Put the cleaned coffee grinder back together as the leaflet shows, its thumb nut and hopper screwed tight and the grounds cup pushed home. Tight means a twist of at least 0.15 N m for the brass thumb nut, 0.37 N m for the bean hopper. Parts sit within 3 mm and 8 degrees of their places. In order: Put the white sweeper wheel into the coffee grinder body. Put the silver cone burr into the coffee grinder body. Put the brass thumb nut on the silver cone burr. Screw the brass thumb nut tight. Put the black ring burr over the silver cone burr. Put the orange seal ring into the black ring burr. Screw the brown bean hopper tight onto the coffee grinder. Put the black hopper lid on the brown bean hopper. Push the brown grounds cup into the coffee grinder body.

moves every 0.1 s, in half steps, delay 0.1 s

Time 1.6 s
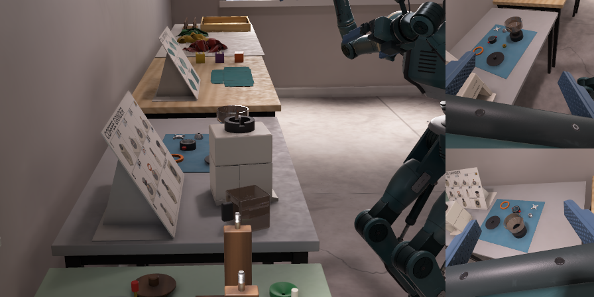C518 R556544816417537458458510590110e627593852 L587562641453541578587538533110e665594597

hold
B503501500
B510505499
B521510498
B532515496
B540519495
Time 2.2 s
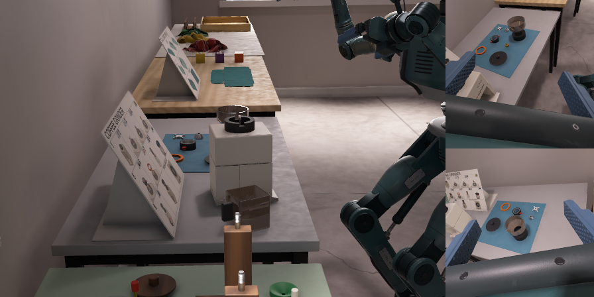C518 R552544812417537458459510591110e623593849 L582562637453541578587538532110e661594594

B547523495
B553526495
B557527494
B558527494
B558527494
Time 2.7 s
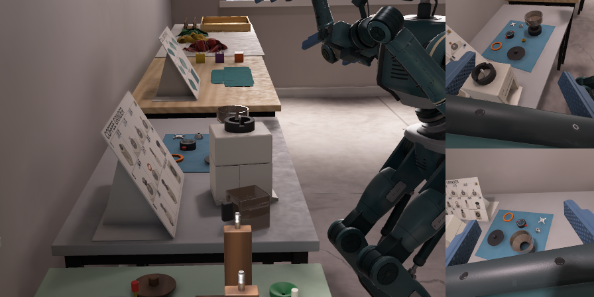C518 R527544792416537460461510592110e599593826 L553562617455541579587538530110e630594570

B555526494
B551525494
B545522495
B538518496
B529514497
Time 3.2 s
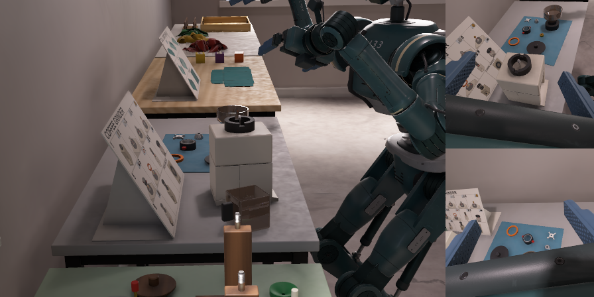C518 R506544775415537462463510592110e578593808 L528563599457541580588538528110e604594551

B519509498
B509504499
hold
hold
hold
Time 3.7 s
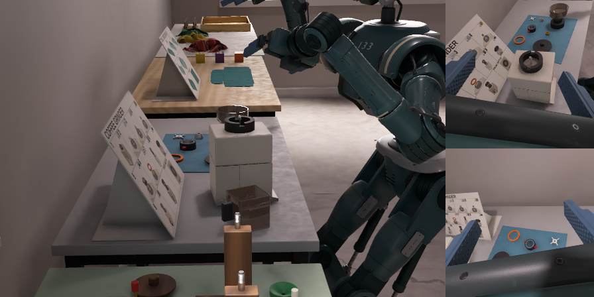C518 R502544772415537462463510592110e574593805 L524562596457541581588538528110e599594548

hold
hold
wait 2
Re490506496
Re480510492
Re474510489
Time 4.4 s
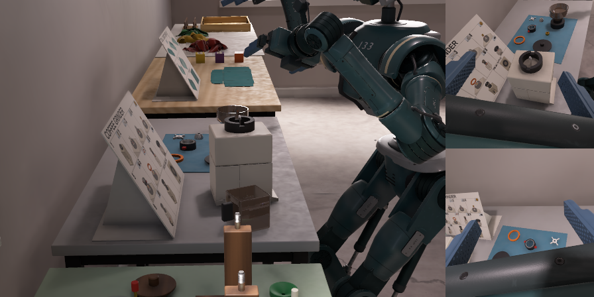C518 R502544772415537462463510592110e573593804 L524562596457541581588538528110e599594548

Re473510488
Re471510487
Re471510487
Re470510485
R501502501e467508483
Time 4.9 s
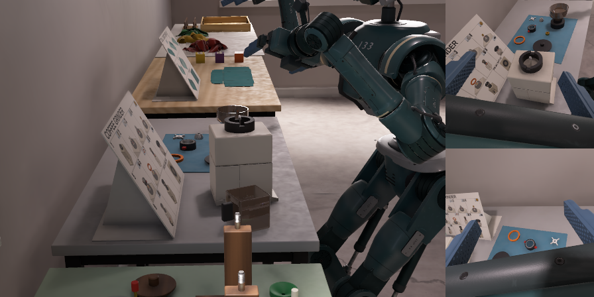C518 R502544772415537462463510592110e564596800 L524562596457541581588538528110e599594548

R499504501500500497460e466508481
R490520499501502493460e488508492
R480542498503504489460e516508504
R469566498505506480460e527512509
R459586497506508473460
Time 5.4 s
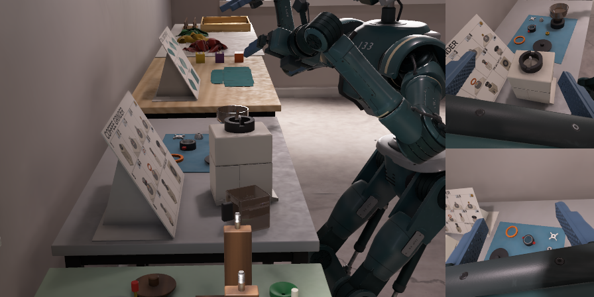C518 R499550772417543465466511593085e562599798 L524562596457541581588538528110e599594548

R453596497506510470460
R453600497508510469500
R455600496508510469500
R455598496508510469500
R456598497506510470500
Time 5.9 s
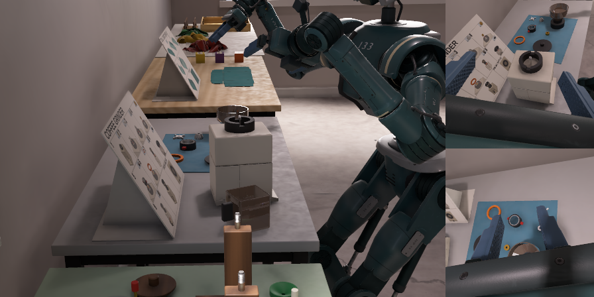C518 R485580770433570476479513597040e566600800 L524562596457541581588538528110e599594548

R456598497506510470500
R455598496506508467500e487470505
R455596498508510469500e469480492
R455596498506510470500e451502476
R456596497506510470500e441524461
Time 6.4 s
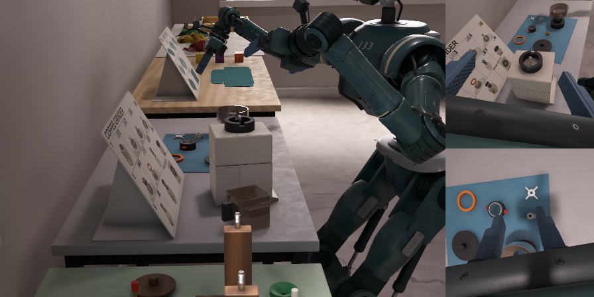C518 R474605770453587486490511599040e563595800 L524562596457541581588538528110e599594548

R456598494506510470500
R457596493506508470500
R457594493508508469500
R457594493508510469500
R462594494506510470500
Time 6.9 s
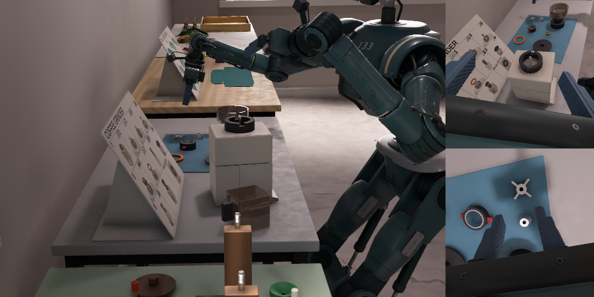C518 R462635768483599496503505600040e542602782 L524562596457541580588538528110e599594548

R469588495506508473500
R484570496505506480500
R494548497503504489500
R500524500501502496500
hold
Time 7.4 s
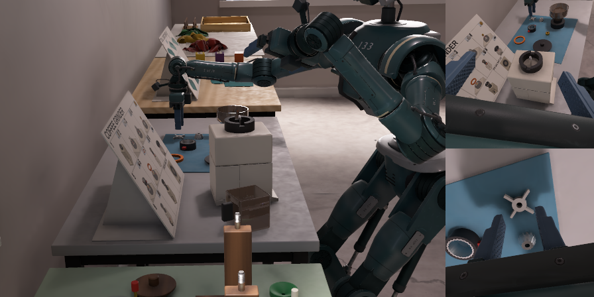C518 R458651768500600500508500600040e532602771 L524562596457541581588538528110e599594548

R500500500
R499500499500500500500
hold
R500500500
R500502500
R499520501
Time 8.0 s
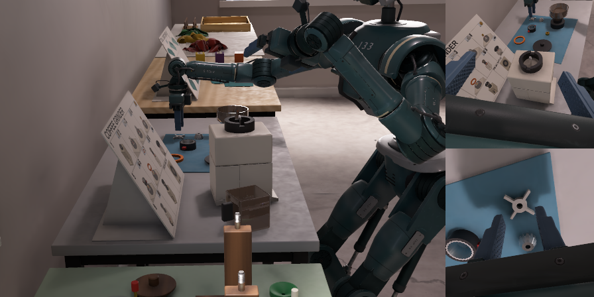C518 R458651768500600500508500600040e532602770 L524562596457541581588538528110e599594548

R496538502500498500500
R496540502
R499532499
R500518500
hold
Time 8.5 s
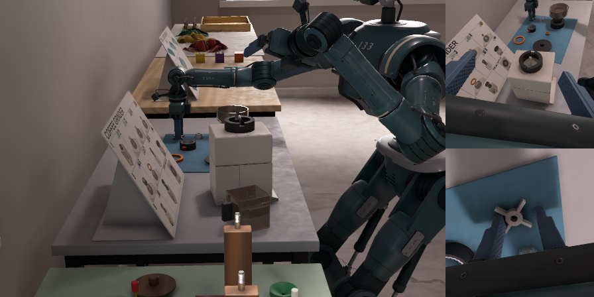C518 R457660768500600500507500600041e532604768 L524562596457541581588538528110e599594548

hold
R500500500500500500479
hold
hold
hold
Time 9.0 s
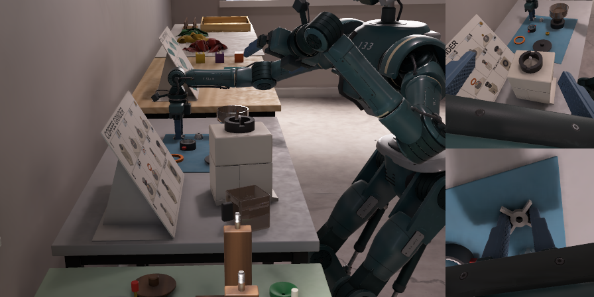C518 R457660768500600500507500600025e532604768 L524562596457541581588538528110e599594548

hold
hold
hold
R500500500500500500490
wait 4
R500494500
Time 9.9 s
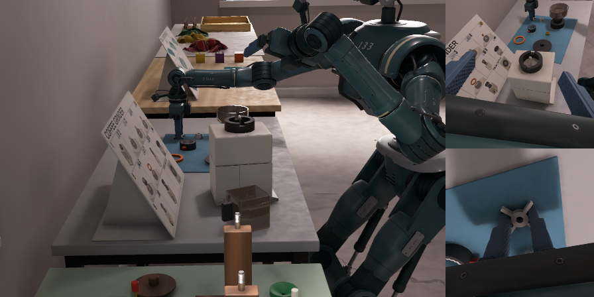C518 R457660768500600500507500600024e532604768 L524562596457541581588538528110e599594548

R500486500500498500500
R501470496500496500500
R504458487500492500500
R514450461500486500500e507504510
R526448434500482500500e510514507
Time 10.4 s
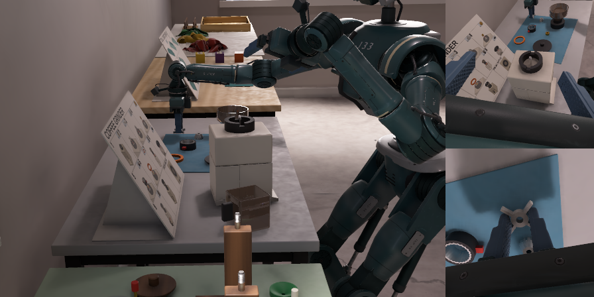C518 R458651764500600500501500600024e533604771 L524562596457541581588538528110e599594548

R533452418500482500500
R536458410499482499500
R537460406500482497500e496494499
R535460404500482497500e490476502
R535460404499480499500e486464503
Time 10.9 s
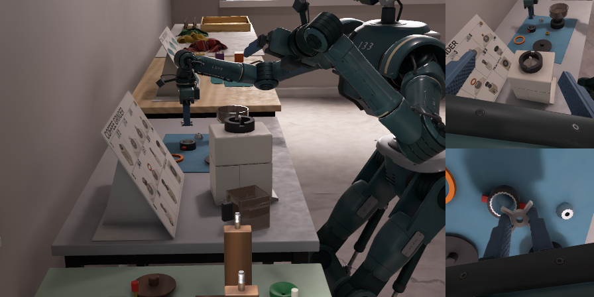C518 R467640742500600501485499599024e534605771 L524562596457541581588538528110e599594548

R537460406499480499500e483462498
R537460406499482499500e477458489
R535460404499482499500e475456482
R534460406499482499500e472450477
R535458404499482499500e471448470
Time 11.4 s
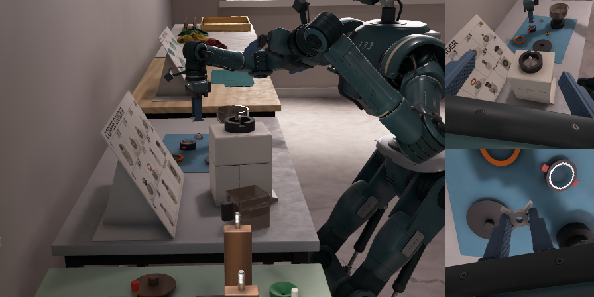C518 R477629716500600500467500594024e529594769 L524562596457541581588538528110e599594548

R537458406500482500500e471446461
R535460404499480501500e473444458
R535460404497480500500e475446451
R537460406499482499500e476452441
R537458406500482500500e478454436
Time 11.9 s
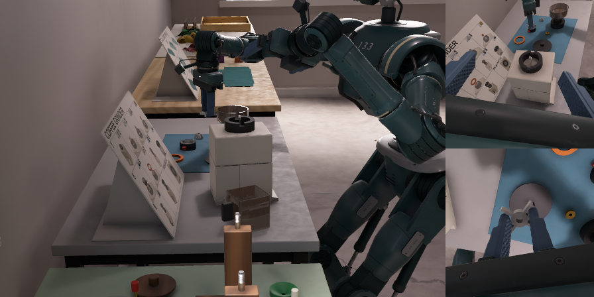C518 R487618691500600500451500587024e521580758 L524562596457541581588538528110e599594548

R536458407500482500500e482454431 Le504494498
R536460407499482499500e486462424
R537462406499480499500e492460421
R537460406500480500500e499454422
R537458408499482501500e503460421
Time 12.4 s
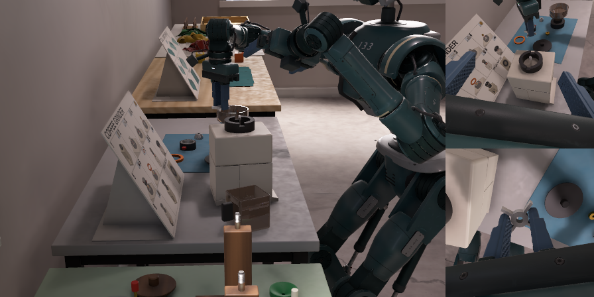C518 R497607665500600500436500577024e517568738 L524562596457541581588538528110e600594548

R537460408500482500500
R536462407500480500500
R536470410500480500500
R532484420499482501500
R520510450497486500500
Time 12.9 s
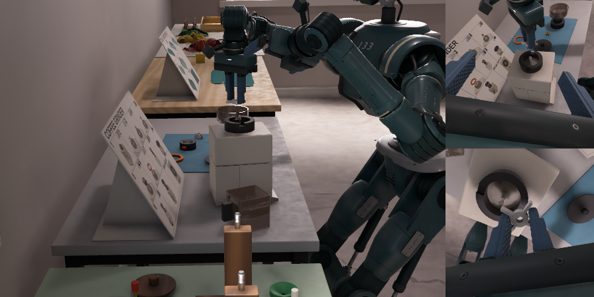C518 R507597640500600501423500564024e520559714 L524562596457541581588538528110e600594548

R506530479497490500500
R500526497
R500510500500498500500
hold
hold
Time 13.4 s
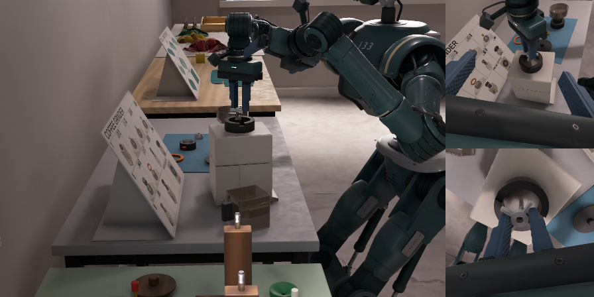C518 R509602635500600500419500559024e521561708 L524562596457541581588538528110e600594548

R497502503
R496502504500498500500
R497508503
R499512501
R500512500
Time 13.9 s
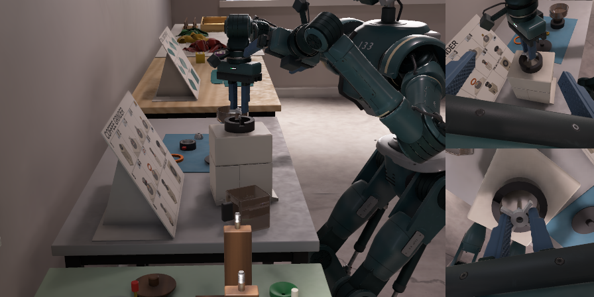C518 R508603636500600500419500558024e521562709 L524562596457541581588538528110e600594548

R500510500
R500512500
R500510500
R500506500
hold
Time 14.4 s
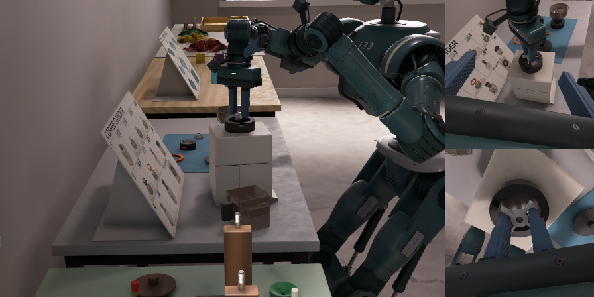C518 R509606636500600500419500558024e521563709 L524562596457541581588538528110e600594548

hold
R500518500
R500536497
R499538499
R500530500
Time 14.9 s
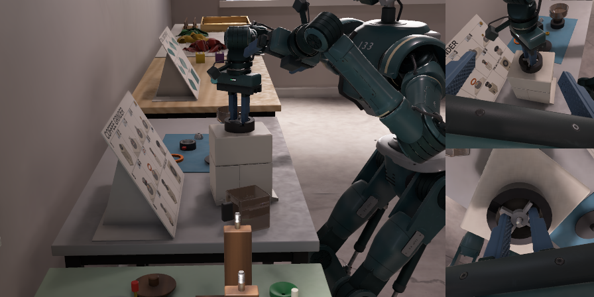C518 R509612636500600500419500558024e520566710 L524562596457541581588538528110e600594548

R500518500
R500508500500500500510
R500500500500500500505
hold
R500500500500500500493
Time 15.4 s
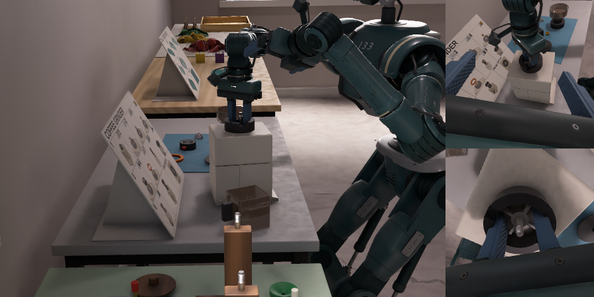C518 R509614636500600500419500558029e520567710 L524562596457541581588538528110e600594548

hold
R500500500500500500503
hold
hold
hold
R500484500
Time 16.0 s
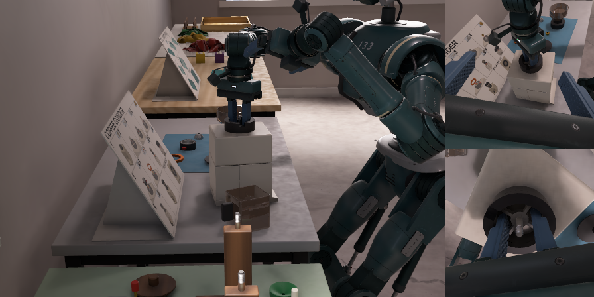C518 R509614636500600500419500558029e520567710 L524562596457541581588538528110e600594548

R500468500
R501456499
R501452501
R496452516500504500500
R491456533500510500500
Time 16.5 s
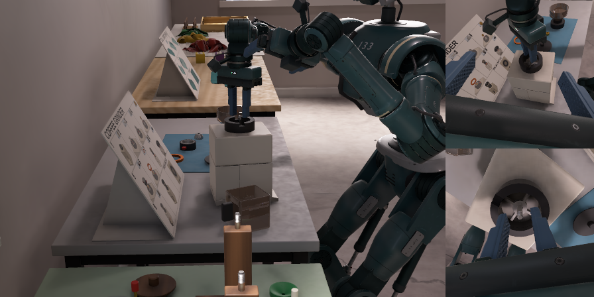C518 R509604636500600500419500558029e521563709 L524562596457541581588538528110e600594548

R483484561500512500500
R478516587500512500515
R475534597500510500500
R475534597501510499500
R476534595501512499500
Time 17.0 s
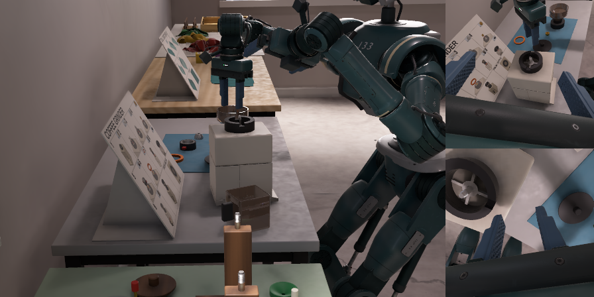C518 R502606659500600499426500567044e517564732 L524562596457541581588538528110e600594548

R476534595500512500500
R475534597500512500500
R475532597501510499500
R476534598503510500500
R476534595501510501500
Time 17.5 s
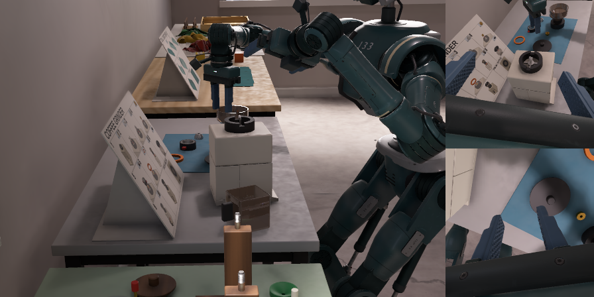C518 R496614683500600500433500574044e519569752 L524562596457541581588538528110e600594548

R475534597500512500500
R475532597500512500500
R476534598501512499500
R476532595501510499500
R476532595500510500500
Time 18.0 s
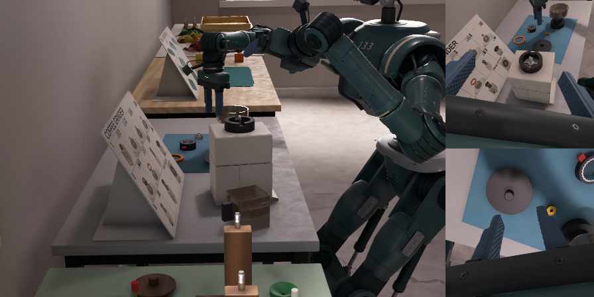C518 R490623710500600500442500581044e528574772 L524562596457541581588538528110e600594548

R476532595500512500500
R475534597501512501500
R475534597501510501500
R476534595500510500500
R477532597500512500500
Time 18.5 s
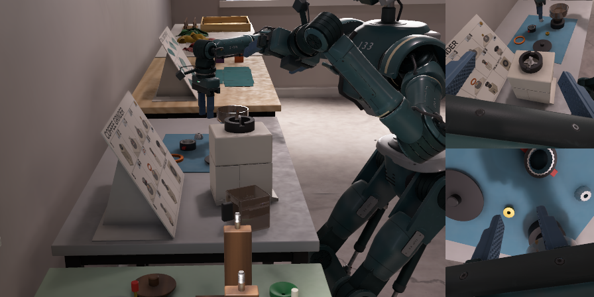C518 R482633739500600500451500587044e540578787 L524562596457541581588538528110e600594548

R476532595500512500500e525498523
R476534595501512501500
R477540588501512501500
R481548576500510500500
R487548546500508500500
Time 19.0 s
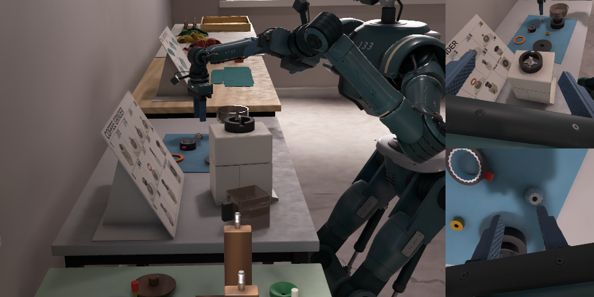C518 R476643762500600500460500592044e545579792 L524562596457541581588538528110e600594548

R495540517
R500522503501502501500
hold
R500500500
hold
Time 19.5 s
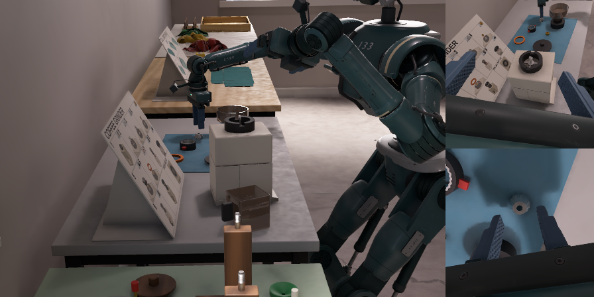C518 R475650766500600500463500593044e545582792 L524562596457541581588538528110e600594548

R499502499
R500514497
R499528499
R500538500
R500540500
R500534500
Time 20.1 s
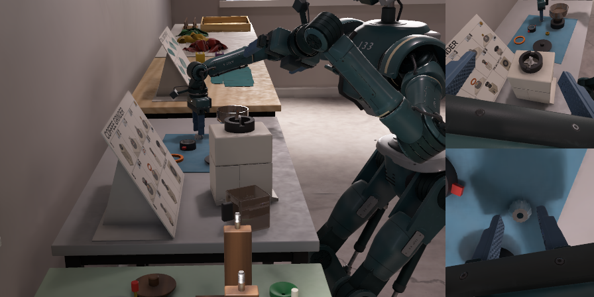C518 R475656766500600500463500593044e544583791 L524562596457541581588538528110e600594548

R500524500
R500512500
hold
hold
R500500500500500500481
hold
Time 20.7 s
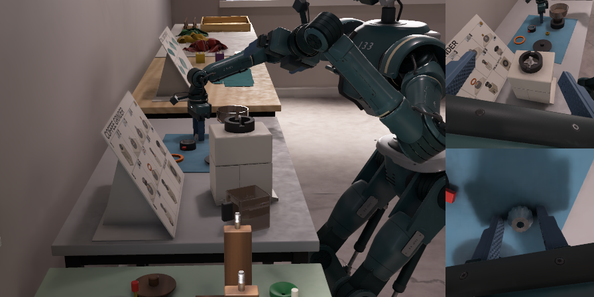C518 R475661766500600500463500593044e544585790 L524562596457541581588538528110e600594548

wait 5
R500500500500500500490
hold
hold
hold
hold
R500494500
R501486499
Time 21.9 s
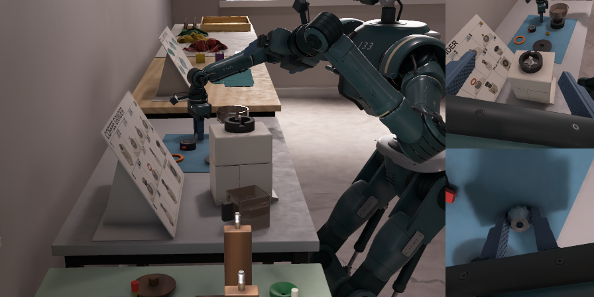C518 R475660766500600500463500593030e544585790 L524562596457541581588538528110e600594548

R501472496500498500500
R503460489500494500500
R509450464500490500500
R517448439500486500500
R519452419500484500500
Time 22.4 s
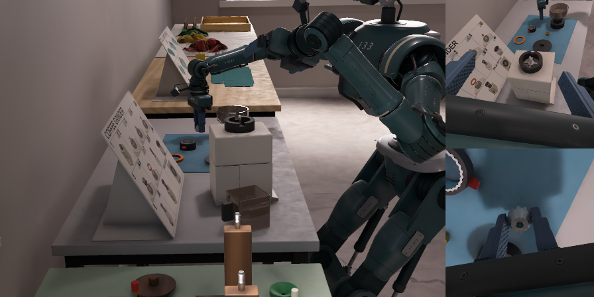C518 R477651760500600500458500591030e544583791 L524562596457541581588538528110e600594548

R521458410499484499500
R523460409499484499500e477486481
R523460409500484500500
R523460409500486500500
R524460407499486499500
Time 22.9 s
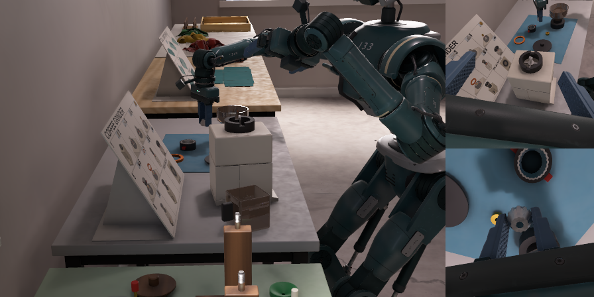C518 R484638733499600500443500582030e538579785 L524562596457541581588538528110e600594548

R524460407499484499500
R524460405500484500500
R523460406500484500500
R524460407500484500500
R523460409500484500500
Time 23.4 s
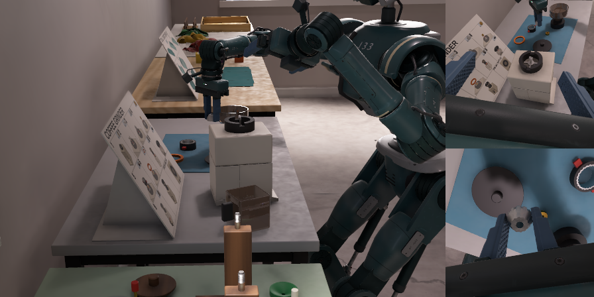C518 R490627707500600500432500573030e528576773 L524562596457541581588538528110e600594548

R523460409500486500500
R523460409499486499500e468474432
R523460409499484499500
R523460409500484500500
R524460407500484500500
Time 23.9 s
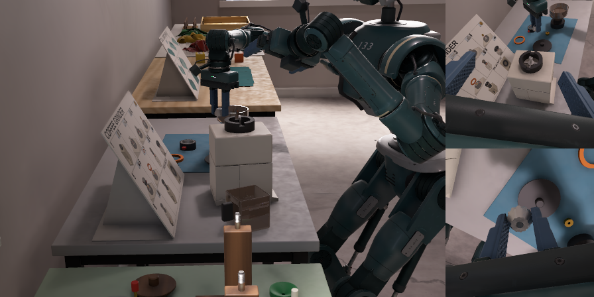C518 R497616682500600500422500562030e519570753 L524562596457541581588538528110e600594548

R524460407500484500500
R524460407500484500500
R523460409499486501500
R523460409499486501500
R524460407500484500500
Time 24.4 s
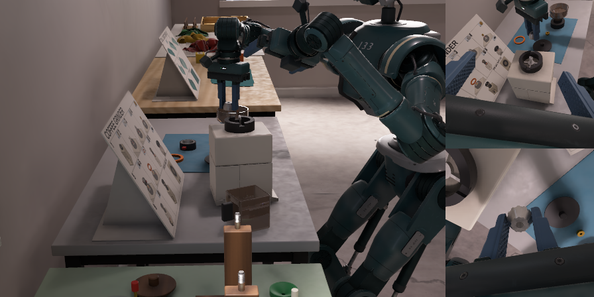C518 R503605657500600500414500550030e517564729 L524562596457541581588538528110e600594548

R524464410500484500500
R523474414499484501500
R520488423497484500500
R513510452499488499500
R504528482500492500500
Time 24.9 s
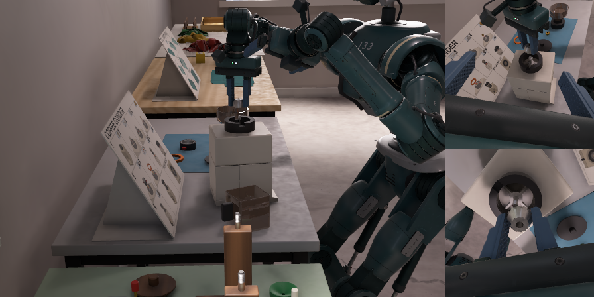C518 R509600636500600500407500537030e521560708 L524562596457541581588538528110e600594548

R499524499
hold
R500500500
hold
hold
R500504503500498500500
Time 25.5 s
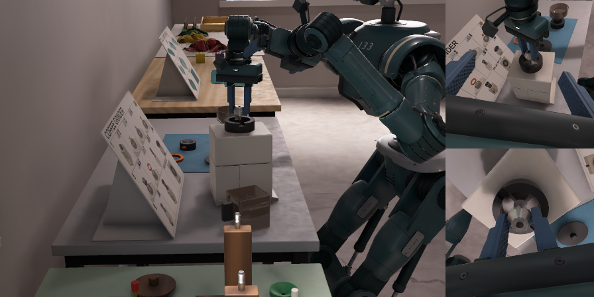C518 R509603635500600500407500536030e521562708 L524562596457541581588538528110e600594548

R500510503500496500500
R499514501
R500512500
R500506500
hold
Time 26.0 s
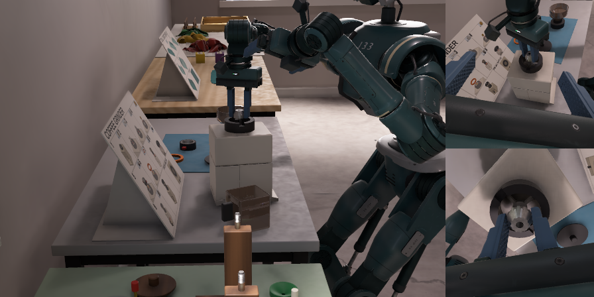C518 R509606636500600500406500534030e521563709 L524562596457541581588538528110e600594548

R500500500
hold
R500502500
R500512500
R500524500
R500528500
R500524500
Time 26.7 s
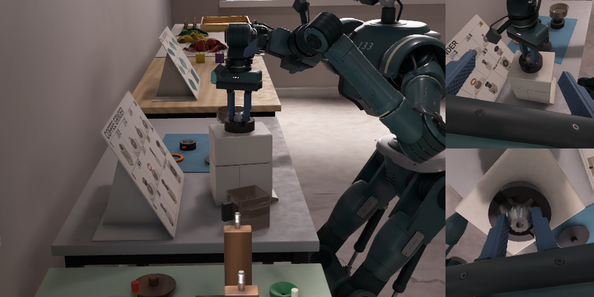C518 R509609636500600500406500534030e520565709 L524562596457541581588538528110e600594548

R500512500
R500504500500500500510
R500502500500500500504
R500502500
hold
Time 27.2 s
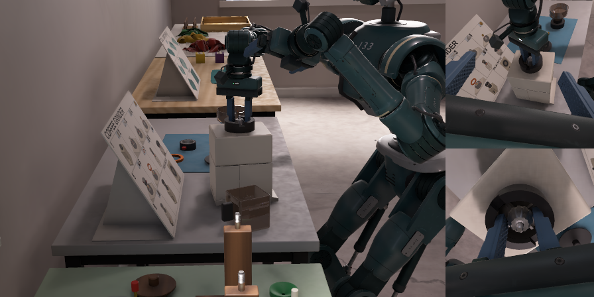C518 R509612636500600500406500534033e520566710 L524562596457541581588538528110e600594548

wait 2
R500488500
R500474500
R500460500
R500454503
R500450514501494501500
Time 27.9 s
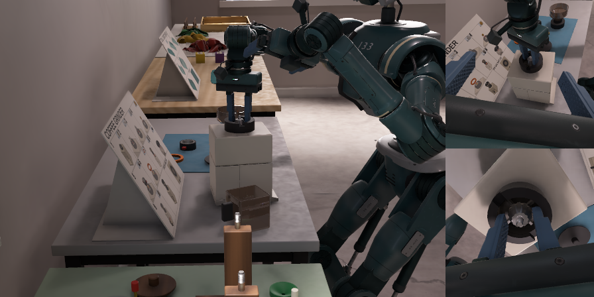C518 R509608636501600500406501534033e520565709 L524562596457541581588538528110e600594548

R497458530501488501500
R492494558500486500500
R488526582500484500506
R486542594500484500500
R487546595500484500500
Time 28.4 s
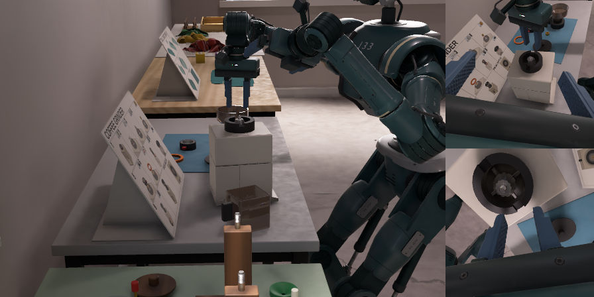C518 R507604650500600500403500522040e517564726 L524562596457541581588538528110e600594548

R487546595501484499500
R487544595501486499500
R489544594501486501500
R487544595501484501500
R487544595501484499500
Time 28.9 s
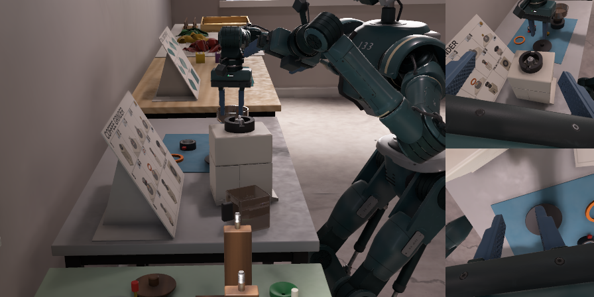C518 R503616677499600500400499508040e519572752 L524562596457541581588538528110e600594548

R487546595501484499500
R487544595500486500500
R487544592500486500500
R489544594501484499500
R487544595501484501500
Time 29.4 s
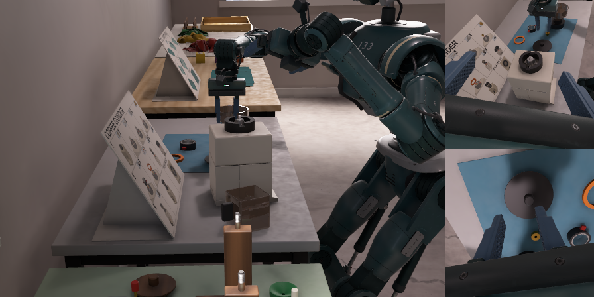C518 R500629703500600500400500493040e529579775 L524562596457541581588538528110e600594548

R487544595501486501500
R487544592500486500500
R488550585500484500500
R491554571501484499500e533506532
R494552544501490499500e519502518
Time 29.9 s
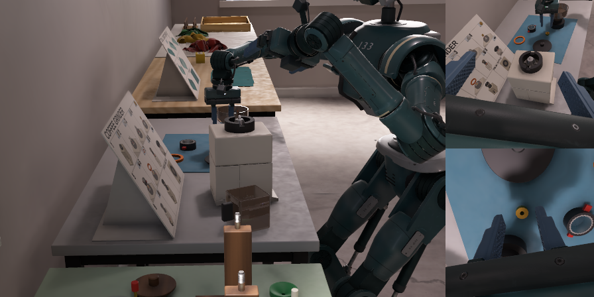C518 R497640725500600499402500479040e540581787 L524562596457541581588538528110e600594548

R498542517501494501500e507504507
R499524501e501506501
Re500502500
R500500500500500500500
hold
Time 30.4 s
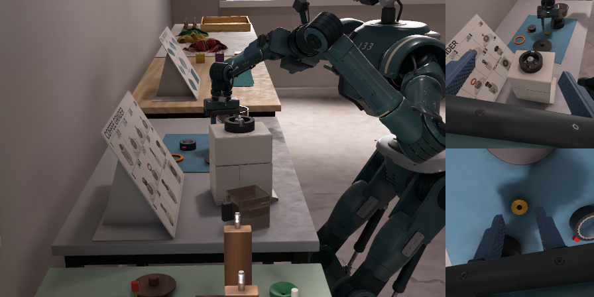C518 R496649731500600500403500474040e542582789 L524562596457541581588538528110e600594548

R500502500
R500512500
R499526501
R500538503
R501542501
R500534500
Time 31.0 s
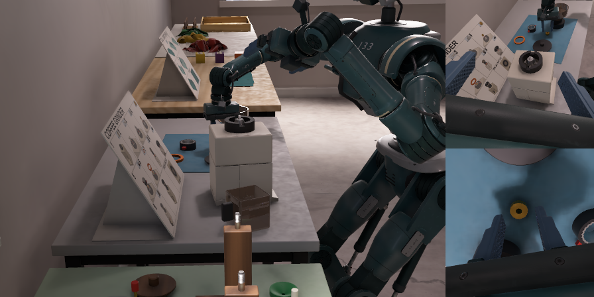C518 R496656732500600500403500474040e542585789 L524562596457541581588538528110e600594548

R499524501
R500512500
hold
hold
R500500500500500500475
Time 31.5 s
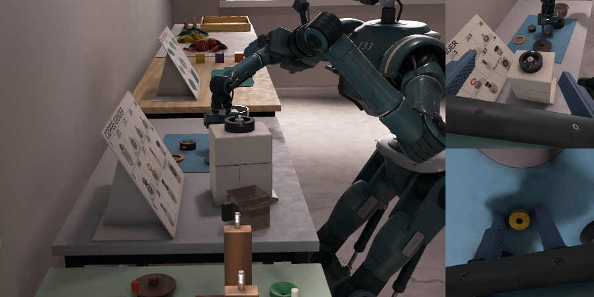C518 R496660732500600500404500474040e542586788 L524562596457541581588538528110e600594548

hold
hold
hold
hold
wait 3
R500494500
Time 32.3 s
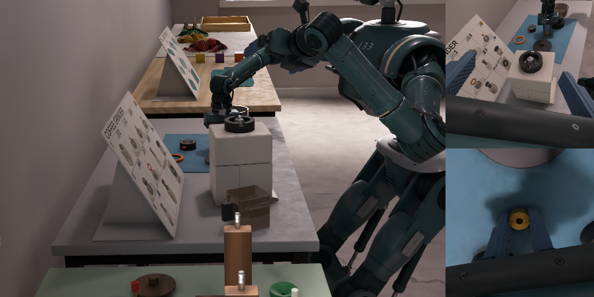C518 R496660732500600500403500474024e542586788 L524562596457541581588538528110e600594548

R500486500
R500472497500494500500
R501458490500488500500
R505446466500482500500
R510440440500476500500
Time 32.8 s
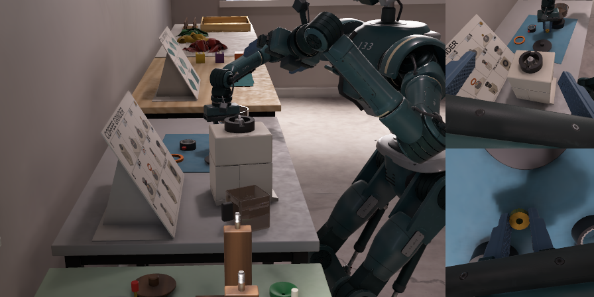C518 R497651728500600500406500466024e541584788 L524562596457541581588538528110e600594548

R510442422500474500500
R510446413501474499500
R512448409501474499500
R512446409500474500500
R512446409499474499500
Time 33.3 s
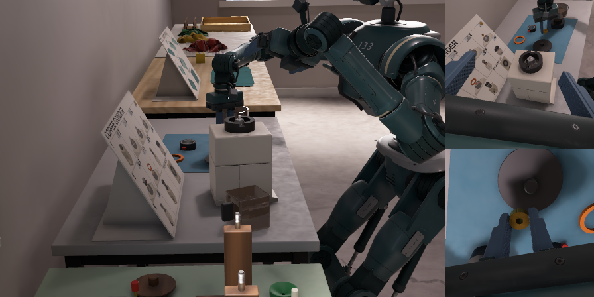C518 R500636705500600501418500443024e529581774 L524562596457541581588538528110e600594548

R510448411499474499500e460474432
R512448412500474500500
R513448410499474501500
R513448410499474501500
R513448410500474500500
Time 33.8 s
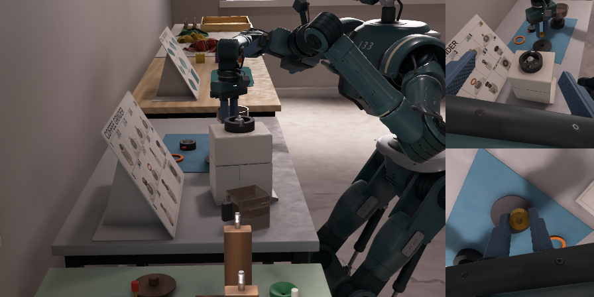C518 R503623683500600500432500426024e521575758 L524562596457541581588538528110e600594548

R510448411500474500500
R512448412500474500500
R512448412500474500500
R513446410497474500500
R513448410497474500500
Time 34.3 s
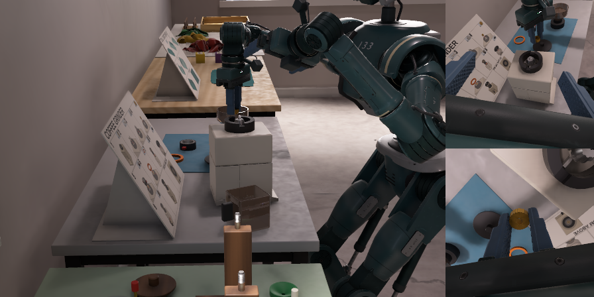C518 R506607656500600500455500411024e517566729 L524562596457541581588538528110e600594548

R512450412500474500500
R510462416500472500500
R509480429499472501500
R504508457499480501500
R501526484499488501500
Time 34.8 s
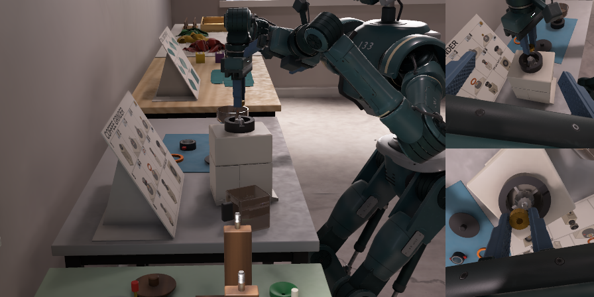C518 R509599636500600500477500403024e521560710 L524562596457541581588538528110e600594548

R500522497
R500508500
hold
hold
R496506502
R496512502
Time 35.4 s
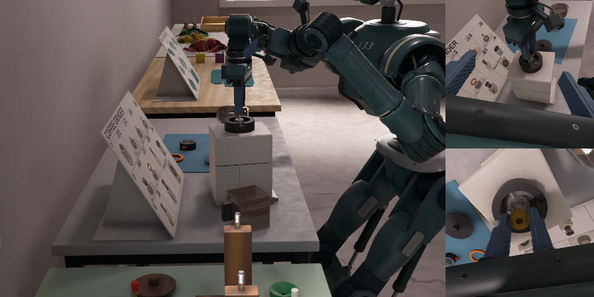C518 R509603636500600500480500402024e521562709 L524562596457541581588538528110e600594548

R497516500
R500514500
R500508500
hold
hold
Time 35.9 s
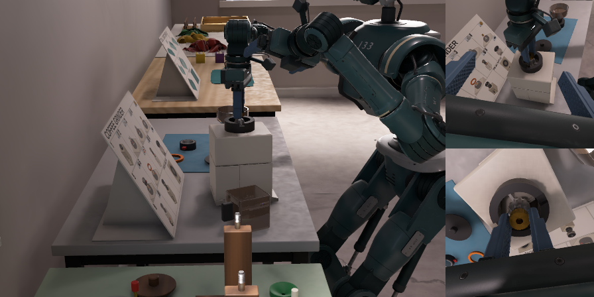C518 R508606636500600500480500402024e521564709 L524562596457541581588538528110e600594548

R500500500500544500500
R500500500500590500500
R500500500500604500500
R500500500500604500500
R500500500499606499500
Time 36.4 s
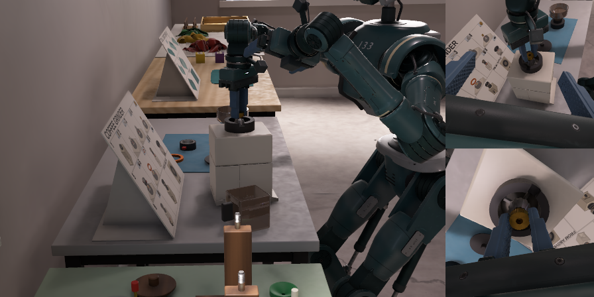C518 R508606636500600500433500426024e521563709 L524562596457541581588538528110e600594548

R500500500499608499500
R500500500499606499500
R500500500500606500500
R499500499500606500500
R499500499499606499500
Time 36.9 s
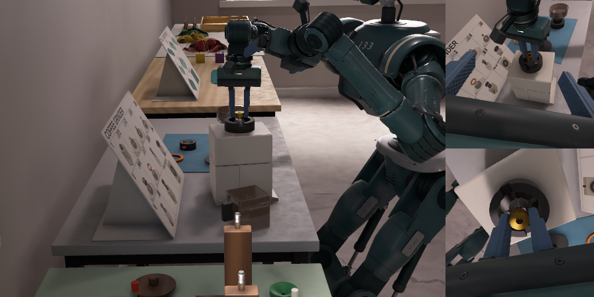C518 R509606636500600500404500527024e521562709 L524562596457541581588538528110e600594548

R499500499499606499500
R499500499500608500500
R499500499500606500500
R499500499500606500500
R499500499500606500500
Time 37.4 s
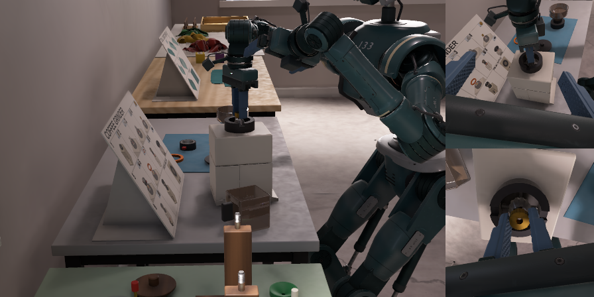C518 R509606636500600500472500596024e521561709 L524562596457541581588538528110e600594548

R499500499499606499500
R497500500499608499500
R497500500500608500500
R497500500500606500500
R497500500500602500500
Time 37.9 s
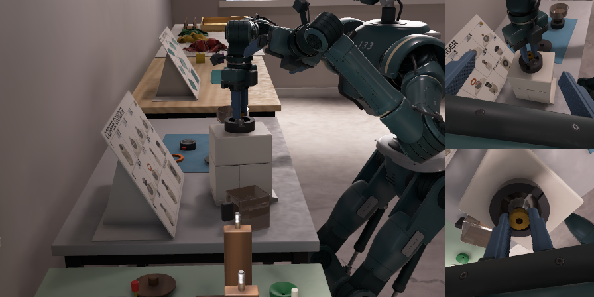C518 R509606635500600500559500581024e521559709 L524562596457541581588538528110e600594548

R497500500500580500500
R497500500500552500500
R497500500500526500500
hold
R499500501500502500500
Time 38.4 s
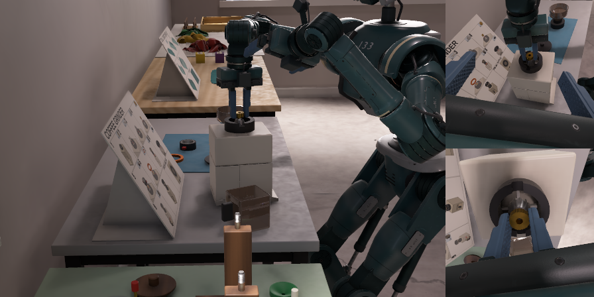C518 R509606635500600500595500531024e522558709 L524562596457541581588538528110e600594548

hold
hold
R499500501500498500510
R499500501500498500506
R500500500
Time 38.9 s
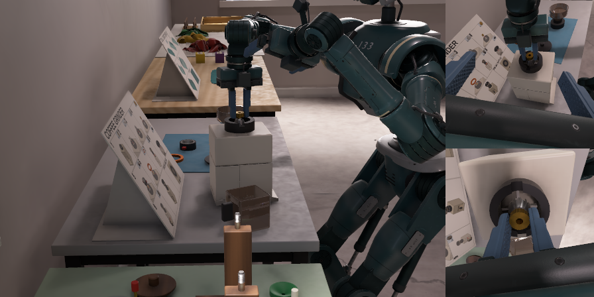C518 R509606635500600500596500530029e521558709 L524562596457541581588538528110e600594548

hold
R501500499500492500500
R500500500500454500500
R500500500500414500500
R501500501501396501500
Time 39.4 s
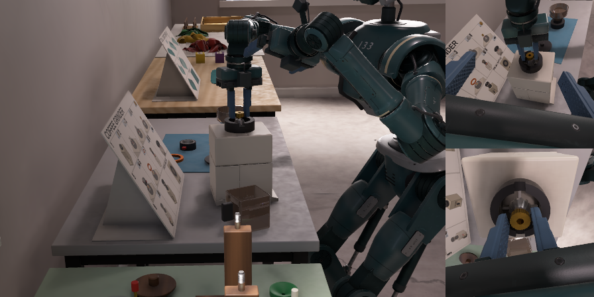C518 R508606635500600500590500544030e521558709 L524562596457541581588538528110e600594548

R501500501501394501500
R500500500500392500500
R500502500500392500500
R501502501500392500500
R501500501500392500500
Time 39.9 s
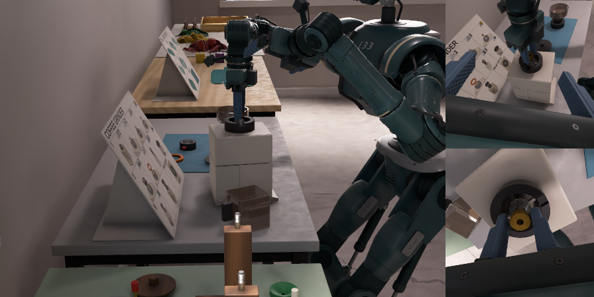C518 R509606636500600500501500600030e521561709 L524562596457541581588538528110e600594548

R499498501500392500500
R499500501499394501500
R500502500499392501500
R500500500501392501500
R499500499501392501500
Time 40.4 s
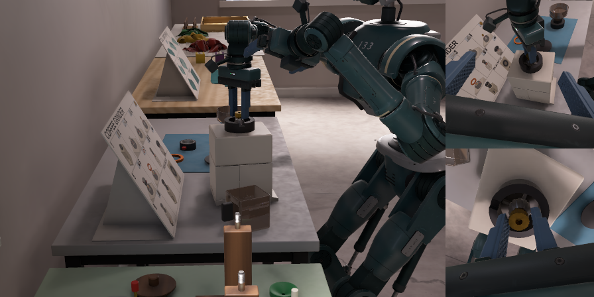C518 R509606636500600500415500552030e521562709 L524562596457541581588538528110e600594548

R499500499500392500500
R499500501500392500500
R499500501500392500500
R500500500500392500500
R499500499500394500500
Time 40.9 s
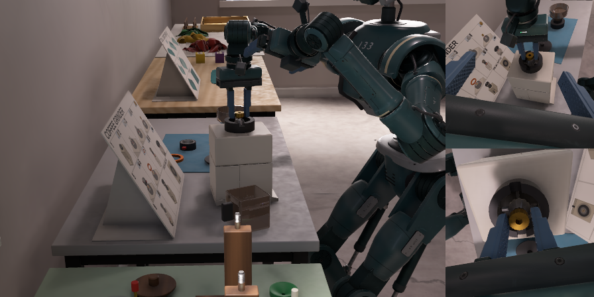C518 R508606636500600500407500463030e521563709 L524562596457541581588538528110e600594548

R499500499500392500500
R500500500500392500500
R500500500501392501500
R500500500500392503500
R501500499500392500500
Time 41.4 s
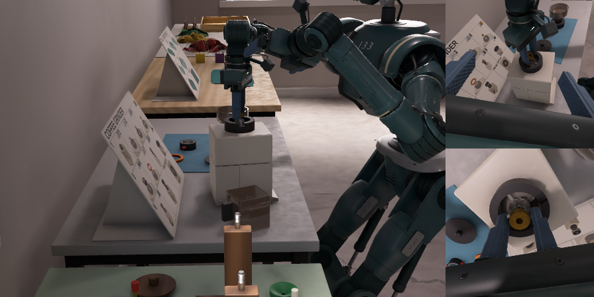C518 R508606636500600500483500401030e521564709 L524562596457541581588538528110e600594548

R500500500500392500500
R500500500500394500500
R500500500500398500500
R500500497500420500500
R501500499501446501500
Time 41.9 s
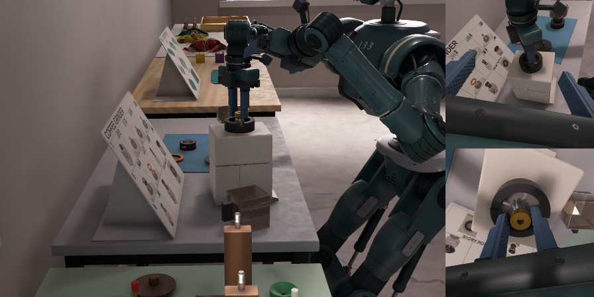C518 R508606636500600500574500433030e520565709 L524562596457541581588538528110e600594548

R500500500501472501500
hold
hold
R500500500500502500485
hold
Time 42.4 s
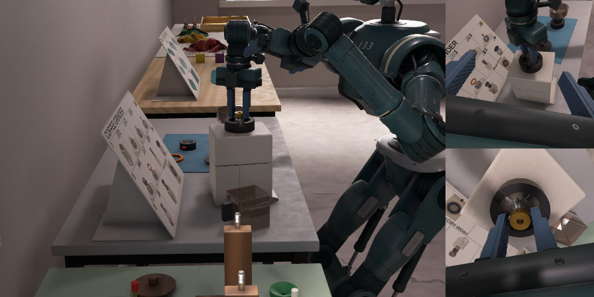C518 R508606635500600500589500454030e521565708 L524562596457541581588538528110e600594548

R500500500500500500500
hold
R499500501500508500500
R499500501500546500500
R499500501500586500500
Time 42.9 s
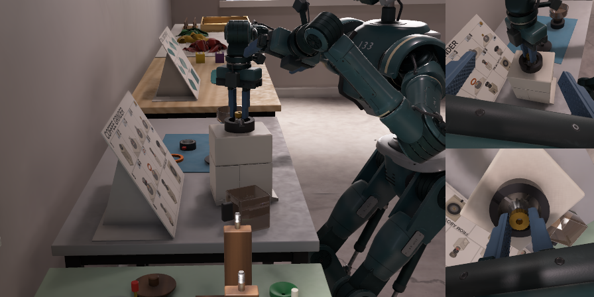C518 R508606635500600500585500448024e521564708 L524562596457541581588538528110e600594548

R499500501500604500500
R499500501500608500500
R499500501499608499500
R499500501499606499500
R499500501500608500500
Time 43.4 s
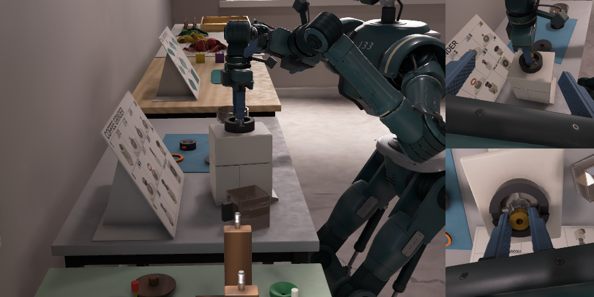C518 R508606636500600500514500401024e521564709 L524562596457541581588538528110e600594548

R500500500500608500500
R500500500500608500500
R500500500500608500500
R500500500500610500500
R500500500500610500500
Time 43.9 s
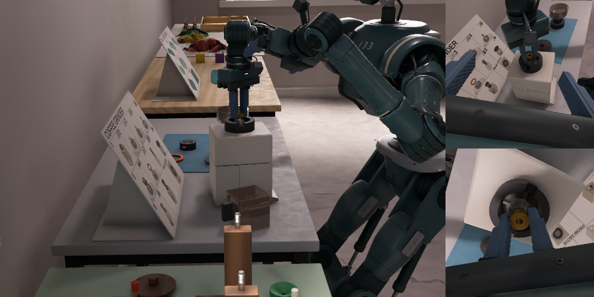C518 R508606636500600500423500437024e521563709 L524562596457541581588538528110e600594548

R500500500500608500500
R500500500500608500500
R500500500500608500500
R499500499500608500500
R499500499500606500500
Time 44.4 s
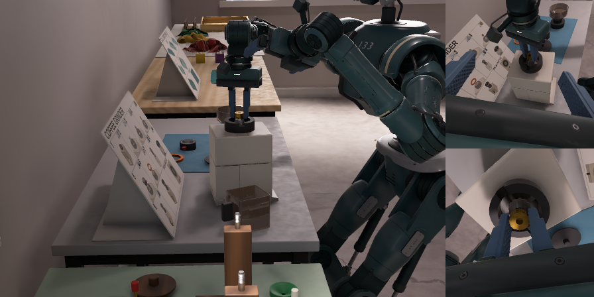C518 R509606636500600500410500543024e521561709 L524562596457541581588538528110e600594548

R499500499499608501500
R499500499499608501500
R499500499499608499500
R499500499499608499500
R499500499500606500500
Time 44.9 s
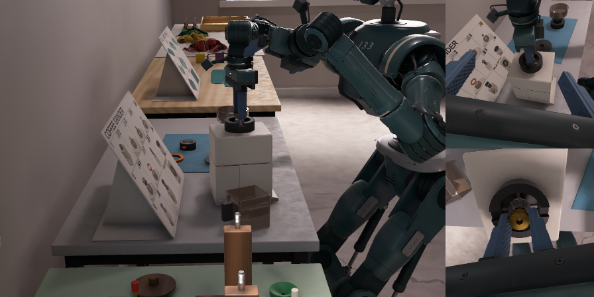C518 R509606636500600500490500600024e521560709 L524562596457541581588538528110e600594548

R499500499500608500500
R499500499500610500500
R497500500500608500500e500500500
R497500500500604500500
R497500500500580500500
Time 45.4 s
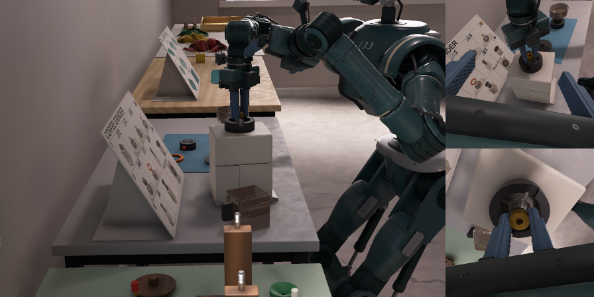C518 R509606635500600500574500567024e521559709 L524562596457541581588538528110e600594548

R497500500500554500500
R497500500500526500500
hold
hold
R499500501500500500510
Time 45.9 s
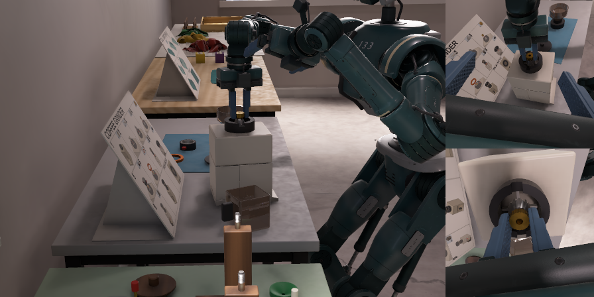C518 R509606635500600500595500530024e522558709 L524562596457541581588538528110e600594548

R499500501500500500506
hold
hold
R501500499500492500500
R501500499500454500500
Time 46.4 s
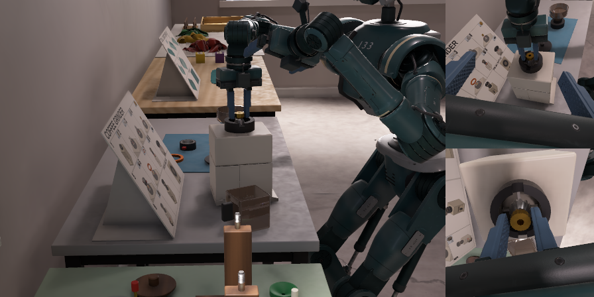C518 R508606636500600500595500530030e521558709 L524562596457541581588538528110e600594548

R500500500500414500500
R501500501500396500500
R501500501500394500500
R500500500499392501500
R500500500499390501500
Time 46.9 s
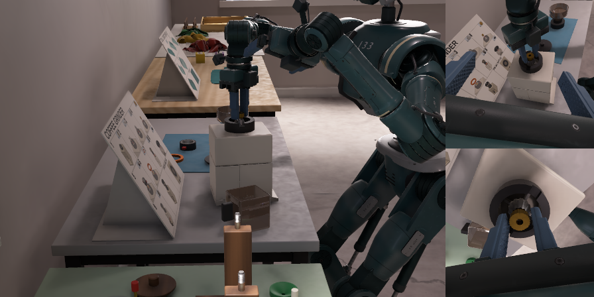C518 R509606636500600500541500591030e521560710 L524562596457541581588538528110e600594548

R500500500501392501500
R500500500501394501500
R500500500500394500500
R500500503500392500500
R499500501500392500500
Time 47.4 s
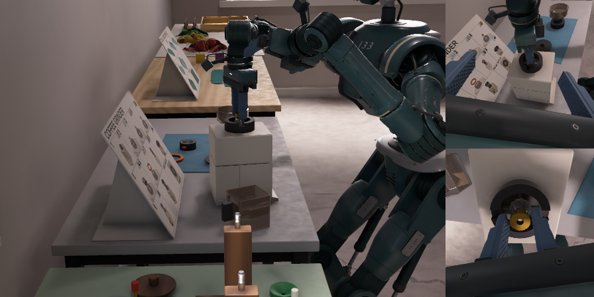C518 R509606636500600500443500582030e521562709 L524562596457541581588538528110e600594548

R500500500500392500500
R500500500500392500500
R499500501499392501500
R497500500499392501500
R499500499501392501500
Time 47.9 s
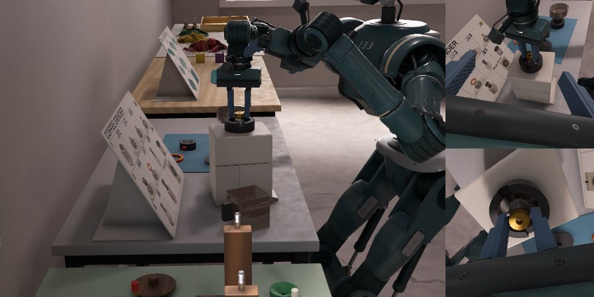C518 R508606636500600499400500493030e520563710 L524562596457541581588538528110e600594548

R500500500501394501500
R500500500500392500500
R500500500500394500500
R499502499500392500500
R499502499500392500500
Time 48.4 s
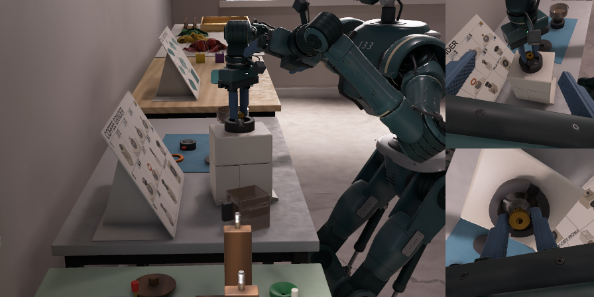C518 R508606636500600500445500417030e521563709 L524562596457541581588538528110e600594548

R500500500500392500500
R501500499501394501500
R501500499501394501500
R500500500500392500500
R500500500500396500500
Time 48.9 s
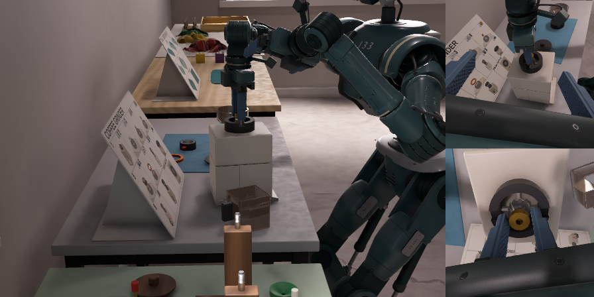C518 R508606635500600500542500409030e521564709 L524562596457541581588538528110e600594548

R500500500500418500500
R501500499500446500500
R500500500500474500500
hold
hold
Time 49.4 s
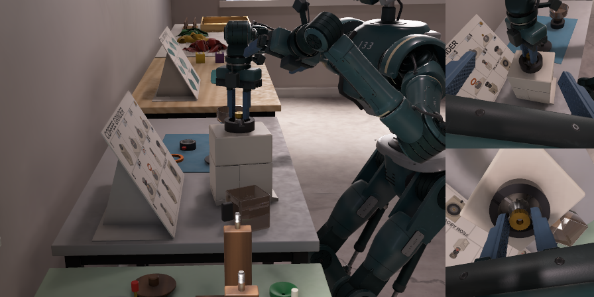C518 R508606635500600500589500454030e521565709 L524562596457541581588538528110e600594548

R500500500500500500485
hold
hold
hold
R499500501500508500500
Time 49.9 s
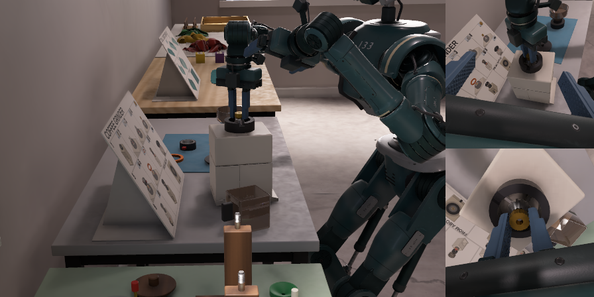C518 R508606635500600500589500454024e521565709 L524562596457541581588538528110e600594548

R499500501500546500500
R499500501500588500500
R499500501500604500500
R499500501500608500500
R499500501500608500500
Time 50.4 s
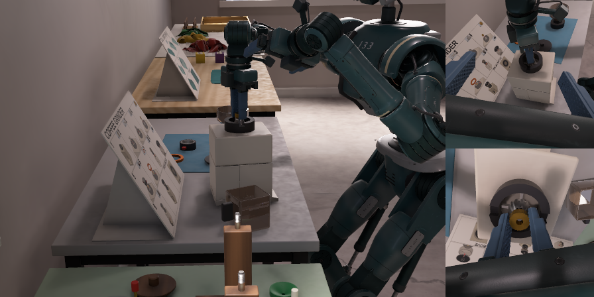C518 R508606635500600500533500406024e521564709 L524562596457541581588538528110e600594548

R499500501500608500500
R499500501500608500500
R499500501500608500500
R499500501499608499500
R500500500499608499500
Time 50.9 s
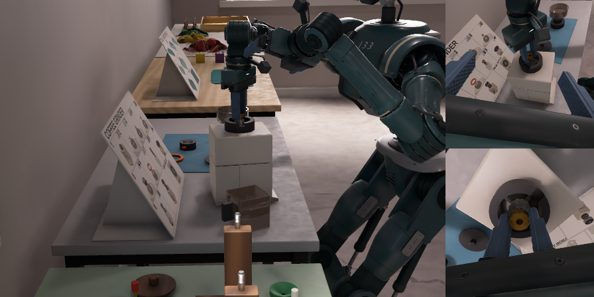C518 R508606636500600500445500417024e521563709 L524562596457541581588538528110e600594548

R500500500500608500500
R500500500500608500500
R500500500500608500500
R500500500500608500500
R500500500500608500500
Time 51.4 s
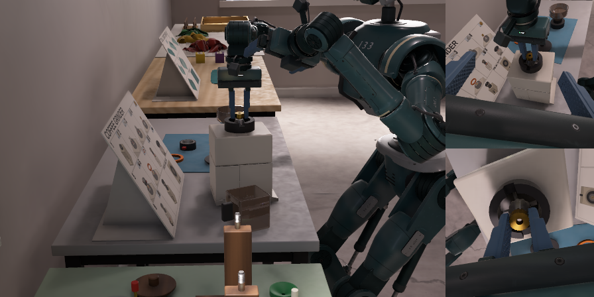C518 R509607636500600500400500504024e521562709 L524562596457541581588538528110e600594548

R500500500500608500500
R499500499499608499500
R499500499499608499500
R499500499500608500500
R499498499500610500500
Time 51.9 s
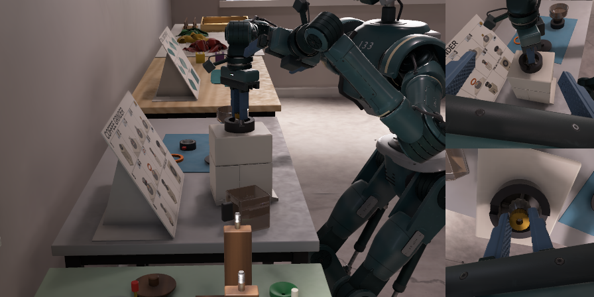C518 R509607636500600500452500587024e521561710 L524562596457541581588538528110e600594548

R499498499500610500500e501500501
R499498499500608500500
R499498499500606500500
R499498499500608500500
R499498499500608500500
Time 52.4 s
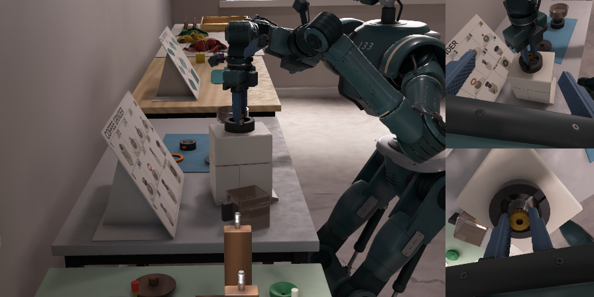C518 R509607635500600500550500586024e521560709 L524562596457541581588538528110e600594548

R499498499499602499500
R499498499499580499500
R497498500500554500500
R497498500500528500500
hold
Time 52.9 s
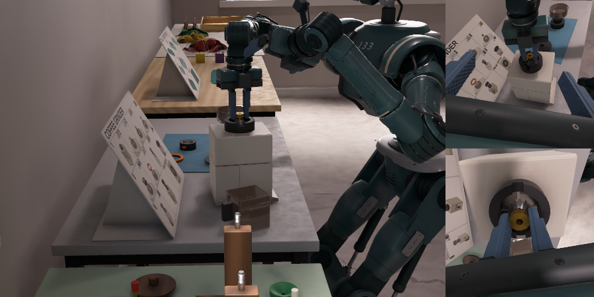C518 R509607635500600500595500530024e521559709 L524562596457541581588538528110e600594548

hold
R499498499500500500510
R499498499500500500506
hold
hold
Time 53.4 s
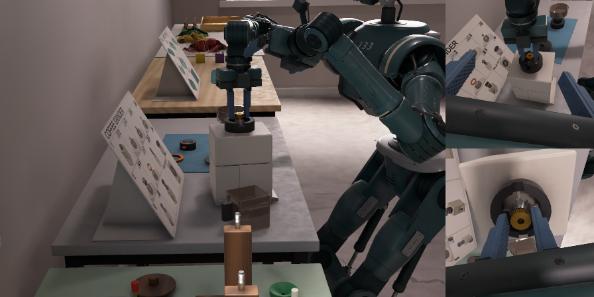C518 R508606635500600500596500528030e522558709 L524562596457541581588538528110e600594548

R501500501500492500500
R501502501500454500500
R501502501501412501500
R501500501501396501500
R500500500500394500500
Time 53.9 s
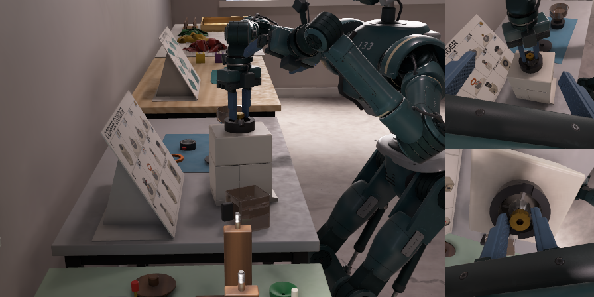C518 R509607636500600500574500567030e521559709 L524562596457541581588538528110e600594548

R500500500500392500500
R500500500500392500500
R501500501500394500500
R499500501500392500500
R499500501499392501500
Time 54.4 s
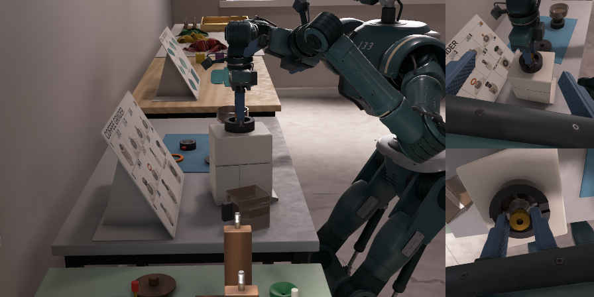C518 R509607636500600500481500598030e521561709 L524562596457541581588538528110e600594548

R500500500499392501500
R500500500500392500500
R500500500501392501500
R500500500501392501500
R499500501500392500500
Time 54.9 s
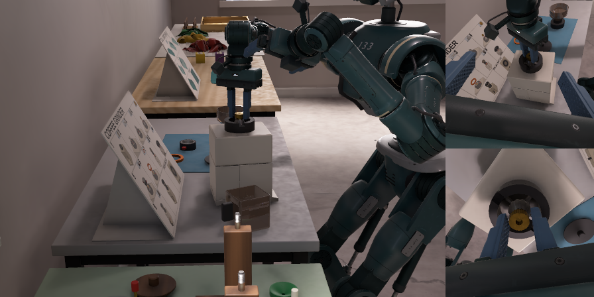C518 R509606636500600500406500535030e521562709 L524562596457541581588538528110e600594548

R499500501500394500500
R499500501500394500500
R499500499500392500500
R499500499500392500500
R500500500500392500500
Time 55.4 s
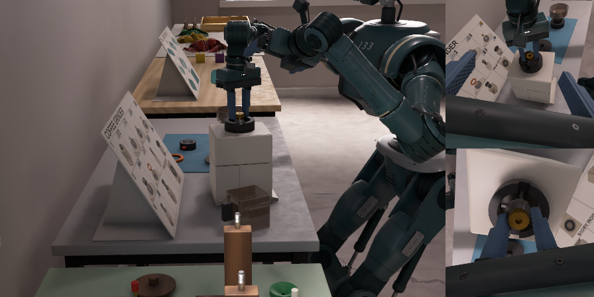C518 R508606636500600500428500431030e521564709 L524562596457541581588538528110e600594548

R500500500500392500500
R500500497501392501500
R500500497501392501500
R500500500500392500500
R500502500500392500500
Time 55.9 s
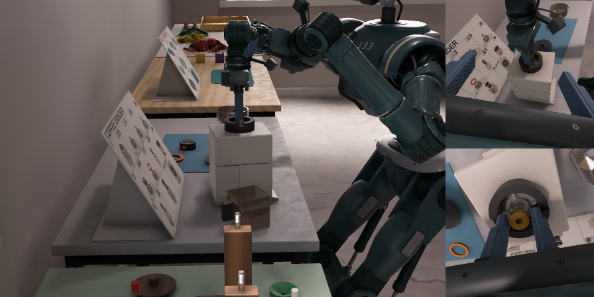C518 R508606635500600500522500403030e521564709 L524562596457541581588538528110e600594548

R500502500500392500500
R501500499500398500500
R500500500500420500500
R500500500500446500500
R500500500500474500500
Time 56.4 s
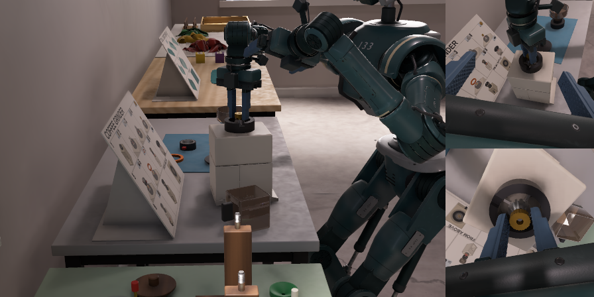C518 R508607635500600500586500449030e521565709 L524562596457541581588538528110e600594548

hold
hold
R500500500500500500485
hold
hold
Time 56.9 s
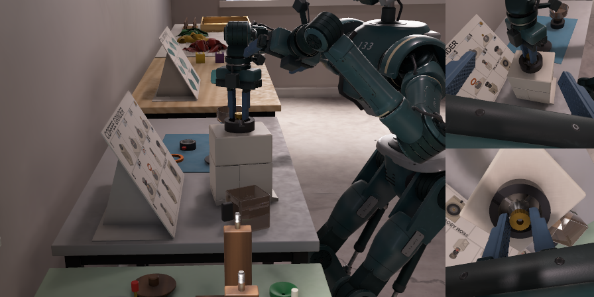C518 R508607635500600500588500453024e521565709 L524562596457541581588538528110e600594548

hold
R499500501500508500500
R499500501500546500500
R499500501500586500500
R499500501500604500500
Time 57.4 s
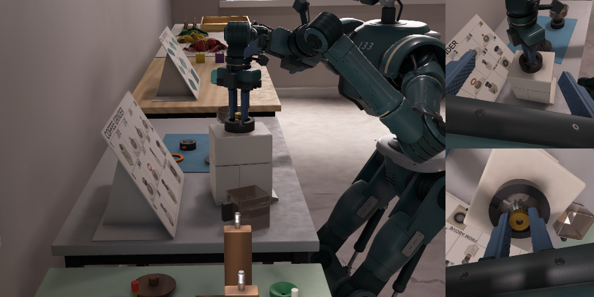C518 R508607635500600500567500426024e521565709 L524562596457541581588538528110e600594548

R499500501500608500500
R499500501500608500500
R499500501500606500500
R499500501500606500500
R499500501500608500500
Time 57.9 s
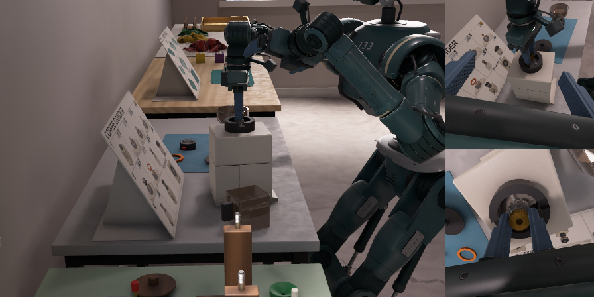C518 R508607636500600500482500402024e521564709 L524562596457541581588538528110e600594548

R500500500499610499500
R500500500499608499500
R500500500500606500500
R500498500500606500500
R500500500500608500500
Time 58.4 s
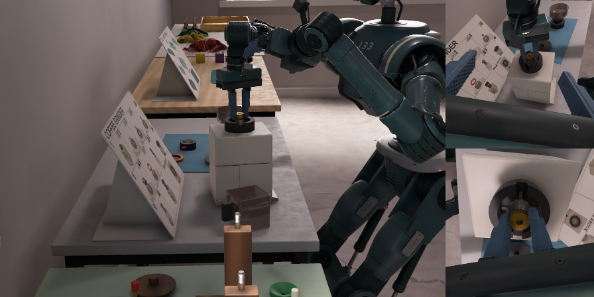C518 R508607636500600500407500465024e521563709 L524562596457541581588538528110e600594548

R500500500500608500500
R500498500500608500500
R500498500499608499500
R499498499499608499500
R499498499500608500500
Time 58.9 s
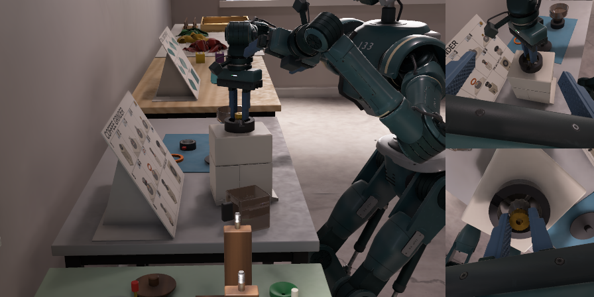C518 R509607636500600500421500561024e521562710 L524562596457541581588538528110e600594548

R499498499500608500500e500504497
R499498499500608500500
R499498499500608500500
R499498499500608500500
R499498499500608500500
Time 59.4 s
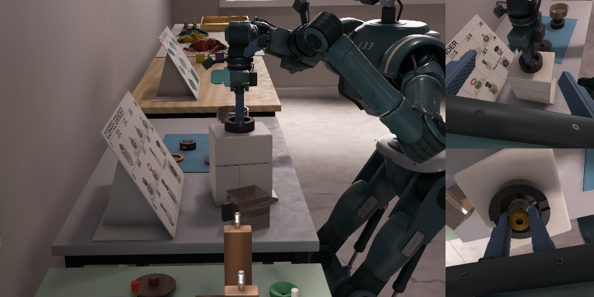C518 R509607636500600500511500599024e521562709 L524562596457541581588538528110e600594548

R499498499500608500500
R497498500500608500500
R497498500500604500500
R497498500500580500500
R497498500500552500500
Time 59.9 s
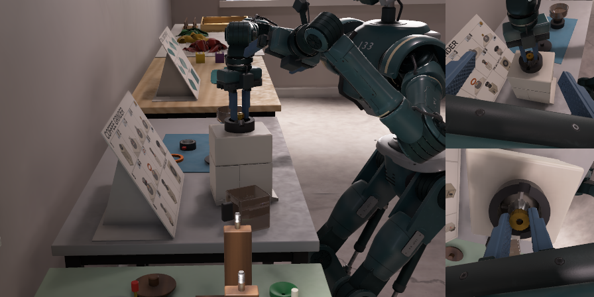C518 R509607635500600500589500545024e521560709 L524562596457541581588538528110e600594548

R497498500500526500500
hold
R497498500500502500500
hold
hold
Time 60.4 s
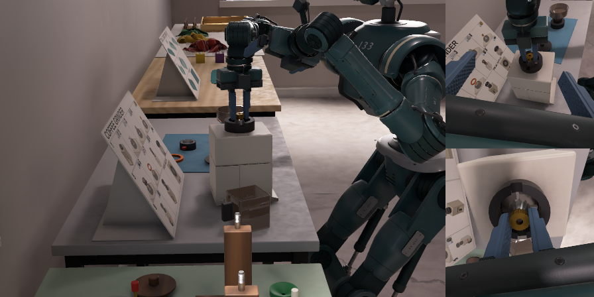C518 R509607635500600500596500529024e521559709 L524562596457541581588538528110e600594548

R499498501499498501510
R499498501499498501506
hold
R501500499501500499500
R501500499501492499500
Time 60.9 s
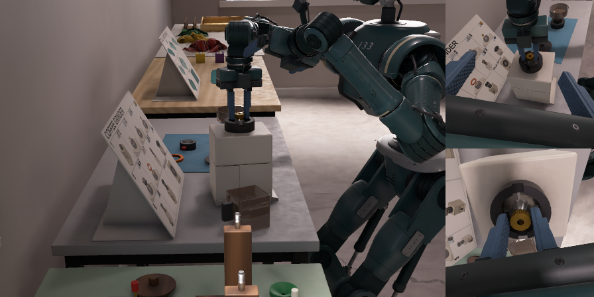C518 R508607636499600500596501529030e521559710 L524562596457541581588538528110e600594548

R501502499500454500500
R500502500500414500500
R500500500500396500500
R501500501500394500500
R501500501500392500500
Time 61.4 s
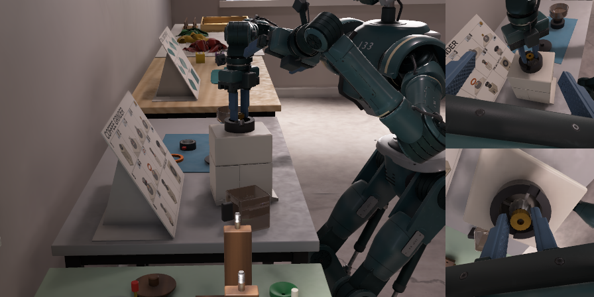C518 R509607635500600500559500581030e521560709 L524562596457541581588538528110e600594548

R499500501500392500500
R500500500500392500500
R500500500499392501500
R500500500499392501500
R500500503501392501500
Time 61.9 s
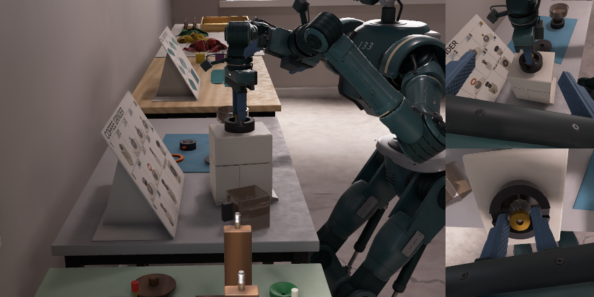C518 R509607636500600500453500588030e521562710 L524562596457541581588538528110e600594548

R500500500501392501500
R500500500500392500500
R499500501500392500500
R499500501500392500500
R500500500500392500500
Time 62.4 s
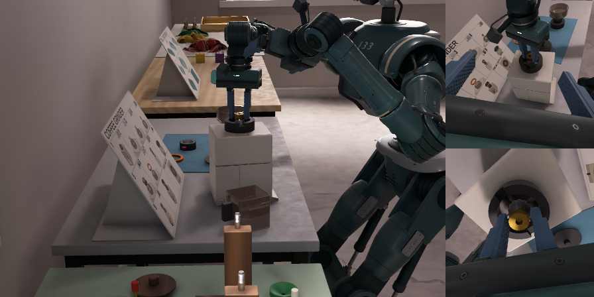C518 R508607636500600500400500505030e521563709 L524562596457541581588538528110e600594548

R499500499500392500500
R499500499500392500500
R500500500500392500500
R500500500499394501500
R499500499499392501500
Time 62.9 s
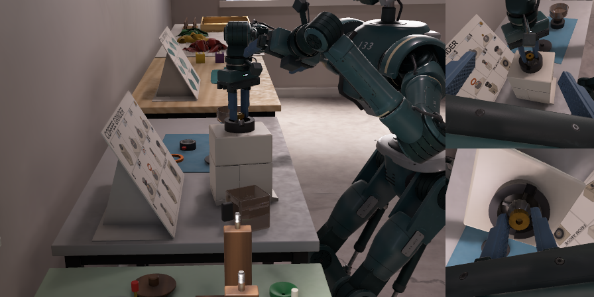C518 R508607636500600500444500417030e520564709 L524562596457541581588538528110e600594548

R499500499501392501500
R500500500501392501500
R500500500500392500500
R500500500500394500500
R501500499501392501500
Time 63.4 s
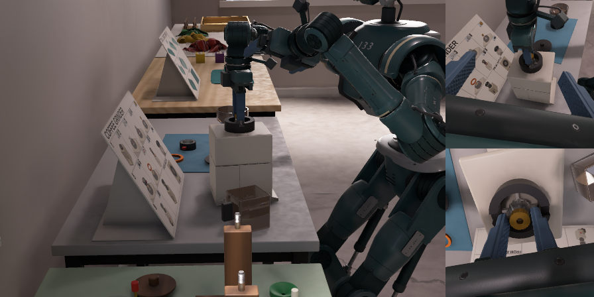C518 R508607636500600500532500405030e520565709 L524562596457541581588538528110e600594548

R501500499501396501500
R500500500500420500500
R500500500500448500500
R500500500500474500500
hold
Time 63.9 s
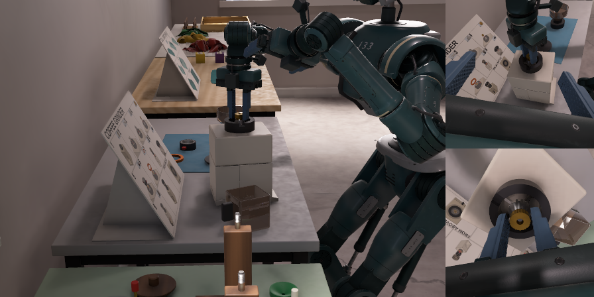C518 R508607635500600500588500453030e520565709 L524562596457541581588538528110e600594548

hold
R499500501500500500485
hold
R500500500
hold
R497500500500508500500
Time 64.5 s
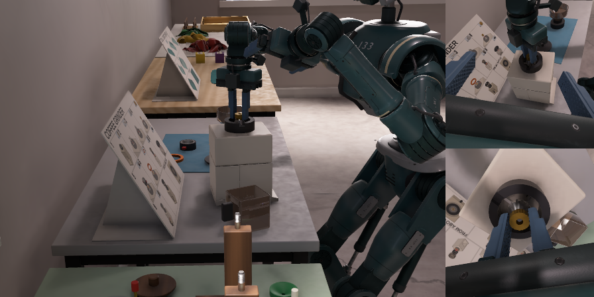C518 R508607635500600500588500453024e520565709 L524562596457541581588538528110e600594548

R499500501500546500500
R499500501500588500500
R499500501500606500500
R499500501500608500500
R499500501500608500500
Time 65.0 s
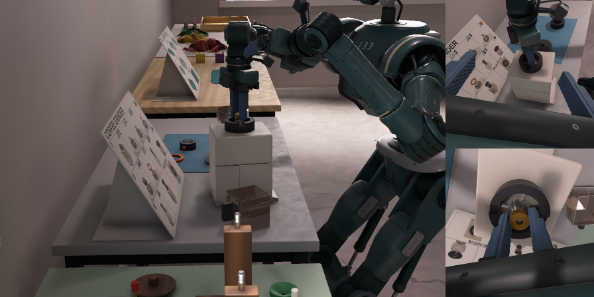C518 R508607635500600500551500414024e520565709 L524562596457541581588538528110e600594548

R499500501500610500500
R499500501499608499500
R499500501499608499500
R499500501500610500500
R499500501500608500500
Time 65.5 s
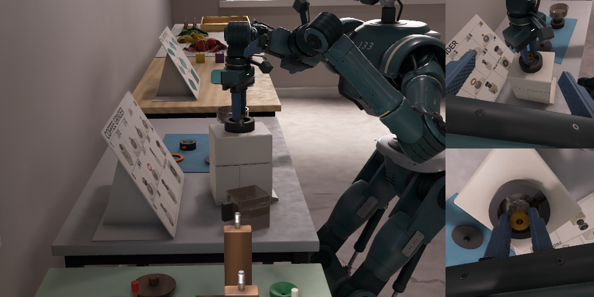C518 R508607636500600500452500412024e520564709 L524562596457541581588538528110e600594548

R500500500500608500500
R500500500500608500500
R500500500500608500500
R500500500500608500500
R500500500499608499500
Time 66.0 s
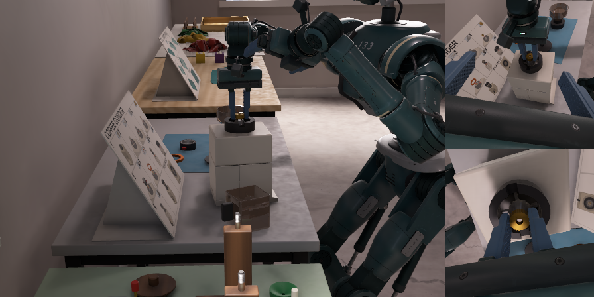C518 R509607636500600500400500496024e521563709 L524562596457541581588538528110e600594548

R500500500499608499500
R500500500500608500500
R500500500500608500500
R499500499500608500500
R499500499500608500500
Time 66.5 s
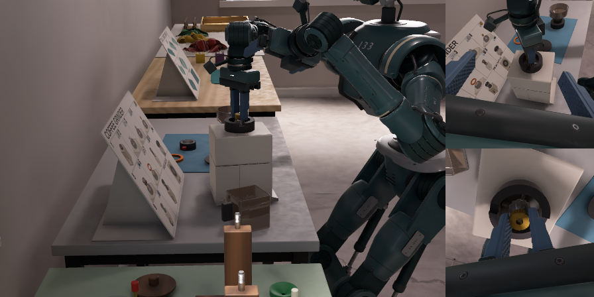C518 R509607636500600500445500584024e521562710 L524562596457541581588538528110e600594548

R499500499499608499500
R499500499499604499500
R499500499500582500500
R501500499500556500500e500504497
R501500499500528500500
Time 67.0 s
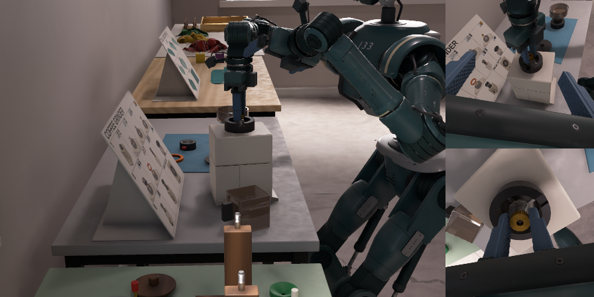C518 R508607636500600500535500594024e521560709 L524562596457541581588538528110e600594548

hold
hold
R500500500500516500500
R501500499500532500500
R499500499500528500500
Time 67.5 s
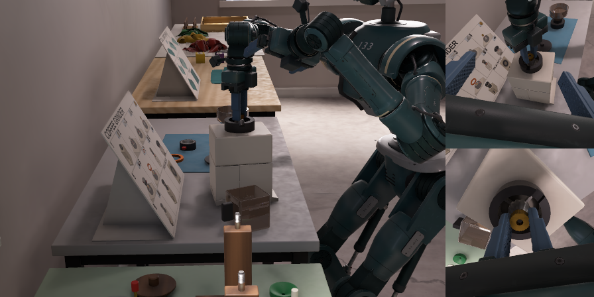C518 R509607636500600500554500584023e521560709 L524562596457541581588538528110e600594548

R499500499500520500500
hold
R500500500500504500490
hold
hold
hold
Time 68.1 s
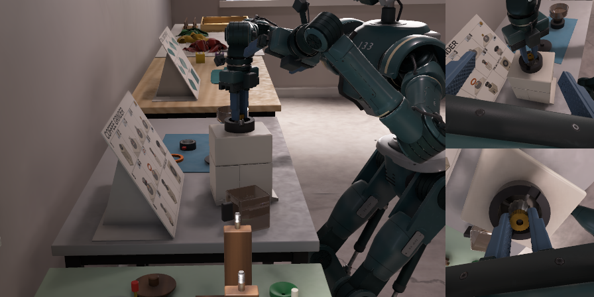C518 R509607636500600501563500578022e521560709 L524562596457541581588538528110e600594548

hold
R500500497497518500500
R500500497499534499500
R499500499500532500500
R499500499500522500500
R499500499499512501500
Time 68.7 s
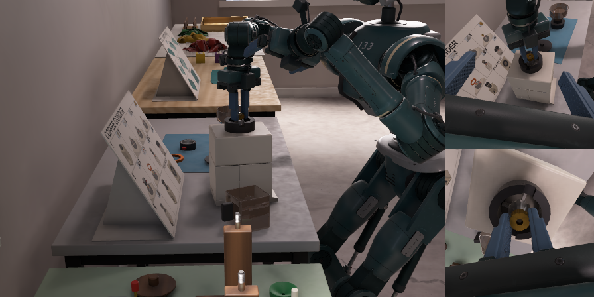C518 R509607636500600500576500565023e521560709 L524562596457541581588538528110e600594548

hold
hold
R499500499500502500510
R499500499500502500507
hold
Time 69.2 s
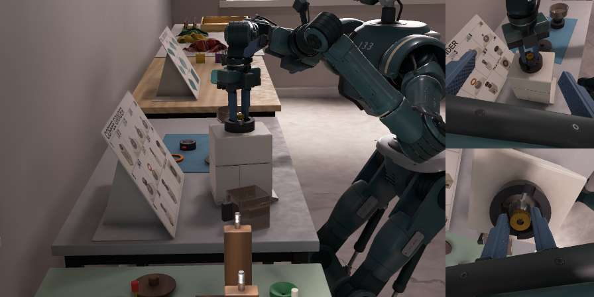C518 R508607635500600500578500563032e521560709 L524562596457541581588538528110e600594548

hold
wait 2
R501484501
R500468503
R496460510500492500500
R492462523500482500500
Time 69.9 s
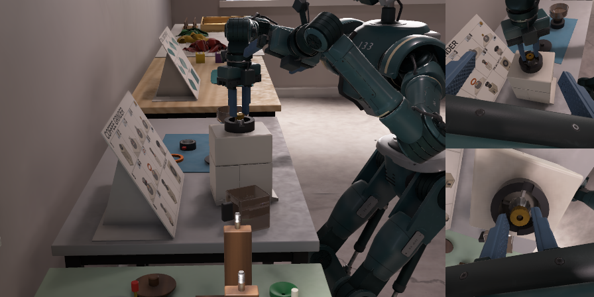C518 R509604636500600500578500562030e522558709 L524562596457541581588538528110e600594548

R479486552500476500500
R468516580500472500540
R463534592500472500500
R462538593500474500500
R463538592500474500500
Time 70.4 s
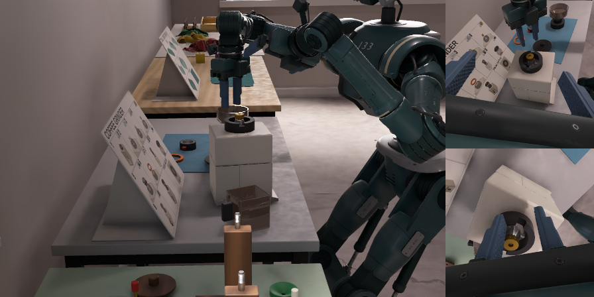C518 R502603652500600500562500578043e518559725 L524562596457541581588538528110e600594548

R463538592501474499500
R463538592501474501500
R462538593501474501500
R462538593500472500500
R463538592501472499500
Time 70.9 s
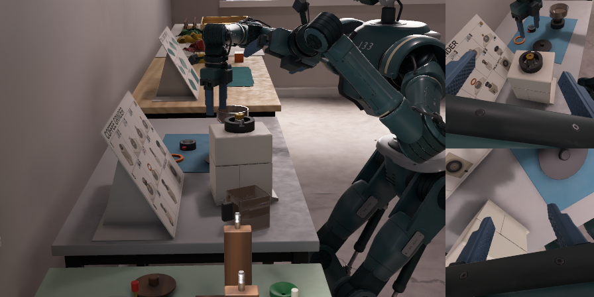C518 R492613677500600500541500591070e518566747 L524562596457541581588538528110e600594548

R463538592503474500500
R463538592501474501500
R463538592500474500500
R463538594500474500500
R463536592500474500500
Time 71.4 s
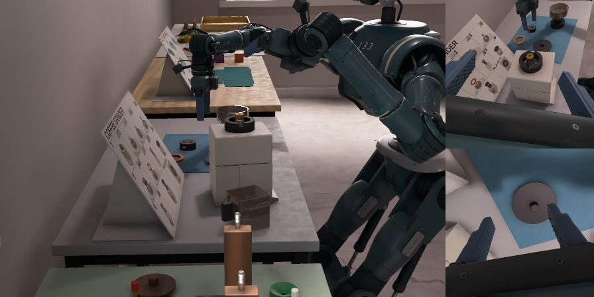C518 R480625705501600500514500599070e525573768 L524562596457541581588538528110e600594548

R463538592501472501500
R463538594501472501500
R463540592500474500500
R466544583500474500500
R472550570501474501500
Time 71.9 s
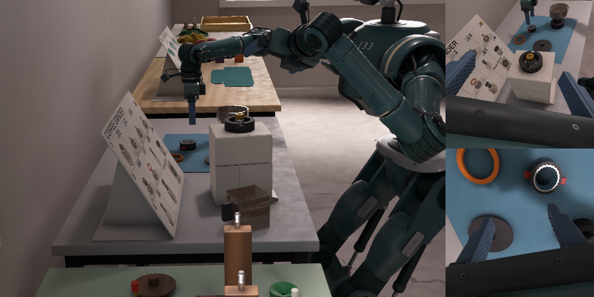C518 R471635728501600500491500600070e530577775 L524562596457541581588538528110e600594548

R484548543501480501500
R492542517500486500500
R497524503
Re500494500
hold
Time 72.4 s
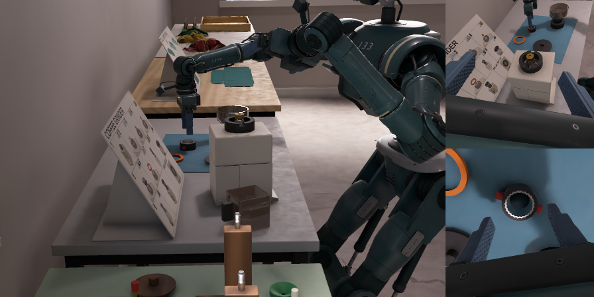C518 R467646738501600500475500597070e531581777 L524562596457541581588538528110e600594548

hold
R500514500500502500500
R500528500500504500500
R501540499500504500500
R501542499500504500500
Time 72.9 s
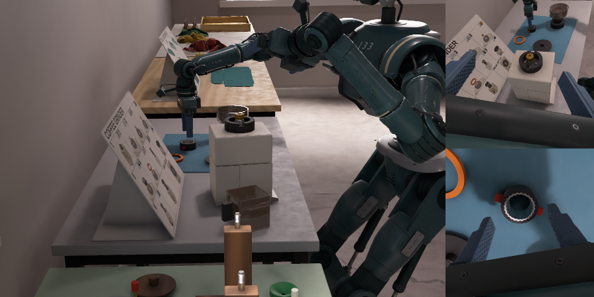C518 R467650738500600500477500597070e531582776 L524562596457541581588538528110e600594548

R500534500
R499524501
R500512500
hold
hold
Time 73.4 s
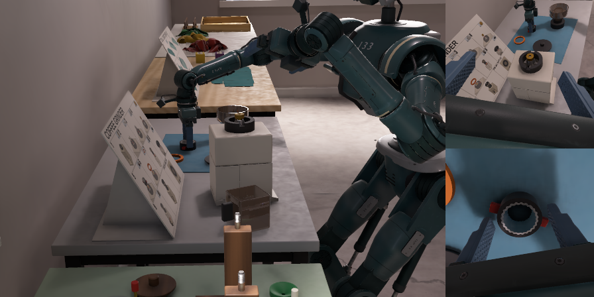C518 R467657738501600500478500598070e530585775 L524562596457541581588538528110e600594548

R500500500500500500477
hold
hold
R500500500
hold
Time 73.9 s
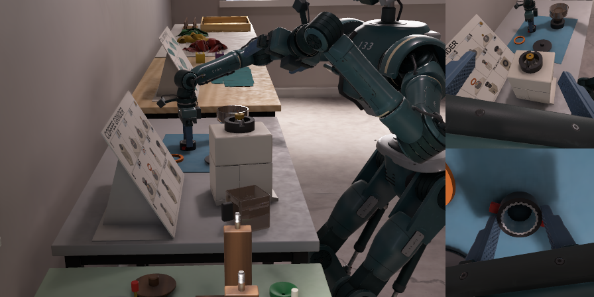C518 R467657738501600500478500598055e530585775 L524562596457541581588538528110e600594548

hold
R500494500499500501490
R500486500
R500470497500498500500
R504456490500496500500
R513444466500492500500
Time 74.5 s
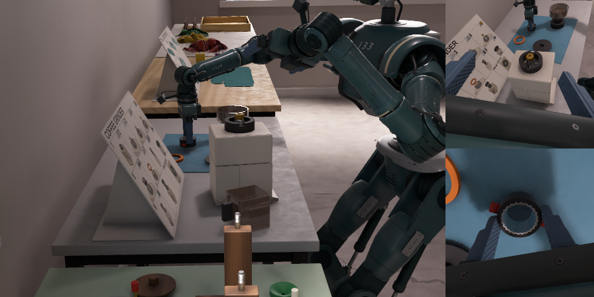C518 R468651737500600500476500597054e531582776 L524562596457541581588538528110e600594548

R524440440500490500500
R530442421500488500500
R533446416501488499500
R534450414501490499500
R536448413500490500500
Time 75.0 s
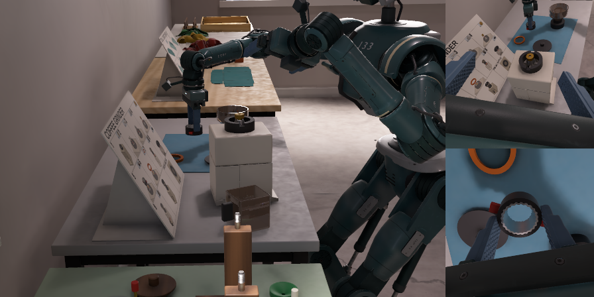C518 R476636717500600500466500594054e527577771 L524562596457541581588538528110e600594548

R536448413499488499500
R534448414499488499500e479474458
R534450414500490500500e479472453 Le499504501
R536450413500490500500e480472448
R534450414500488500500e481474444
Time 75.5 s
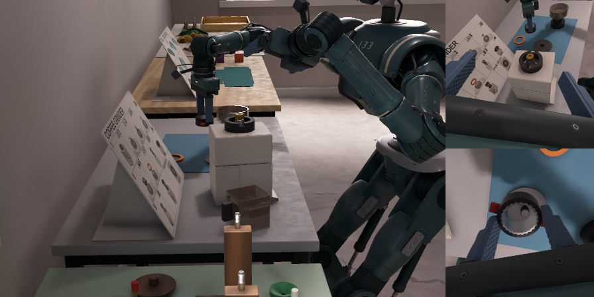C518 R486622693500600500457500590054e521571759 L524562596457541581588538528110e599594548

R533448416500488500500e483476440
R534448414499490499500
R534450414500490500500
R536452413500488500500
R536452413500488500500
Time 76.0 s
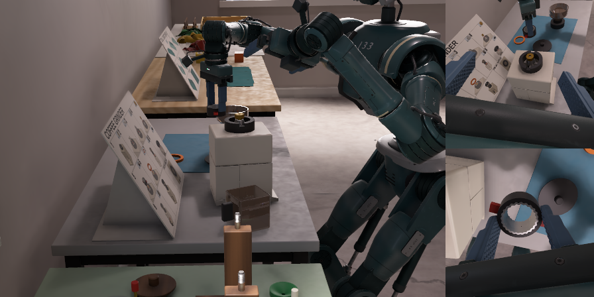C518 R494609672500600500448500586054e518565744 L524562596457541581588538528110e599594548

R536454410500490500500
R536458410500490500500
R537460408497488500500
R537466411497488500500
R533486421500488500500
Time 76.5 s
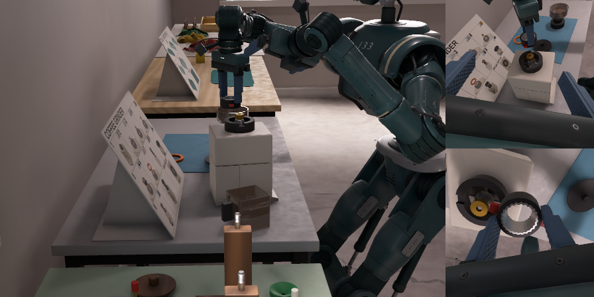C518 R505596644500600500439500579054e520557717 L524562596457541581588538528110e599594548

R525510436500490500500
R513528463499494501500
R503534489499496501500
R500522500
R499506501
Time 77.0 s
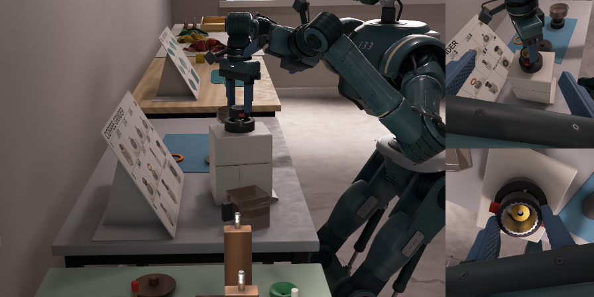C518 R509602635500600500434500575054e522559709 L524562596457541581588538528110e599594548

hold
hold
R501504501496500496500
R504506501493500493500
R501506501493500493500
R500504500494500495500
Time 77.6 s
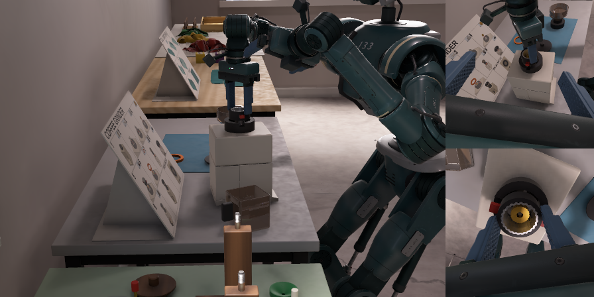C518 R509603636503600496434505575054e520561711 L524562596457541581588538528110e599594548

R499504501
R499502501499500499500
R497500503
R499500504
R499502504501500501500
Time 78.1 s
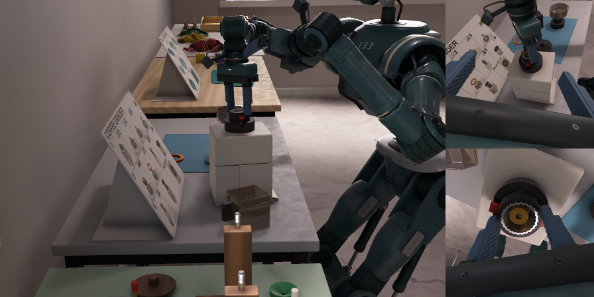C518 R508604636505600494434508575054e520562712 L524562596457541581588538528110e599594548

R499502501504500504500
R499504501509500505500
R500506500510500507500
R500506500507500507500
R500502500
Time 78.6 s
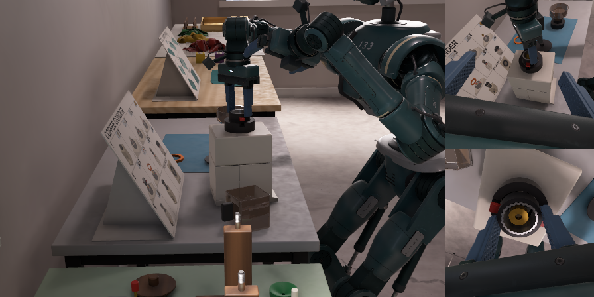C518 R509605636501600499434501575054e521561710 L524562596457541581588538528110e599594548

R500500500
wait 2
R500500500
R500502497
R500512497
R500518500
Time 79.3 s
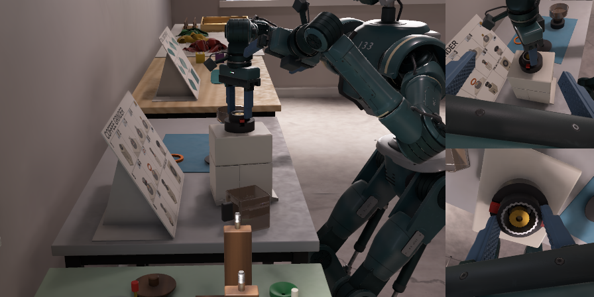C518 R509606636500600500434500575054e521561709 L524562596457541581588538528110e599594548

R500516500
R500516500500500497510
R500516500500500497508
hold
R496516504499502499500
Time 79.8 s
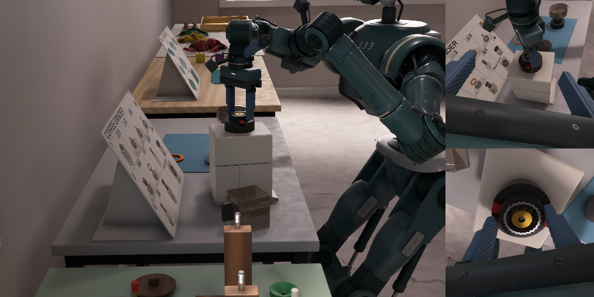C518 R509606635499600501434499575062e521561709 L524562596457541581588538528110e599594548

hold
hold
R497506503
R497500503499500499486
R497498503
R500498503499500499500
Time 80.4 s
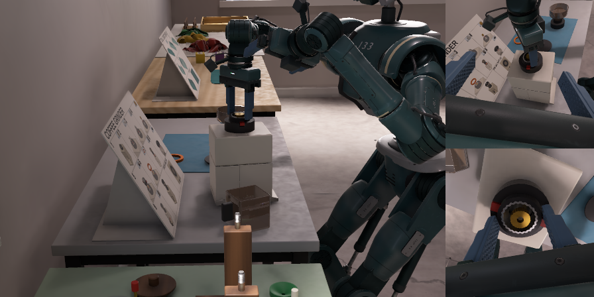C518 R509606635499600500434500575055e521561709 L524562596457541581588538528110e599594548

hold
hold
R499500501
R499500501500500500490
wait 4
R499500501500500500510
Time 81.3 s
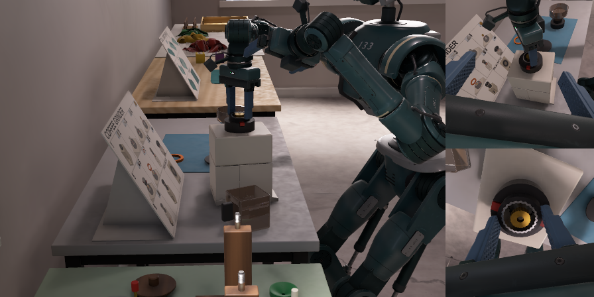C518 R509606635500600499434500575055e521561710 L524562596457541581588538528110e599594548

R499500501500500500508
hold
hold
R501502499507500501500
R503506500520500502500
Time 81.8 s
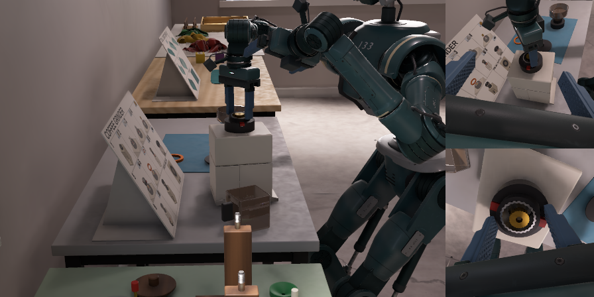C518 R509606636500600500434500575063e521561710 L524562596457541581588538528110e599594548

R503506500521500504484
hold
R500500500
hold
R500500500
R500500500500500500490
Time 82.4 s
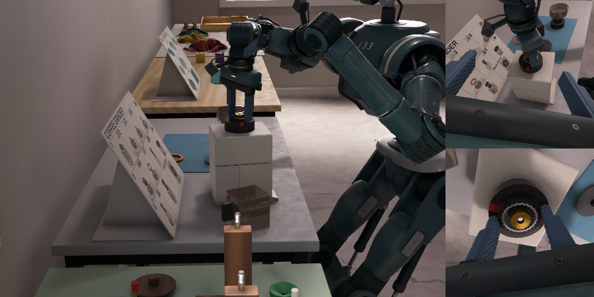C518 R509606636498599511434491575054e523560703 L524562596457541581588538528110e599594548

hold
hold
R500500500500500500510
hold
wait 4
R500488500
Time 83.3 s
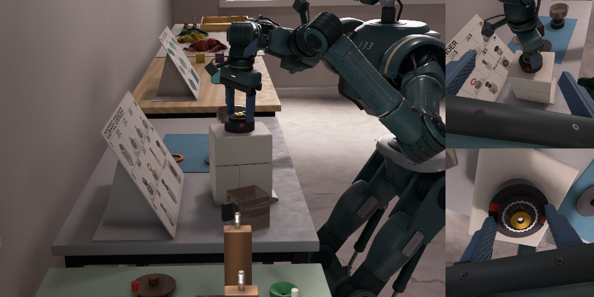C518 R509606636498599511434491575064e523560703 L524562596457541581588538528110e599594548

R499474501
R495460506496504504500
R486456517493510510500
R467472543492514514500
R448494567492516517526
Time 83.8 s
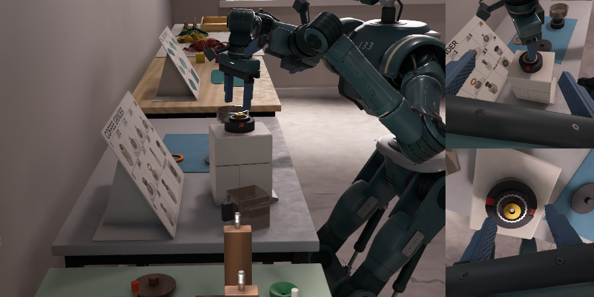C518 R505598640492599507440490579064e522555710 L524562596457541581588538528110e599594548

R439512580491518519500
R440524581491518519500
R443536578492516517500
R443546575492516517500
R444552574489516517500
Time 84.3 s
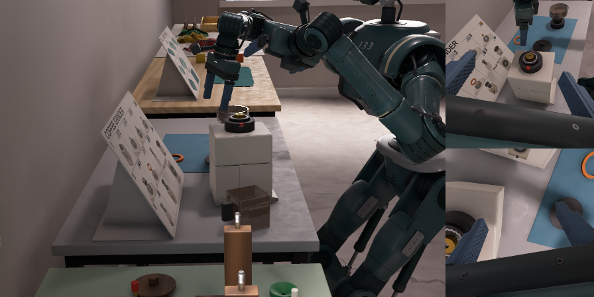C518 R490604660477597501454488588090e518557730 L524562596457541581588538528110e599594548

R447554574489516517500
R448554572492516517500
R448552569492516517500
R447554571492516517500
R447554574491516519500
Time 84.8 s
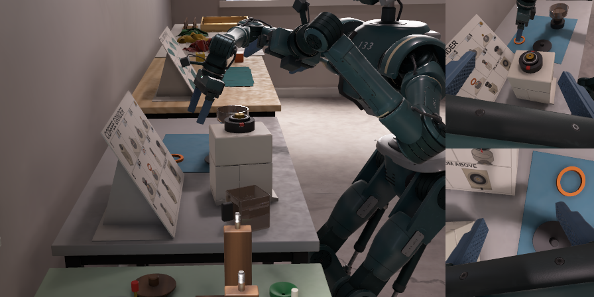C518 R474620681460592497471490595090e520568755 L524562596457541581588538528110e599594548

R447554574491516519500
R447552574492516517500e520528552
R448552572492516517500e520524546
R448554572491516519500
R452558565491516519500
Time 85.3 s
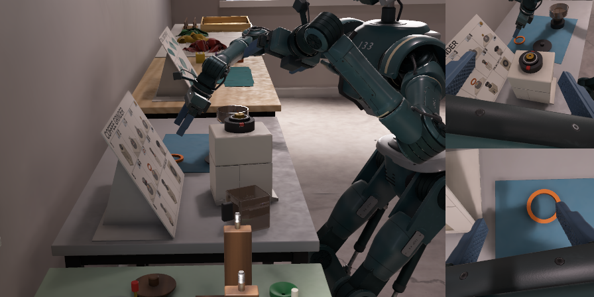C518 R460635702444583497488495599090e526576769 L524562596457541581588538528110e599594548

R461560553492516517500
R477554533493512513500
R492540512496506507500
R499522501
hold
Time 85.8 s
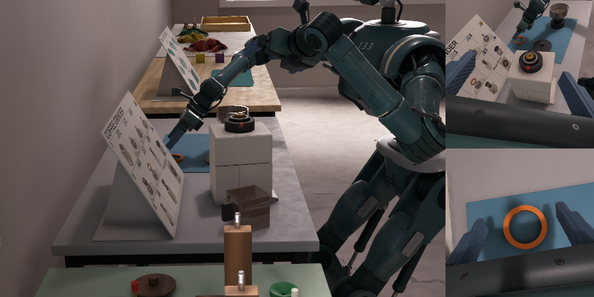C518 R454647709437577498497500600090e528583772 L524562596457541581588538528110e599594548

R500500500
hold
R500502500
R500514500
R500528500
R500540500
R500546500e495516487
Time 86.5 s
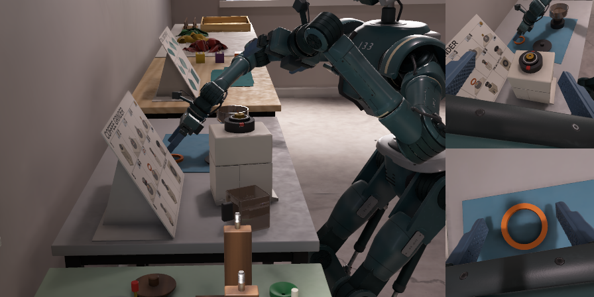C518 R454652709437577498497500600090e528586770 L524562596457541581588538528110e599594548

R501538499
R500524500
R500512500
hold
hold
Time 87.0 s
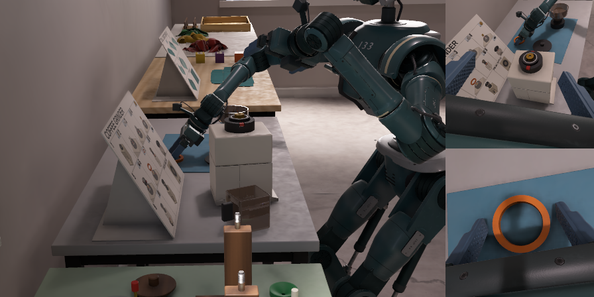C518 R454659709437577498497500600090e527588769 L524562596457541581588538528110e599594548

R500500500499500501481
hold
R500500500500500500500
hold
R500500500500500500497
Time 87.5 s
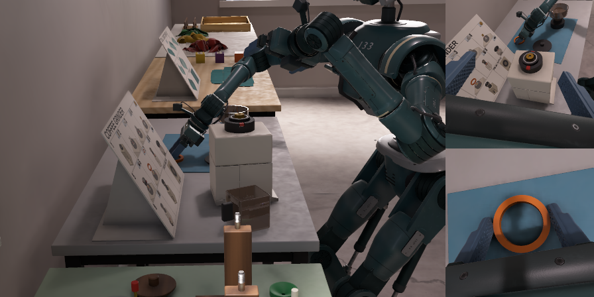C518 R454659709436577498497500600072e527589769 L524562596457541581588538528110e599594548

R500500500500500500490
hold
R500502500500500500508
hold
hold
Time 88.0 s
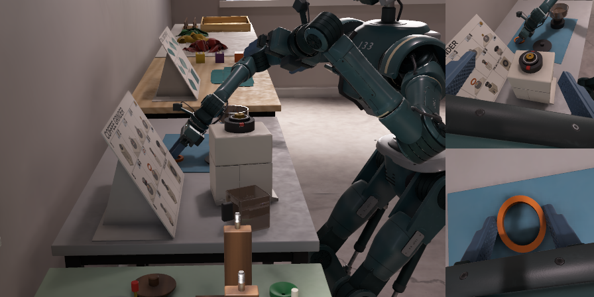C518 R454659709436577498497500600064e527589769 L524562596457541581588538528110e599594548

hold
hold
R500494500
R500486500
R501470496500496500500
R507456490500490500497
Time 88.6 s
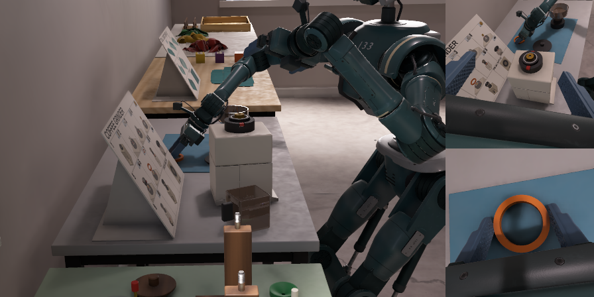C518 R455657709436577498496500600072e528587770 L524562596457541581588538528110e599594548

R519440471500482500496
R533432451500478500500e500466508
R542428435500476500503e494464497
R547432429501476499500e493466493
R549434428500476500500
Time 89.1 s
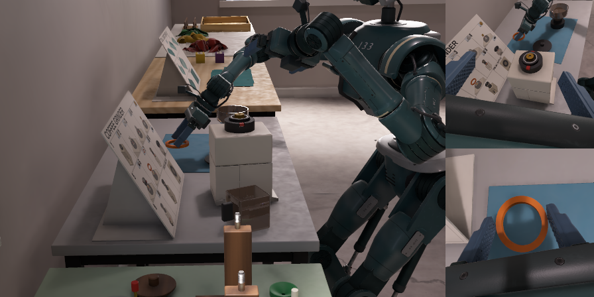C518 R462640697438577486478500597071e527579771 L524562596457541581588538528110e599594548

R549434428500476500500
R550434426500474500500
R550434426500474500500
R550436426500476500500e486464471
R552436425499476499500
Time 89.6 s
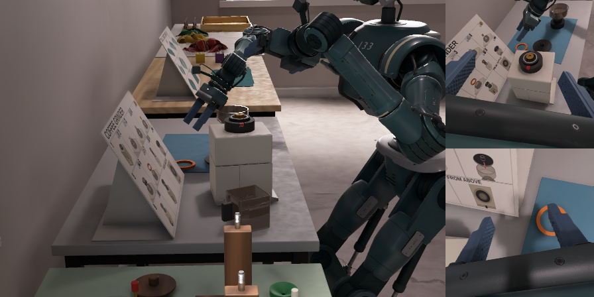C518 R476621677443577472455500589071e524571765 L524562596457541581588538528110e599594548

R554440425501474499500
R557442422500474500500
R557448419500476500500
R558452418500476500500e487468447
R558456418499474499500
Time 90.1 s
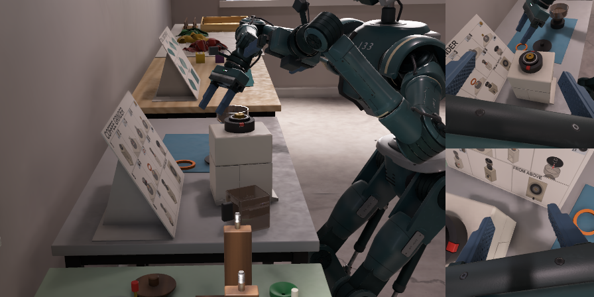C518 R492605656451577459436499577071e520562752 L524562596457541581588538528110e599594548

R558460418499474499500
R557470419500474500500
R552484428500476500500
R534512455500480500500
R514532483500488500500
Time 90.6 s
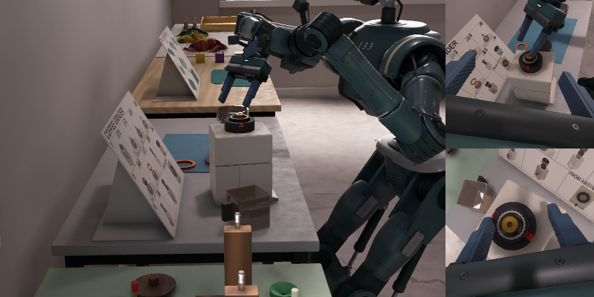C518 R506598636461577450421500561071e518559739 L524562596457541581588538528110e599594548

R503524497499494501500
hold
hold
R500502500
hold
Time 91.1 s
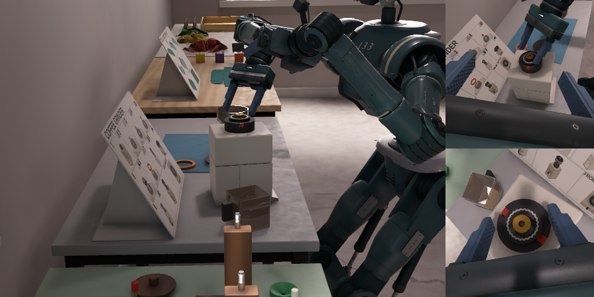C518 R508602634464577447417500556071e518562738 L524562596457541581588538528110e599594548

R500500500
R499494501
R496478504500504500500
R490466513499506499500
R474474536497508500500e507486537
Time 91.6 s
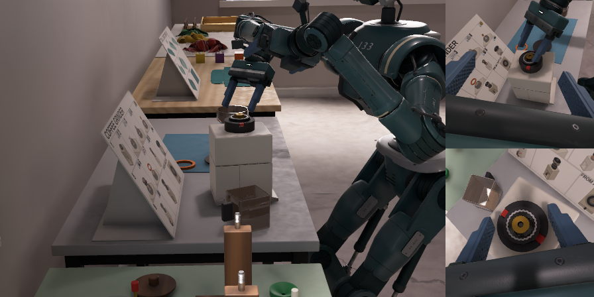C518 R507598635463577448418500558071e518560739 L524562596457541581588538528110e599594548

R452492562497512503519e509498558
R443514575497514503500e511514570
R443532575497514503500e512526569
R447548571497512503500e513532562
R450558568497512503500
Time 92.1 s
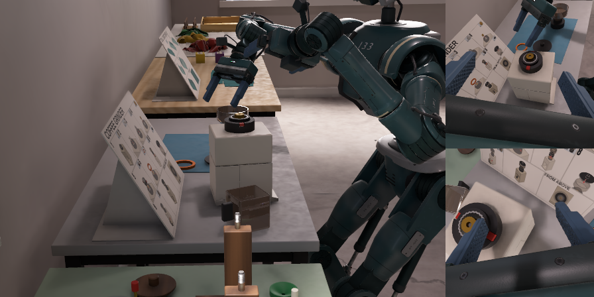C518 R493603654455574450426500567090e521564757 L524562596457541581588538528110e599594548

R450562568497514503500
R452562565499514501500
R452564565500512503500
R451564566499512504500
R451564566497512503500e522526540
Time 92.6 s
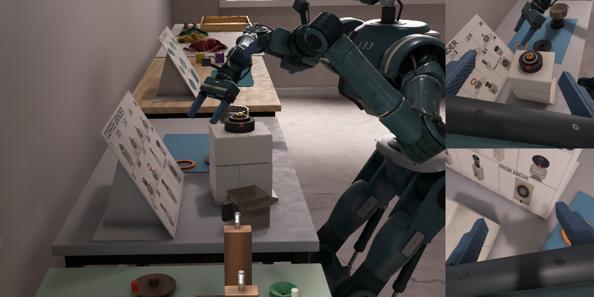C518 R480619670448572454434499575090e525573768 L524562596457541581588538528110e599594548

R452564565497514503500
R452562565497514503500
R452564565497512503500
R458566559497512503500
R467566546497512503500
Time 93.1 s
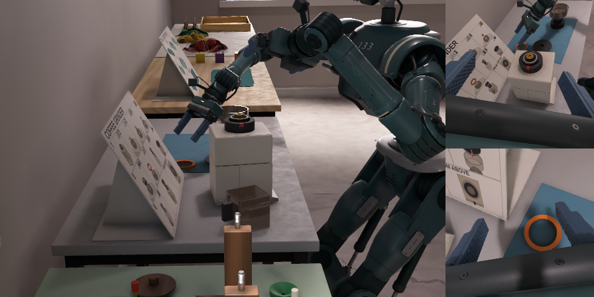C518 R466639690441570460444500583090e532583778 L524562596457541581588538528110e599594548

R481556526499508501500
R493542510500506500500
R499522501e497506494
hold
hold
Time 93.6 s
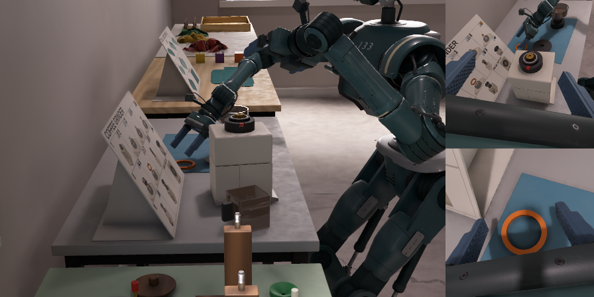C518 R464648693438569462448501586090e532587777 L524562596457541581588538528110e599594548

hold
hold
R503514500
R506528500
R507540498
R506542497
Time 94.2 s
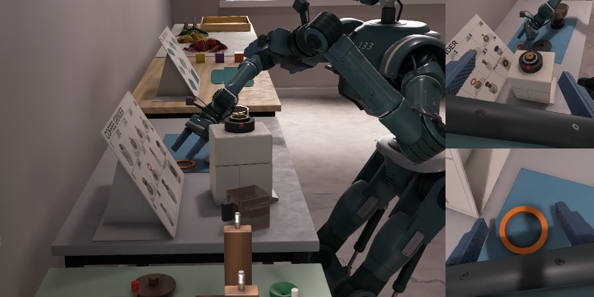C518 R465652693438569462448501586090e532589777 L524562596457541581588538528110e599594548

R503536500
R501524501
R500512500
R500504500
hold
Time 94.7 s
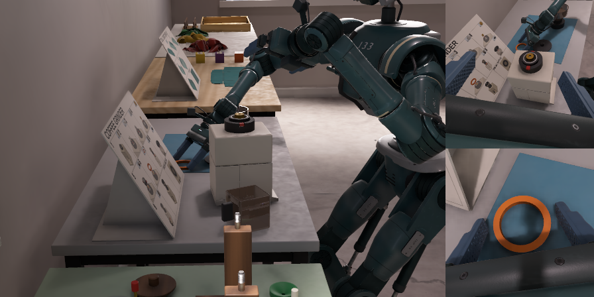C518 R465659693438569462448501585090e533593776 L524562596457541581588538528110e599594548

R501502501500500500481
hold
hold
hold
hold
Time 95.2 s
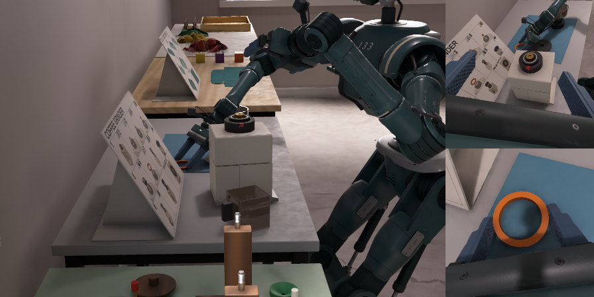C518 R465659693438569462448500585071e533594776 L524562596457541581588538528110e599594548

hold
hold
hold
R499502499500500500509
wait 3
R499502499504500493500
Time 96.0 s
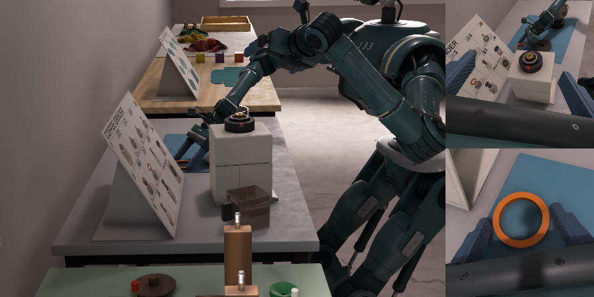C518 R465659693438569462448500585080e533594776 L524562596457541581588538528110e599594548

R493504496511500480500e475466477
R494504495515500473500e466458463
R496504496518500470500
R501504499518500470500
R503506500518500470500
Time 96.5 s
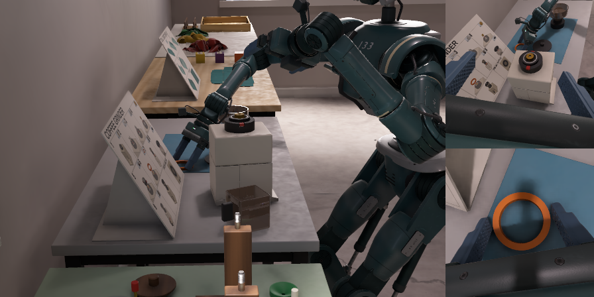C518 R464659692451582471449500586080e527586769 L524562596457541581588538528110e599594548

R504506501513498474500
R504504501509498484500
R504504501505500491500
hold
R503502500
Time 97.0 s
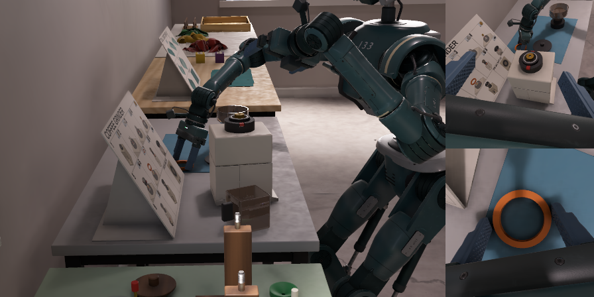C518 R465660693468593480448500585080e523583762 L524562596457541581588538528110e599594548

hold
R503502500500500500491
hold
hold
R499502501500500500497
hold
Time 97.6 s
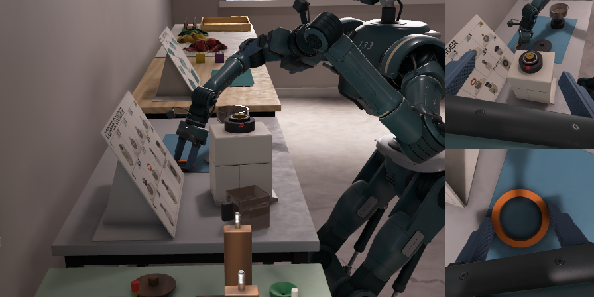C518 R465660692468593480448500585071e523583762 L524562596457541581588538528110e599594548

hold
R500502500
hold
hold
R500502500499502499518
hold
R500502500500500500500
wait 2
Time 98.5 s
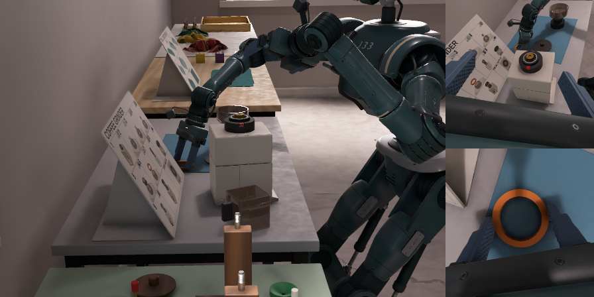C518 R465660693468593480448500585070e523583762 L524562596457541581588538528110e599594548

hold
hold
hold
R497502503500500500484
hold
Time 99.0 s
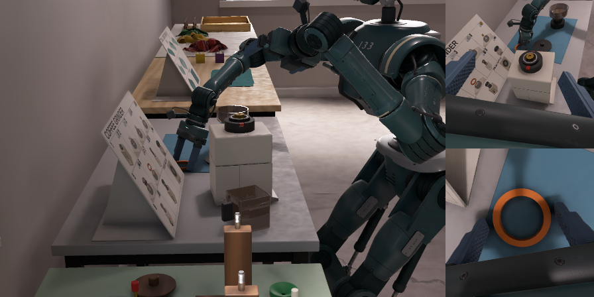C518 R465660693469593481448500585084e523583762 L524562596457541581588538528110e599594548

hold
hold
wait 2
R500496500
R500488500
R500470497500498500500
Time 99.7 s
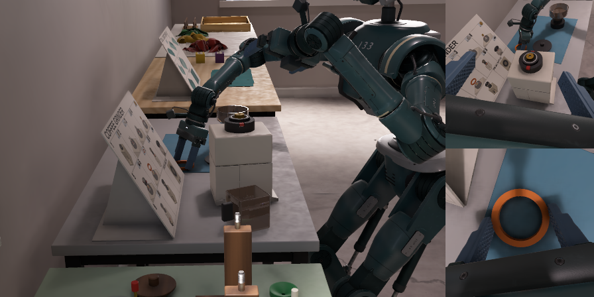C518 R465659693469593481448500585072e523583762 L524562596457541581588538528110e599594548

R504454490500494500500
R515438476500488500500
R529424461500486500500e497460500
R538420448500484500500
R544422442500484500500
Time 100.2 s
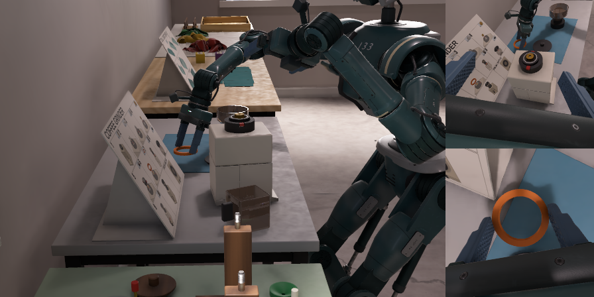C518 R470643686470593478440500580071e523577763 L524562596457541581588538528110e599594548

R545422441500484500500
R545420441500484500500
R545422441499484499500
R545422441499484499500
R546426439500482500500
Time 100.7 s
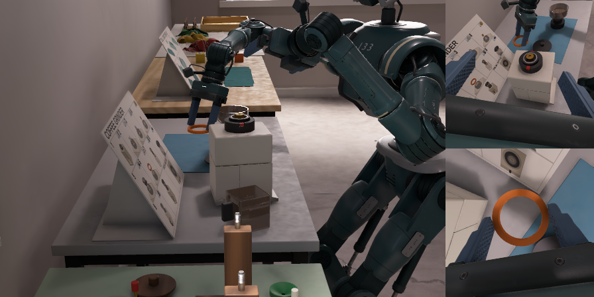C518 R482622670474593473429500570072e521567757 L524562596457541581588538528110e599594548

R548426435500482500500e495458459
R549434434500484500500
R553440429500484500500
R557450425501484499500
R559458420499484499500
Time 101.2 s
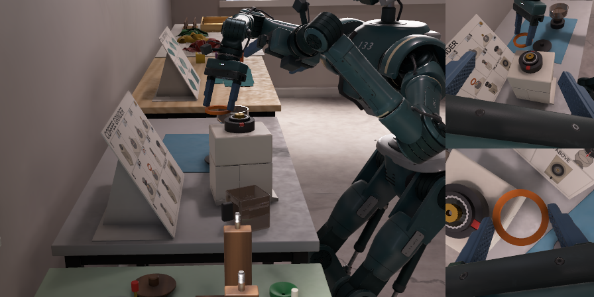C518 R497602650479593469418500557071e519555741 L524562596457541581588538528110e599594548

R559474423499482499500
R552488431500482500500
R533512457500488500500
R514530483500492500500
R503526497
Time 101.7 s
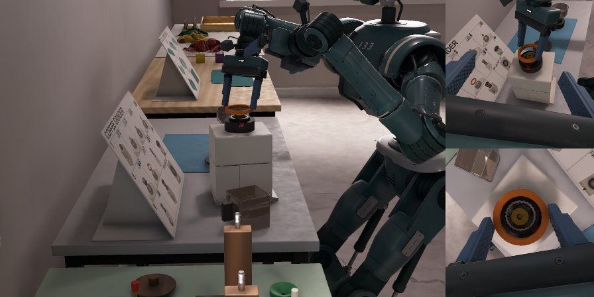C518 R508602635484593467411500545071e519555729 L524562596457541581588538528110e599594548

hold
hold
hold
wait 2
R503500500499500510500
R504502498502500518500
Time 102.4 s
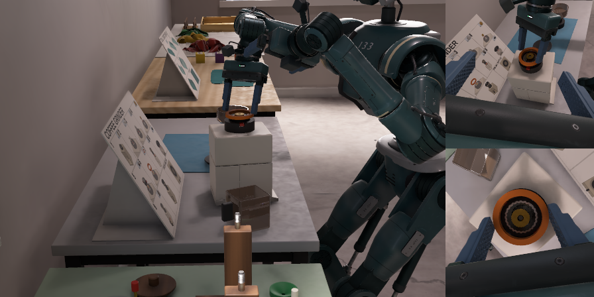C518 R508603635483593467411500545072e519555729 L524562596457541581588538528110e599594548

R504502498505500518500
R503500497505500513500
R500500500503500508500
R499502501
R497502503
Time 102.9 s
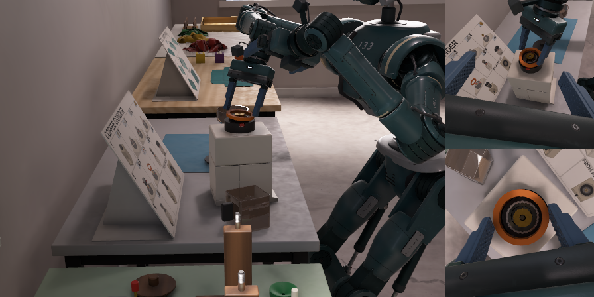C518 R509603635471591469411487544072e520552727 L524562596457541581588538528110e599594548

R494500503500500497500
R496500502498500496500
R499502501496500493500
R499504501494500489500
R497506500494500489500
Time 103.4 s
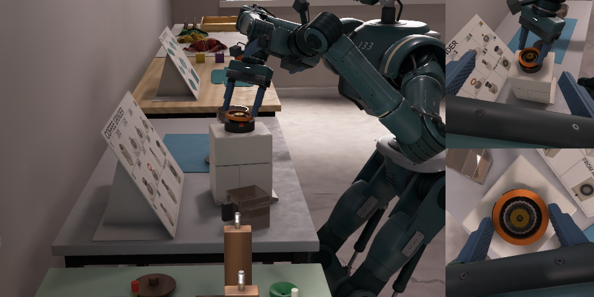C518 R508604635474591468411490544072e519554728 L524562596457541581588538528110e599594548

R499508499495500490500
R500510500495500490500
hold
hold
hold
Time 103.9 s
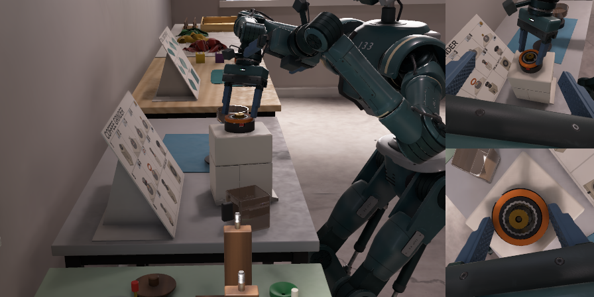C518 R508605635482592464411500545072e518557731 L524562596457541581588538528110e599594548

hold
hold
R500502500500500500512
hold
hold
hold
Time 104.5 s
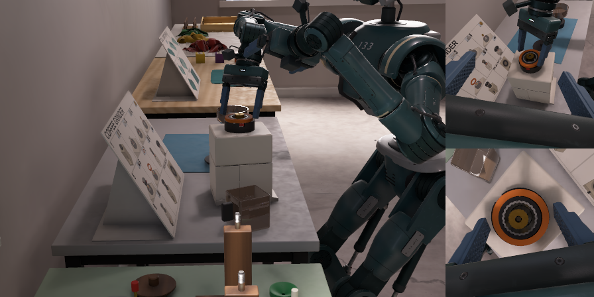C518 R508606635482592464411500545084e518557731 L524562596457541581588538528110e599594548

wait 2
R500488500
R501476501e504482501
R502464507503494500500
R501460520506488500500
R499476551508484500500
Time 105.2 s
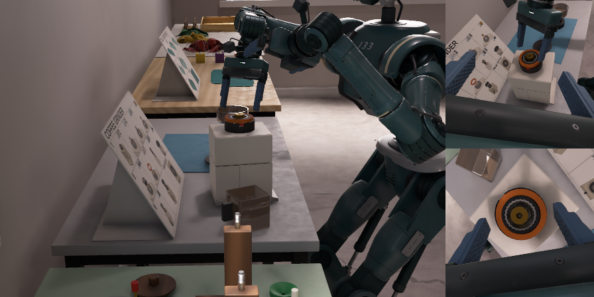C518 R508599637484592465409499541084e519553732 L524562596457541581588538528110e599594548

R498496581508480500484
R497510596508478500500
R499518600511480500500
R499520600511480500500
R499520600511478500500
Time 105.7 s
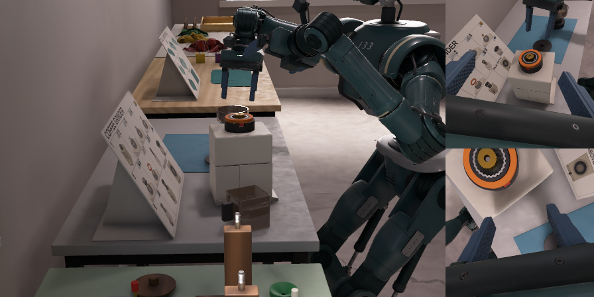C518 R508600660489595470403497524068e521556749 L524562596457541581588538528110e599594548

R499520600508478500500e528514581
R499520600508480500500
R497518602511480500500
R497518602511480500500
R499520600511480500500
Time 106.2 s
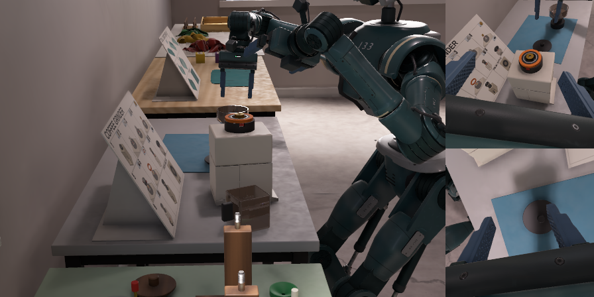C518 R507605688494597477400495504068e528561771 L524562596457541581588538528110e599594548

R497520602511480500500
R497518602511480500500
R499518600510480498500
R499520600508480500500e555512552
R497518602510480501500
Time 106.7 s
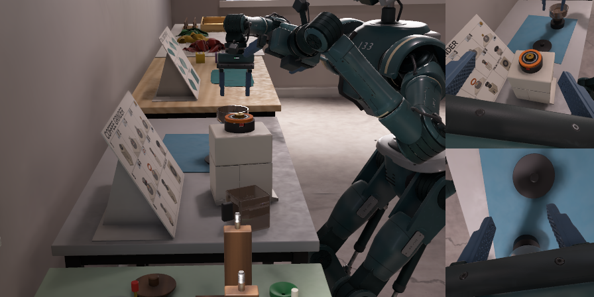C518 R507611718499599485402496482068e545567791 L524562596457541581588538528110e599594548

R497518602511480500500
R496518601511480500500
R497518602510480501500
R499520600510480501500
R497528591511478500500
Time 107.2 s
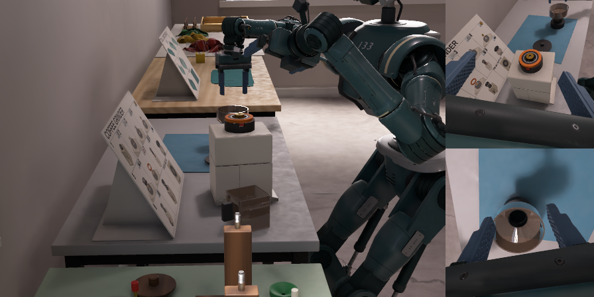C518 R506615744500600493406497465068e557571800 L524562596457541581588538528110e599594548

R497536576511480500500
R498540545508486500500
R499536518506492500500
R500522503503496500500
hold
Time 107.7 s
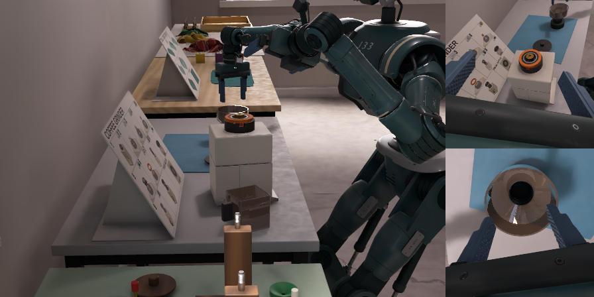C518 R506625758501600500412501452068e565574804 L524562596457541581588538528110e599594548

hold
hold
R497514500
R496532502
R497542500
R499544499
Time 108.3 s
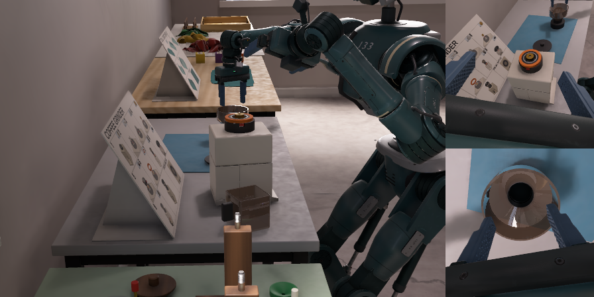C518 R505630758501600500412501452068e564574804 L524562596457541581588538528110e599594548

R500536500
R500526500500500500526
R500512500
R500504500
hold
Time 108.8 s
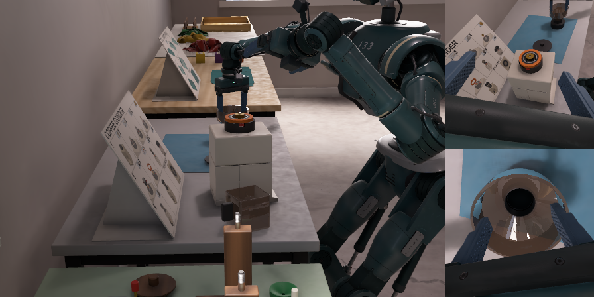C518 R505637757501600500412501452083e564575803 L524562596457541581588538528110e599594548

hold
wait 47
R500490500
R500476500500498500500
R501460496499494501500
R500450486499490501500
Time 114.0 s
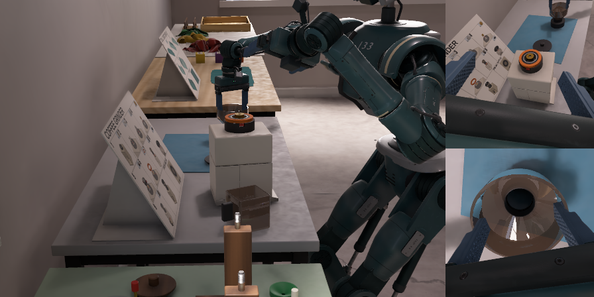C518 R505635758501600500412501452085e564575803 L524562596457541581588538528110e599594548

R500446459500486500500
R501446432501482499500e455482477
R502448416500480500500e445478470
R503454409500480500500e441480466
R503456409500480500500e438478458
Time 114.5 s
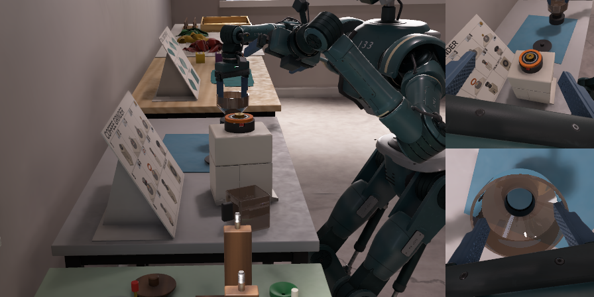C518 R505620744501600500420500439085e556571799 L524562596457541581588538528110e600594548

R502456408500480500500e438474452
R503456407500480500500e439474448
R502456408500480500500e442470442
R503456409497480500500
R504454408497480500500
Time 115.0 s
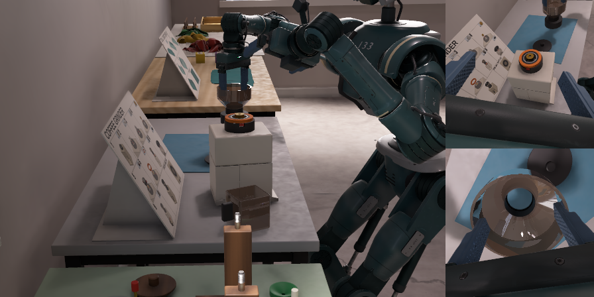C518 R506607716501600501435501424085e536563782 L524562596457541581588538528110e599594548

R503454407500480500500
R502456408500480500500
R503456409500480500500
R503456409499480501500
R503456409499480501500e478464416
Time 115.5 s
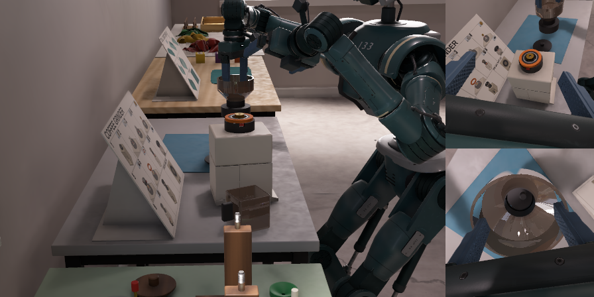C518 R507596694501600501449501414085e526556764 L524562596457541581588538528110e599594548

R503454409500480500500
R504458408500482500500
R503460407497480500500e500456409
R503462407497480500500e509454409
R503462407499480501500
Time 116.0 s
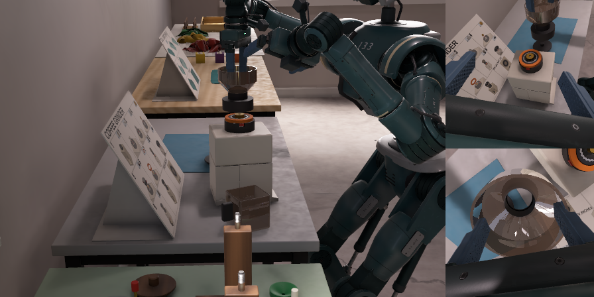C518 R508584668501600500466501406085e522546740 L524562596457541581588538528110e599594548

R503466404499480501500
R503470404499480501500
R503484412500480500500
R502498422500480500500
R501518452499484501500
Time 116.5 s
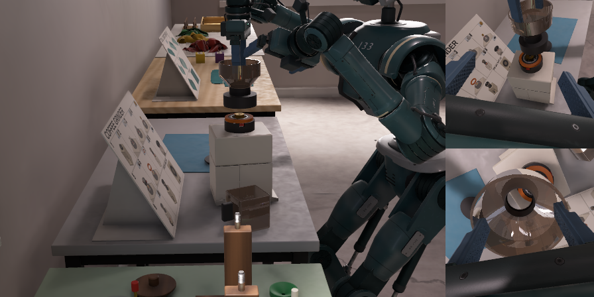C518 R509576642501600500485501401085e527541712 L524562596457541581588538528110e599594548

R500532483499492501500
R497522500
hold
R500500500
R500500500500498500500
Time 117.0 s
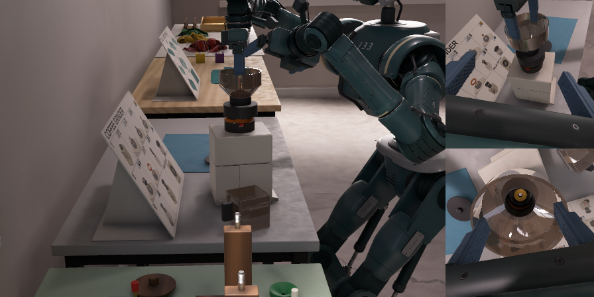C518 R509581636501600500492500400085e527544706 L524562596457541581588538528110e599594548

hold
R500500500500500500500
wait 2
R497500500
R494502500
R497506503497500500500
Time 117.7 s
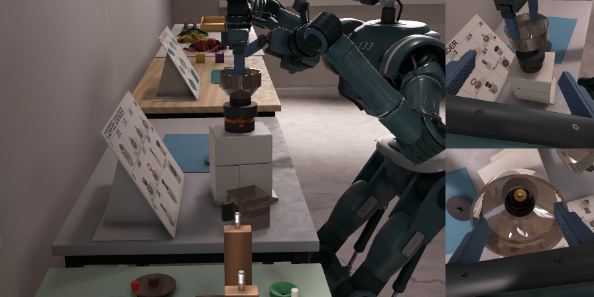C518 R508581636501600500493500400085e527544706 L524562596457541581588538528110e599594548

R500508506493500502500
R499508510492500500500
R500510508493500502500
hold
R500502500
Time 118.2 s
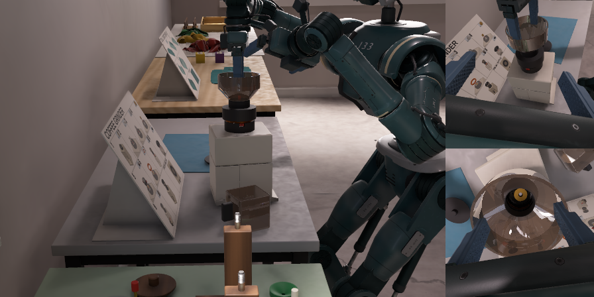C518 R508584637500600495493495400085e525546712 L524562596457541581588538528110e599594548

R500500497
R500500494
R500500494501500499500
R500502494503500500500
R500504494506500500500
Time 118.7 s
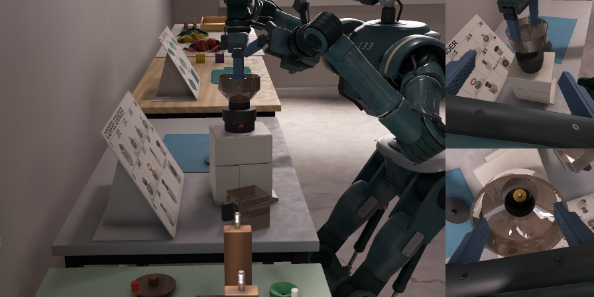C518 R508584637500600495493495400085e525546711 L524562596457541581588538528110e599594548

R498504493507500498500
R498504496
R500504500501500501500
hold
hold
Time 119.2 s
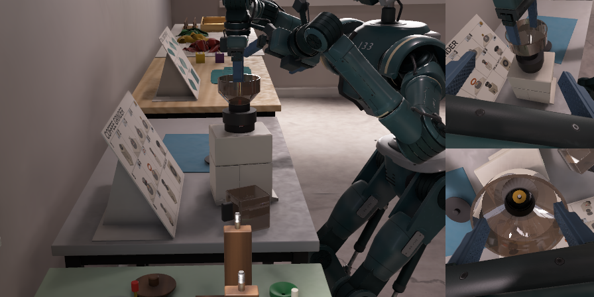C518 R508585636500600500493500400085e526546707 L524562596457541581588538528110e599594548

hold
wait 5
R501500501
R503502500
R503508500
R501516501
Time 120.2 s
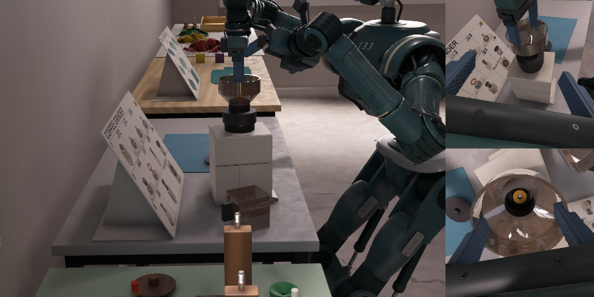C518 R508586636500600500493500400085e526546707 L524562596457541581588538528110e599594548

R500512500
hold
hold
hold
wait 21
R501500501499542499500
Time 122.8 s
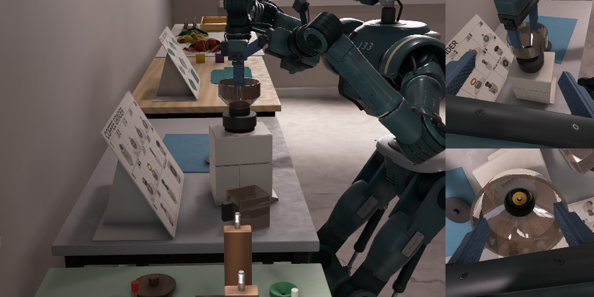C518 R508588636500600500493500400085e526547707 L524562596457541581588538528110e599594548

R501500501499584499500
R501500501499598499500
R501500501499600499500e504484504
R501500501499602499500
R501500501499600499500
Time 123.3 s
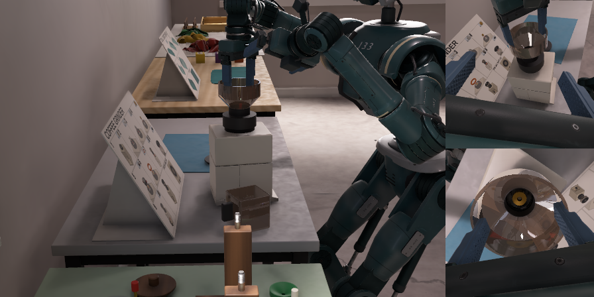C518 R508588636500600500431500427085e526545708 L524562596457541581588538528110e599594548

R501500501499600499500
R501500501499602499500
R501500501499602499500
R501500501499600499500
R501500501500600497500e510482501
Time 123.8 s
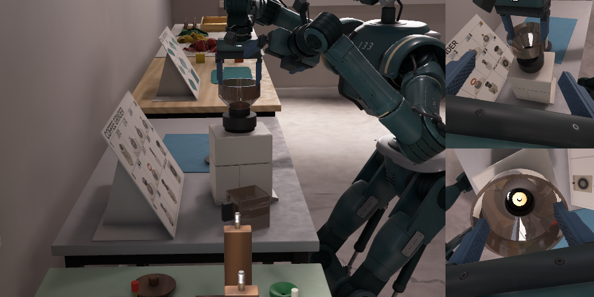C518 R508588636500600500401500513085e528542708 L524562596457541581588538528110e599594548

R501500501500600497500
R501500501499600499500
R501500501499600499500
R501500501499600499500
R501500501499598499500
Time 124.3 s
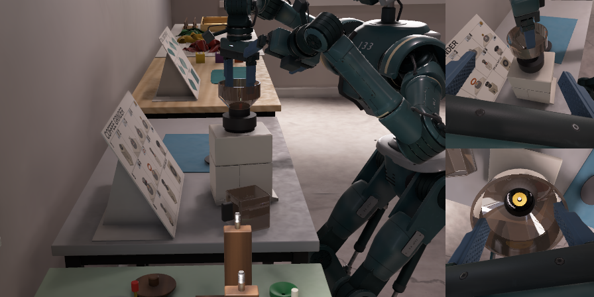C518 R508588636500600501452499588085e530537708 L524562596457541581588538528110e599594548

R501500501499576499500
R501500501499552499500
R501500501499528499500
hold
hold
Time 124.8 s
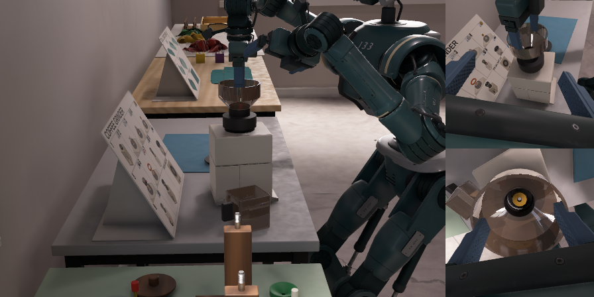C518 R508589636500600501508499600085e532535707 L524562596457541581588538528110e599594548

hold
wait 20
R501498501499506499490
hold
R500500500499504499496
hold
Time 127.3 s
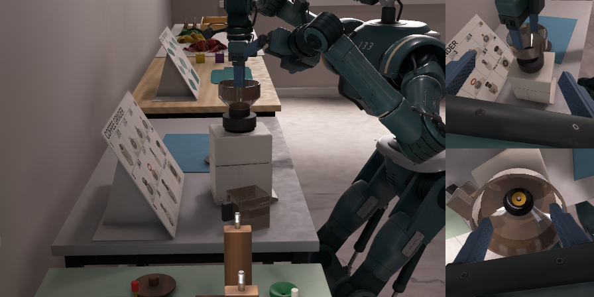C518 R509588636501600500510499599076e532535708 L524562596457541581588538528110e599594548

R501500499
hold
hold
hold
R500478500
R500456503499500501500
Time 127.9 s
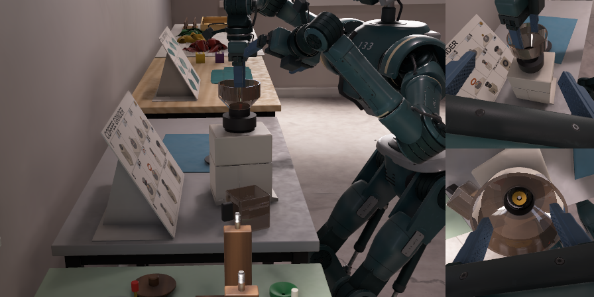C518 R509588636501600500511499599076e532535707 L524562596457541581588538528110e599594548

R496442513497494509500
R492440529498488514500
R486454558495486517500e509458569
R483478583496484518470e503466602
R483512591495482520500e495484611
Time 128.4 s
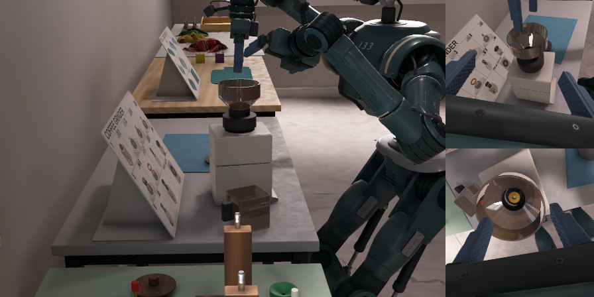C518 R506574645490599497502503600076e535526722 L524562596457541581588538528110e599594548

R484544581495482520500
R484564570498484520500
R485576563498486520500
R488578560496486518500
R488578560496484518500
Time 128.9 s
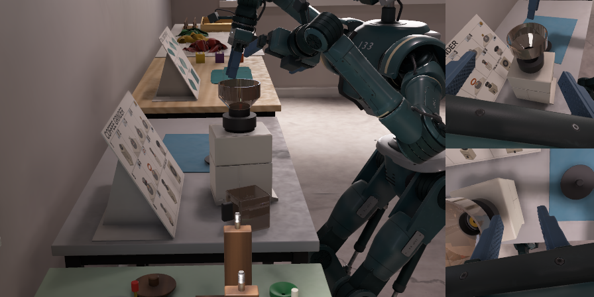C518 R502589666472595490485506599046e533529747 L524562596457541581588538528110e599594548

R488578560496484518500
R488580560496484518500
R486580558496486518500e505536562
R486578558496486518500e507538559
R488578560496484518500e505560568
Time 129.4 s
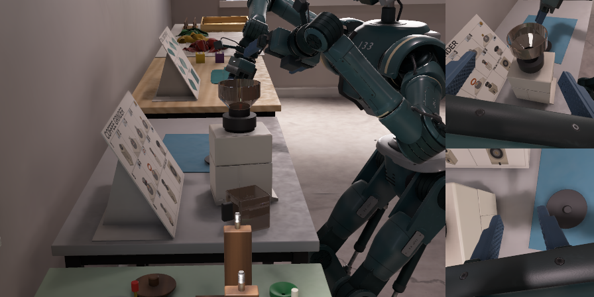C518 R499611682458589481469506595046e533540765 L524562596457541581588538528110e599594548

R489578561496484518500e508582579
R486578561496486518500e515598577
R486578558498486520500e526602580
R490576551498484520500e536602570
R493574543498486517500e535586550
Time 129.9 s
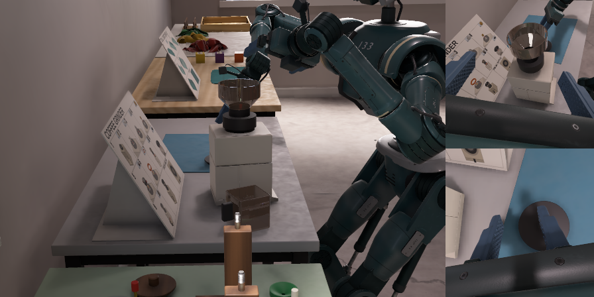C518 R496630697448580471456504590046e537560782 L524562596457541581588538528110e599594548

R494560524499490513500
R496542507497494509500
R499522501499498504500
R499508501
hold
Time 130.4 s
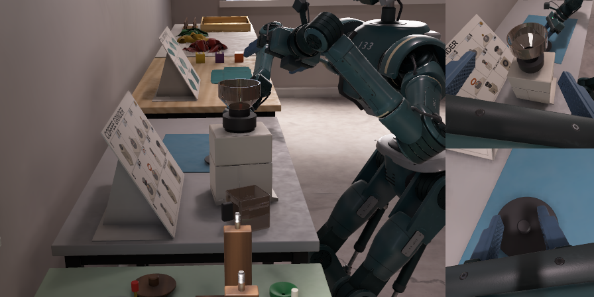C518 R495645702443574465448500586046e542574789 L524562596457541581588538528110e599594548

hold
R500514497
R500530497
R500540497e496530496
R501542499e500540497
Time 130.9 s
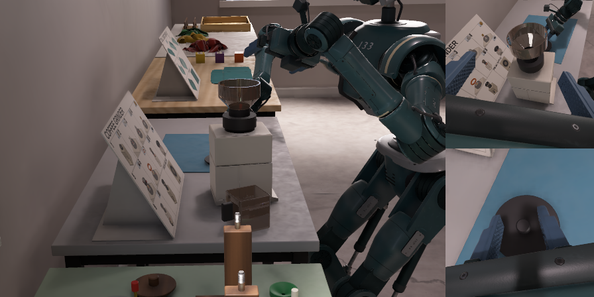C518 R495649702443574465448500586046e540577788 L524562596457541581588538528110e599594548

R500536500e500528500
R500526500
hold
hold
hold
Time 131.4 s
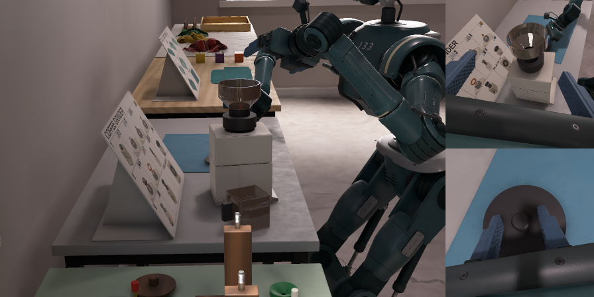C518 R495656702443574465448500586046e540582787 L524562596457541581588538528110e599594548

R500502500500500500466
hold
hold
hold
hold
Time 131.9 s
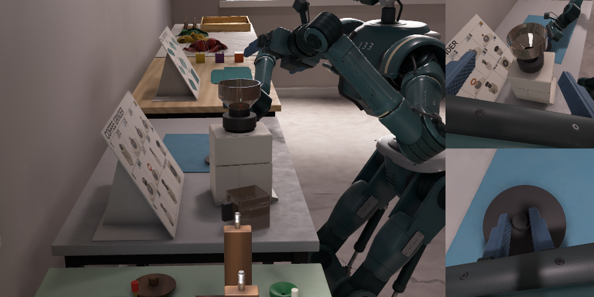C518 R495656702442574465448500586021e540582787 L524562596457541581588538528110e599594548

hold
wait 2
R500494500
R500484500
R500466497500496500500
R501450493500494500500
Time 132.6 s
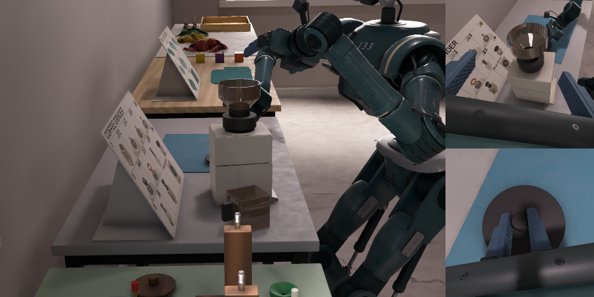C518 R495654702443574465448500585021e541581788 L524562596457541581588538528110e599594548

R507430481500490500500e503464506
R508414469500488500500e499456499 Le500498500
R512404459500486500500e494454495
R514404453500486500500e490454490
R513404452500486500500e487452482
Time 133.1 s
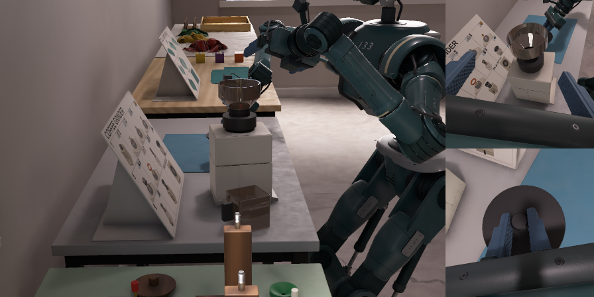C518 R497632694447574459439500579021e541572788 L524562596457541581588538528110e599594548

R511402450500484500500e487450476
R513402452500484500500e489450479
R514402453500486500500e489450473
R514404453499486499500e492450473
R514404450497486500500e494450472
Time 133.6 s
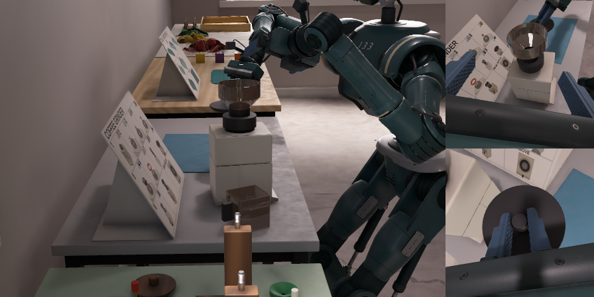C518 R501605681453574452429500570021e538558782 L524562596457541581588538528110e599594548

R513404452499486501500e493452469
R514404450500484500500e492454465
R517410444500484500500e490456458
R519418436500484500500e486458448
R523436420500484500500e480460434
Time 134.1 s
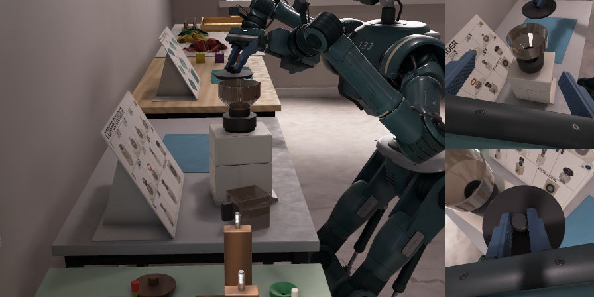C518 R506578665461574445418500558021e535542770 L524562596457541581588538528110e599594548

R524456407497484500500e478464424
R526482406497486500500
R523502414499486501500
R515522446500488500500
R506532479
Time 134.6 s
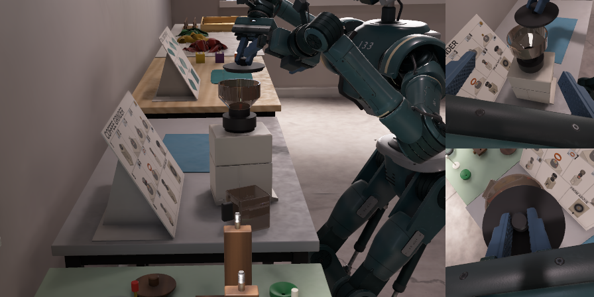C518 R512574643469574440411500546021e529537751 L524562596457541581588538528110e600594548

R501524499
R501508501500498500500
R500500500
hold
hold
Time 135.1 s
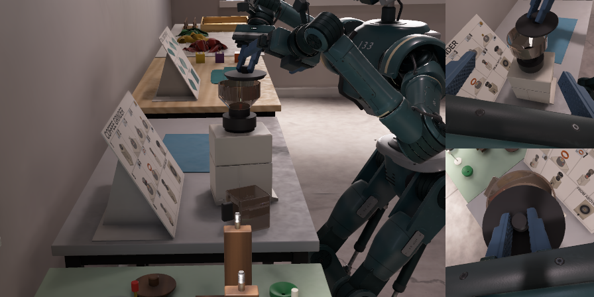C518 R512577642470574440411501545021e528538751 L524562596457541581588538528110e600594548

hold
R491500483
R484502468
R481504462
R484502468
R491502480497500497500
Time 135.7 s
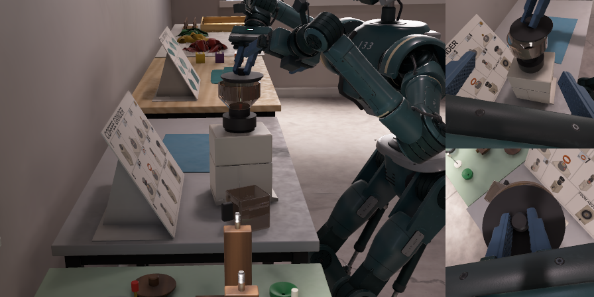C518 R508578636470574440411501545021e526539743 L524562596457541581588538528110e600594548

R498502493496500496500
R501504499497500494500
R501506501497500494500
R499506501
hold
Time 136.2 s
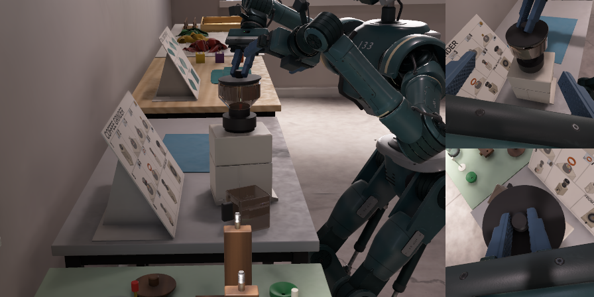C518 R508579634473574438411505545021e525541743 L524562596457541581588538528110e600594548

R496500502
R494500503
hold
R499502501502500504500
R500504500503500506500
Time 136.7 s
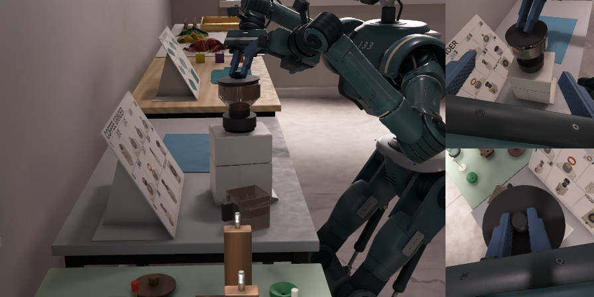C518 R507579634474574438411506545021e525541744 L524562596457541581588538528110e600594548

R500506500504502507500
R500508500
R503508500
hold
hold
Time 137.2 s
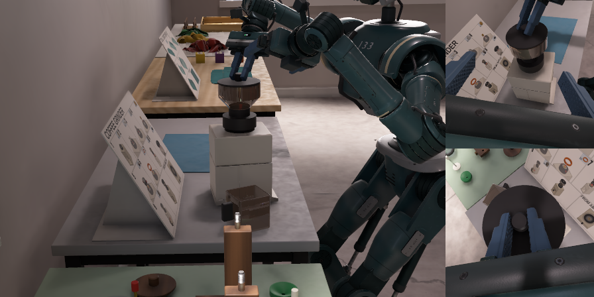C518 R507581634470574440411501546021e525540743 L524562596457541581588538528110e600594548

R500502500500498500500
hold
R500502500500500500500
hold
hold
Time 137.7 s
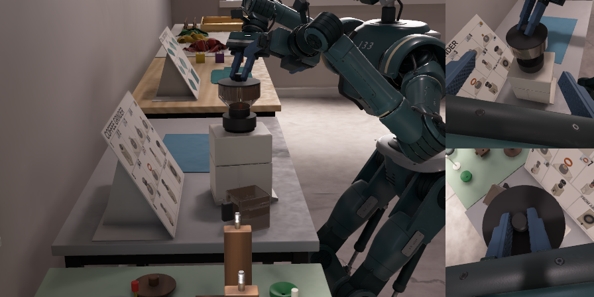C518 R508581634470574440411500545021e525540743 L524562596457541581588538528110e600594548

R500502500499500499517
hold
hold
hold
hold
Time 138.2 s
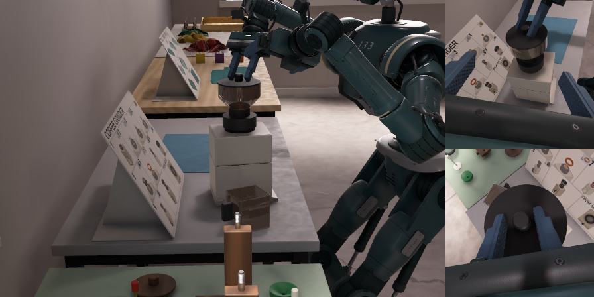C518 R508581634470573439411501545037e525540743 L524562596457541581588538528110e600594548

hold
R499480501
R497458503
R499442513496496502500e513484518
R497442530492490503500
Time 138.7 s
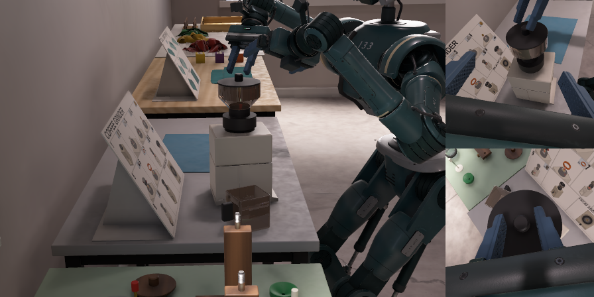C518 R508573635470573438410501544038e527538745 L524562596457541581588538528110e599594548

R489462561490488505500
R484486587489486503500
R482496598487486505500
R483498600487488505500
R483498600489488503500
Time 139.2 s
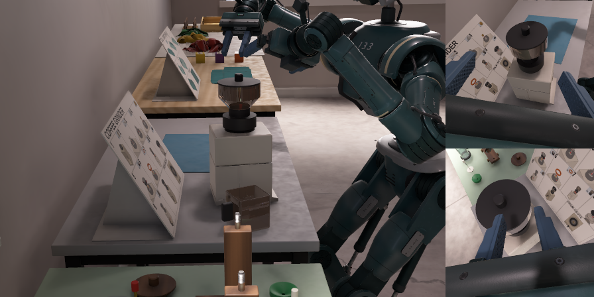C518 R504568655475565428406501534038e530546764 L524562596457541581588538528110e599594548

R483498597489488503500e543548585
R484500598490486505500
R483498600490486505500
R484496595490488502500
R484494590490490502500
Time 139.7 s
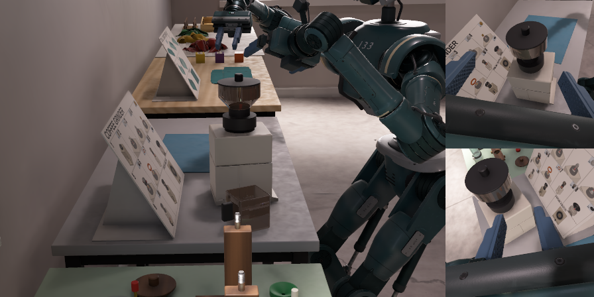C518 R499567682482556419403501522038e542561788 L524562596457541581588538528110e600594548

R488492568493492502500
R491492544496494502500
R496496521
hold
hold
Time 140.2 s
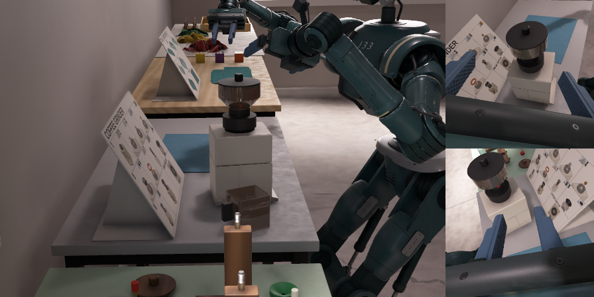C518 R497565696486551415401501517038e550566795 L524562596457541581588538528110e600594548

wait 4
R499502499
hold
hold
hold
B497501500
B488506499
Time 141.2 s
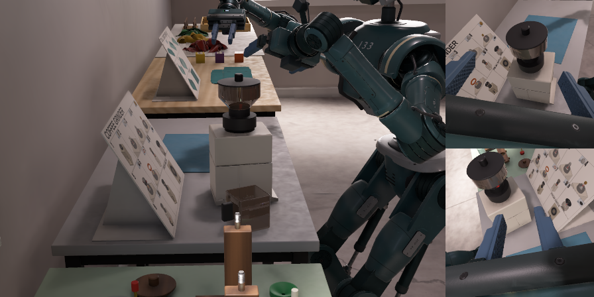C518 R497566696486552415401501517038e550566795 L524562596457541581588538528110e600594548

R503498500 B476514497
R507496498 B465521495
B456526495
B451528495
B449530494
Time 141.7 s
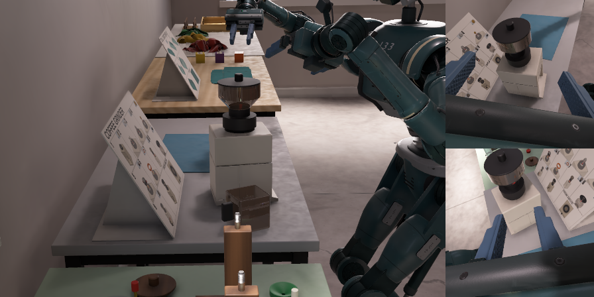C518 R513566692485552416402501518038e567566791 L539562592458541581589538527110e614594543

B450529494
B455526494
B463522495
B473516497
B485508498
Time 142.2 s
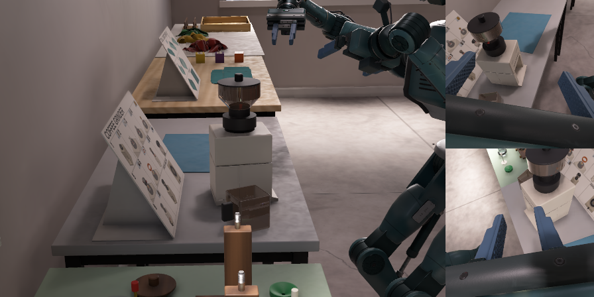C518 R544565685483551416402501520038e601566782 L567562585460541582589538525110e642594533

hold
hold
hold
hold
hold
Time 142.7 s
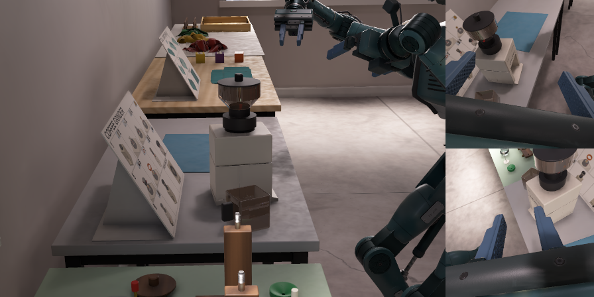C518 R546566685483552416402501521038e602566782 L569562585460541582589538525110e643594533

hold
hold
R500508500e500508500 L500508500e500508500
R500522500e500522500 L500522500e500522500
R500536500e500536500 L500536500e500536500
R500546500e501544501 L500546500e503544500
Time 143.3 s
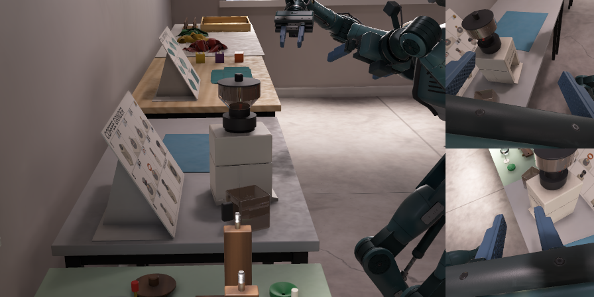C518 R546569685483552416402501521038e603571782 L569566584460541582589538525110e643598533

R500552500e503544503 L500552500e506546500
R500546500e501540501 L500546500e504542498
R500542500e500542500 L500542500e500542500
R500538500e499542499 L500538500e497540500
R500542500e500542500 L500542500e500542500
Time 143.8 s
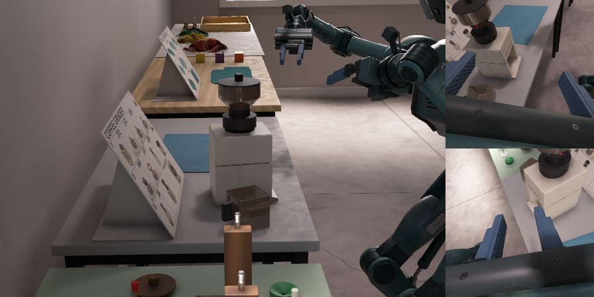C518 R546581685483551416402501521038e603581783 L569578584460541582589538525110e644608533

R500542500e500542500 L500542500e500542500
R500534500e499540499 L500534500e496538502
R500518500e497528497 L500518500e492526500
hold
R500500500
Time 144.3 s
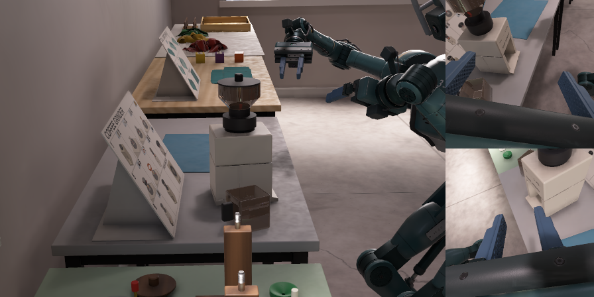C518 R546590685483551416402501521038e603591782 L569587584460541582589538525110e643618533

hold
hold
hold
L490508502493504502494
L480514503487508502500
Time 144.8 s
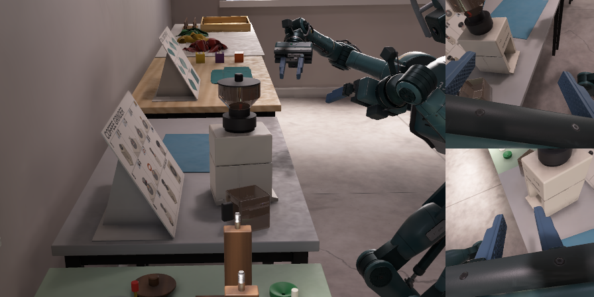C518 R546590685483552416402501521038e603591782 L569587584460541582589538524110e642618534

L469522507480514503500
L461528507473518505500
L455530507469520507500
L455530507469520507500
L455532507469520507500
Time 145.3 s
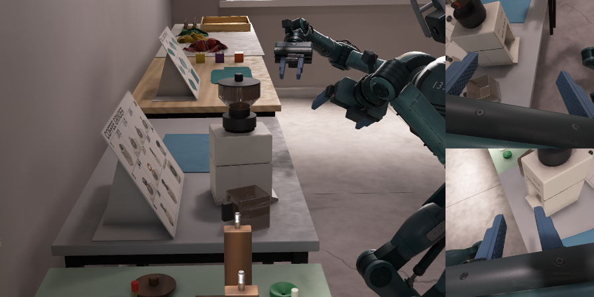C518 R546590685483552416402501521038e603591782 L559594586471558576589545500104e627614540

L453532506469518507500
L453530506469518507500
L453530506469520507500e465462522
L453530506469520507500e469456521
L453530503469518507500e471456522
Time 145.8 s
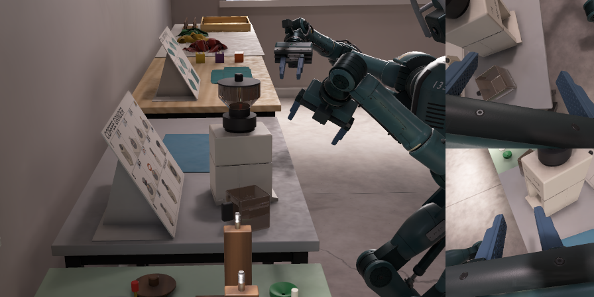C518 R546590685483552416402501521038e603591782 L546602588481577561584545469104e615605547

Re501500501 L453530503469518507500e467462529
L453530503469520507500
L452530504469520507500
L451528503469518507500
L451528503469518507500
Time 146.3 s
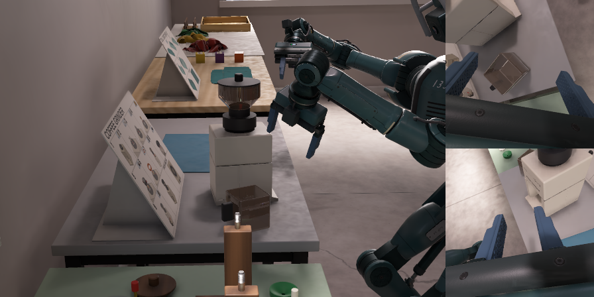C518 R546590685483552416402501521038e603591782 L534610589486590541574538444104e607598555

L451528503469520507500
L449528504469520507500
L451526503469520507500
L453528503469520507500
L456530503471520508500
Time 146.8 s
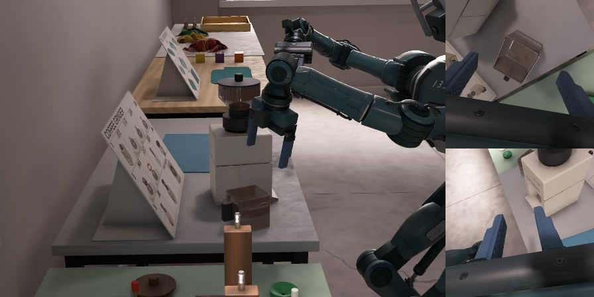C518 R546590685483552416402501521038e603591782 L521617589487598516559521422104e598591569

L466534501471518508500
L477538498472518506500
L487536499479514505500
L494530497486508503500
L499516499
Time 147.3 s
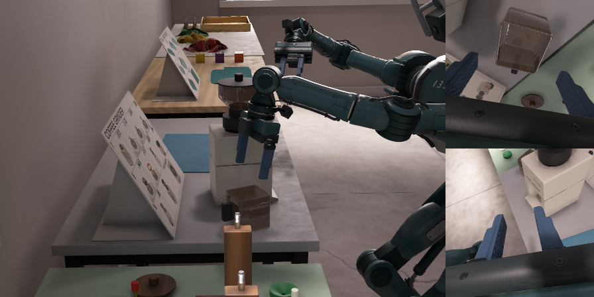C518 R546590685483552416402501521038e603591782 L513627589482598493544502410104e594592577

hold
L500500500
hold
hold
hold
L494516497
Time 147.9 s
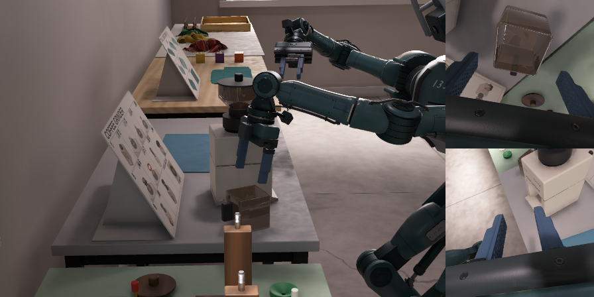C518 R546590685483552416402501521038e603591782 L513629589481598491543500410104e594593577

L491532495
L491546495
L494552497
L499556499
L499552499
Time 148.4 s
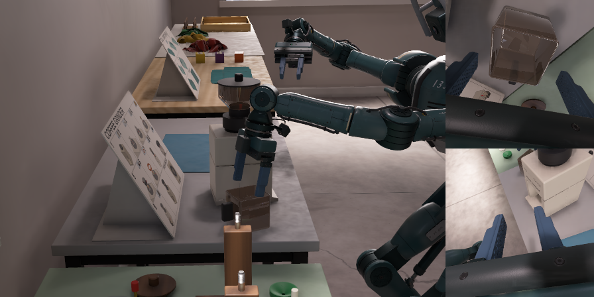C518 R546590685483552416402501521038e603591782 L511638588482598491543500410104e594597577

L499540499
L500528500
L500514500
hold
L501500501
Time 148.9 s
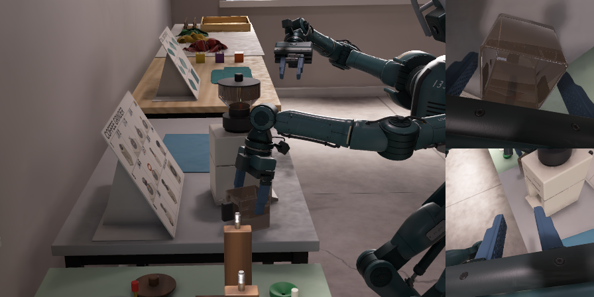C518 R546590685483552416402501521038e603591782 L511648588481598491543500410104e594602576

L501500501500500500470
hold
hold
hold
hold
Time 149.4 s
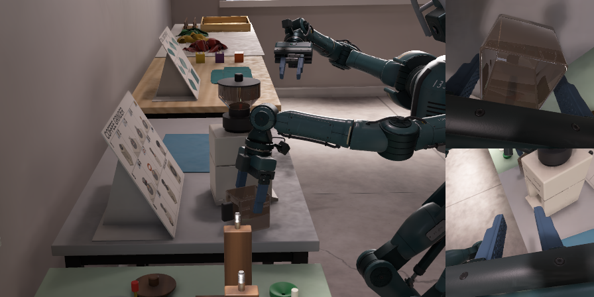C518 R546590685483552416402501521038e603591782 L511648588481598491543500410080e594602576

hold
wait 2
L500492500500500500490
L500486500
L500484500500494500500
L500490500503486500500
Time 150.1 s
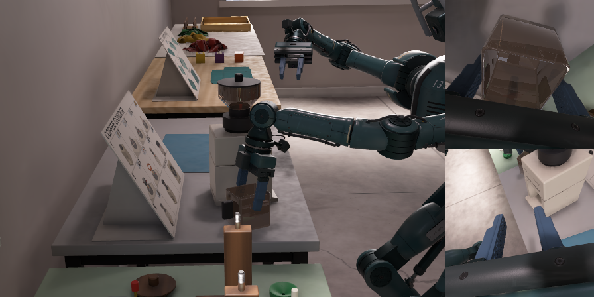C518 R546590685483552416402501521038e603591782 L511646588482598491544500410080e594601576

L501490501504476498500
L503488500506468497500
L504486501507466498500
L507488501507464498500
L509492503507464498500
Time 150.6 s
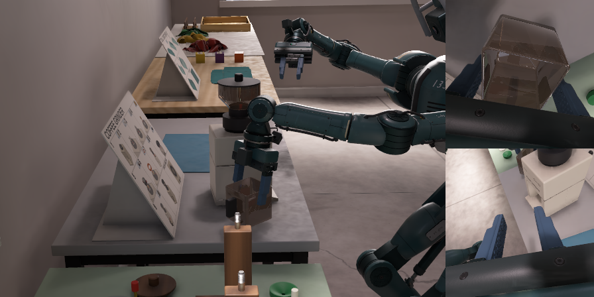C518 R546590685483552416402501521038e603591782 L512643588485599492566503425080e593599578

L509494503507464498500
L510494501506464497500
L513494501506464497500
L514496502506464497500
L516500501506464497500
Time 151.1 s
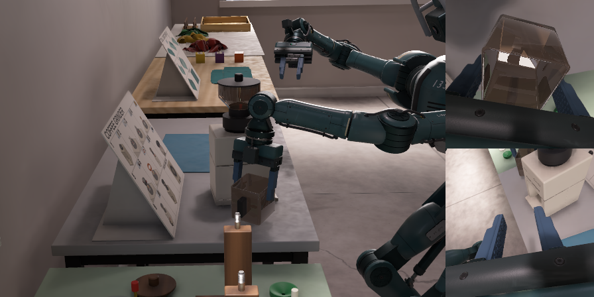C518 R546590685483552416402501521038e603591782 L515641589491599493589505455080e593599578

L516500504506464497500
L517500502504464496500
L517498502503464497500
L516500504503464497500e503510494
L516500504503464497500e500514497
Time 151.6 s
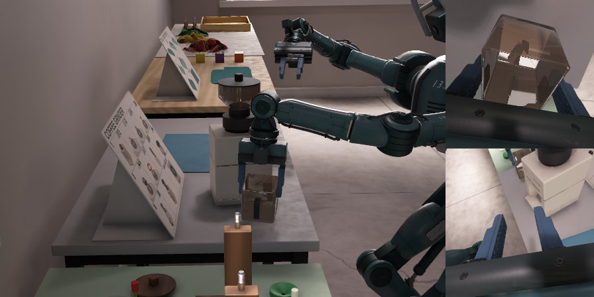C518 R546590685483552416402501521038e603591782 L519641589495600494599504485080e594600576

L514500505503464497500e501508496
L514500505503464497500
L516500507504464496500
L516500507504464496500
L513500507501464496500
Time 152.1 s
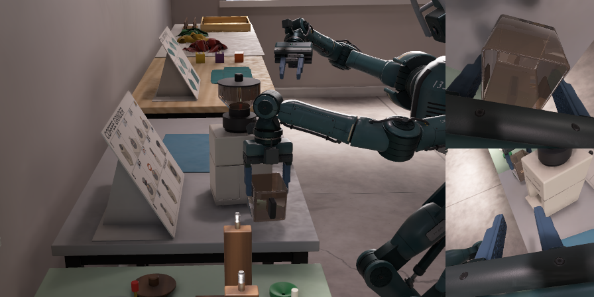C518 R546590685483552416402501521038e603591782 L524642591500600497597501524080e595602574

L513500507501464496500
L513500510501464496500
L513500510498464496500
L513500510498464496500
L512502511500464494500
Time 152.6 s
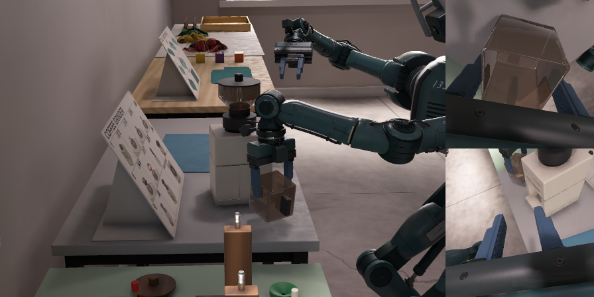C518 R546590685483552416402501521038e603591782 L527642593504600497585498553080e595603574

L512502511500464494500e500494500
L513502512500464494500e503486494
L512500511498464496500e503486494
L510500512498464496500e501494499
L510500512498464496500e500490497
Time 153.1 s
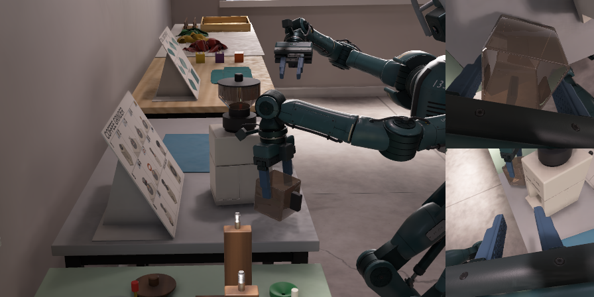C518 R546590685483552416402501521038e603591782 L530642596509600499561495579080e595602573

L510500512498464496500
L509500511497464494500
L509504511497464494500e497492503
L510504510496464493500e499490501
L509504508496464493500e500494503
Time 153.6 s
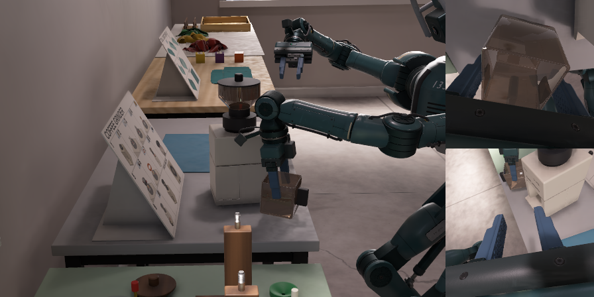C518 R546590685483551416402501521038e603591782 L533643600515599500527496596080e595599574

L506508508497464494500e500502503
L506508505497464494500e500508503
L504510504496464493500
L503510503496468496500
L501510501496474496500
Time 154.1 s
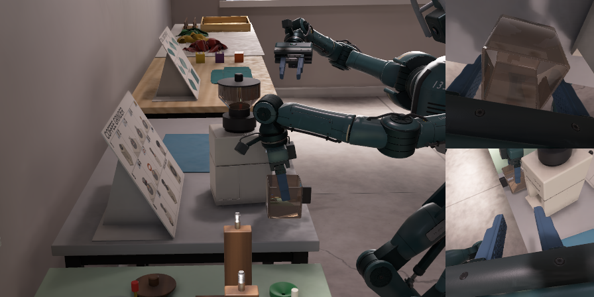C518 R546590685483552416402501521038e603591782 L535645601519598502496498600080e595601575

L500510500497482497500
L501512501499490499500
hold
hold
hold
L500502500500500500518
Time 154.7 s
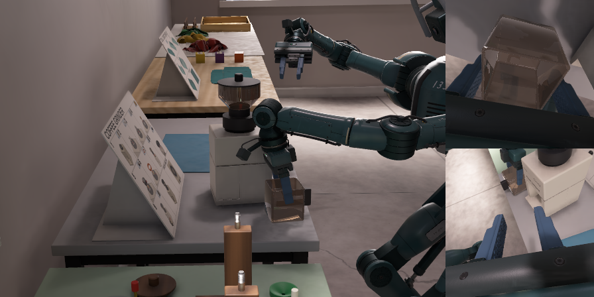C518 R546590685483552416402501521038e603591782 L535648601520598503484501599080e595602575

hold
hold
hold
hold
hold
L500502500500500503500
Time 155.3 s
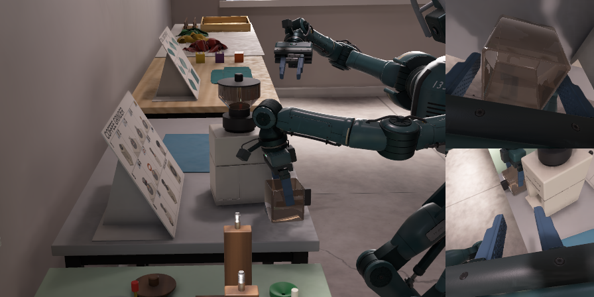C518 R546590685483552416402501521038e603591782 L535648602520598503484501599098e595602575

L503504500499500510500
L508506500498500517500
L514506502495500526500
L516508501495500531500
L517508502497500533500
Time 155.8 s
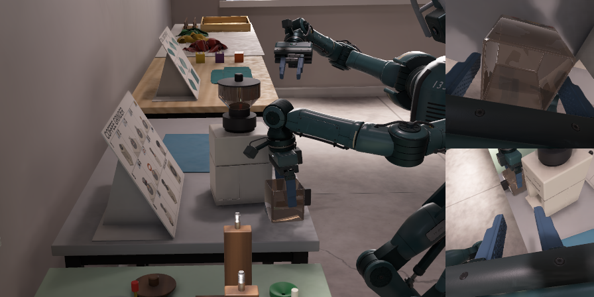C518 R546590685483551416402501521038e603591782 L537649602504600500484501599098e601605563

L517508502495500534500
L516506504494500533500
L516506504494500533500
L517508502495500534500
L517506502495500534500
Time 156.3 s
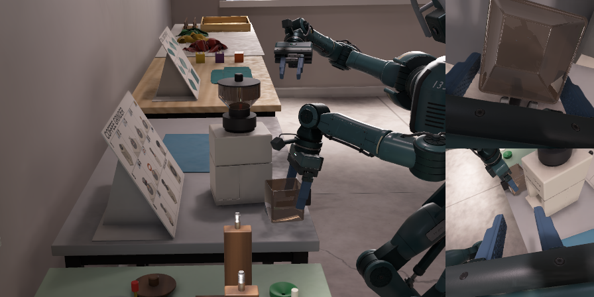C518 R546590685483551416402501521038e603591782 L542651603472596495484501599098e611608551

L517506502495500534500
L517506502494500533500
L517504502494500533500
L517504502494502533500
L517504502495502531500
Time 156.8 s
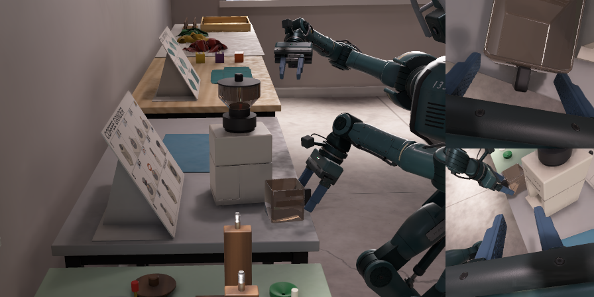C518 R546590685483551416402501521038e603591782 L546652603442581491484500599098e619612544

L514502502497500527500
L511502503496500521500
L507500501497500511500
L503500500499500504500
hold
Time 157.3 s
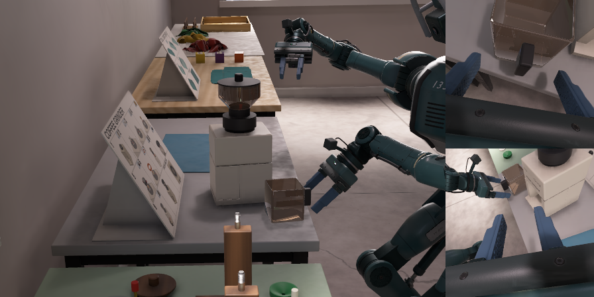C518 R546590685483552416402501521038e603591782 L549653604428569489485500599098e623615543

hold
L500500500500500500460
L500500500500500500460
L500500500500500500460
L500500500500500500460
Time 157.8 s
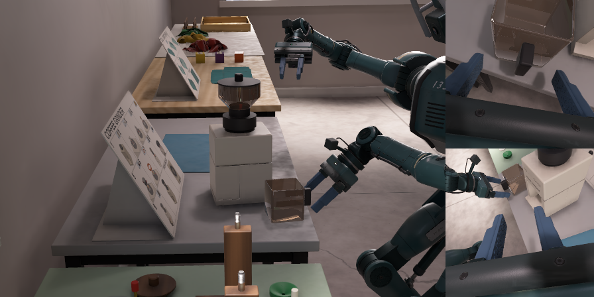C518 R546590685483552416402501521038e603591782 L549652604427568489485500599087e623615543

L500500500500500500460
L500500500500500500460
L500500500500500500460
L500500500500500500460
L500500500500500500465
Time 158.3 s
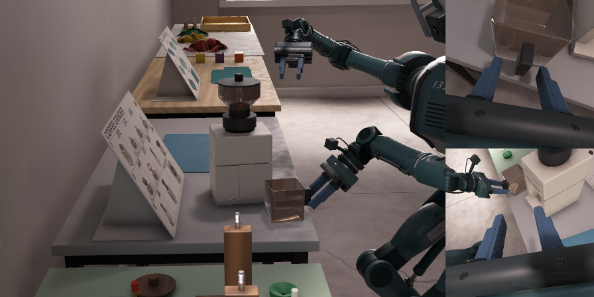C518 R546590685483552416402501521038e603591782 L549652604427568489485500599038e623615543

hold
hold
hold
hold
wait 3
L500500500500500500512
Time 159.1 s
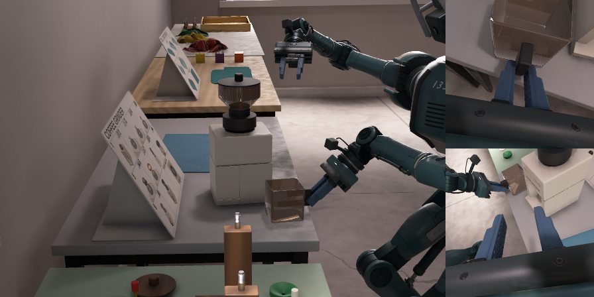C518 R546590685483552416402501521038e603591782 L549652604427568489485500599014e623615543

hold
hold
hold
L493500499
L483500498
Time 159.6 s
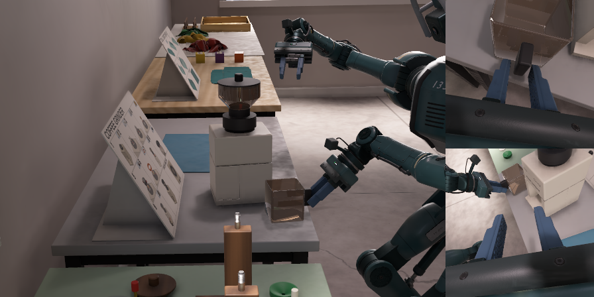C518 R546590685483552416402501521038e603591782 L549652604427568489485500599026e623615543

L482500499500500500482
hold
hold
L500498500
hold
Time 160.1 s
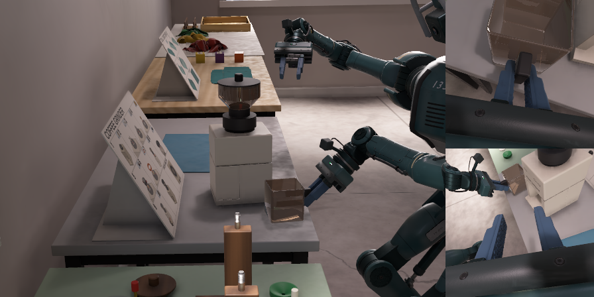C518 R546590685483552416402501521038e603591782 L547653604428568489485500599014e622615543

hold
hold
L500498500500500500500
hold
L499498501
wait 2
L500500500
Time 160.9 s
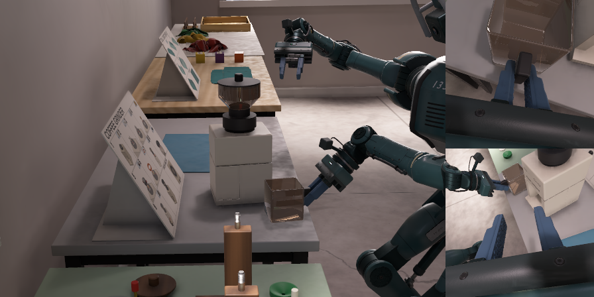C518 R546590685483552416402501521038e603591782 L546652604428568489485500599014e621615543

hold
L500496500
L501490501
L506478505
L517470514e493482502
L539476534
L557490556
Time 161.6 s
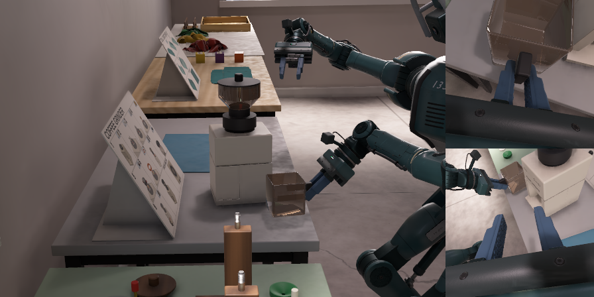C518 R546590685483552416402501521038e603591782 L549647606428568489485500599014e620613544

L552500576
L534502590
L508502596e425494583
L489500599e422462591
L480500597500500500500e429440595
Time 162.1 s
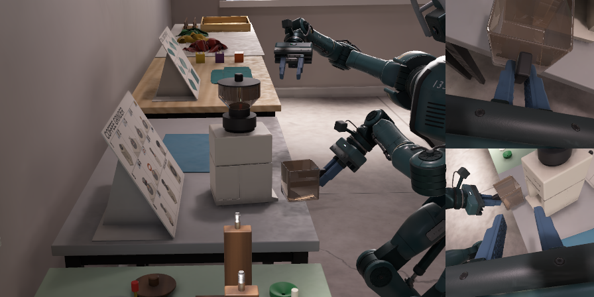C518 R546590685483552416402501521038e603591782 L558647626428568489484500599014e606615558

L476500584e449452584
L469498550500500500500e473478552
L467498521e489490523
L479500502e499500504
Le501504499
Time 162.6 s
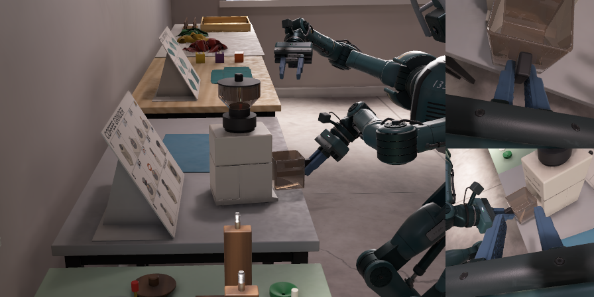C518 R546590685483552416402501521038e603591782 L550647644428569488484501599014e594605576

hold
L500500500
L499500499
L498498493
L495498487
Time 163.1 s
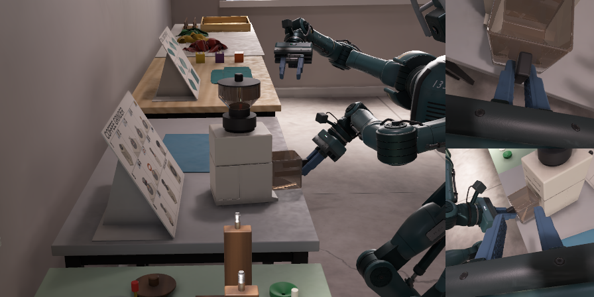C518 R546590685483552416402501521038e603591782 L550647644428568488484500599014e595605575

L488498489
L479498494
L469500495
L462500494
L455500493
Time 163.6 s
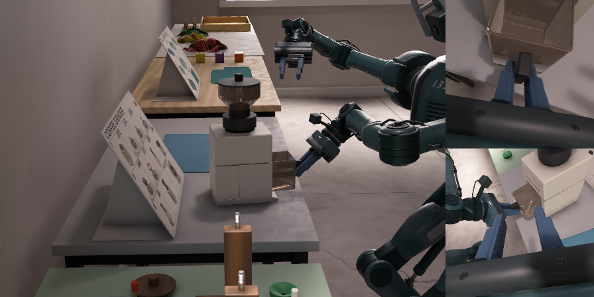C518 R546590685483552416402501521038e603591782 L544647642428568488484501599014e595605574

L449498490
L449498490
L453498491e496490507
L464500494
L474500495
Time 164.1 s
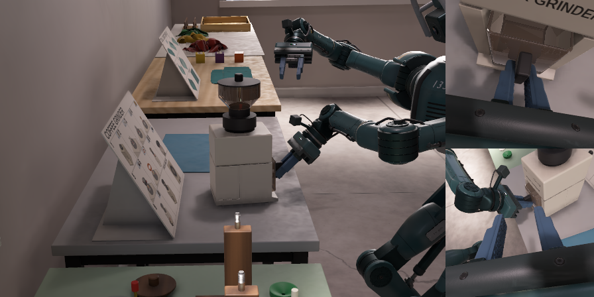C518 R546590685483552416402501521038e603591782 L530647639428569489485500599014e595604575

L480500495
L483500495
L489500497
hold
hold
L499500499
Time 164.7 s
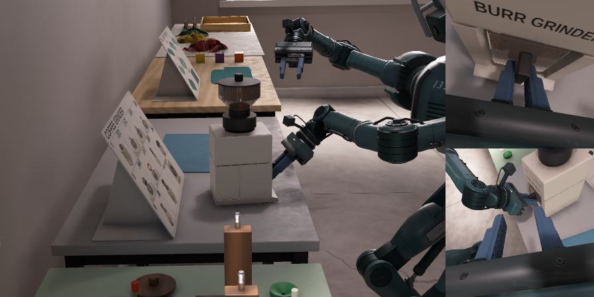C518 R546590685483552416402501521038e603591782 L528647639428568489485501599014e595604575

L501500499500498500522
hold
hold
hold
hold
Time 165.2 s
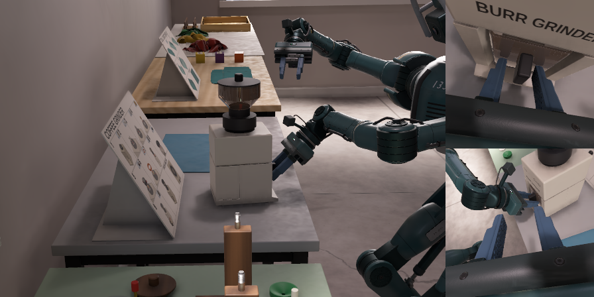C518 R546590685483552416402501521038e603591782 L528647639428568488484500599036e595604575

L501500501
L504500501
L516496504
L528490505
L538478506
L545466507
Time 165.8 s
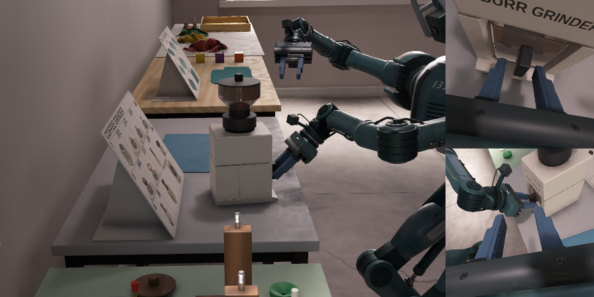C518 R546590685483552416402501521038e603591782 L531646639428568488484500599036e595604575

L547454509
L543446507
L531454505
L521470504
L511486503
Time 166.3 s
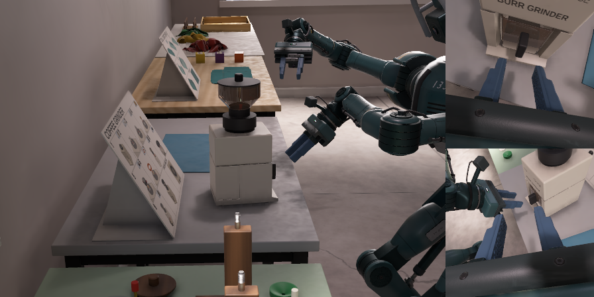C518 R546590685483551416402501521038e603591782 L542634641428568488484500599036e595598573

hold
L500498500
hold
hold
hold
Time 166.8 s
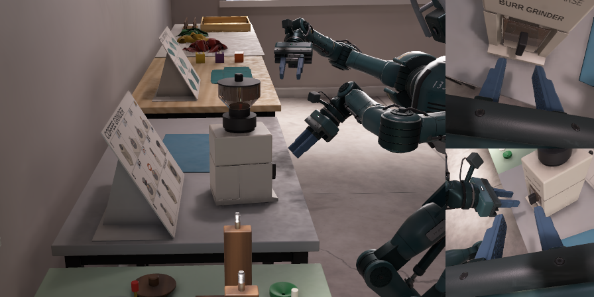C518 R546590685483552416402501521038e603591782 L544632641428568488484500599036e595597574

hold
hold
hold
hold
hold
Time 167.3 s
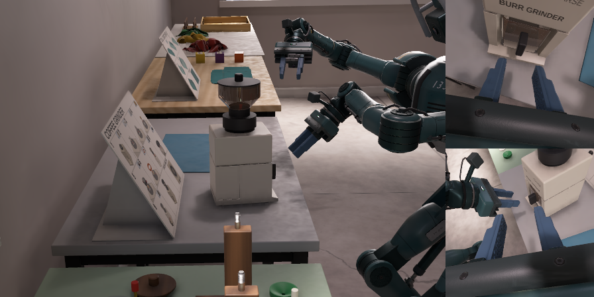C518 R546590685483552416402501521038e603591782 L544632641428568488484500599036e595597574

hold
hold
hold
hold
hold
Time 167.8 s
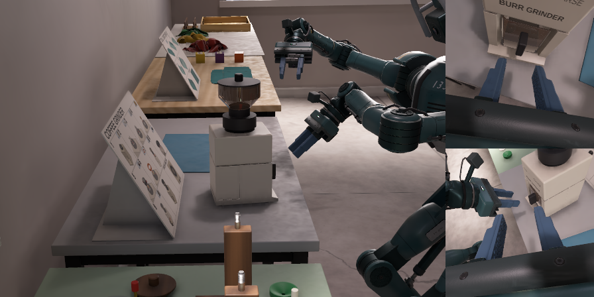C518 R546590685483552416402501521038e603591782 L544632641428568488484500599036e595597574

done
